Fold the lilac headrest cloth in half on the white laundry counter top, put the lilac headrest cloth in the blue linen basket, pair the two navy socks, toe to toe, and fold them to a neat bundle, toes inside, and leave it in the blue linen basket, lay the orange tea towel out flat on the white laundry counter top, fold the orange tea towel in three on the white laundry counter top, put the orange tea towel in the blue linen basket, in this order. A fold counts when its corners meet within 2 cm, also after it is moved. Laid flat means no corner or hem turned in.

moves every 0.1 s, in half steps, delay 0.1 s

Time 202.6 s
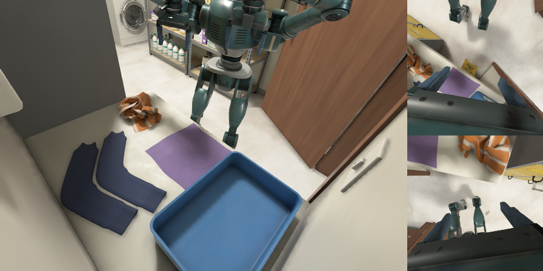C545 R478584466500600501406499534110e426540520 L544569437500600500594500466110e617528446

hold
B502502498
B508508493
B517516486
B525523479
B530528474
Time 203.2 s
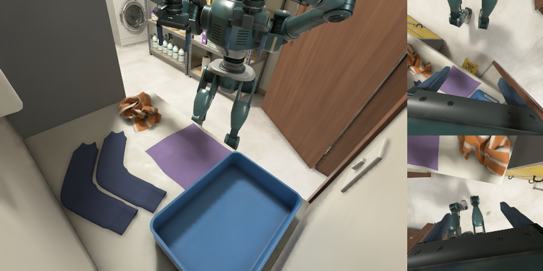C545 R478584463500600501407500536110e428540518 L544569431500600499593500464110e617528441

B533532471
B534532470
B533531472
B529527475
B523522480
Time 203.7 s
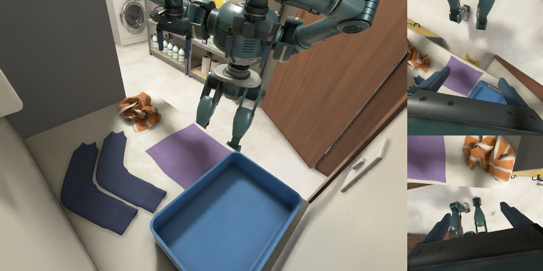C545 R479584449500600501411499546110e435540509 L542570410500600500589500454110e615528414

B515514487
B507506494
hold
hold
hold
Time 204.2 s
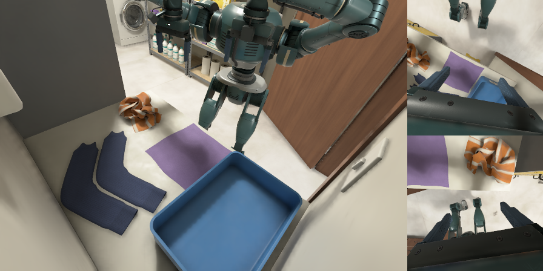C545 R479584444500600501413499549110e437540505 L540569404500600500587500451110e614528402

hold
hold
hold
R503520476498522496493 L491526480498484498493
R506540452494546494486 L482552459498468498486
R506552440494556492500 L478568447498460498500
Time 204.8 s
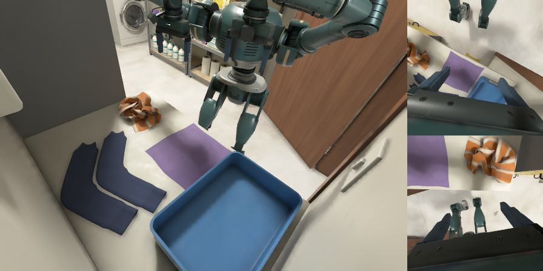C545 R479585443501600500415501553109e437540504 L540571403500600499589500455106e613528402

R508548440494556490490 L478566447496460498492
R508548442494558490500e505512470 L478564449496460498500
R506548442494558490493e507510470 L478564451496462498494
R506548442494556488500e507512470 L478564449496462500500
R508548442497556486493 L478564449494460500493
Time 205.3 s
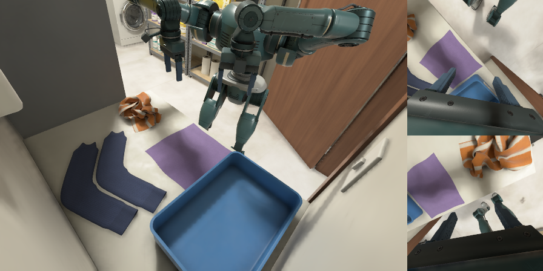C545 R481598428507600494453509588082e439544496 L534588390503600498599497489083e606534398

R508550442497556486500 L478564449494460500500
R508548442499556486493 L478564451494462500493e462520494
R506548442499556486500 L478564451494462500500
R506548442501554484493 L478562451494462500493
R508548442501554484500 L478564449494460500500
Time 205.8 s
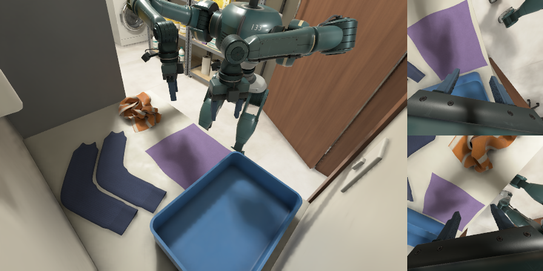C545 R483611412514598486503513599068e441549487 L528605376505600494597496524069e597540396

R508548442501554482494 L478564449494460500493
R508548442501556482500 L478564451494462502500
R506548442503556482493e519524465 L478564451494462502493
R506548442503554480500e522528463 L478562451494462502500
R506544446503550480500e521526467 L478558453494464500500
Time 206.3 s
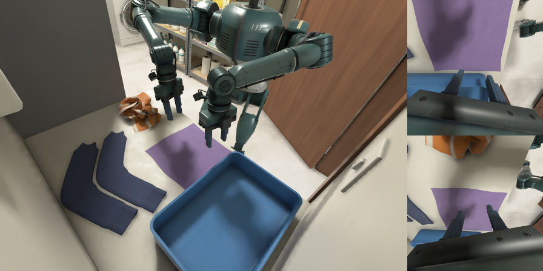C545 R485624397520596480552507585048e446556477 L522622363508599492582498557047e586551395

R503530468502530488500e513520480 L485538471496478500500
R502510488500512496500 L494514490
L500498498498498502500
L502498500
hold
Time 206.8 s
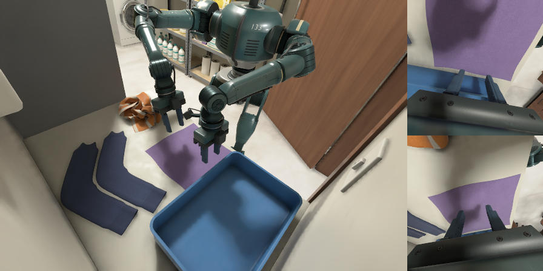C545 R486630390524594476571500570048e449561472 L520630357509599491571500571047e579558396

hold
R498520502 L500518500
R496540502 L498536500
R496554504 L498548500
R498552504 L500546498
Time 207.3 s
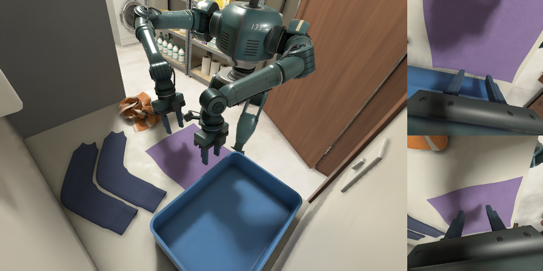C545 R486634390524594476571500570048e448563472 L520633357509599491571500571047e578560396

R498552504 L502544498
R496548504 L500542498
R498532504 L500528498
hold
hold
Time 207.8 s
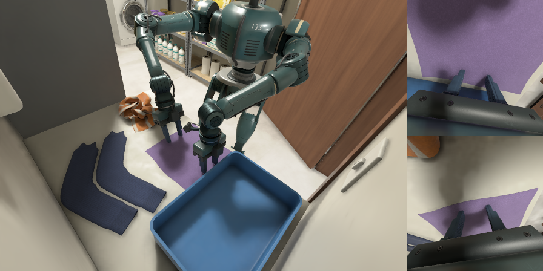C545 R485644391524594475571500570048e448568472 L520644356509599491571500571047e577566396

hold
R498510502 L498504500
R498508502 L498508500
hold
hold
R502508506502500502490 L504506504500500500490
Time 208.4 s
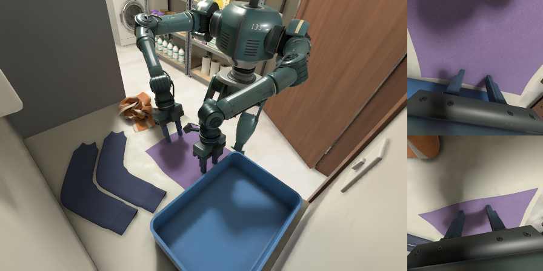C545 R485644391524594475571500570048e448569472 L520644356509599491571500571047e576566396

R506508508502500502490 L506506506500500500490
R508508510502500500490 L508506508500500500490
R508508508500500500490 L510506506500500500490
R508508510500500500490 L510508506500500500490
R508508510502500500490 L510508506500500498490
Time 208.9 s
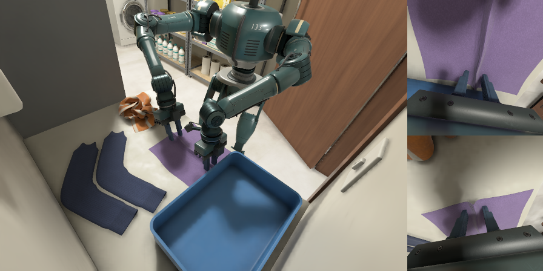C545 R487644393524594475571500570027e448568472 L521644358509599491571500571023e579565395

R508508510502500500490 L510508508500500498490
R508508508502500502490 L510508508500500500491
R508508510502500500491 L510508508500500500494
R508508510502498500495 L510508506
R504506506 L508506504
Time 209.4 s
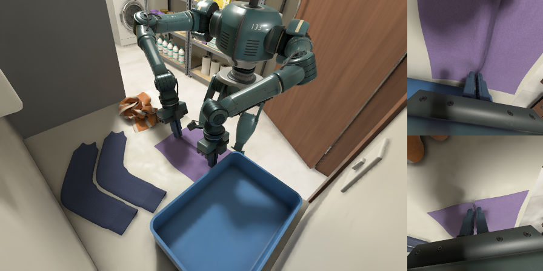C545 R489644395524594475571500570008e447567473 L523644360508599490571501571005e581563394

R502506504502500500500
R502504504 L504504500
R500504504
R500504502502500500490
hold
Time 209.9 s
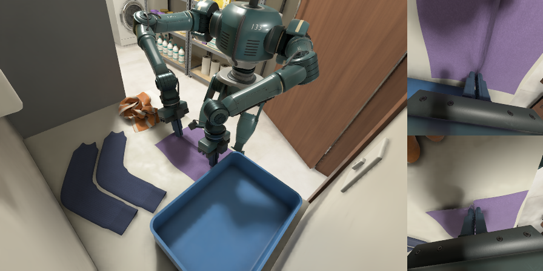C545 R490644395524594475571500571004e447567473 L524644360509599490571501571005e582563394

L502504500
R498504502
hold
R498502502 L502500500
R498500502 L502498500
R498498502 L502496500500500500495
R498496500 L500496500
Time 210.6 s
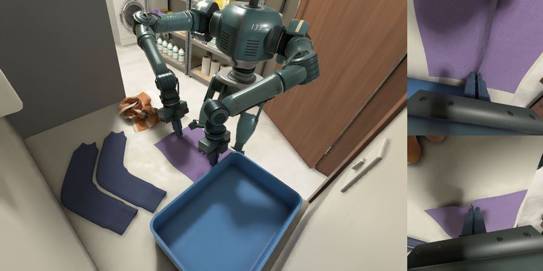C545 R490644395524594476571500571002e447567473 L524644360509599490571500571003e583563394

R500496500 L500496500
hold
hold
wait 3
R500466500 L500464500502500502500
R500430502 L502430502504500504500
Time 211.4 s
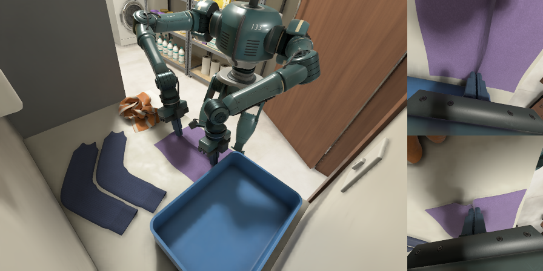C545 R489643396524594476571500571002e447566473 L524643361509599490571501571002e583562394

R508414508e496450512 L510412508504500506500e532448499
R519422519502498500500e498452512 L521420519504500506500e542446500
R527430527e497450518 L531428529
R537434536502498502500e499454516 L538434540502498502500
R544444544 L544444546
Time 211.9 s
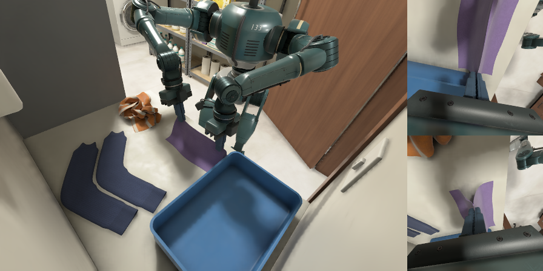C545 R493625399524594477570500571002e446555477 L528624364504600493571502571002e593550394

R548458550502498504500 L548458548502498502500
R552480554 L554480552
R556498556 L558498556
R558514558 L560512558
R554522556 L556522556e552492508
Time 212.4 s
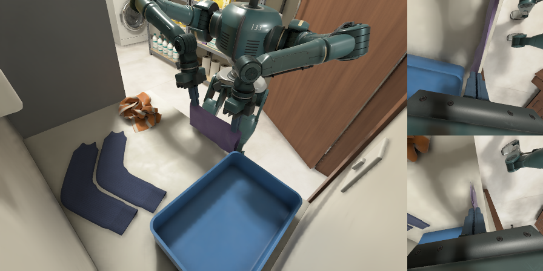C545 R505616412522595477570501572002e446546480 L541615378503600493570503571002e610542395

R542536544 L542536542
R527548527e507506486 L527548525
R510558508e505516484 L510558508
R494556494 L494556494500500498500
R475544475 L475544475500500498500
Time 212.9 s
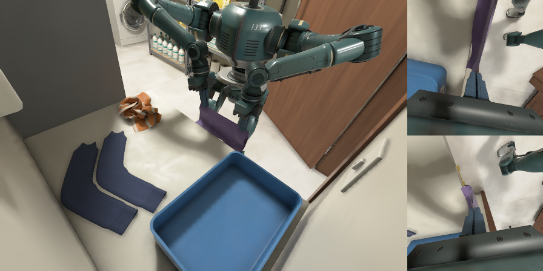C545 R514628421522595478570501572002e448549477 L550627387503600494570502572002e616545394

R461530462 L462530460
R454524454502500500500 L454522454502500498500
R452522452 L452520454
R450520450 L452522452
R452520452 L452522452
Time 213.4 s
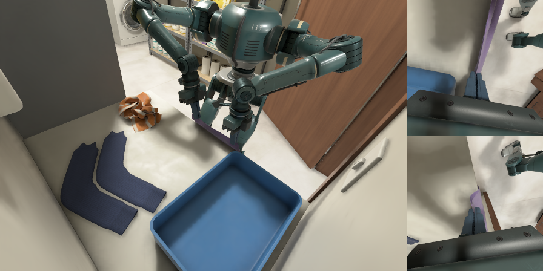C545 R505635412522595479570500572002e447555476 L541634378505600495570500572002e605550392

R452520452 L452520452
R454520452 L454520454
R458520456 L458520458
R463518462 L461520462
R467514467 L467518467
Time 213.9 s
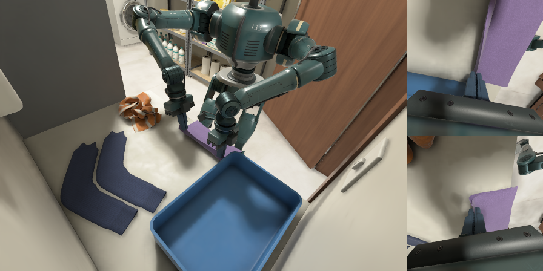C545 R493640399522595479569500572002e447562473 L529639365505600495570500572002e591558392

R471512469500500500510e511512486 L471516471500500500510
R479510479500500500507 L479510479500500500507
R488506488500500500511 L488508490500500502513
R492500494 L494502494
R494500494500502502513 L494500494500500500513
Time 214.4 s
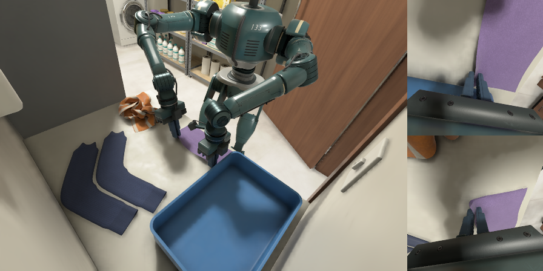C545 R487643393522595479569499572011e449566471 L522643359505600496570500572011e583564394

R492502494 L492502492
R492502492500500500500 L490502492
R483498483 L483500483
R475494475498500500505 L475494475498500500505
R479480477 L479478479
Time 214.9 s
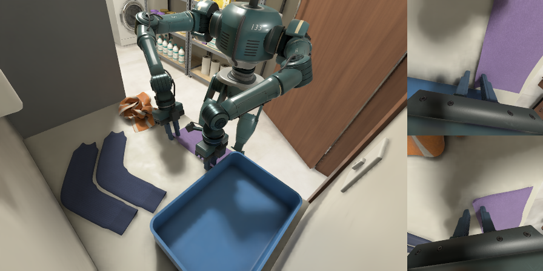C545 R484643391522595479570500572024e450567470 L520643356505600496570500572024e579567395

R490462490500500500507 L488458490500500500507
R510448508 L510446508
R527450529500500500503 L529448527500500500503
R546466548 L550464546e579436481
R560484560500500500503 L560482558500500500503
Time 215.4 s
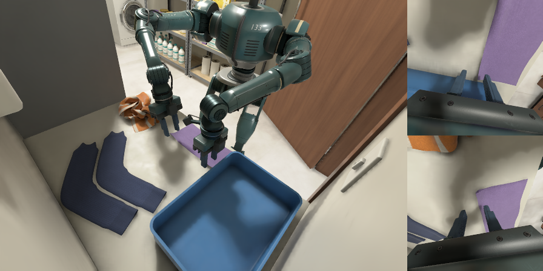C545 R484634390522595479570500572039e449562471 L519633356505600495570500572039e580561395

R565494567 L565492565
R565492567500500500503e493466518 L565494567500500500503
R565492567e500468510 L565494567
R562494563e502470508 L562494563
R538498540 L538496540
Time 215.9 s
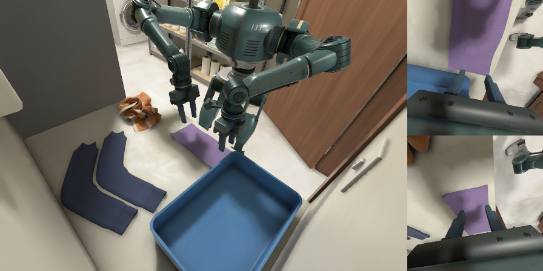C545 R500630407521595478570501572045e447554476 L536630373505600494570501572045e601549392

hold
R500500500
hold
R500502500504500502503 L502502500502500500503
R498510506514500513500 L508508498
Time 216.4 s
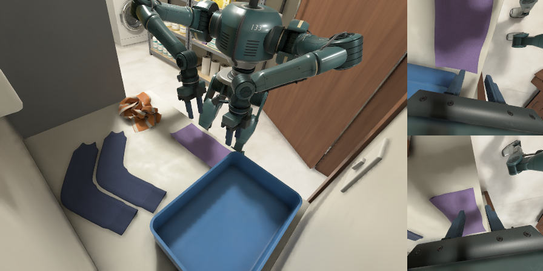C545 R505630412522595478570501572045e447552477 L540629378505600495570500572045e606548393

R496520510523500523500 L512518494
R496528508521500521500 L510530494
R496536504513500515500 L506538496
R498542502 L502542500
R500544500 L500542500
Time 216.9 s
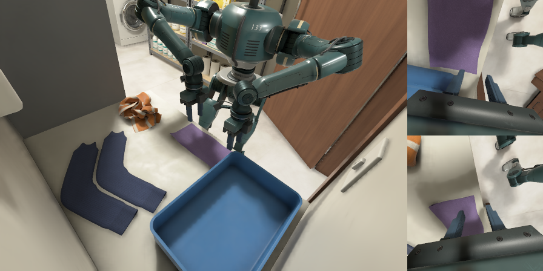C545 R504636413508599492570500572048e454551469 L543635377505600496570500572048e607551392

R500544500 L500544500
R502540502 L502542500
R510526510496500504500 L508528506496500506500
R517512519490500510500 L514512513490500512500e538508500
R519512521481502517500 L517512515481500517500e552510500
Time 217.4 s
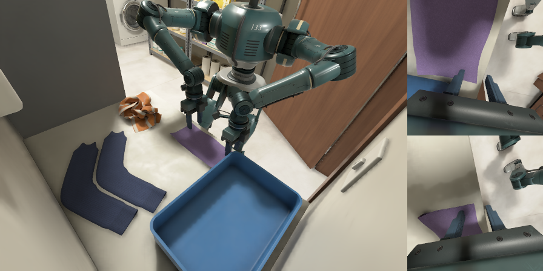C545 R505645414506599491570502572048e455556467 L543644377503600494570502572048e606555391

R515514517475502525500 L516514513475500523500e564520501
R513516515473502529500 L514516513471502527500e568530503
R512516512471502529500 L512516510469502529500
R512516512471502529500 L512516510469502531500
R510516512471504529500 L512516510471502531500
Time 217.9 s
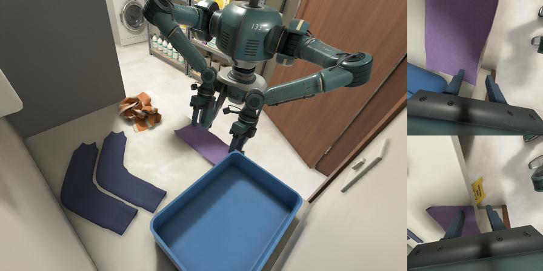C545 R508647418484594469567534566049e464549461 L546646380481594471567534567049e622560392

R510516512469504529500e568520459 L512516512471502531500e559562514
R512516512471502527500 L512514510471500527500
R508512508483500517500 L510512506481500517500
R504510504 L504508504
hold
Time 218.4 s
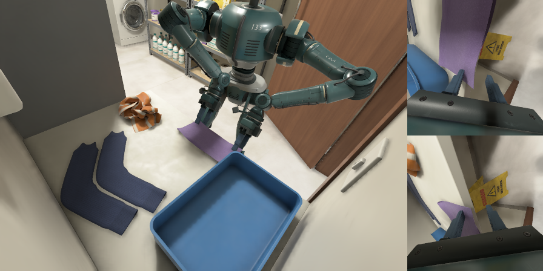C545 R510649420462576447555565553049e479553452 L548648382459576450555565553049e635572395

hold
R498502498502500496487 L498500498502500498488
R494496496502500496475 L494494494502500498476
R492492494 L492492492
R492494494 L494492492
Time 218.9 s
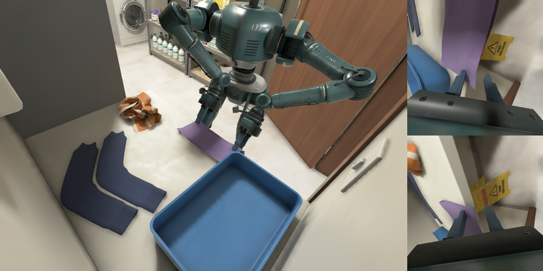C545 R509647419462575446555565552033e478552453 L547647382458575449554565553032e635572395

R496498496
L498498496
hold
R498502500500502500496 L498500498500500500495
hold
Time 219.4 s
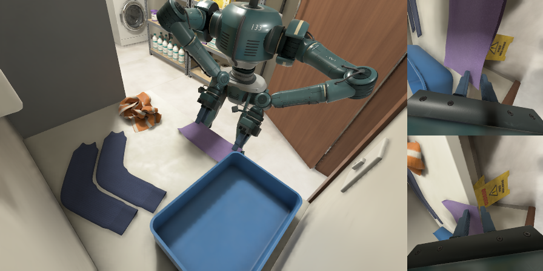C545 R509647418462576447556564553025e477551454 L546646381459576450555565553025e634571395

R500502500
L502502500
R500500502502498498496 L502500500500500498497
R502490502 L502490500
R502482502502500500491 L500480502502500498491
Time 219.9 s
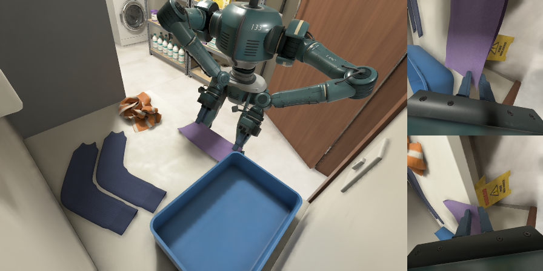C545 R509646418462576447556564553017e477550454 L546645381459576450555565553017e635571395

R500484500 L500482500
R498492498 L498492498500500500491
R496500498500500498495
R498500496 L496502498
R498500498500500500500
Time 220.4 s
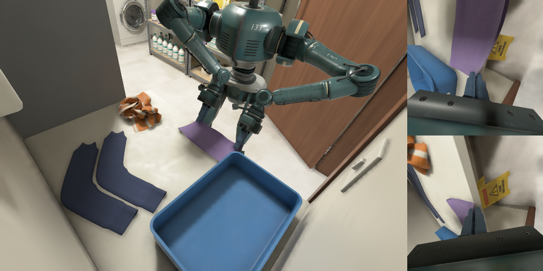C545 R508643418462576447556564553002e476549455 L546642380459576450555564553003e635569395

R500502498
hold
R500502500
hold
hold
R488470488502498492500 L490474488506500498500
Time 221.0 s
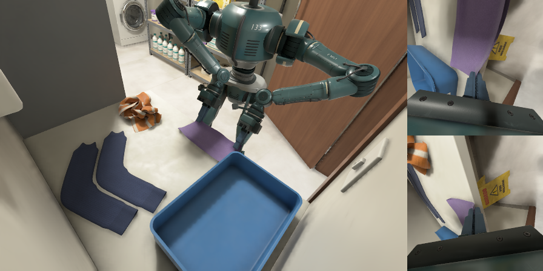C545 R508643418462576447556564552002e476549455 L546642380459576450555565553002e635569395

R477438477505496486500e452444546 L479442477512502498500
R465420471505496484500e446436560 L467424473514502499500
R461424472504494488500e449444562 L463426478512498498500
R447434474508490496500 L454434492512492502500
R433444475510486504500 L446444506512488506500
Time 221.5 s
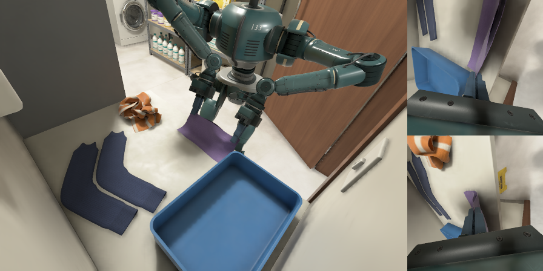C545 R501628412472581449560556557002e465537466 L539627375460581457555559559002e632560395

R421452477512484510500 L437452515510484510500
R415454479513482515500e454492552 L433456519510482512500
R411456480513480517500e456500550 L431458521510480512500
R409458482513480517500e456508546 L431458521508480512500
R409456480513480517500e462512541 L431456521507480514500
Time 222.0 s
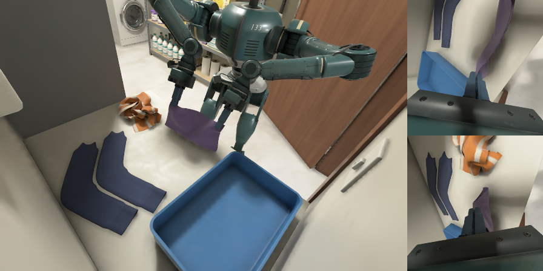C545 R480615406471584454544554572002e454532480 L522615379459581458540557572002e619554392

R411458480515480517500e471510535 L433456521509480514500
R411458480515480515500e483502527 L431458523510480512500
R409456480515480515500 L431458523510480512500
R409456480515480515500 L431458523510480512500e431478511
R411458480515480515500 L431458521509480514500
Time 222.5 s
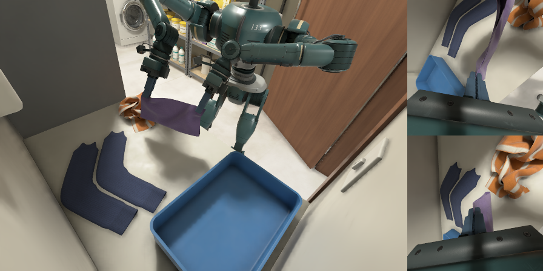C545 R454603401467586461522547586002e447533490 L503602386457580457517554583002e598549393

R413456480515480515500 L433456521509480514500
R417460483513482515500 L437460519510482512500
R446476490508488508500 L459474512506488508500
R480492497504494504500
hold
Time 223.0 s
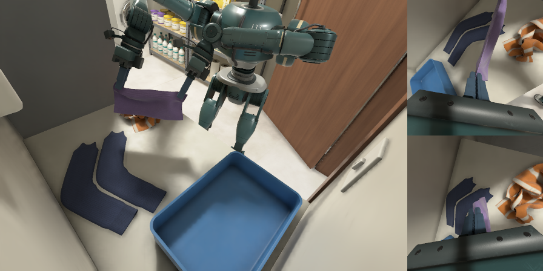C545 R438595397465587465507540592002e446535490 L490595390456579456502549587002e587547396

hold
R498500500
hold
hold
B500500501
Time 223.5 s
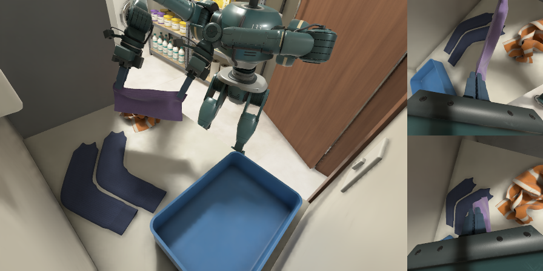C545 R438595397465587465506539592002e446535490 L490594389456578456501549587002e587547396

B503499508
B508499520
B513498533
B518498545
B522498555
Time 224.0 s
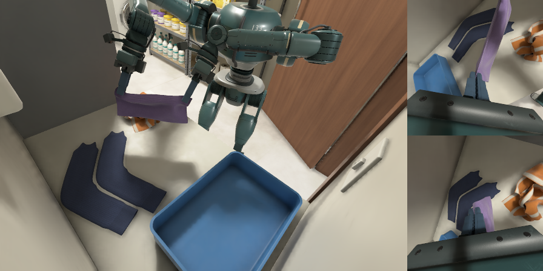C545 R443595386468587463500539592002e445535482 L496594382459578453495549587002e590547395

B525498564
B528498571
B530498576
B532498580
B532498581
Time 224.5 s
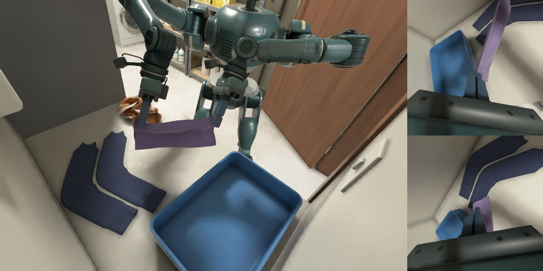C545 R469595348478587456477539589002e447535443 L521594357472578445474549583002e609547393

B531498579
B530498576
B528498570
B524498563
B521498554
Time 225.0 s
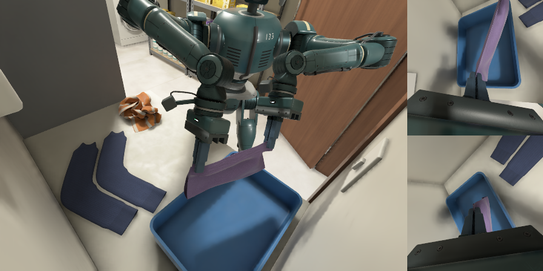C545 R508595315490587452454539580002e462535400 L556595337488578439453549573002e631547396

B517498543
B512499531
B507499519
hold
hold
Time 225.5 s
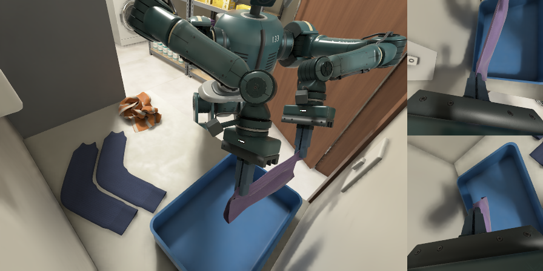C545 R529595304496587451444539573002e474535379 L573595332495578438444549567002e642547400

hold
hold
hold
R500500500 L500500500
hold
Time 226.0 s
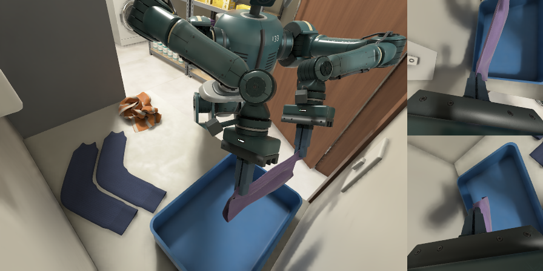C545 R528595304497587451445539573002e473535379 L573595332495578438444549567002e641547400

hold
R500500500500500500500
hold
R500502492502498502500 L496500498502498502500
R500508460506486508500 L483506485508488512500
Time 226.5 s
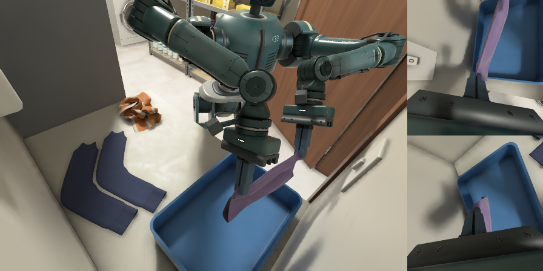C545 R528595304497587451445539573002e473534379 L573595332495578438444549567002e641547400

R501514430512476512500 L469514475513478519500
R501526422513472515500 L467524471515476521500
R505534434510476512500 L477532473513480517500
R508548452504486508500 L491548480508486510500
R509564468500494504500 L503564484504492506500
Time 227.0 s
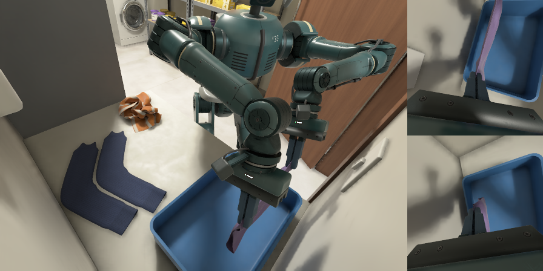C545 R529601289497591459428526564002e485543372 L566600326493584446428533561002e634551396

R509574478 L511576486
R507574486 L512576490
R494564502 L500566506
R477550517500500500500 L481552521
R461532530506500500500 L464534537508500500500
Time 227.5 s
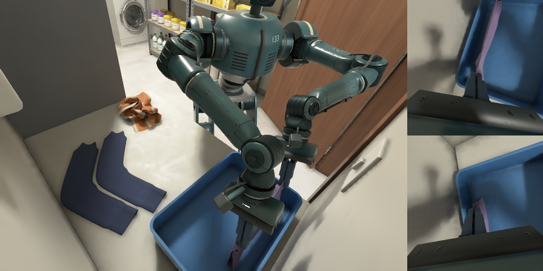C545 R531619286497591459427525563002e490553369 L567618324493584446426531559002e633561394

R452522540514500501500 L456522546518502503500
R450518544520502501500 L454520548530502503500
R450524542524502501500e470500507 L456526546534502503500
R454536538526502501500 L458538542534502501500
R461548534524500501500 L464548537528502501500
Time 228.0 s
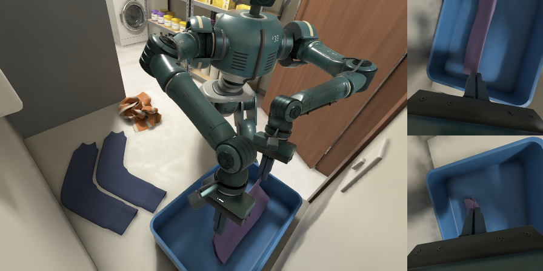C545 R519626297497597474427515566002e479554370 L556625335490593464426517565002e626564392

R469556529516500501500 L471556531520502501500
R475560521512502498500 L479558523514502501500
R483556513518502499500 L485556515520502501500
R490548508526500499510 L492548510526502501510
R494528506518500501507 L494528510518500501507
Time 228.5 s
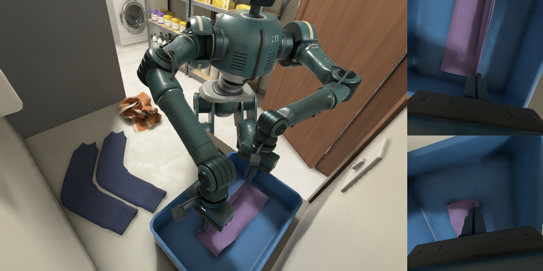C545 R513640303497600492427504568002e477561370 L550639341489598483427504568002e618573390

R494510508506500500511 L494508508506500500513
R494498510 L492498508
R494498508500500500510 L492498506500500500513
R494500506 L494500506
R492500508 L492498508
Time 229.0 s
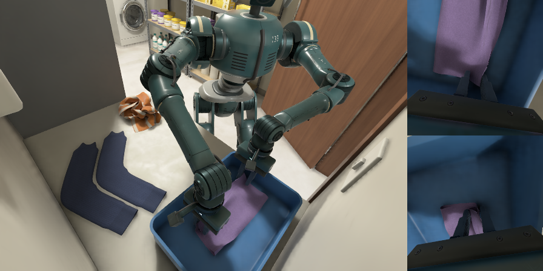C545 R511642305497600497427500568023e478564369 L548641343489599489427500568024e615576390

R481496517 L483496517
R475488523 L475490523
R477468521 L477470521
R487446514 L485448513
R496428506 L496428506
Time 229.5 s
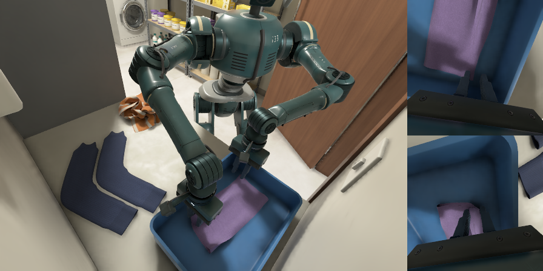C545 R506638309497600497427500568023e472561372 L543637347489599489427500568024e613574390

R498416502e494458510 L498418502
R500412500e498458510 L500412500
R500418500e500462510 L500420500
R500450500 L500450500
hold
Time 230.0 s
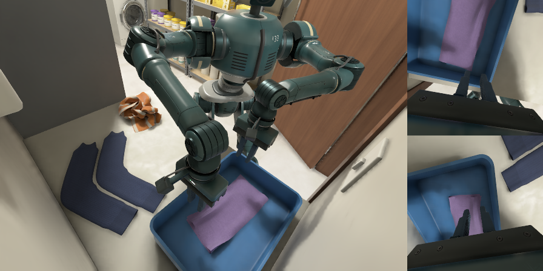C545 R506617309498600497427500569023e469551374 L543616348489599488427500568024e614563390

R500502500
hold
hold
hold
B500501497
B501502491
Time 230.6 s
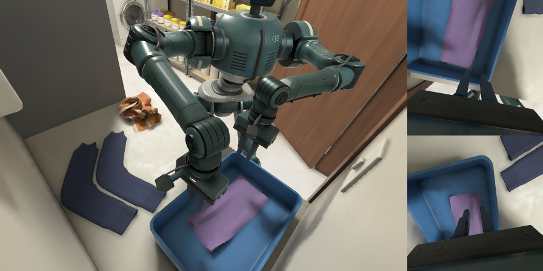C545 R506616309497600497427500569023e469550375 L543616348489599489427500568024e614562390

B503503482
B505505472
B506507462
B508509453
B509511446
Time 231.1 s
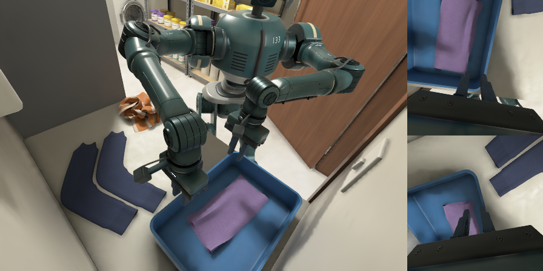C545 R492616313497600498435500576023e463550382 L533616347488599490435500576024e608562382

B510512439
B511513433
B513513427
L500500500 B514514422
B514515420
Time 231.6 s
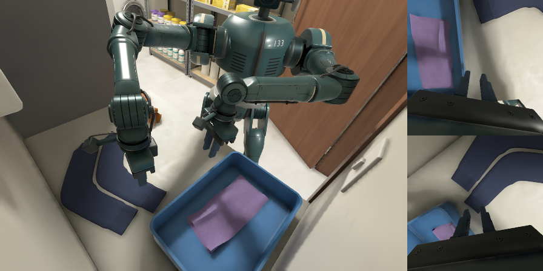C545 R466616326497600498454500589023e454550397 L513616350486599493453500588024e596562369

B514516417
B514516416
B515516415
B515516415
B514515418
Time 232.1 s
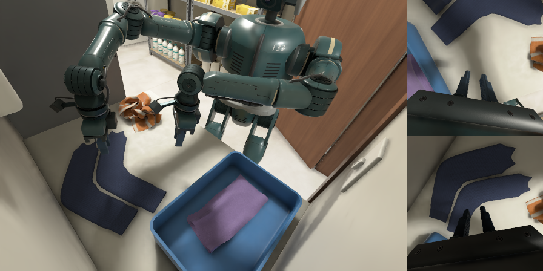C545 R436616352496600499483500598023e446550423 L489616360485599497482500598024e574562354

B514514421
B513514425
B512513430
B511512436
B510511443
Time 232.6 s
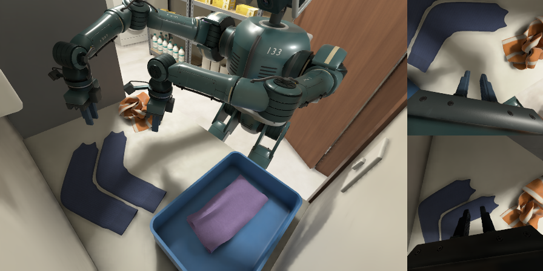C545 R416616384496600500512500599023e447550453 L469616377485599502512500599024e545562345

B508509452
B506508459
B505506468
B504504477
B502502487
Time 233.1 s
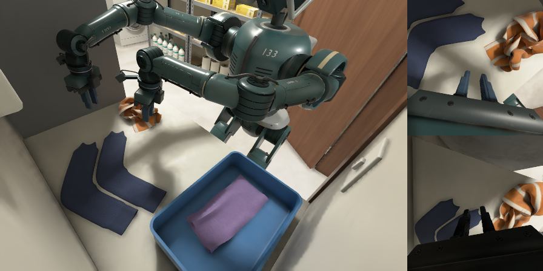C545 R410616400496600501525500597023e450550463 L462616387485599504525500597024e534562345

hold
hold
hold
hold
hold
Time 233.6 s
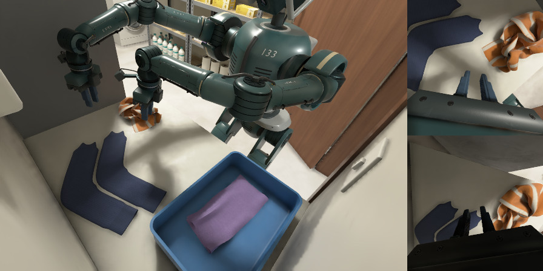C545 R410616402496600501527500596023e450550465 L461616388485599504526500597024e532562345

hold
R501508480500492506504 L494508458494476502504
R500514458498486510508 L487514415488454504508
R500518446498482512500 L484518391486442505500
R498518448499484514504 L484518393486442507504
R498518450499484514500 L484518395484442511500
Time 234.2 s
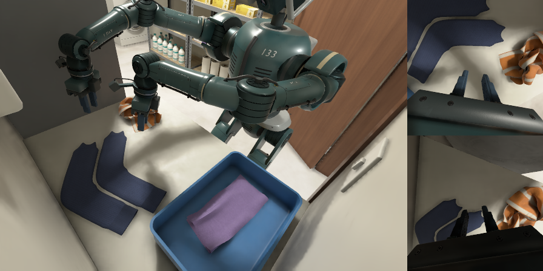C545 R410619394490599499517502599035e451552459 L459619371483598492495508600035e534562341

R498518448499482514503 L484518393483444513503
R498516448499482514500 L486518395485444515500
R498518448499482514504 L486518395487444518504
R498518450499484514500 L484516397487446520500
R498518450501484514504 L484518395487446523504
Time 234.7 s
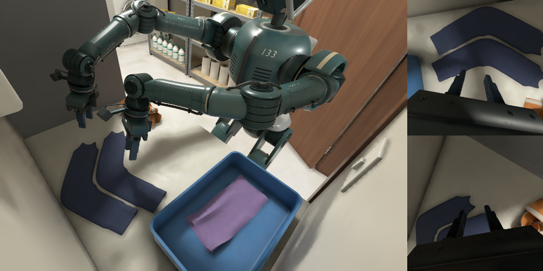C545 R409623382479598497502503600042e453554450 L455623347480594472450515585043e536563338

R500518450501484514500 L484518397487448525500
R500516450501484514504 L486518395487450527503
R498518450501484516500 L486516397487450529500
R498516452503484514500 L486516403489454530500
R499510468502490508500 L491510438493470520500
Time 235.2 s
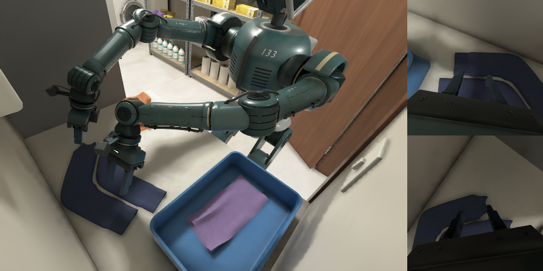C545 R409628369467594494487501599050e456558439 L451627319478585451414507551050e536567338

R500502488500496504500
hold
R500500502
hold
hold
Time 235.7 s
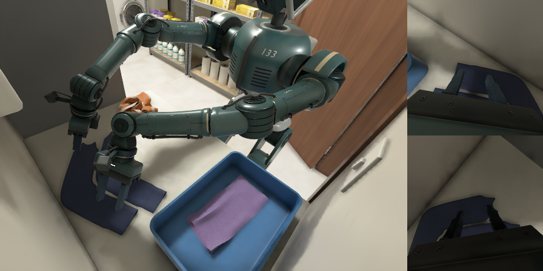C545 R409629365463593494483500598050e458559435 L450629311477581446408500539050e536570338

R502520498 L502520500
R502540496 L504538502
R502552494 L504550502
R502548496 L504548502
R504548496 L506546502
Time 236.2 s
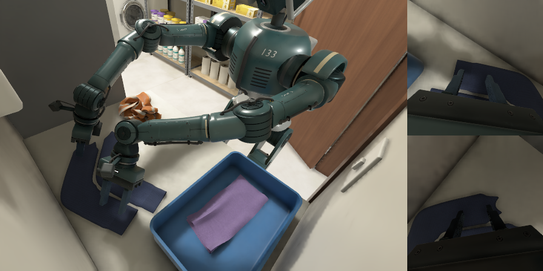C545 R409637364463593494483500599050e458563434 L451636312477581446408500539050e536573339

R504546496500500500490 L504544502500500500490
R502530492 L498528502
R500510490500500500480 L494510504500500500484
R502506488 L492508506500500500500
R502506488500500500490 L490508506500500500490
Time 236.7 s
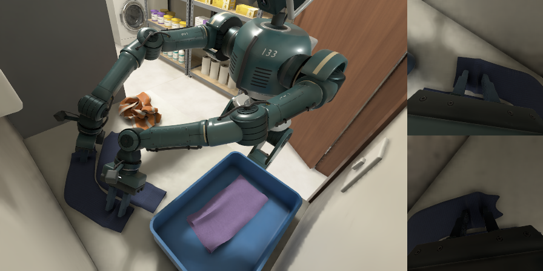C545 R410644362463593494483500599031e460569430 L450643312477581445408500539030e535578341

R502506488500500500490 L488508506
R502506488500500498490 L488508506502500498490
R503506486500500498490 L488508508502500498490
R502506488500500500493 L490508506502500500493
R502506488500500500495 L490508506502500500494
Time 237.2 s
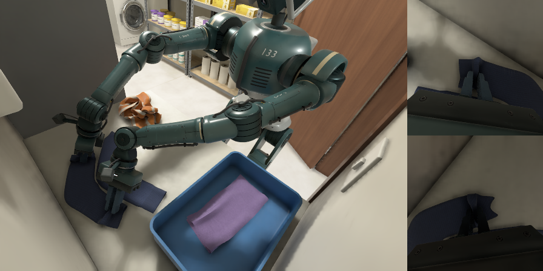C545 R410644359463593493483500599007e462571428 L448643313477581445408500539008e532579345

R502506488 L490508506
R502504490 L492506506
R500502496 L496504504
L498502502
R500500500
hold
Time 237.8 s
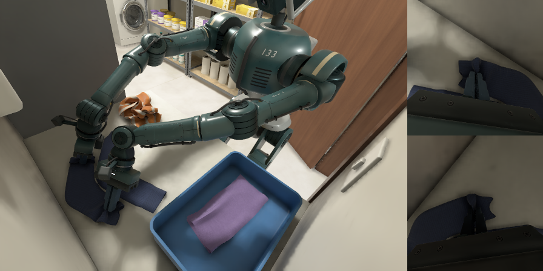C545 R411644357463593493483500599005e463572425 L446643314477581446408500539004e531580347

R500500500
L500500500
hold
R500494500 L500496500
R504464502 L502466504
R508430506 L508434506
R514414513 L514418511
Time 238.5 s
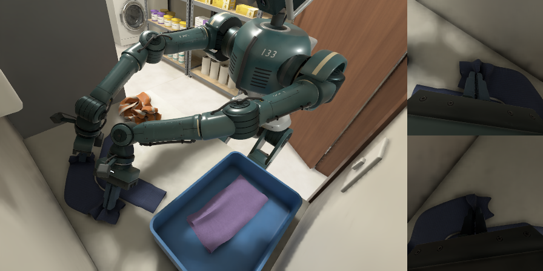C545 R411639358463593493483500599005e463570426 L446638315477581446408500539004e531578346

R523424521e485430535 L521426517500502500500
R537446532500502498500 L533446529502502498500
R546466542502502496500 L545466538504502496500
R550496542502502490500 L545496538514502493500
R545520536503502486500 L541522532524502489500
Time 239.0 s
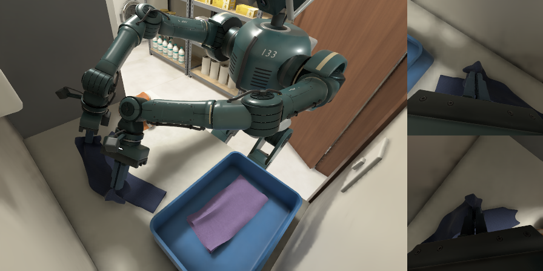C545 R420624365465593494484500599005e458553437 L454624322477582448408500540004e538565336

R541538532503502482500 L537540528531502485500
R539544530503502480500 L537546528533502485500
R537546528503502480500 L535546527533502485500
R531544523503502484500 L529544523529502487500
R521544517502500490500 L515542519518500491500
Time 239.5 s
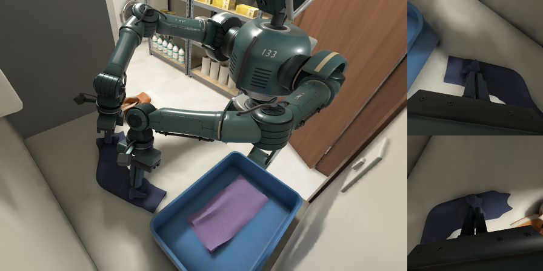C545 R430634373480598497486500599005e455554444 L464634329487595473409500542004e543569330

R508540508 L499540514
R500540504500500498500 L491538514
R498536504500502500506 L492536510500500500506
R498524508 L500524504
R498510510500500500511 L506512498500500500512
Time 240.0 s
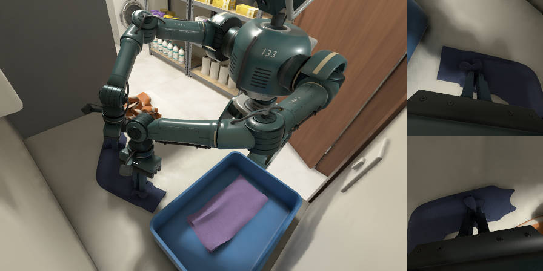C545 R432644375482598497487500599010e453560445 L463643333490597478409500542010e541575332

R497506514 L512510494
R497506514502500500512 L514510493500500500513
R497506516 L514510491
R497506514502500500512 L514510491500500498513
R495506514 L512510490
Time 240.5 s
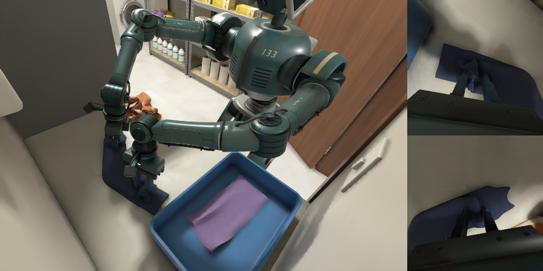C545 R432644378482598497487500599034e453559447 L466643332489597478409499542035e543575330

R497506516500500500513e498492510 L512508492500500500512
R497506516 L512508492
R497508516500500498513 L512508492500500498512
R495508516 L514508491
R497502514 L512502492e508490492
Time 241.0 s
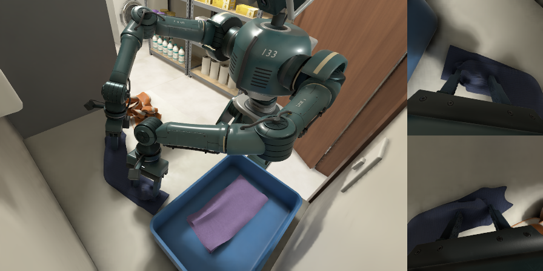C545 R431644381483598497486501599061e452558450 L469643330489597479409499542062e546575327

R498474510502500500500 L508476494
R500444508502500500497 L504444494498500498497
R508422508500504502500 L502430500
R519424517502508502500 L502434506
R533432529506514504500 L500452510
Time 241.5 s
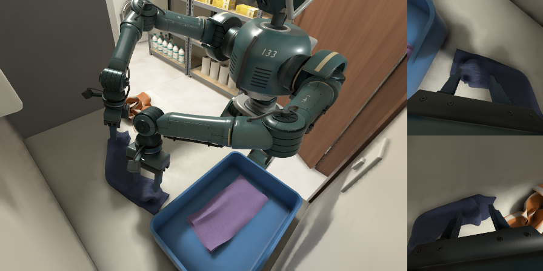C545 R432633384482598498488500599059e452552454 L470633330490597478409500542059e548569326

R546438542508518504497 L500464512500500500497
R556442550508520504500e513446531 L499474514
R558444552508522506497e517446531 L499476516498500500497
R560446554508524506500e519450529 L499478516
R560446554508524506500 L499478516500500498497
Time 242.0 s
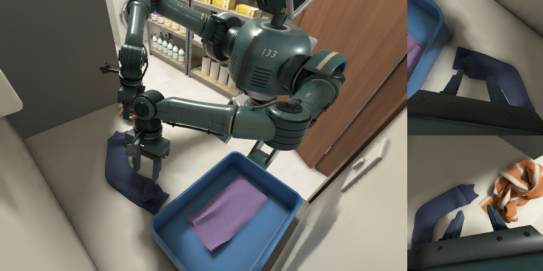C545 R445617396477597507505494600053e455539462 L470624333490597477409501542053e547564326

R560444552508524508500 L499478516
R556448548508522508500 L499480516
R537468532504514504500 L502488508
R514488513502506500497
L500500500
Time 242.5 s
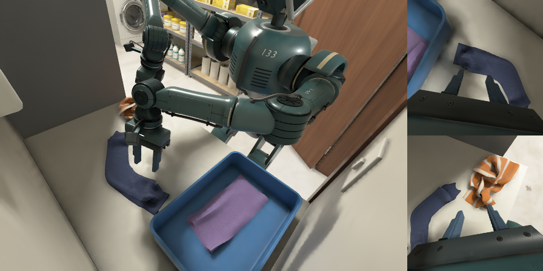C545 R458605407473595516522490597052e459529468 L470620337491597477409501542050e546562327

hold
hold
hold
hold
R477526475496486490506 L498512492504502498489
R452550450491472480511 L497522484510504494479
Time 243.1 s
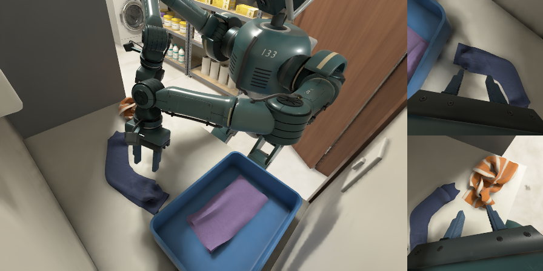C545 R457605406474595516522490597050e459529468 L470620337491597478410501543050e546561327

R438562439489466476500e471558483 L497528478512506492500
R440560440487464477506e475556479 L497528480514508493480
R444560440485464477500e479558475 L501526480514508495500
R444560440485466479503 L499528482512506494492
R450560448487472483500 L499528484510506496500
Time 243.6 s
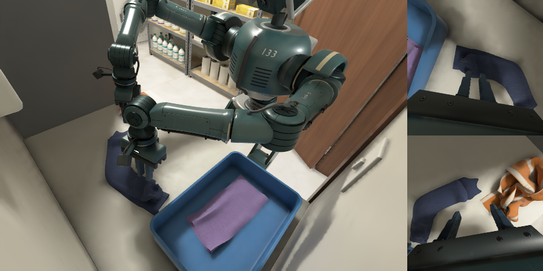C545 R442621391493600501490499599069e453543463 L470627331495599490412501548015e546566327

R464558461488478488500 L498528488508504496500
R479558475492486494500 L500528492
R491556486496494498500 L500530498502502498500
R498554492498498500500 L500530500
R502548492 L500528500
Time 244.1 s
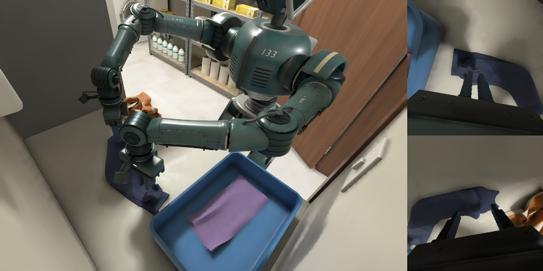C545 R435636383502600494476507597069e450557457 L470634329498600495414501551013e545571328

R505532484 L500524500
R505514474 L500520500
R507502466 L500516500
R509502466 L500516500
R509504470 L500516500
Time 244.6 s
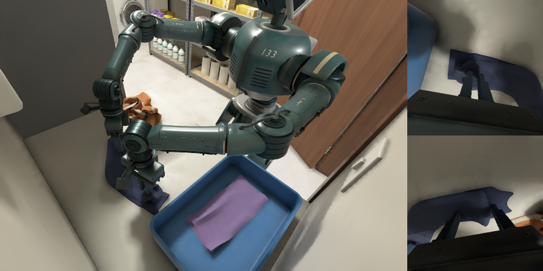C545 R437642378502600493476507597069e451561451 L470640329498600495414501551013e544574329

R505504478 L500516500500500500497
R503506486 L500516500500500500509
R500508494 L500516500500500502490
L500512500
R500502500 L500506500500500500506
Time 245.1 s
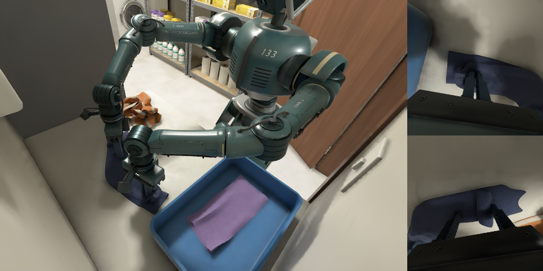C545 R438644373502600493476507597070e452563446 L470643329497600495414500551000e545576329

R500502500
hold
L502506500
hold
hold
hold
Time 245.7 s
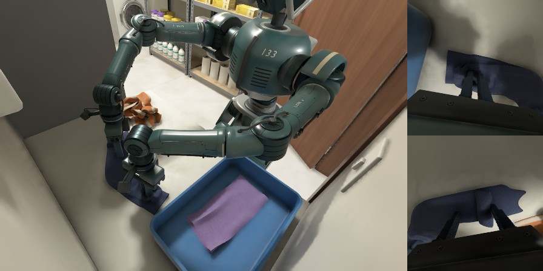C545 R438644374502600493476507597069e452563446 L469643329497600495414500551011e544576329

R500494510488500498500 L498506502
R499488520476500493500 L494504504
R501486524468500493500 L490504508
R505486518466500493500e485498581 L488504508
R512486510466500491500 L488504508
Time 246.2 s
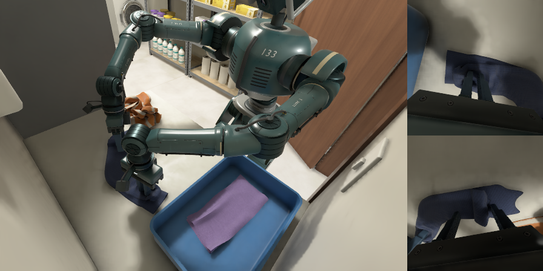C545 R438642377505597476477524594069e449563457 L468643330498600495414501551012e543577330

R516486507466500491500 L488504508
R516488501470500493500 L488504510
R512492494476500493500 L490504510
R511496482486500495500 L490504508
R509500476494500498500 L490504508
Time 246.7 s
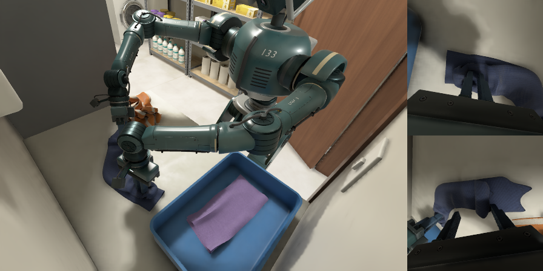C545 R442639378512587452479549585069e448566473 L465643332498600494414501551012e540577333

R507504474 L490504508
R505506480 L492504506
R502508488
R500508496
hold
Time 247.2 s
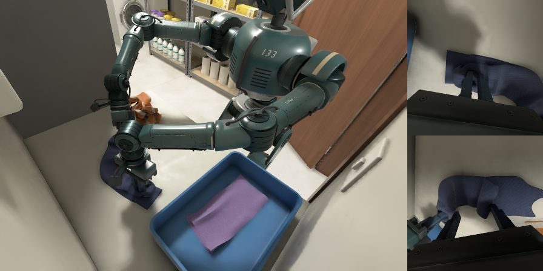C545 R443639373512586451479550584069e448567470 L463643333498600494414501551012e538577336

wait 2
R498490506 L510504494
R498474512 L523504487
R495460514 L531504481
R497458516504502502495 L531500481500500500506
R495458524514506505500 L520490489
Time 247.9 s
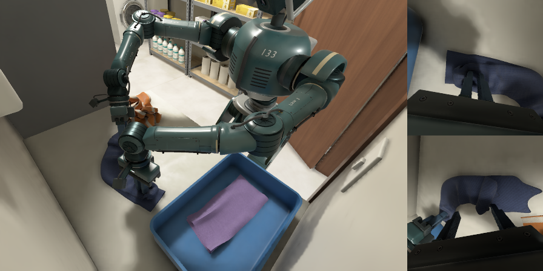C545 R443635375512587451479550584069e448565472 L467643331497600495414500551012e542577331

R495458532524510507494e506446496 L508478498498504500512
R490454538530514509500 L500468506496506502500
R492454540532514511495 L498466506496506502507
R492456542533514513500 L498466506496504502500
R494456542533516513496 L498464506496506500506
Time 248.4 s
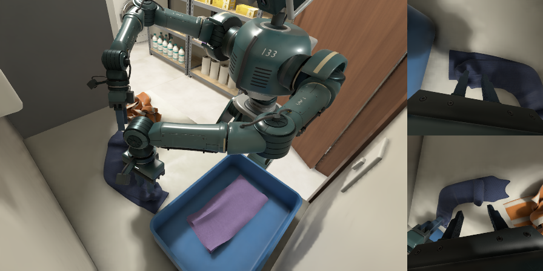C545 R441623383502595469485531594054e449553472 L469638330496600493416501553031e545573328

R506456546531520515500 L502458512496508500500
R522458551529524515500 L503454520496512502506
R542460560527528517500 L507446528494514502500
R555460564525530517500e524444503 L511440536494518502506
R565462569523532519500e528442501 L512436541496518502500
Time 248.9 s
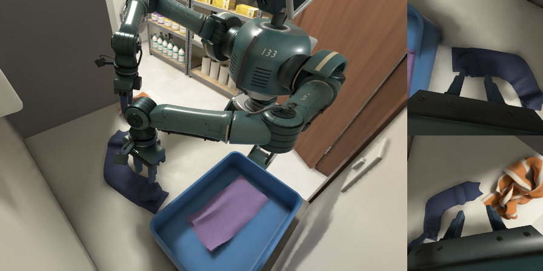C545 R445612396485599497502503600050e453540471 L470626334494599489420502560044e546567327

R563464565521532519500e528448497 L511440536496518502500
R540478542514520513500 L507464522
R515492515 L502488510498504500500
hold
hold
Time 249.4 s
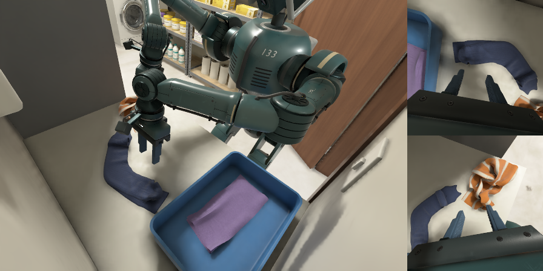C545 R456605408473595515522491597050e459530471 L472615342491599486428504569050e547560327

hold
hold
hold
R500502498
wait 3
B500499500
B499494501
B497488502
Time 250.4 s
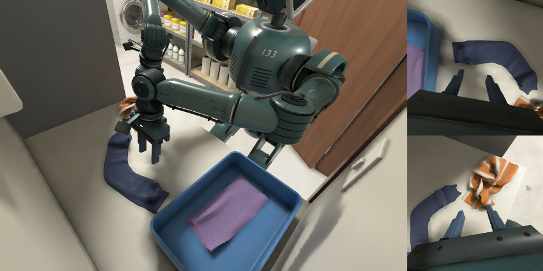C545 R456605408474595515522491597050e458530471 L472615342491599486428504569050e547560327

R500500502 B495482503
B494476504
B493471505
L500500500 B493468506
B492465506
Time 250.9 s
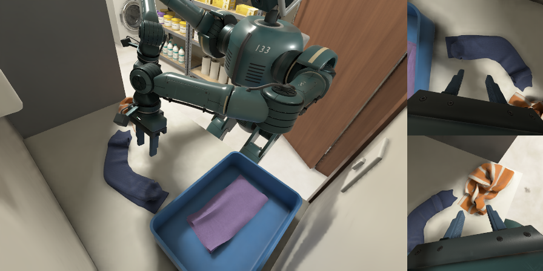C545 R452605417474595515521491597050e452530481 L468615351492599486427504568050e543560339

B492464506
B491463506
B491464506
B492466506
B493469505
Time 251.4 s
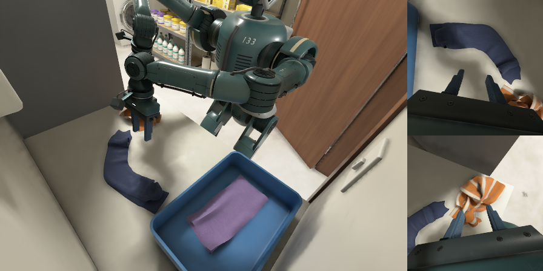C545 R444605431473595514519491598050e444530493 L462615365492599486426504567050e538560352

B494473504
B495478504
B496483503
B497490502
B499496501
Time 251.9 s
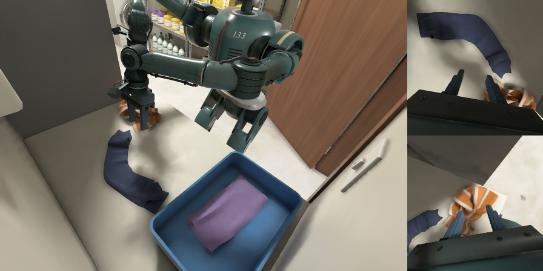C545 R438605441473595514517491598050e437530503 L456615375492599485425504566050e533560364

hold
hold
hold
hold
R498500500 L479518475502514500500
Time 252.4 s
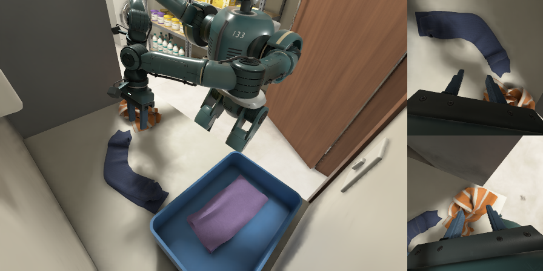C545 R438605441473595514517491598050e436530504 L456615376492599485424504565050e532560365

R496500502 L458534450502528502500
L448544438502534502500
R496500502 L448544438502534504500
R496498502 L448542438502534504500
R496500502 L450540442502532504500
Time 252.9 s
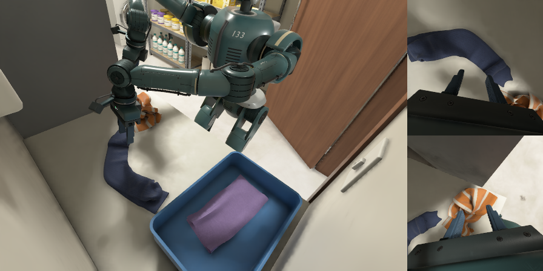C545 R437605442473595514517491598050e436530504 L447623365488599489440502580050e528566368

R496500502 L467526465500520504500
hold
hold
L500500498500500500500
hold
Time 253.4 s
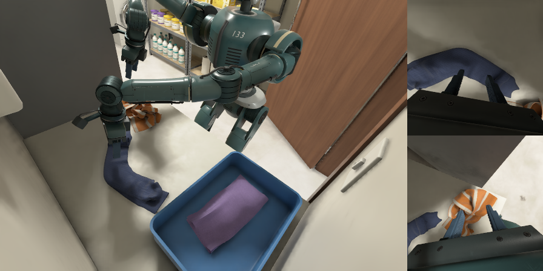C545 R436605442473595514517491598050e436530505 L440628357485599492453500588050e522571374

hold
L500514498
L502530496
L502542496
L504542496
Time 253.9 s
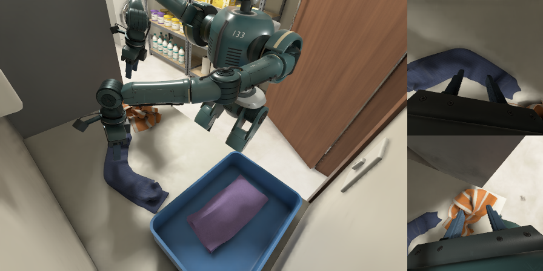C545 R436605442473595514517491598050e436530505 L440631356485599492453500588050e522572374

L502540496
L504540494
L502540494
L504536494500500500490
L504522494
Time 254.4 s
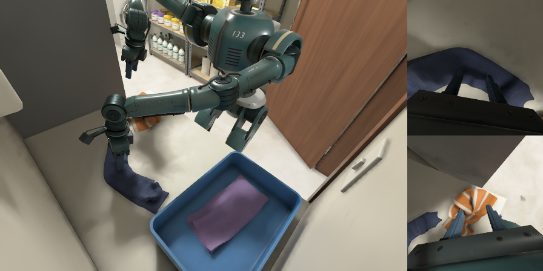C545 R436605442473595514517491598050e436530505 L441642355485599492453500588050e522578375

L506512490500500500490
L507512486500500500490
L507512486500500498490
L509512486500500498490
L508512488500500500490
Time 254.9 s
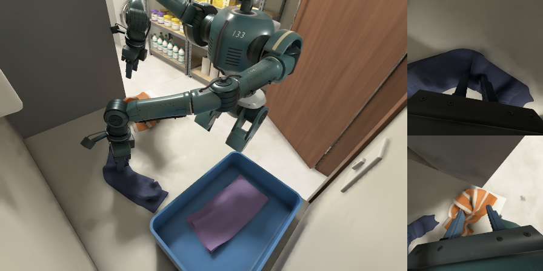C545 R436605442473595514517491598050e436530505 L442643353485599492453500588025e522579374

L508512488500500500490
R500500498 L509512486500500498492
L509512486500500498495
L508512488
L506510490
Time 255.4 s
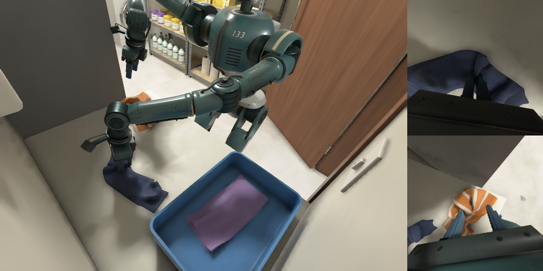C545 R436605442473595514517491598050e436530505 L443643350485599492453500588007e523579373

L504506494
L502504496
L502502496
hold
hold
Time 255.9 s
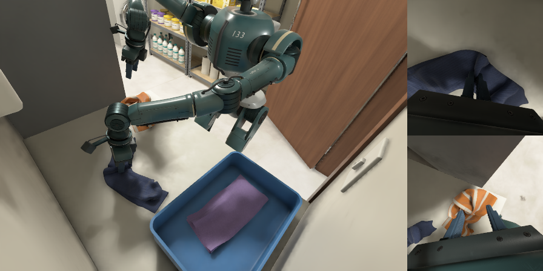C545 R436605442473595514517491598050e436530505 L444643349485599492453500588007e524579373

hold
L506464494494496506500
L510426490488492512500
L513404486485490515500
L512406490485492515500
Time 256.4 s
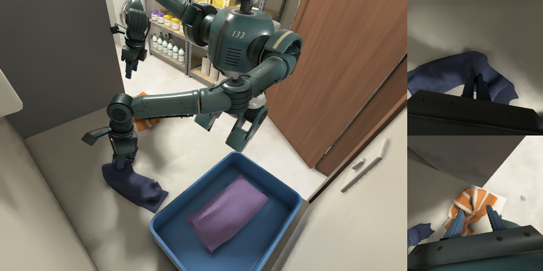C545 R436605442473595514517491598050e436530505 L446631347479596485449503586007e531572365

L512408488485492515500
L517408483487490514500
L525412475492490512500
L535414467494490510500
L546416458496488508500
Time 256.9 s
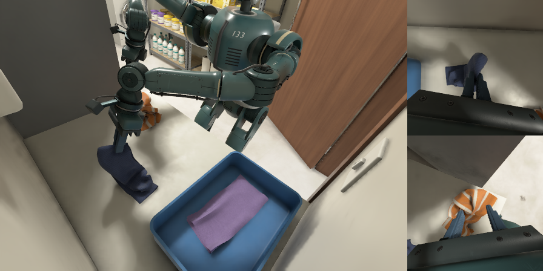C545 R436605442473595514517491598050e436530505 L450610343470592474443504582007e540562359

L550414452496488508500
L552418452496490508500
L552418454498488508500
L552418454498488506500
L550418452498488506500
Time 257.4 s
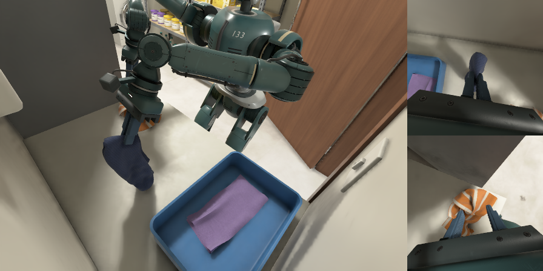C545 R436605442473595514517491598050e436530505 L464588331466588467434502575007e555553354

L552422452498490508500
L554428450498490508500
L560448446498492506500
L566472441e552492492
L573494433
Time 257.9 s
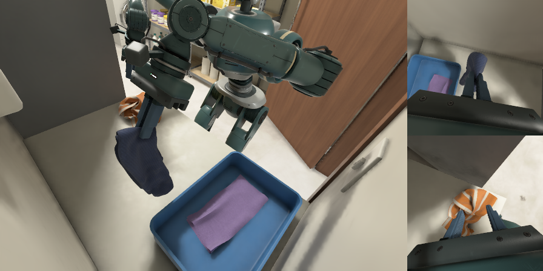C545 R436605442473595514517491598050e436530505 L478570318464585463428500569007e566547352

L575504431
L577510429
L577510431498498500500
L577508431
L571508437
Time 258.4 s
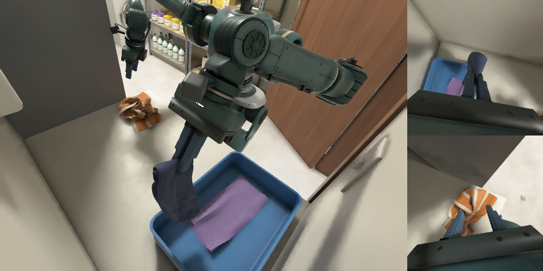C545 R436605442473595514517491598050e436530505 L498572300464585462428500569007e581550350

L546506460
L517504485
hold
hold
hold
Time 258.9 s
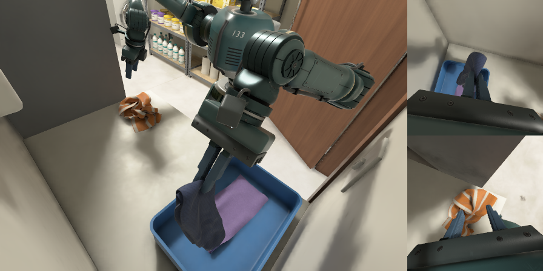C545 R436605442473595514517491598050e436530505 L506573293464585462428500569007e586552350

hold
hold
hold
hold
hold
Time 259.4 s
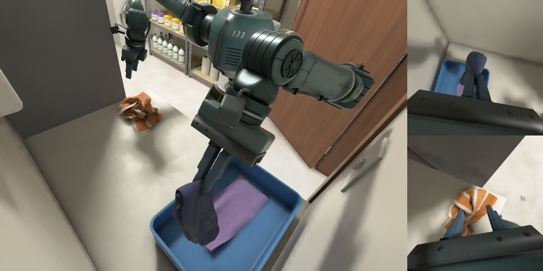C545 R436605442473595514517491598050e436530505 L506573293464585462428500569007e586552350

hold
hold
hold
hold
hold
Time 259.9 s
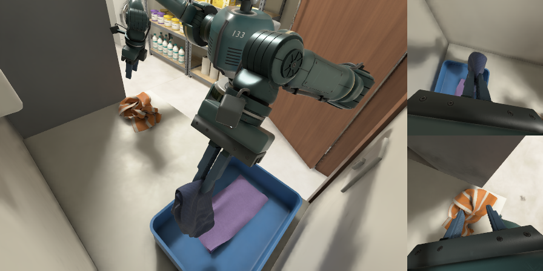C545 R436605442473595514517491598050e436530505 L506573293464585462428500569007e586552350

hold
hold
hold
hold
hold
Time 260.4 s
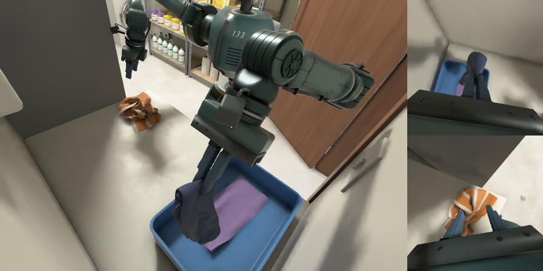C545 R436605442473595514517491598050e436530505 L506573293464585462428500569007e586552350

hold
hold
hold
hold
hold
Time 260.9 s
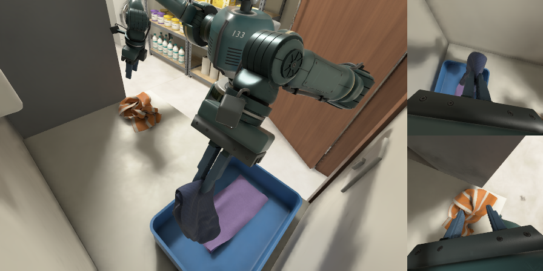C545 R436605442473595514517491598050e436530505 L506573293464585462428500569007e586552350

hold
hold
hold
hold
hold
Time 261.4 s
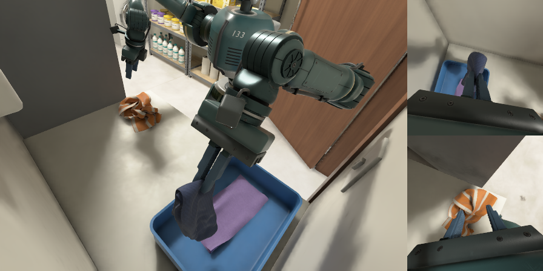C545 R436605442473595514517491598050e436530505 L506573293464585462428500569007e586552350

hold
hold
L504534496
L508570492
L515588487
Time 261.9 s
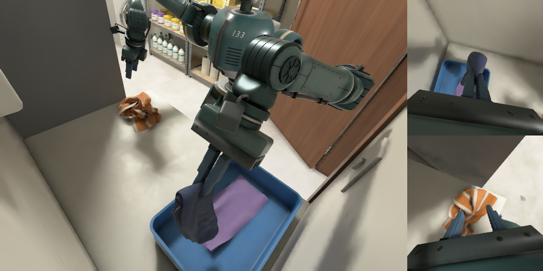C545 R436605442473595514517491598050e436530505 L507577293464585462428500569007e587553349

L517578483498500498500
L527564475494498492500
L535552467492496488500
L540548462493498486500
L540548462494500488500e506504500
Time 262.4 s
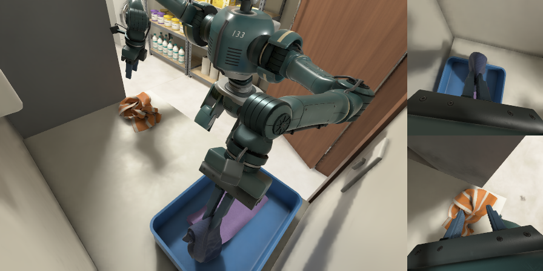C545 R436605442473595514517491598050e436530505 L513595287470586458427508568007e592561349

L539552464494502488500e508508500
L539552464496504490500
L539554464498506490500
L538554463498506490500
L531552469500506490500
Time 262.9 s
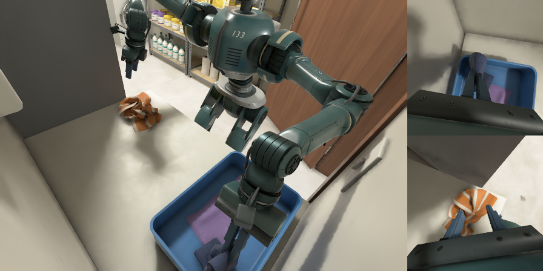C545 R436605442473595514517491598050e436530505 L523609277477587456431517570007e593564349

L523546477504508492500
L498530500512512494500
L475516523522514497500
L460508538528516499500
L458512542528518499500
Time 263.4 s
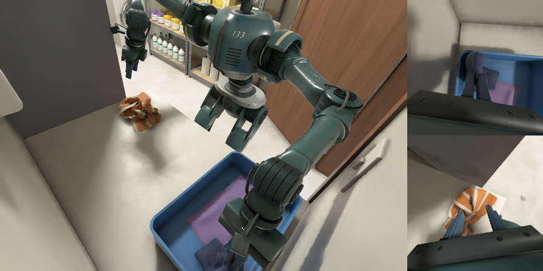C545 R436605442473595514517491598050e436530505 L524617276478592469439512578007e588567348

L458524542522518495500
L458534538514516491500
L463542535512514488500
L471546531511512486500
L477548523509508486500
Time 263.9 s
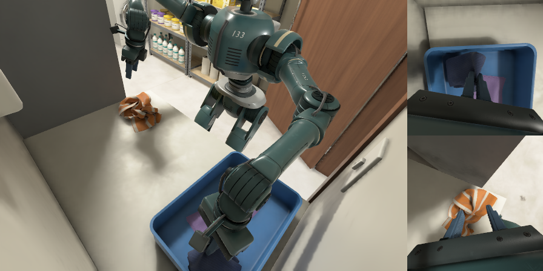C545 R436605442473595514517491598050e436530505 L514625286481597488451502587007e576569348

L483550517509508486500
L485550515508506488500
L485548515508506488505
L488528512506504492500
L492508508502502496506
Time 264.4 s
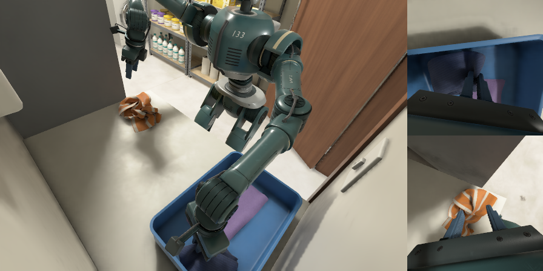C545 R436605442473595514517491598050e436530505 L509638291492600496457500590012e562574350

L494496506
L494494506500500500508
L492496506
L490496508
L485492515
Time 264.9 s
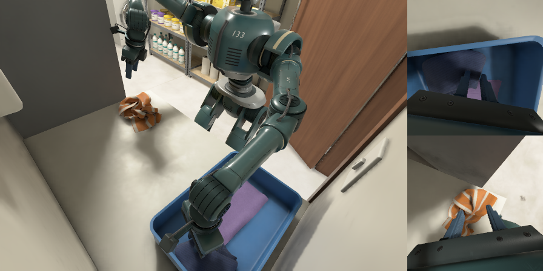C545 R436605442473595514517491598050e436530505 L507637292493600497457500590023e560575350

L481482519500498500503
L483460515
L490436510500500500500
L496420504
L500418506500500500504
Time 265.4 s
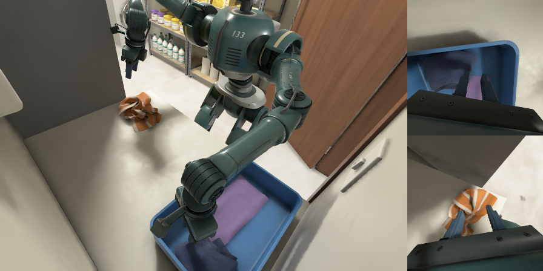C545 R436605442473595514517491598050e436530505 L504627296493600497456500590026e561571350

L501428522498500498500
L502442542
L503464568498500496500e550472492
L504478588498500494504
L504486600496500492500
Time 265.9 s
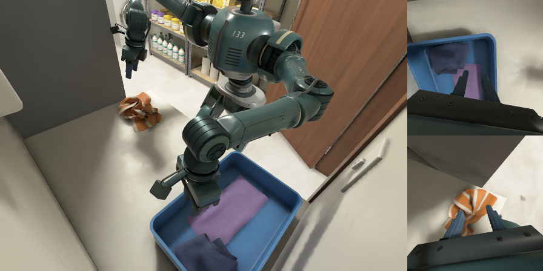C545 R436605442473595514517491598050e436530505 L504612307495600495456503590034e569562349

L504486602496500494500
L504488602496500494500
L506488604496500492504
L504488604498500492500
L504488604498500494500
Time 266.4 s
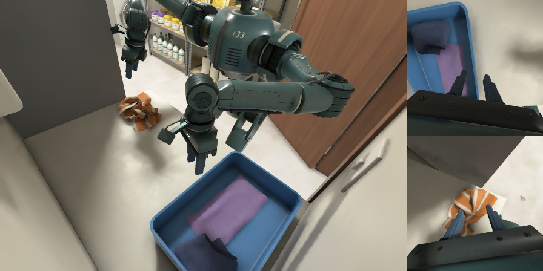C545 R436605442473595514517491598050e436530505 L505609333501600490457509590038e578558348

L504488604498498494500
L504486602496498492504e482476505
L502486604496500492500
L502488598496500494500
L503494562500500496500
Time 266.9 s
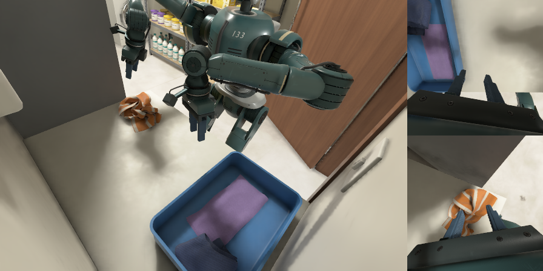C545 R436605442473595514517491598050e436530505 L506605360507599487457515589042e575554349

hold
L500500500
hold
hold
hold
B500503499
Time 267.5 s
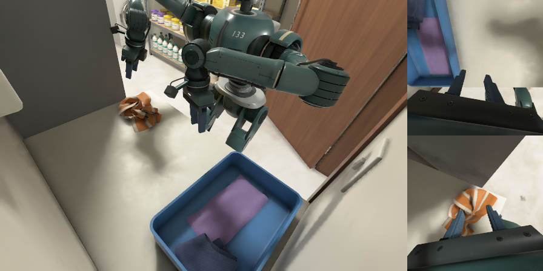C545 R436605442473595514517491598050e436530505 L506604365508599487457515589042e573553350

B501509495
B502517489
B503525484
B504528483
B504527484
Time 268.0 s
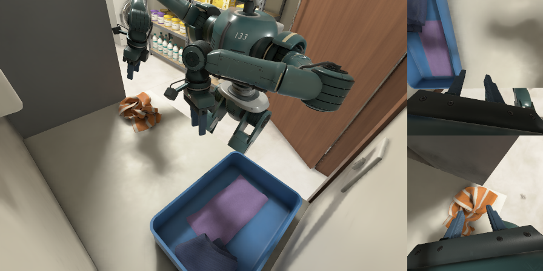C545 R439605440474595514520491598050e441530503 L507604362508599487459515590042e573553344

B503522487
B501513492
hold
hold
hold
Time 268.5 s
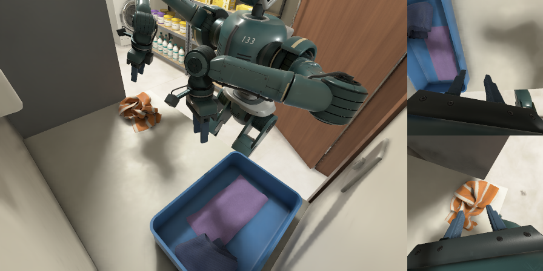C545 R443605436474595516523491597050e447530499 L508605355507599487463515592042e573553336

hold
hold
hold
hold
R503512486498510500500 L501502514502524498500
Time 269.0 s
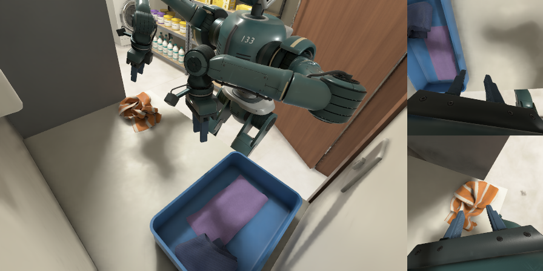C545 R443605437474595515523491597050e447530500 L508605356508599486463515592042e573553336

R505522472494520498500 L503502526506548496500
R507528464494526498500 L503502534508560494500
R507526464494526498497 L501502534506560494500
R507526464494524500500 L501504534506560494500
R507528466494524500500 L503504534506560496500
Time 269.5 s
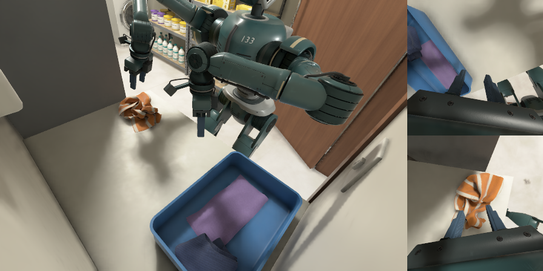C545 R445610429478596516541494591047e446532492 L509605363506599488506512599042e572554336

R507526466494524500500 L503502532506560496500
R507526464494526498500 L503502532506560496500e494498502
R507526466494526498500 L503504534506560496500
R507528466496524498500 L503504534506560496500
R507528464496524498500 L503502534506560496500
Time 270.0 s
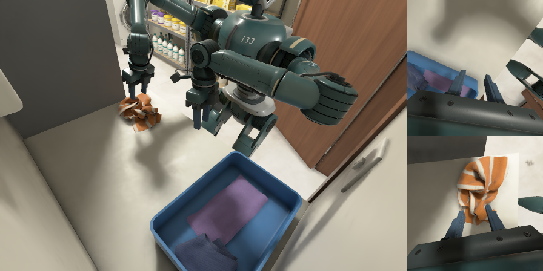C545 R446617421483597516561498580047e446536482 L509606371504599490557506582042e570554336

R505528464496526500497 L503502532504560498500
R507528466496526500500 L503502532504560498500
R507526466496524498500e507512464 L501502532504560498500
R507526464496524498500 L501504534504560498500
R505526466496526500500 L503504534504560498500
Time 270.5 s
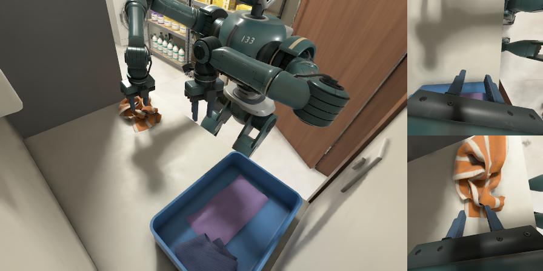C545 R448625411488598516577499564044e447540472 L510606380501600493591502541042e567556337

R507528466496526500500 L503502534504560498500
R505526468496524500500 L503502530504554498500e488500504
R505516480498514498500 L501502520502536500500
hold
R500498498500500500500
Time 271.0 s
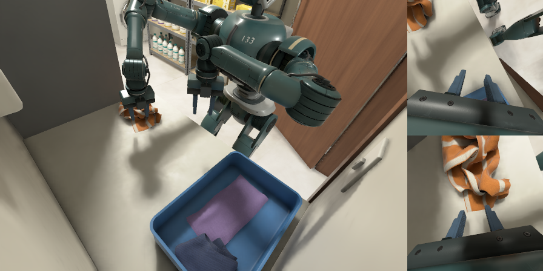C545 R450630404491598516587499549044e449545464 L510607387499600495600500498042e563557337

hold
hold
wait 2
R500500502
R498500502
R498500502
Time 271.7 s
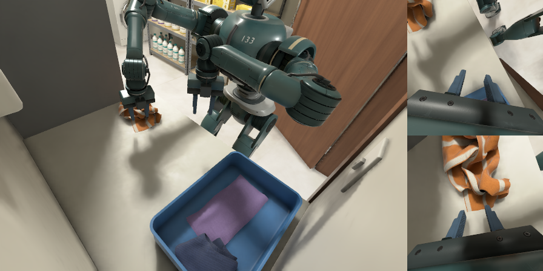C545 R450630404491598516587500549044e449545464 L510607387499600495600501499042e563557337

hold
hold
R500520500
R498540502
R498552502 L500500500
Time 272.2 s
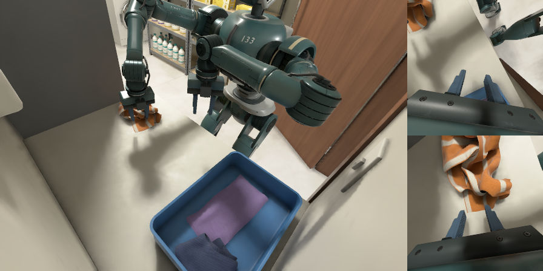C545 R449633405491598516587500549044e449546464 L510607387499600495600501499042e563557337

R498550500
R498550500
R498546502500500500491
R502530504
R506510504498500500483
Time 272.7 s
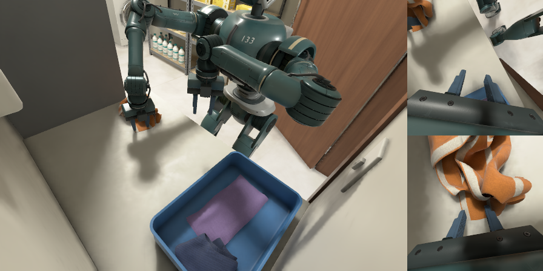C545 R449645405491598516587500549038e448554461 L510607387499600495600501499042e563557337

R508510506
R508508506500500500490
R510508508
R510508506502500500491
R512508508
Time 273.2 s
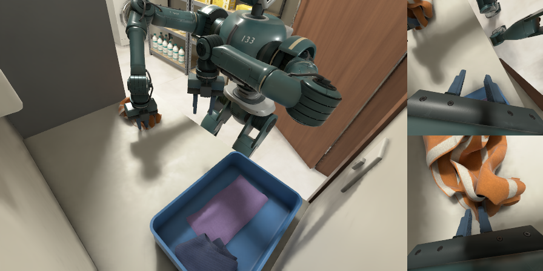C545 R451645406491598515587500549012e448553462 L510607387499600495600501499042e563557337

R510508506
R510508508500500500495
R510508508
R506508506
R504506504
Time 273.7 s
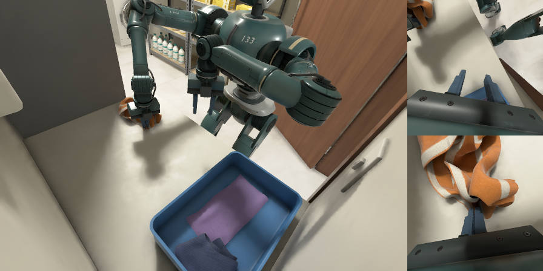C545 R453645407491598515587501549003e448552463 L510607387499600495600501499042e563557337

hold
R502504502
hold
R502504502
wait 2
R479494479498510504500 L500500500496500496500
R454486456494518508500 L500500500494500494500
R440480444490522508500e513504477 L500500500492500494500
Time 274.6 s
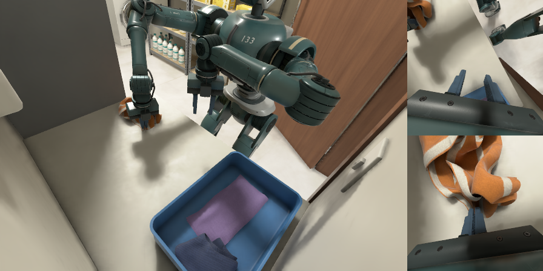C545 R449643403489598514590504543002e449553461 L510607387502600493600498499042e562556338

R440478442488522510500 L500500500492500494500
R442476442488522510500 L500500500492500496500
R442478444490522510500 L500500500492500496500
R442480444488522508500 L500500500492500494500
R442478444488522508500 L500500500494500494500
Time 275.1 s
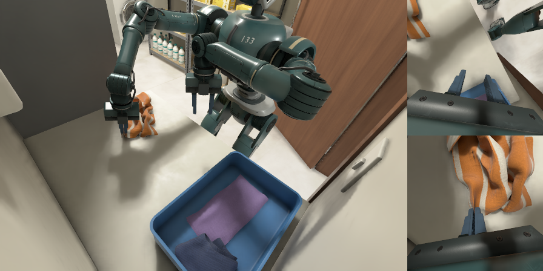C545 R435638389485598508596513526002e452555455 L510607387506599486600494499042e558555340

R442480444488522508500 L500502500492500494500
R444480446488520508500 L500502500492500496500
R463488466492512506500
hold
R498498498
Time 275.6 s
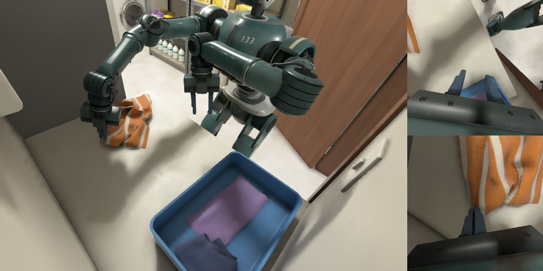C545 R423634378480598502598519509002e458563446 L510607387510598481599490499042e554553342

L500500500500500498500
R500500500
hold
hold
hold
R500500500494500494500 L462514496508500502500
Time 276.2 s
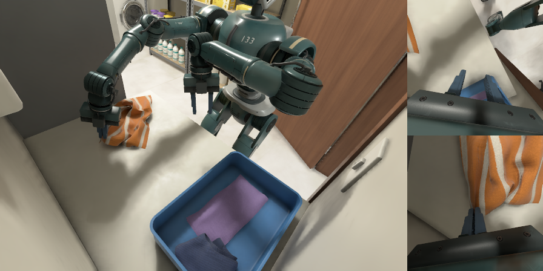C545 R423634378480598502598520509002e458563446 L510607387511598481599489499042e554553342

R500500500488500488500 L424530493516500505500
R498500500485500481500 L404538490522502503500
R498500500485498481500 L404538490522502505500
R500500500487498481500 L406536490520502505500
R502500500487498481500 L406538490520502505500
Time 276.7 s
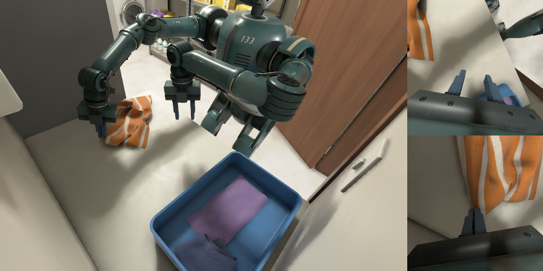C545 R423634378493599491599508509002e453564452 L491615385508600496600492497042e546562344

R500500500485500481500 L404538492520502505500
R498500500485500483500 L406538492520500507500
R500500500485498481500 L406536492520500507500
R500500500487498481500 L406536490520502507500
R500500500487498483500 L406538492522502507500
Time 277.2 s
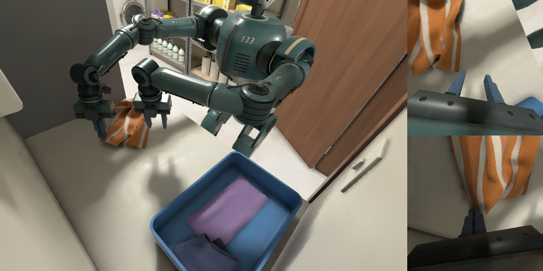C545 R423634378507598479599495510002e450566456 L469623383505599512600496496042e536570351

R500502500487498483500 L410536492520502505500
R500500500490500490500 L442522496512500504500
L478508499
R502498500 L498500500500500502500
L500500500
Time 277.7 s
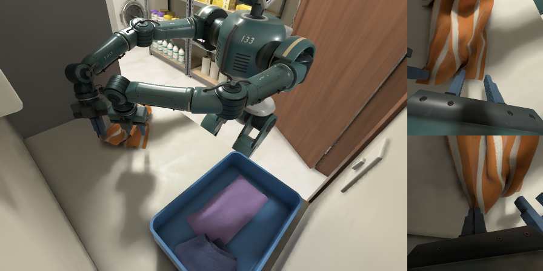C545 R423634378518594471598485511002e447569459 L452630381502597525600500494042e525575362

hold
hold
hold
L500520498
L498540496
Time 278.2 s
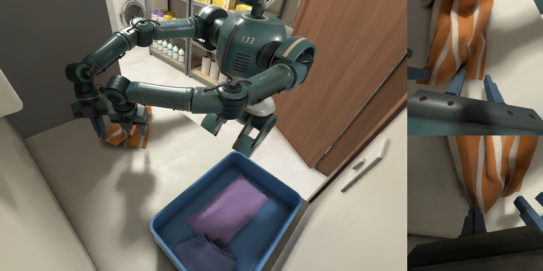C545 R423634378518594471598485511002e447569459 L452630381502597525600500494042e525575362

L498550496
L498550496
L500548496
L498546498500500500492
L496530500
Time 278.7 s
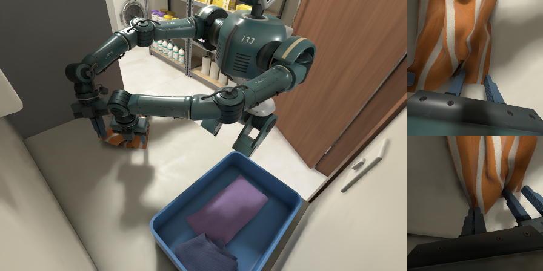C545 R423634378518594471598485511002e447569459 L451641380502597525600500494042e525581364

L492512500500500500490
L490514500500500500490
L488514500500500500490
L490514502500500500490
L490514502500500502490
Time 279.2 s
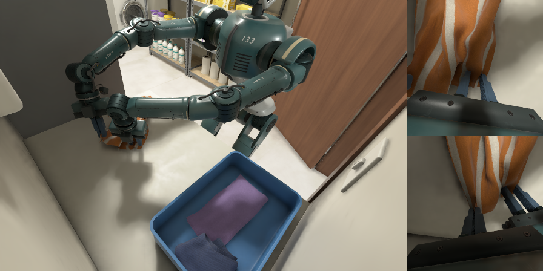C545 R423634378518594471598485511002e447569459 L449643380502597525600500494022e522582367

L490514502500500502492
L488514500500500500493
L488514500
L490514502
L494512502
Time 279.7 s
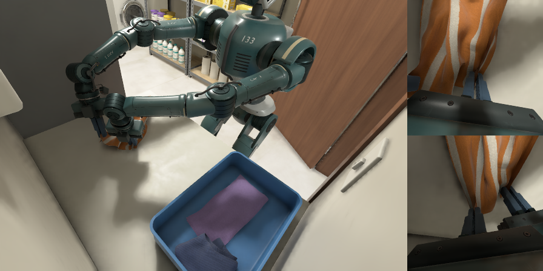C545 R423634378518594471598485511002e447569459 L447643380502597525600500494006e520582372

L496510500
hold
L498508500
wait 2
L498504500
L500502500
L500498500
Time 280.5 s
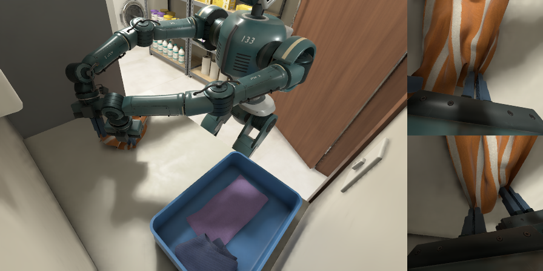C545 R423634378518594471598485511002e447569459 L446643380502597525600500494006e519582373

L500496500
hold
hold
L500498500
hold
R502498502 L502494500
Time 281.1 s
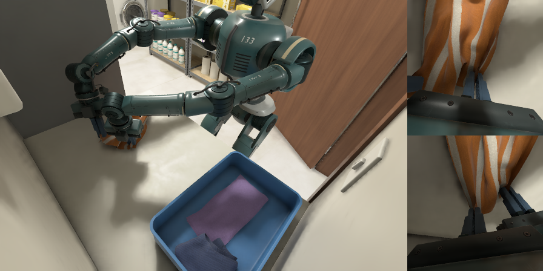C545 R423634378518594471598485511002e447569459 L446643380502597525600500494006e519581372

R510478508506504498500 L514472503498502504500
R515454515512508496500 L530446505498506508500
R521438519516510497500 L542428506496508512500
R525436523520510495500 L544422508496510512500
R525434525520512497500 L546420506496510512500
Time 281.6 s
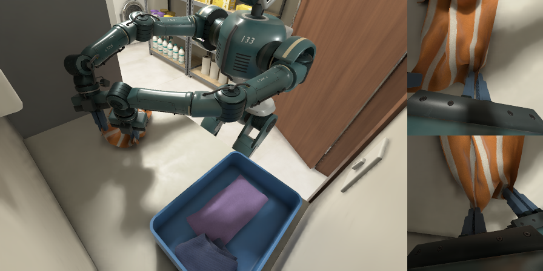C545 R426626380518596476598483506002e447563461 L451633381497597523599505491006e527577361

R525434523518512497500 L546420508496510510500
R525434523518512497500e512450498 L546420508496510510500e546454460
R525434523520512497500 L546420508496510510500
R525434523520512499500 L546422506496508510500
R523434523518512499500 L544422508496508510500
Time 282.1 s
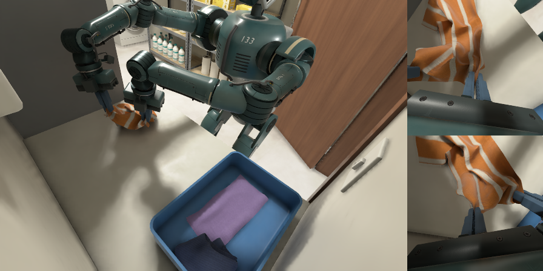C545 R432609386519598491598481492003e449551461 L463612383489598519597514481006e539566348

R525436523518510499500 L544422508494510512500
R525436523518510499500 L546422508494510512500
R531436525516510499500 L548424508494512510500
R539436528512508500500 L552428510494518508500
R553440534504504502500 L557432514494526510490
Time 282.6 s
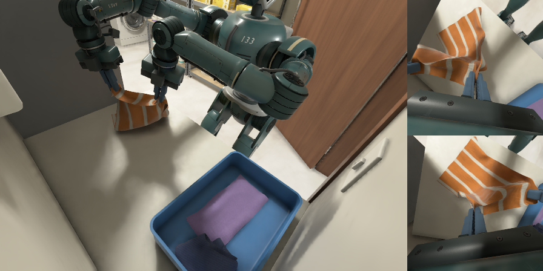C545 R439591392519598505596482479003e453541461 L475592385480597515593523472006e550557343

R564444539498502504500 L563438517492532510500
R576444543494498506500 L565442519492536510500
R582446545492496506500e505444570 L567446519490540508500
R582448545490496506500e509448566 L569448519490540508500
R584448545490496506500e513454563 L571448519490542508500
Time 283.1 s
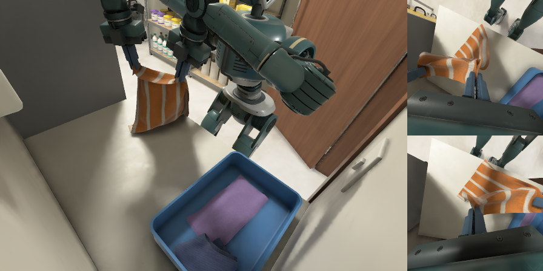C545 R458575404514599502597487479003e454525479 L493575390476596513577527442004e562550340

R584446545490494506500e518460559 L571446521490542508500
R584448543490494506500e520462553 L571446519490542508500
R584448543490496506500e522464549 L569448519488540508500
R584448545490496506500e526464545 L569448519488540508500
R584446545490494506500e530466543 L569448521488542508500
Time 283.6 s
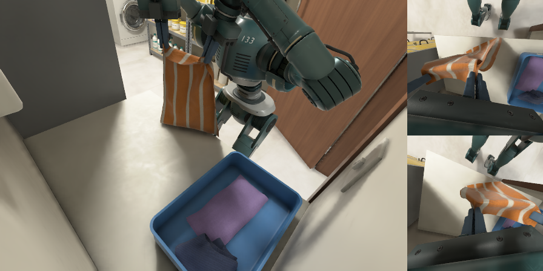C545 R478563414509599494598491484003e458516491 L510562394473596513551525418004e569545339

R584448545492494506500e532468539 L571446521488542508500e532472505
R578458543492496506500e531474535 L567458519488538506500e538466508
R570474539492496506500e527478531 L559474516486534501500e532470509
R551510528494496504500 L542510512482524491500e508482506
R527550517494498502500 L524550507479512483500e494488506
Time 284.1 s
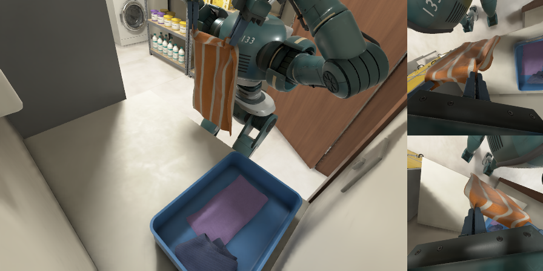C545 R499551426503599485599495489003e466509502 L528551400472595511518516403004e577538340

R510582508496500502500 L510582504477504477500e488486508
R502596504496500502500 L506596504475500477500e474490509
R496600496496500502500 L500598498477500477500e460502506
R488598490496500502500 L490596490481498479500e454516502
R473590475498500502500 L475590475486498487500e464530495
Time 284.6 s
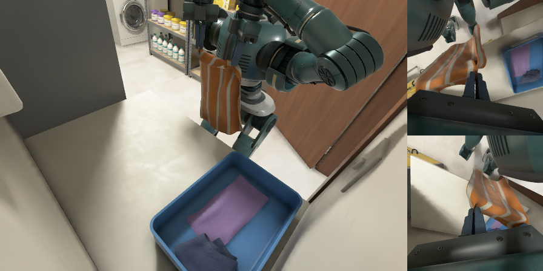C545 R503571428502598480599496490003e464511503 L531570401490599493514494401004e572536342

R460582460 L462582460490500496500e479544485
R450576450500500504500 L454576450494500500500e491552482
R446576448498500504500 L450576446e497556482
R444576448498500504500 L448576444496498502500e499554484
R444576446498500504500 L448574446e499552486
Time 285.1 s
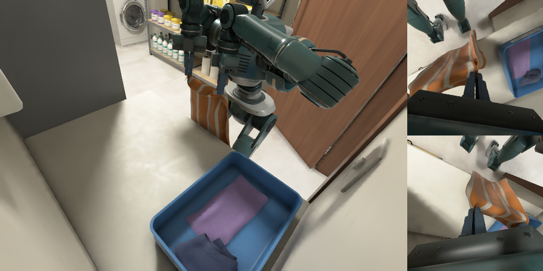C545 R494592418500598479599498490003e459516493 L522591391496599485514486402004e567547339

R444576446498500506500 L448574446496500502500e498544490
R444576446 L448576444496500502500
R444574448498502504500 L448574444
R444574448498502504500 L446572444496498502500
R442568446498508506500 L444566442496492504500
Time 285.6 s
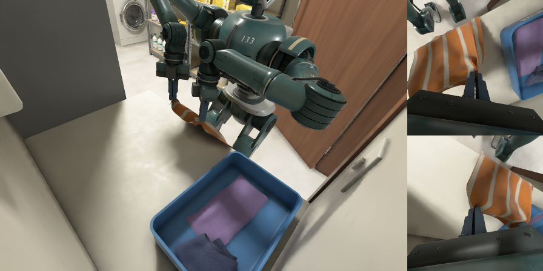C545 R481610405498597477599500489003e454525480 L508610378495598483514484402004e566559336

R438558441496516506500 L444558440498484508500
R436548439496524506500 L440548438500476510500
R435542435494532506500e510528446 L437540433502470512500
R433538435492536506500e514526447 L435536433501466514500e486532503
R433536435492536506500e510536450 L437534433503464514500
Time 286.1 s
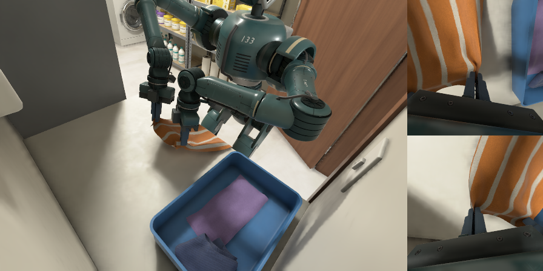C545 R466624390490596474596502473002e453534467 L494624363492598482530485406004e563567336

R433536435490536506500e500554456 L437536433503464514500
R433536435490536506500e502558456 L435534433503464514500
R433534435488534506500e506560456 L435534433503464514500
R435534435488534506500e506568460 L437534433505466514500
R440534440488530504500 L440534440504470512500
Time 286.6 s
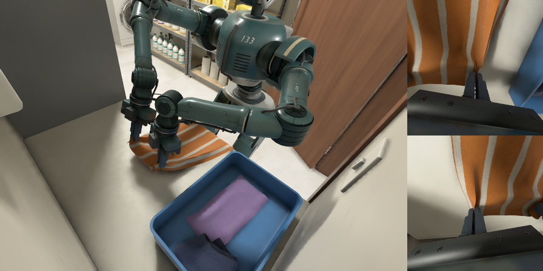C545 R448633371477593471581502442003e455550453 L476633344486597482561495421004e556575339

R444534446492524504500 L446532446502476510500
R452532454494514504500 L454532454502486506500
R460530460 L462530458
R463530464 L465530463500498502500
R465530467500500500510 L465530467498498502510
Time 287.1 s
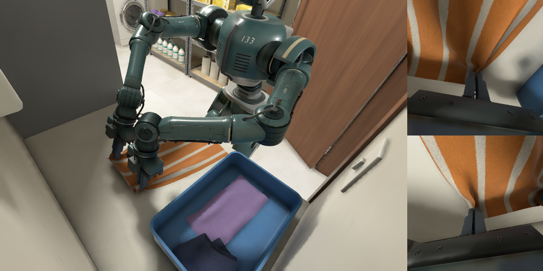C545 R435641358471591470572500430003e460565444 L464641331483597483571500430004e546580345

R473522479500500500509 L479522473498498500507
R480510497500500500515 L497516480500500500518
R486506509 L511510484500500500500
R486506511500500502517 L515510487500500500520
R488506512 L515510487
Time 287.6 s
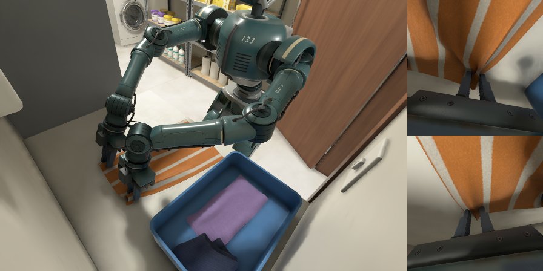C545 R430644356471591469572500431022e462571442 L460643326482597482571500430022e543581347

R488506512500500500514 L515510487500500498514
R488506512 L514510489
R487506514500500498514 L515510487500498500514
R487506514 L515510487
R487504514 L515510487
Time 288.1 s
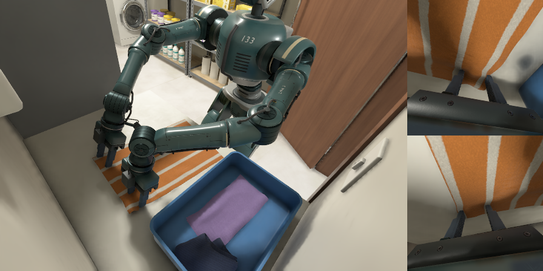C545 R427644358471590469572500431053e459570445 L463643323482597482571500430053e546581345

R490482510502502500500 L510486490502500498500
R494450506 L508452492
R500422500 L502422498
R500414502 L500412502
R500440500 L500440502
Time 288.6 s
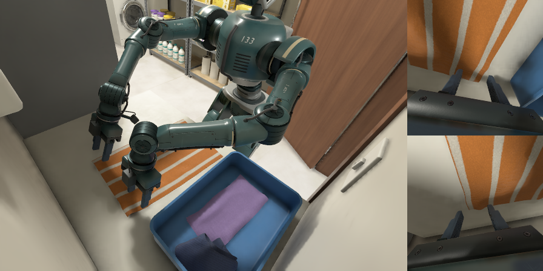C545 R426633360470591470572500430056e457561448 L465633321483597482572500430056e549574343

R500476500 L500474500
hold
hold
R512500506508476500500 L506502506506478500500
R525502513516454501500 L513504515512454500497
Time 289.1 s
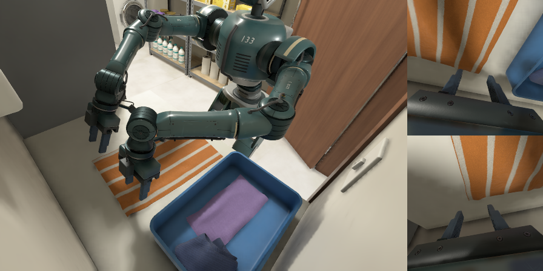C545 R426627360471591470572500431056e456559449 L465627322483597482573500431056e549573342

R531504517518444499500 L515504521514444501500
R531506519516444499497 L517504521514442501500
R529504517514444497500 L517504521512442500500
R529504517512442496500 L517504519512442500500
R531504517510442496500 L515504519512442498500
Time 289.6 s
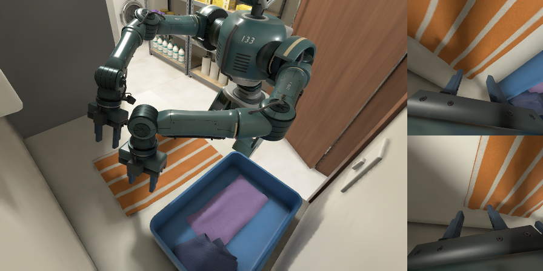C545 R434628365487595473597506475053e453560453 L470628327490599487597507476053e550574342

R531504519510442498500 L515504519510442498500
R531504517508442496500 L515504521508442496500
R529504517504440496500 L517502519508442496497
R529504517502440496500 L515502521508442496500
R531504517500440494497 L517504521508442496500
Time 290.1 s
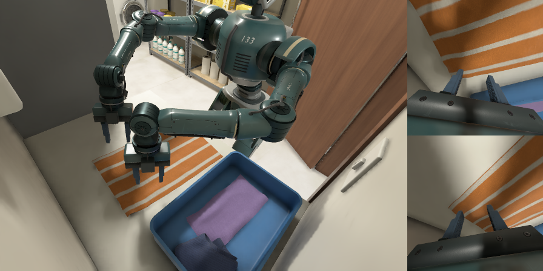C545 R441629369502597476597504523053e451562455 L473629331496600492597506523053e550574342

R531504517498442494500 L517504519506442494500
R527504517498446494500 L515504517504446494500
R518502511498464498500 L508502512502466496500
R506500504
R502500500 L500500500500498500500
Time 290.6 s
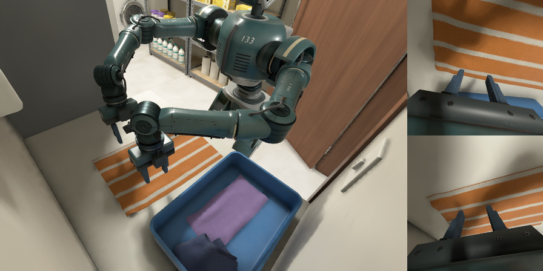C545 R448630373517597480576500565050e448566458 L477630336503600496577500564050e550575342

hold
hold
hold
L491510486500500500490
L483520469502500500479
L478526461
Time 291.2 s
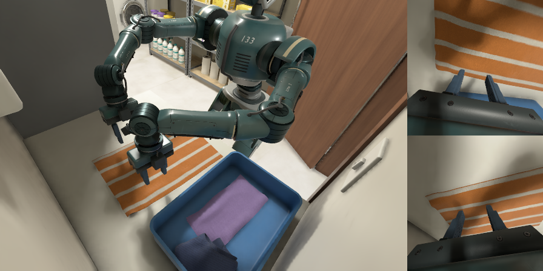C545 R448630373517597480576501565050e448566458 L476631334503600496576500565043e549575342

L478526461500500502480
L477526463500500502500
L477526463500500500491
L479528467
L485530475
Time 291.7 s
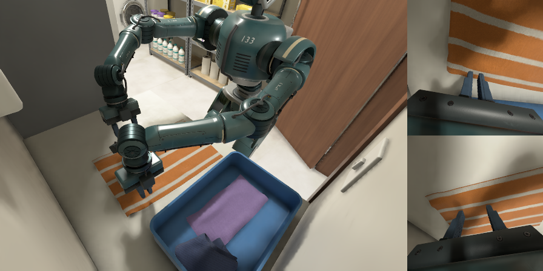C545 R448630373517597480576501565050e448566458 L470638324503600498576499565012e540578348

L493534486
L498534494500500502500
L506522502
L514508511
L519506515
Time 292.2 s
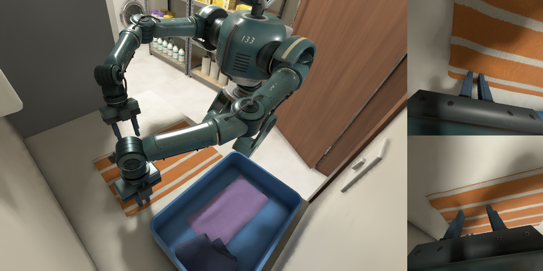C545 R448630373517596480576501565050e448566458 L469644322502600498576500565012e536581352

L519506515
L506506504
L492506492
L483506483
L483502483500500498507
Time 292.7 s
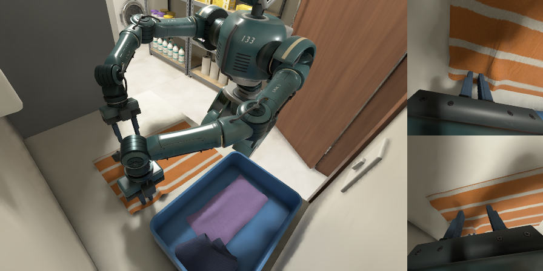C545 R448630373517596480576501565050e448566458 L470644322502600498576500565012e540581349

L490482494
L500460504500500500515
L511450516
L521458531498500500512
L524468543
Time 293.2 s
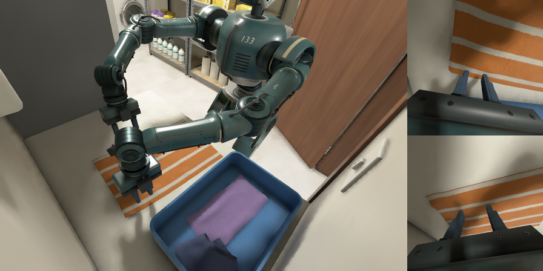C545 R448630373517597480576501565050e448566458 L470637323502600498576500565033e538578350

L526472547500500498513
L528474547
L528476545500500500500
L519484531
hold
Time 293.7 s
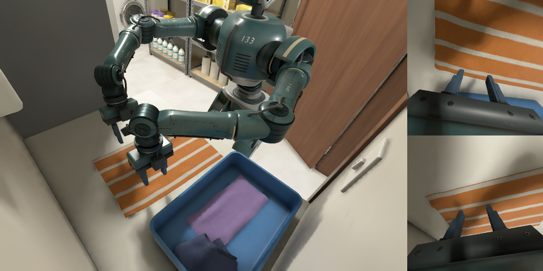C545 R448630373517596480576501565050e448566458 L477630336502600496576501565051e550575342

hold
hold
hold
R500520500e502502492 L498522500
R498540498 L498542500
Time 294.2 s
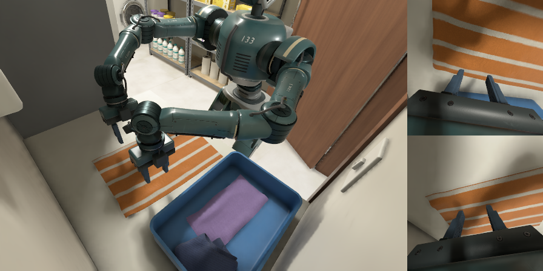C545 R448630373517596480576501565050e448566458 L477630336502600497576500565051e550575342

R498550498 L500554498
R498550498 L498550498
R498548498500500500500 L498550500
R498546498500500500490 L498546500500500500490
R502530502 L504530502
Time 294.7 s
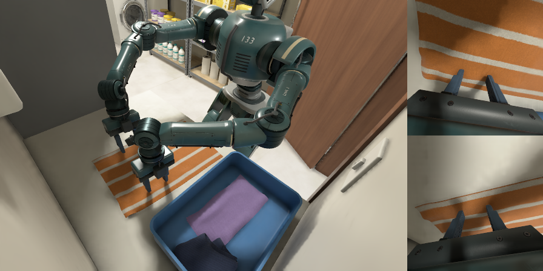C545 R448644372517596480576500565049e450573456 L477644336503600497576500565047e549582343

R506510506500500500481 L508510506500500500483
R508506508 L512512506
R508506506500500500490 L512512506500500498490
R510506508500500500490 L512512506500500498490
R508506508500500500490 L512512506500500498490
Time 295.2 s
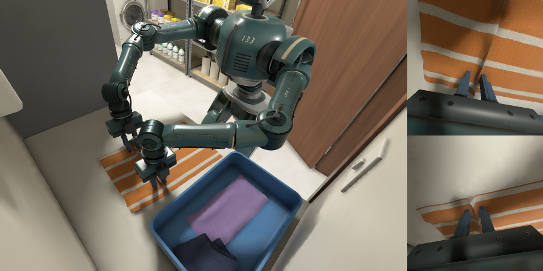C545 R449645374517596479576500565020e449572457 L478644337502600497576501565020e551582342

R508506508502500500490 L512512508500500498490
R508506508502500500494 L514510509500500498493
R510506508502500500495 L514510509500500498495
R510506508 L512510506
R508504506 L508508504
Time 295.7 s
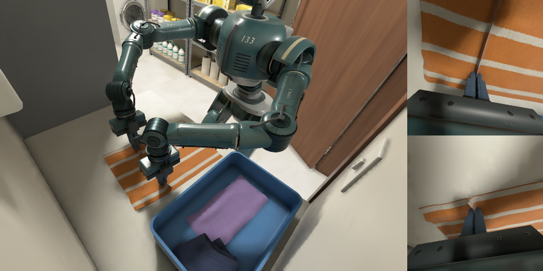C545 R452645376517597480576501565003e447571459 L481644339502600496576501565002e554582341

R504502504 L506506502
R500500500 L504504500
R500498500 L504502500
hold
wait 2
R506466506494500506500 L510468506498500496500
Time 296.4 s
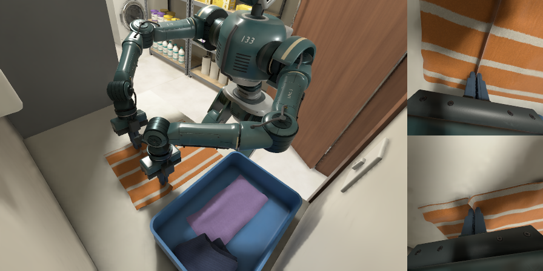C545 R452644377517597480576500565003e447571460 L481644340502600496576500565002e554582341

R515434515487502514500 L518436513494500492500
R523416521483502517500 L521414519492500490500
R527424523485502515500 L525420523494500490500
R533432527492502510500 L531430527
R541438536 L541438536
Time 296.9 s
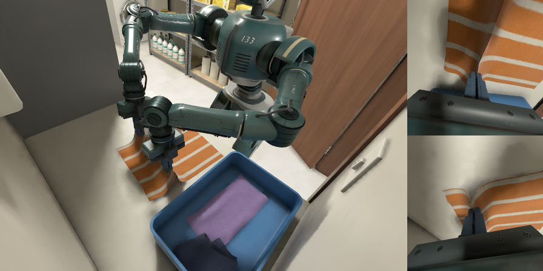C545 R457628381505595470576516563003e443556471 L486628344509599492576498565002e556573339

R550450542e499454534 L550448542
R554460546500500500500e501458532 L556460548500498498500
R558476550e501466530 L558474550
R560486552e499474528 L560486552
R562502555e499482522 L562500555
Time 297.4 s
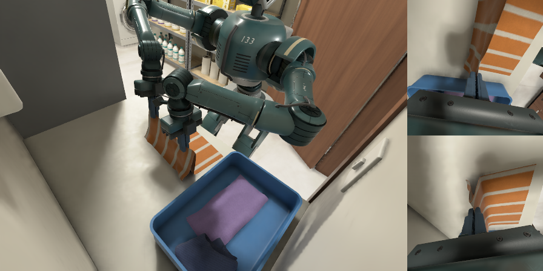C545 R471617393504595469576517562003e443546479 L500617356509599492575498566002e566570336

R562516553500498496500e497490520 L562514555500500498500
R558532550500498490500 L558532550496500494500
R550542546501498486500 L554544546492500492500e504502500
R544556540501498486500 L546556540492500492500e498498502
R539564536500498490500e492524504 L541562536494500494500e498506500
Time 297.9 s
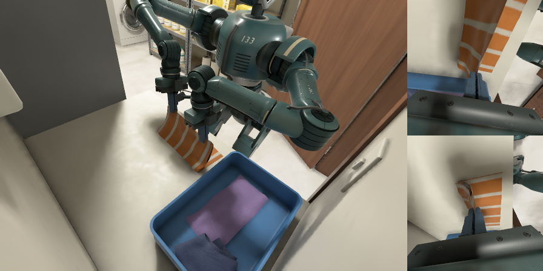C545 R485624406511594469576512563003e441548483 L515624369513598488575498566002e570571335

R533566527502498492500e490536494 L533566529
R525562521504496492500e490540490 L525564521498500500500
R519558517506496488500e494540488 L519558517498500502500
R514550513508498488506e494536494 L516552513496500502507
R510528508506498492500e498524494 L510530508498500502500
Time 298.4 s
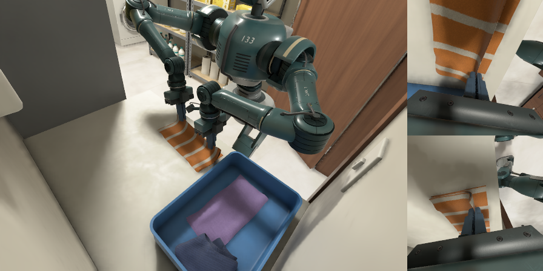C545 R493640412520594472576503565003e439557481 L522640376514598485575499566003e570577335

R508510506502500496512e498510500 L508510506500500502509
R508500506e502498498 L508500506
R508500506500500500508 L508500506500500500508
R508498506 L506500506
R508498508 L508498508
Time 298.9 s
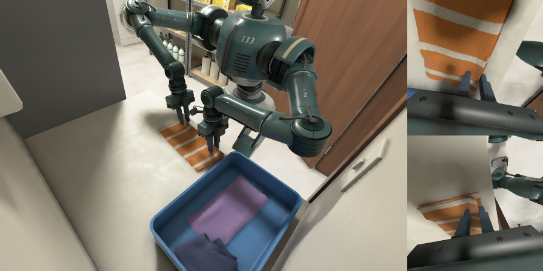C545 R495642414522594474576500566024e439558481 L524642377513598484575500566024e571578335

R515498515 L517498515
R523496519500500500508 L525494519500500500507
R519482517 L519482517
R510466508500500500513 L508464508500500500513
R494446496 L494446496
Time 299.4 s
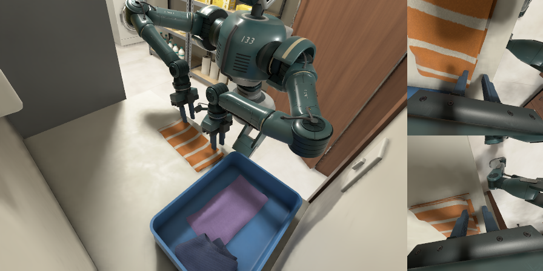C545 R499641417522594474575500566032e439557481 L529641381513598484575500566031e571578335

R486440487 L486438487
R488456488 L486456489
L494482494
hold
L500500500
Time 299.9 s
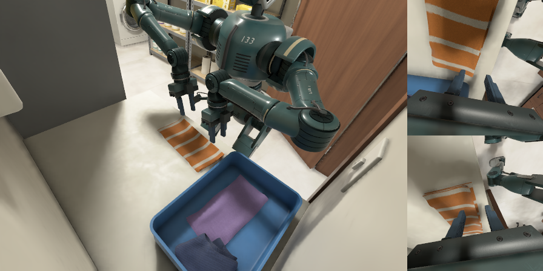C545 R497630416522594474576500566045e440552484 L527630379513598484575500566044e571573334

hold
hold
hold
R498502500
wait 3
L498500498
R498500498 L496500498 B499499502
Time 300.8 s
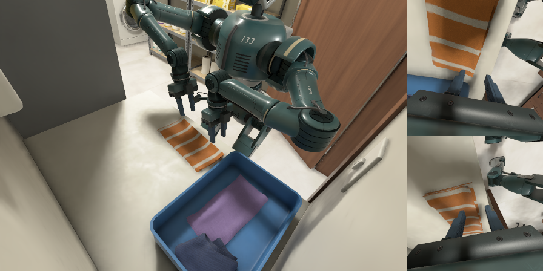C545 R497630416522594474576500566045e440552484 L527630379513598484575500566044e571573334

R496500498 L492500496500502500500 B497498504
R492500496500502500500 L490500496 B496498506
R490500496500504500500 L486500493500504500500 B495497507
R488500494500504500500 L482500489500504500500 B494497509
R486500493500504500500e500494504 L480500489500504500500 B492496511
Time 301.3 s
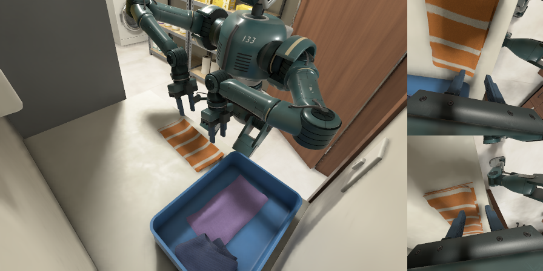C545 R497630415522594474575500566045e440552484 L526630379514598484576500565044e573573336

R484500493500506500500 L478500489500504500500 B491495512
R482498493500506500500 L477500487500506500500 B490494513
R478498491500506500500 L471500485500506500500 B490494515
R478500489500506500500 L469500483500508500500 B489494517
R478500489500508500500 L469500483500508500500 B488493518
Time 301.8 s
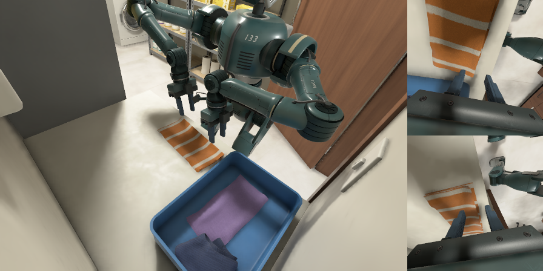C545 R496630416522594474575500566045e441552485 L526630379514598484575500566044e578573343

R476500489500508500500 L467500481500508500500 B487492519
R472500489500508500500 L463500480500508502500 B486492520
R472500489500508500500 L463500480500508502500 B485492521
R473500487500508500500 L463500480500508500500 B485492521
R472500489500508500500 L461500480498508500500 B485492521
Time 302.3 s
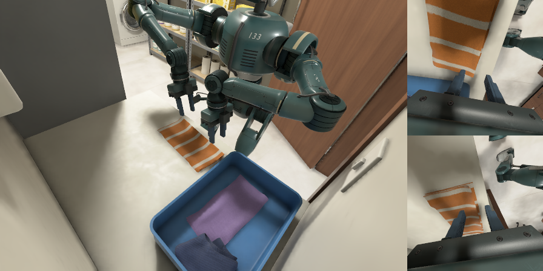C545 R497630415523594475576500566045e442553486 L526630379513598485576500565044e584572352

R471500487500510500500 L459500478498508500500 B485491521
R473500487500510500500 L461500478500508500500 B485491522
R472500489500508500500 L461500478500510500500 B485491522
R472500489500508500500 L461500478500510500500 B485492522
R473500487498508502500e500494504 L463500480500508502500 B485492521
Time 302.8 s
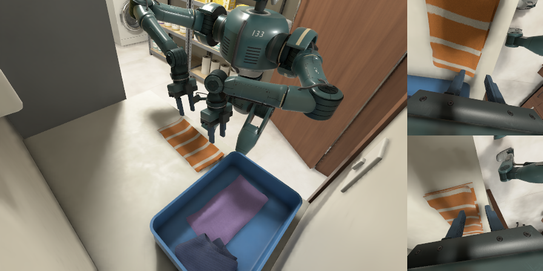C545 R496630416523594475575499566045e442554487 L526630379514598484576500565044e589572364

R473500487498508502500 L463500480500508502500 B486492521
R474500489500508500500 L465500481500508500500 B487492520
R474500489500508500500 L465502481500508500500 B487492519
R476500489500508500500 L467500483500508500500 B487493517
R478500491500506500500 L471500485500506500500 B488494516
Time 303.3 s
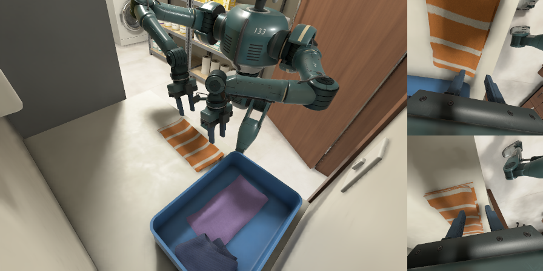C545 R496630415522594474575500566045e443554488 L526630379514598484576500565044e592572375

R480500491500506500500 L473500485500506500500 B489494516
R482500491500506500500 L475502487500506500500 B490494514
R484500493500506500500 L478500489 B492495512
R486500493 L480498491498504502500 B493496511
R488500494500504500500 L484500489500504502500 B494497510
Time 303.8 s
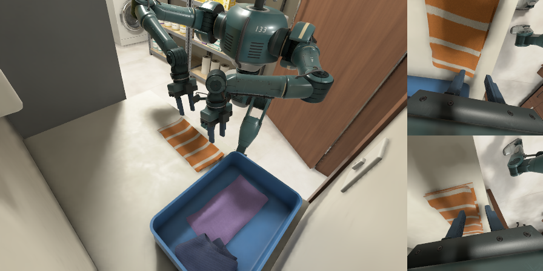C545 R496630416522594474575500566045e444554488 L526629379514598484575500566044e593572386

R490500496 L488500492500504500500 B494497508
R492500498500502500500 L490500496 B496498505
L492500496 B497499503
R498500498
hold
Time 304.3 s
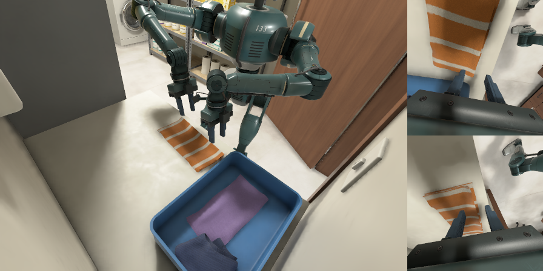C545 R497630416523594474575500566045e444555489 L526630379514598484575500566044e593572389

hold
hold
hold
R488506508515494515503 L509506478508494508503
R475516515529488529500 L518514459515488517500
R477524513531488529500 L520526455517488517500
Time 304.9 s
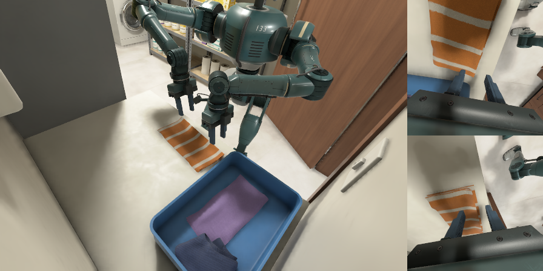C545 R495631417517597481573500568048e445554487 L527630376511599488574500568047e594572388

R484532511521492521500 L511532470514492511500
R490540508512496510500 L504538488
R496546504 L502544496502498502500
R500548500 L500548500
R500544500 L502546502
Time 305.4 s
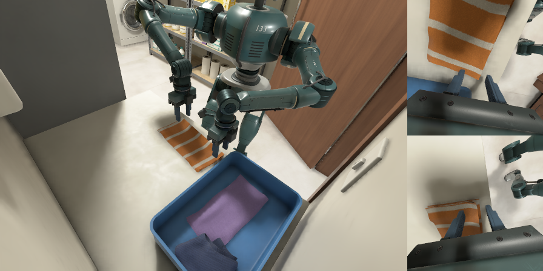C545 R492641419505600495570500572048e450555478 L530640371504600497570500572047e600578388

R506528506 L512530512498500502500
R512512510498500502500 L523510523
R513510515498500502500 L531510529498500502500
R515508517498500502500e504490498 L533510531498500502500
R515508519498500502500 L533510531498500500500
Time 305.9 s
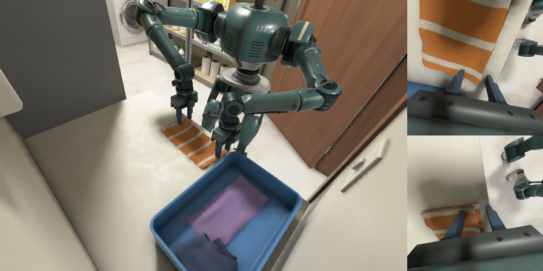C545 R493645420503600493570503572048e450557477 L534644375501600494570504572048e605581387

R515510517498500504500 L533510531498500502500
R513512515490500510500 L529512525490500508500
R513514517481502519500 L523516519481500517500
R513516517475502525500 L521520517473502523500
R513518515471502529500 L523528519471502527500
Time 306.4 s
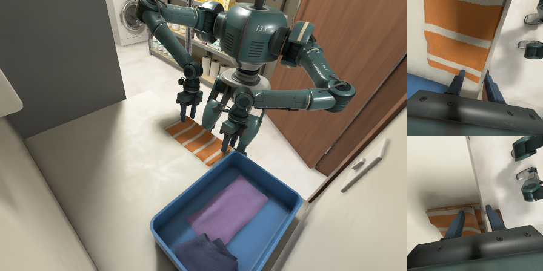C545 R496646424491598481569520570048e452553476 L540645381490598482568519570048e617581387

R514518513469502531500 L514518513469502531500
R513518515469502531500 L512518510467502531500
R511518514469502531500 L512518510467500531500
R512516512469502529500 L512518512469500529500
R510514508481502517500 L510514508481502517500
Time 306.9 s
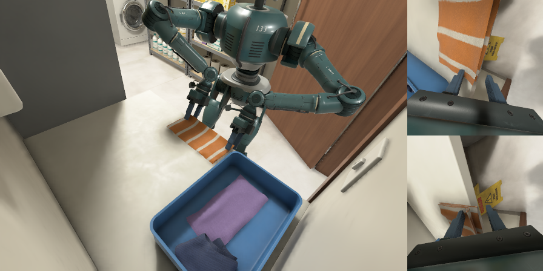C545 R499648426463581454557559557049e460556466 L542647384463581454558558557048e632587391

R506510504494500504500
L502510502502500500500
hold
hold
R496502500502500496488 L498504498502500496488
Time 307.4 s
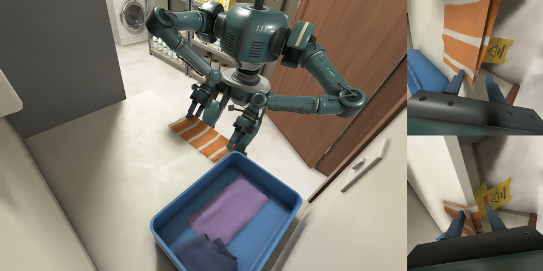C545 R500648427459575448554566553049e464559462 L543648385457575450554566553049e636590393

R494498496502500496476e496486506 L496498494502500496476
R492496494 L492494492
R494496494 L490492490
R496500498 L492492494
hold
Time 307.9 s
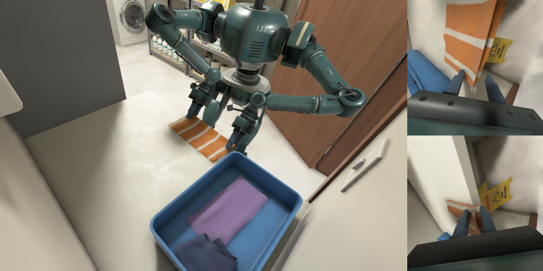C545 R498646425459576449554565553025e464557463 L541646383459576451555564553043e635589393

hold
R500504500502502500495 L502502500500500500491
hold
L502506500
hold
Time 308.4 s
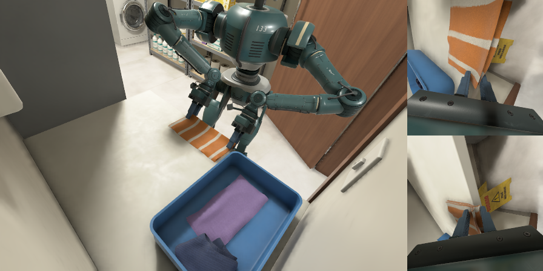C545 R498646425459576449555565553026e464556463 L541645383458576450555565553022e635589392

hold
hold
R500504502502500498496 L502504500502500498496
R500492502 L502494500
R502484504502500496491 L504484500502498498490
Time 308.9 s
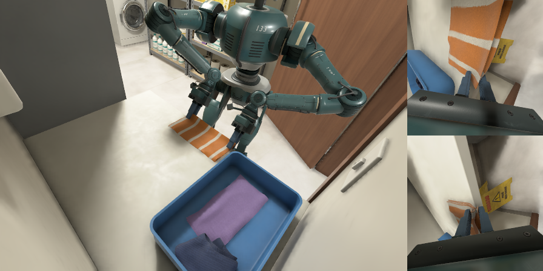C545 R498646425459575449554565552019e464556463 L541645383458576450555565553019e635588392

R500484500 L502484500
R498492498500500500495 L496488496498500500494
R498500498500500500495 L496498496
R498502498 L498502496
hold
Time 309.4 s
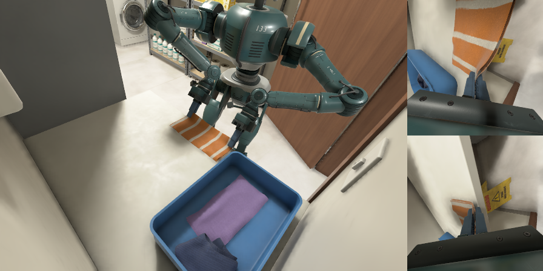C545 R498643425460576449555564553005e463554464 L541643383459577450555564553004e635587392

hold
R500502500500500500490
hold
R500502500
hold
R498496498502500500500 L496496498
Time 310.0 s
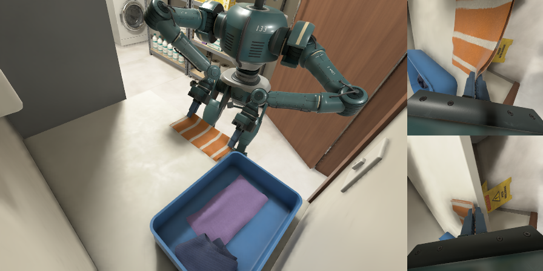C545 R498643425459576449555565553004e463554464 L541643383459577451555564554004e635587392

R488470488508500500500 L488470488504500498500
R477442477514502501500 L479440479508500496500e480460487
R471426473514502501500 L471426477508500494500e475450483
R469428473514502501500 L469428479508498496500
R457434472514496505500 L462436488510494500500
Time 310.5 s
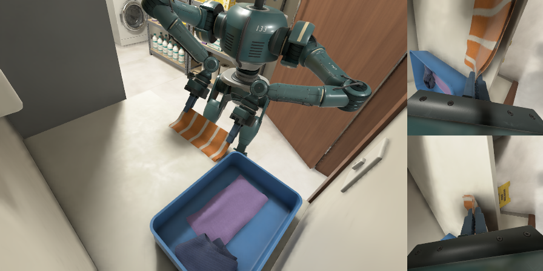C545 R492630420459581458556559558004e460542471 L536629378462580455557559557004e630579389

R441440472516492509500 L456440498510488504500
R429448471516486511500e486464541 L450448510508484506500
R423454471516482513500 L445454514508480508500
R421456471514480513500 L443456516508478510500
R419456471514480513500 L443456518508480510500
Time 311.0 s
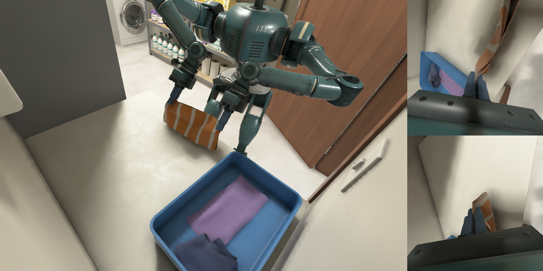C545 R477617413456582464544555571004e457535480 L524617379463582456545557568004e619575387

R419456471514480513500e475508533 L443456518508480510500
R419456473516480513500e477514525 L443458518508480512500
R419456473516480513500 L441458518508478512500
R419456471516482513500 L443456518508480512500
R419456471516480513500 L443456518508480510500
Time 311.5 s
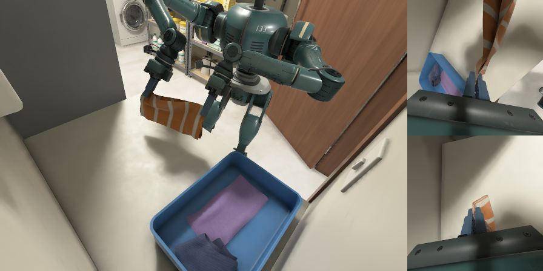C545 R453605405454582467524547585004e452535489 L508604384463581455524555580004e598570388

R419456471516480513500 L443456518508480510500
R419454471516480513500 L443456518508480510500
R425458473516482513500 L447458516508480510500
R453474484510488508500 L468474511504488508500
hold
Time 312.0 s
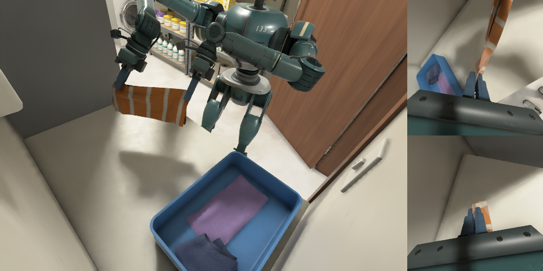C545 R435595398451582470507538592004e452536488 L495594388464581454506551586004e585566391

L500500500
L502500498500500500500
L500500500
hold
hold
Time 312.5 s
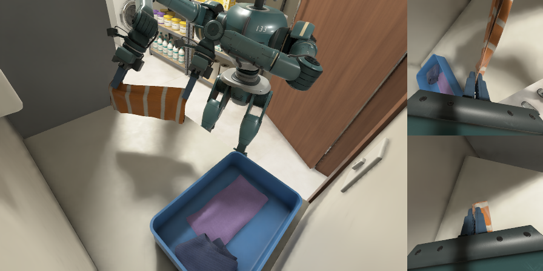C545 R435594398451582470506537593004e452536488 L494594388464581454505552585004e584566392

hold
B501500501
B503499508
R500500498 B508498520
B514496534
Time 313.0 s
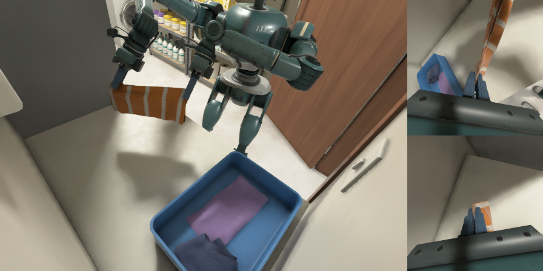C545 R436594396451582469504538593004e451536487 L495594387464581453504552585004e584566392

B519495546
R498502498 B523494556
B526493565
B529492572
B531492576
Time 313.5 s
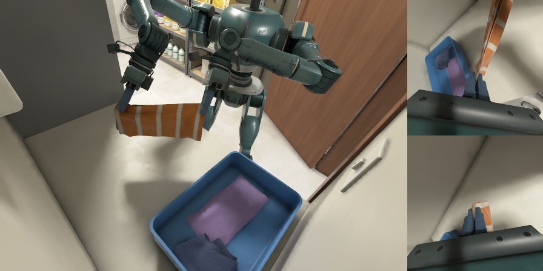C545 R454594359459582460484537591004e449536450 L514594364475581446486552584004e600566388

B533492579
B533492579
B531493577
B529493572
B527493567
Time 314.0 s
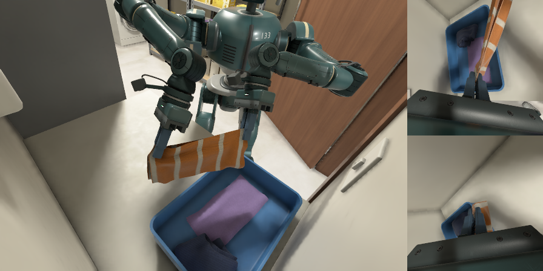C545 R484595323471582451462537585004e455536414 L541594343490581442465552578004e616566388

B524494558
B520495548
B515496536
B509497524
B504499511
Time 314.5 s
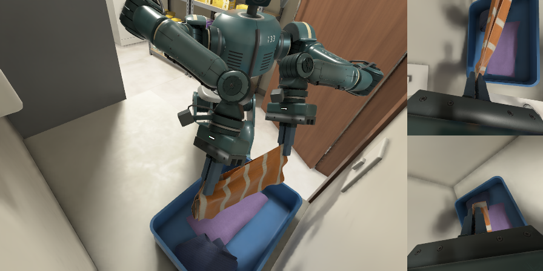C545 R511594302480582446447537576004e467536385 L563594332500581441451551570004e630566390

hold
hold
hold
hold
hold
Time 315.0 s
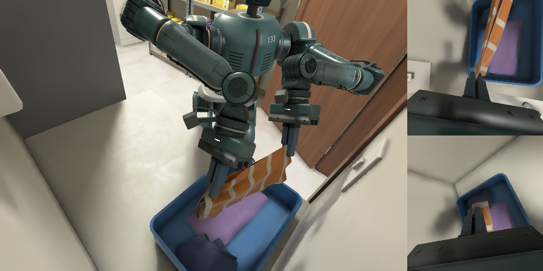C545 R512594302481582446446537576004e469536382 L564594332501581441450552570004e632566391

hold
hold
hold
hold
hold
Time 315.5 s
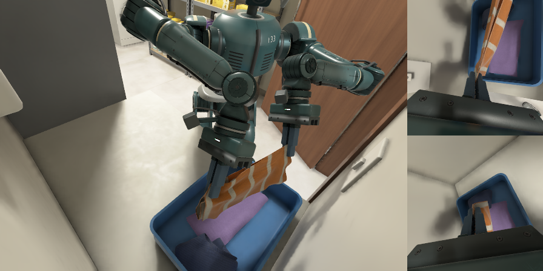C545 R512594302481582446446537576004e469536382 L564594332501581441450552570004e632566391

R521504471504488500500 L504504490504488502500
R540508440510476500500 L511508480508478506500
R551512422512470500500 L513510473512472506500
R549512424510472498500 L513512473510472506500
R545516436506476498500 L511520476508476504500
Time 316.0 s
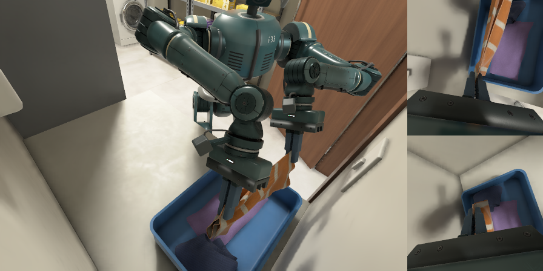C545 R520596290489586450435532569004e477541377 L566595328507584447438546564004e629566390

R536526447504480500500 L513534480506480502500
R530540463502486500500 L515552483
R521550475 L515564485500496500500
R513556484 L512574488
R508556490 L508572492
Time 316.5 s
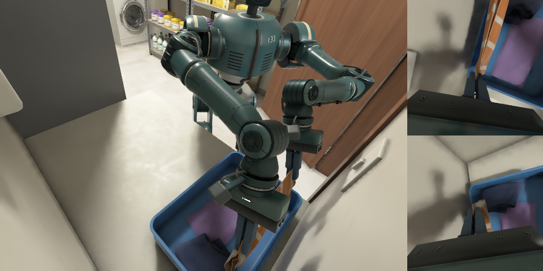C545 R528607279496587452427531561004e493555371 L570610323511586450430542558004e626573389

R492548508 L492560508
R473538525502500500500 L473544527502500502500
R456522538512500500500 L458524540512500506500
R454514544522500501500 L454514544522500511500
R454518544530500501500 L454516544529502513500
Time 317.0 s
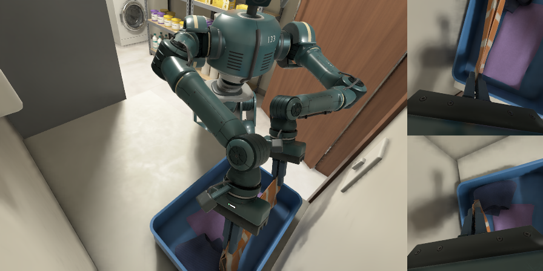C545 R523616284496590456427527563004e486556371 L564620328509589455429537560004e625578389

R456528542532500501500 L456526542533502513500
R460540538530502501500 L460540538532502511500
R467550533524500501500 L465550533526500509500
R473556527516500501500 L473558529518500507500
R477560521512500500500 L479558521512500504500
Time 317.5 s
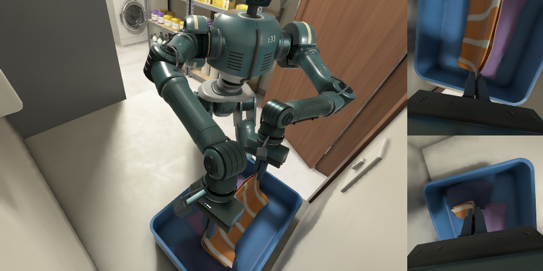C545 R512627295495598480427510568004e480560371 L554631338499598480427513567004e617584389

R483556513518502503500 L485554515518502505500
R490548508524502503510 L490548510526502507505
R496530508518500503505 L494530506520500507500
R494512508506500502512 L494512508508500504510
R492500508 L494498508
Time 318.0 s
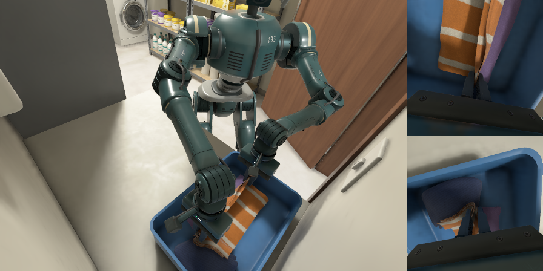C545 R509637297494600493427500569008e486568370 L551641341494600495427499569012e613589390

R492498506500500500514 L494498506498500500508
R494500506 L494500504
R492500508 L492500508
R483496515 L483498515
R477492523e458474510 L475492523
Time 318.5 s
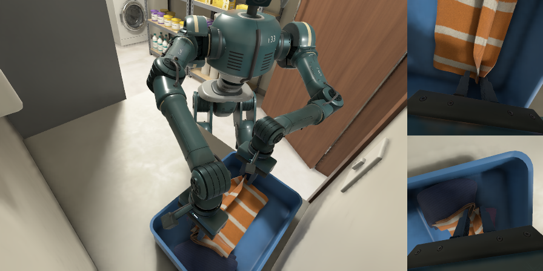C545 R507636299493600493428500569024e482567370 L549640343494600494427500569024e613590390

R477478521 L477474521
R485462513 L485452515
R494446506 L494432508
R498436504 L498420504
R498432508 L498418506
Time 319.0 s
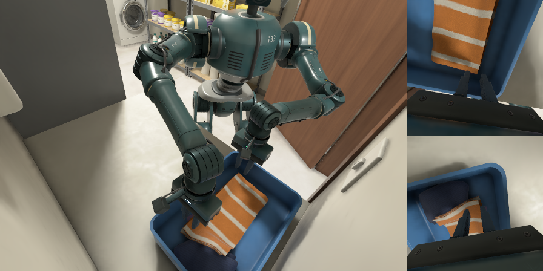C545 R503626303493600493428500569024e473558373 L545627347494600493427500569024e612583388

R495434516500500502509 L495422514500500500508e494468494
R491440534504500504500 L491430534
R484448551506500508516 L484442551498500500512e504466496
R479452567506500510500 L479448565e514452499
R477454577508500510509 L477454575498500500509e510450498
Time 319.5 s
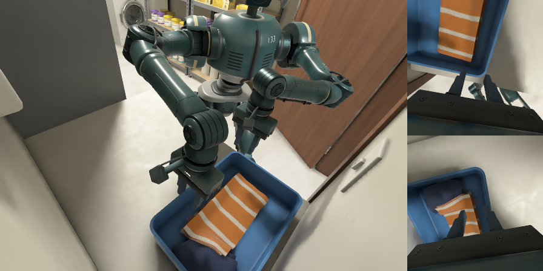C545 R501612311489599495428495569041e468551377 L542611355494599492427501569041e612577387

R475456579510502512500 L477456579498500502500e506448500
R477462575510502512500 L479460575e498460500
R486474547 L486474547e498474502
R495492518e494494510 L495492520e498492500
R500502502e502498502
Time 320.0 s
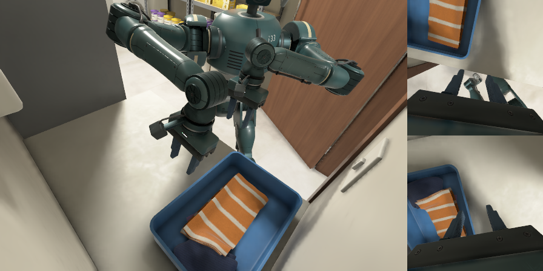C545 R495603328481598501429486569050e457543385 L537602372493599491427501569050e613566387

hold
L500502500
hold
hold
hold
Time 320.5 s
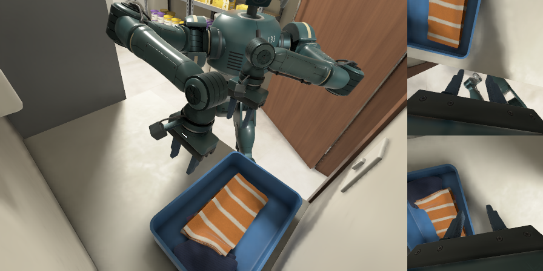C545 R496603328481598501429486569050e458542385 L538602372493599491427501569050e613565387

hold
hold
hold
hold
hold
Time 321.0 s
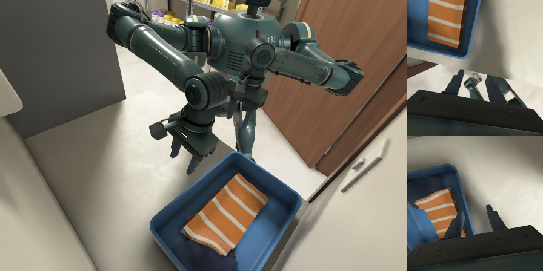C545 R496603328481598501429486569050e458542385 L538602372493599491427501569050e613565387

hold
hold
hold
hold
hold
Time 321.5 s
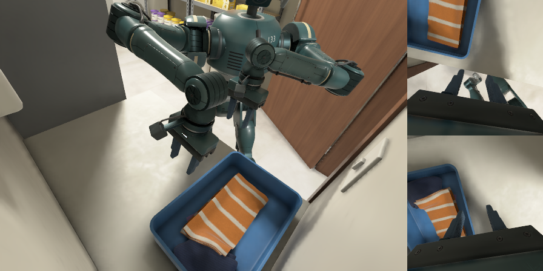C545 R496603328481598501429486569050e458542385 L538602372493599491427501569050e613565387

done
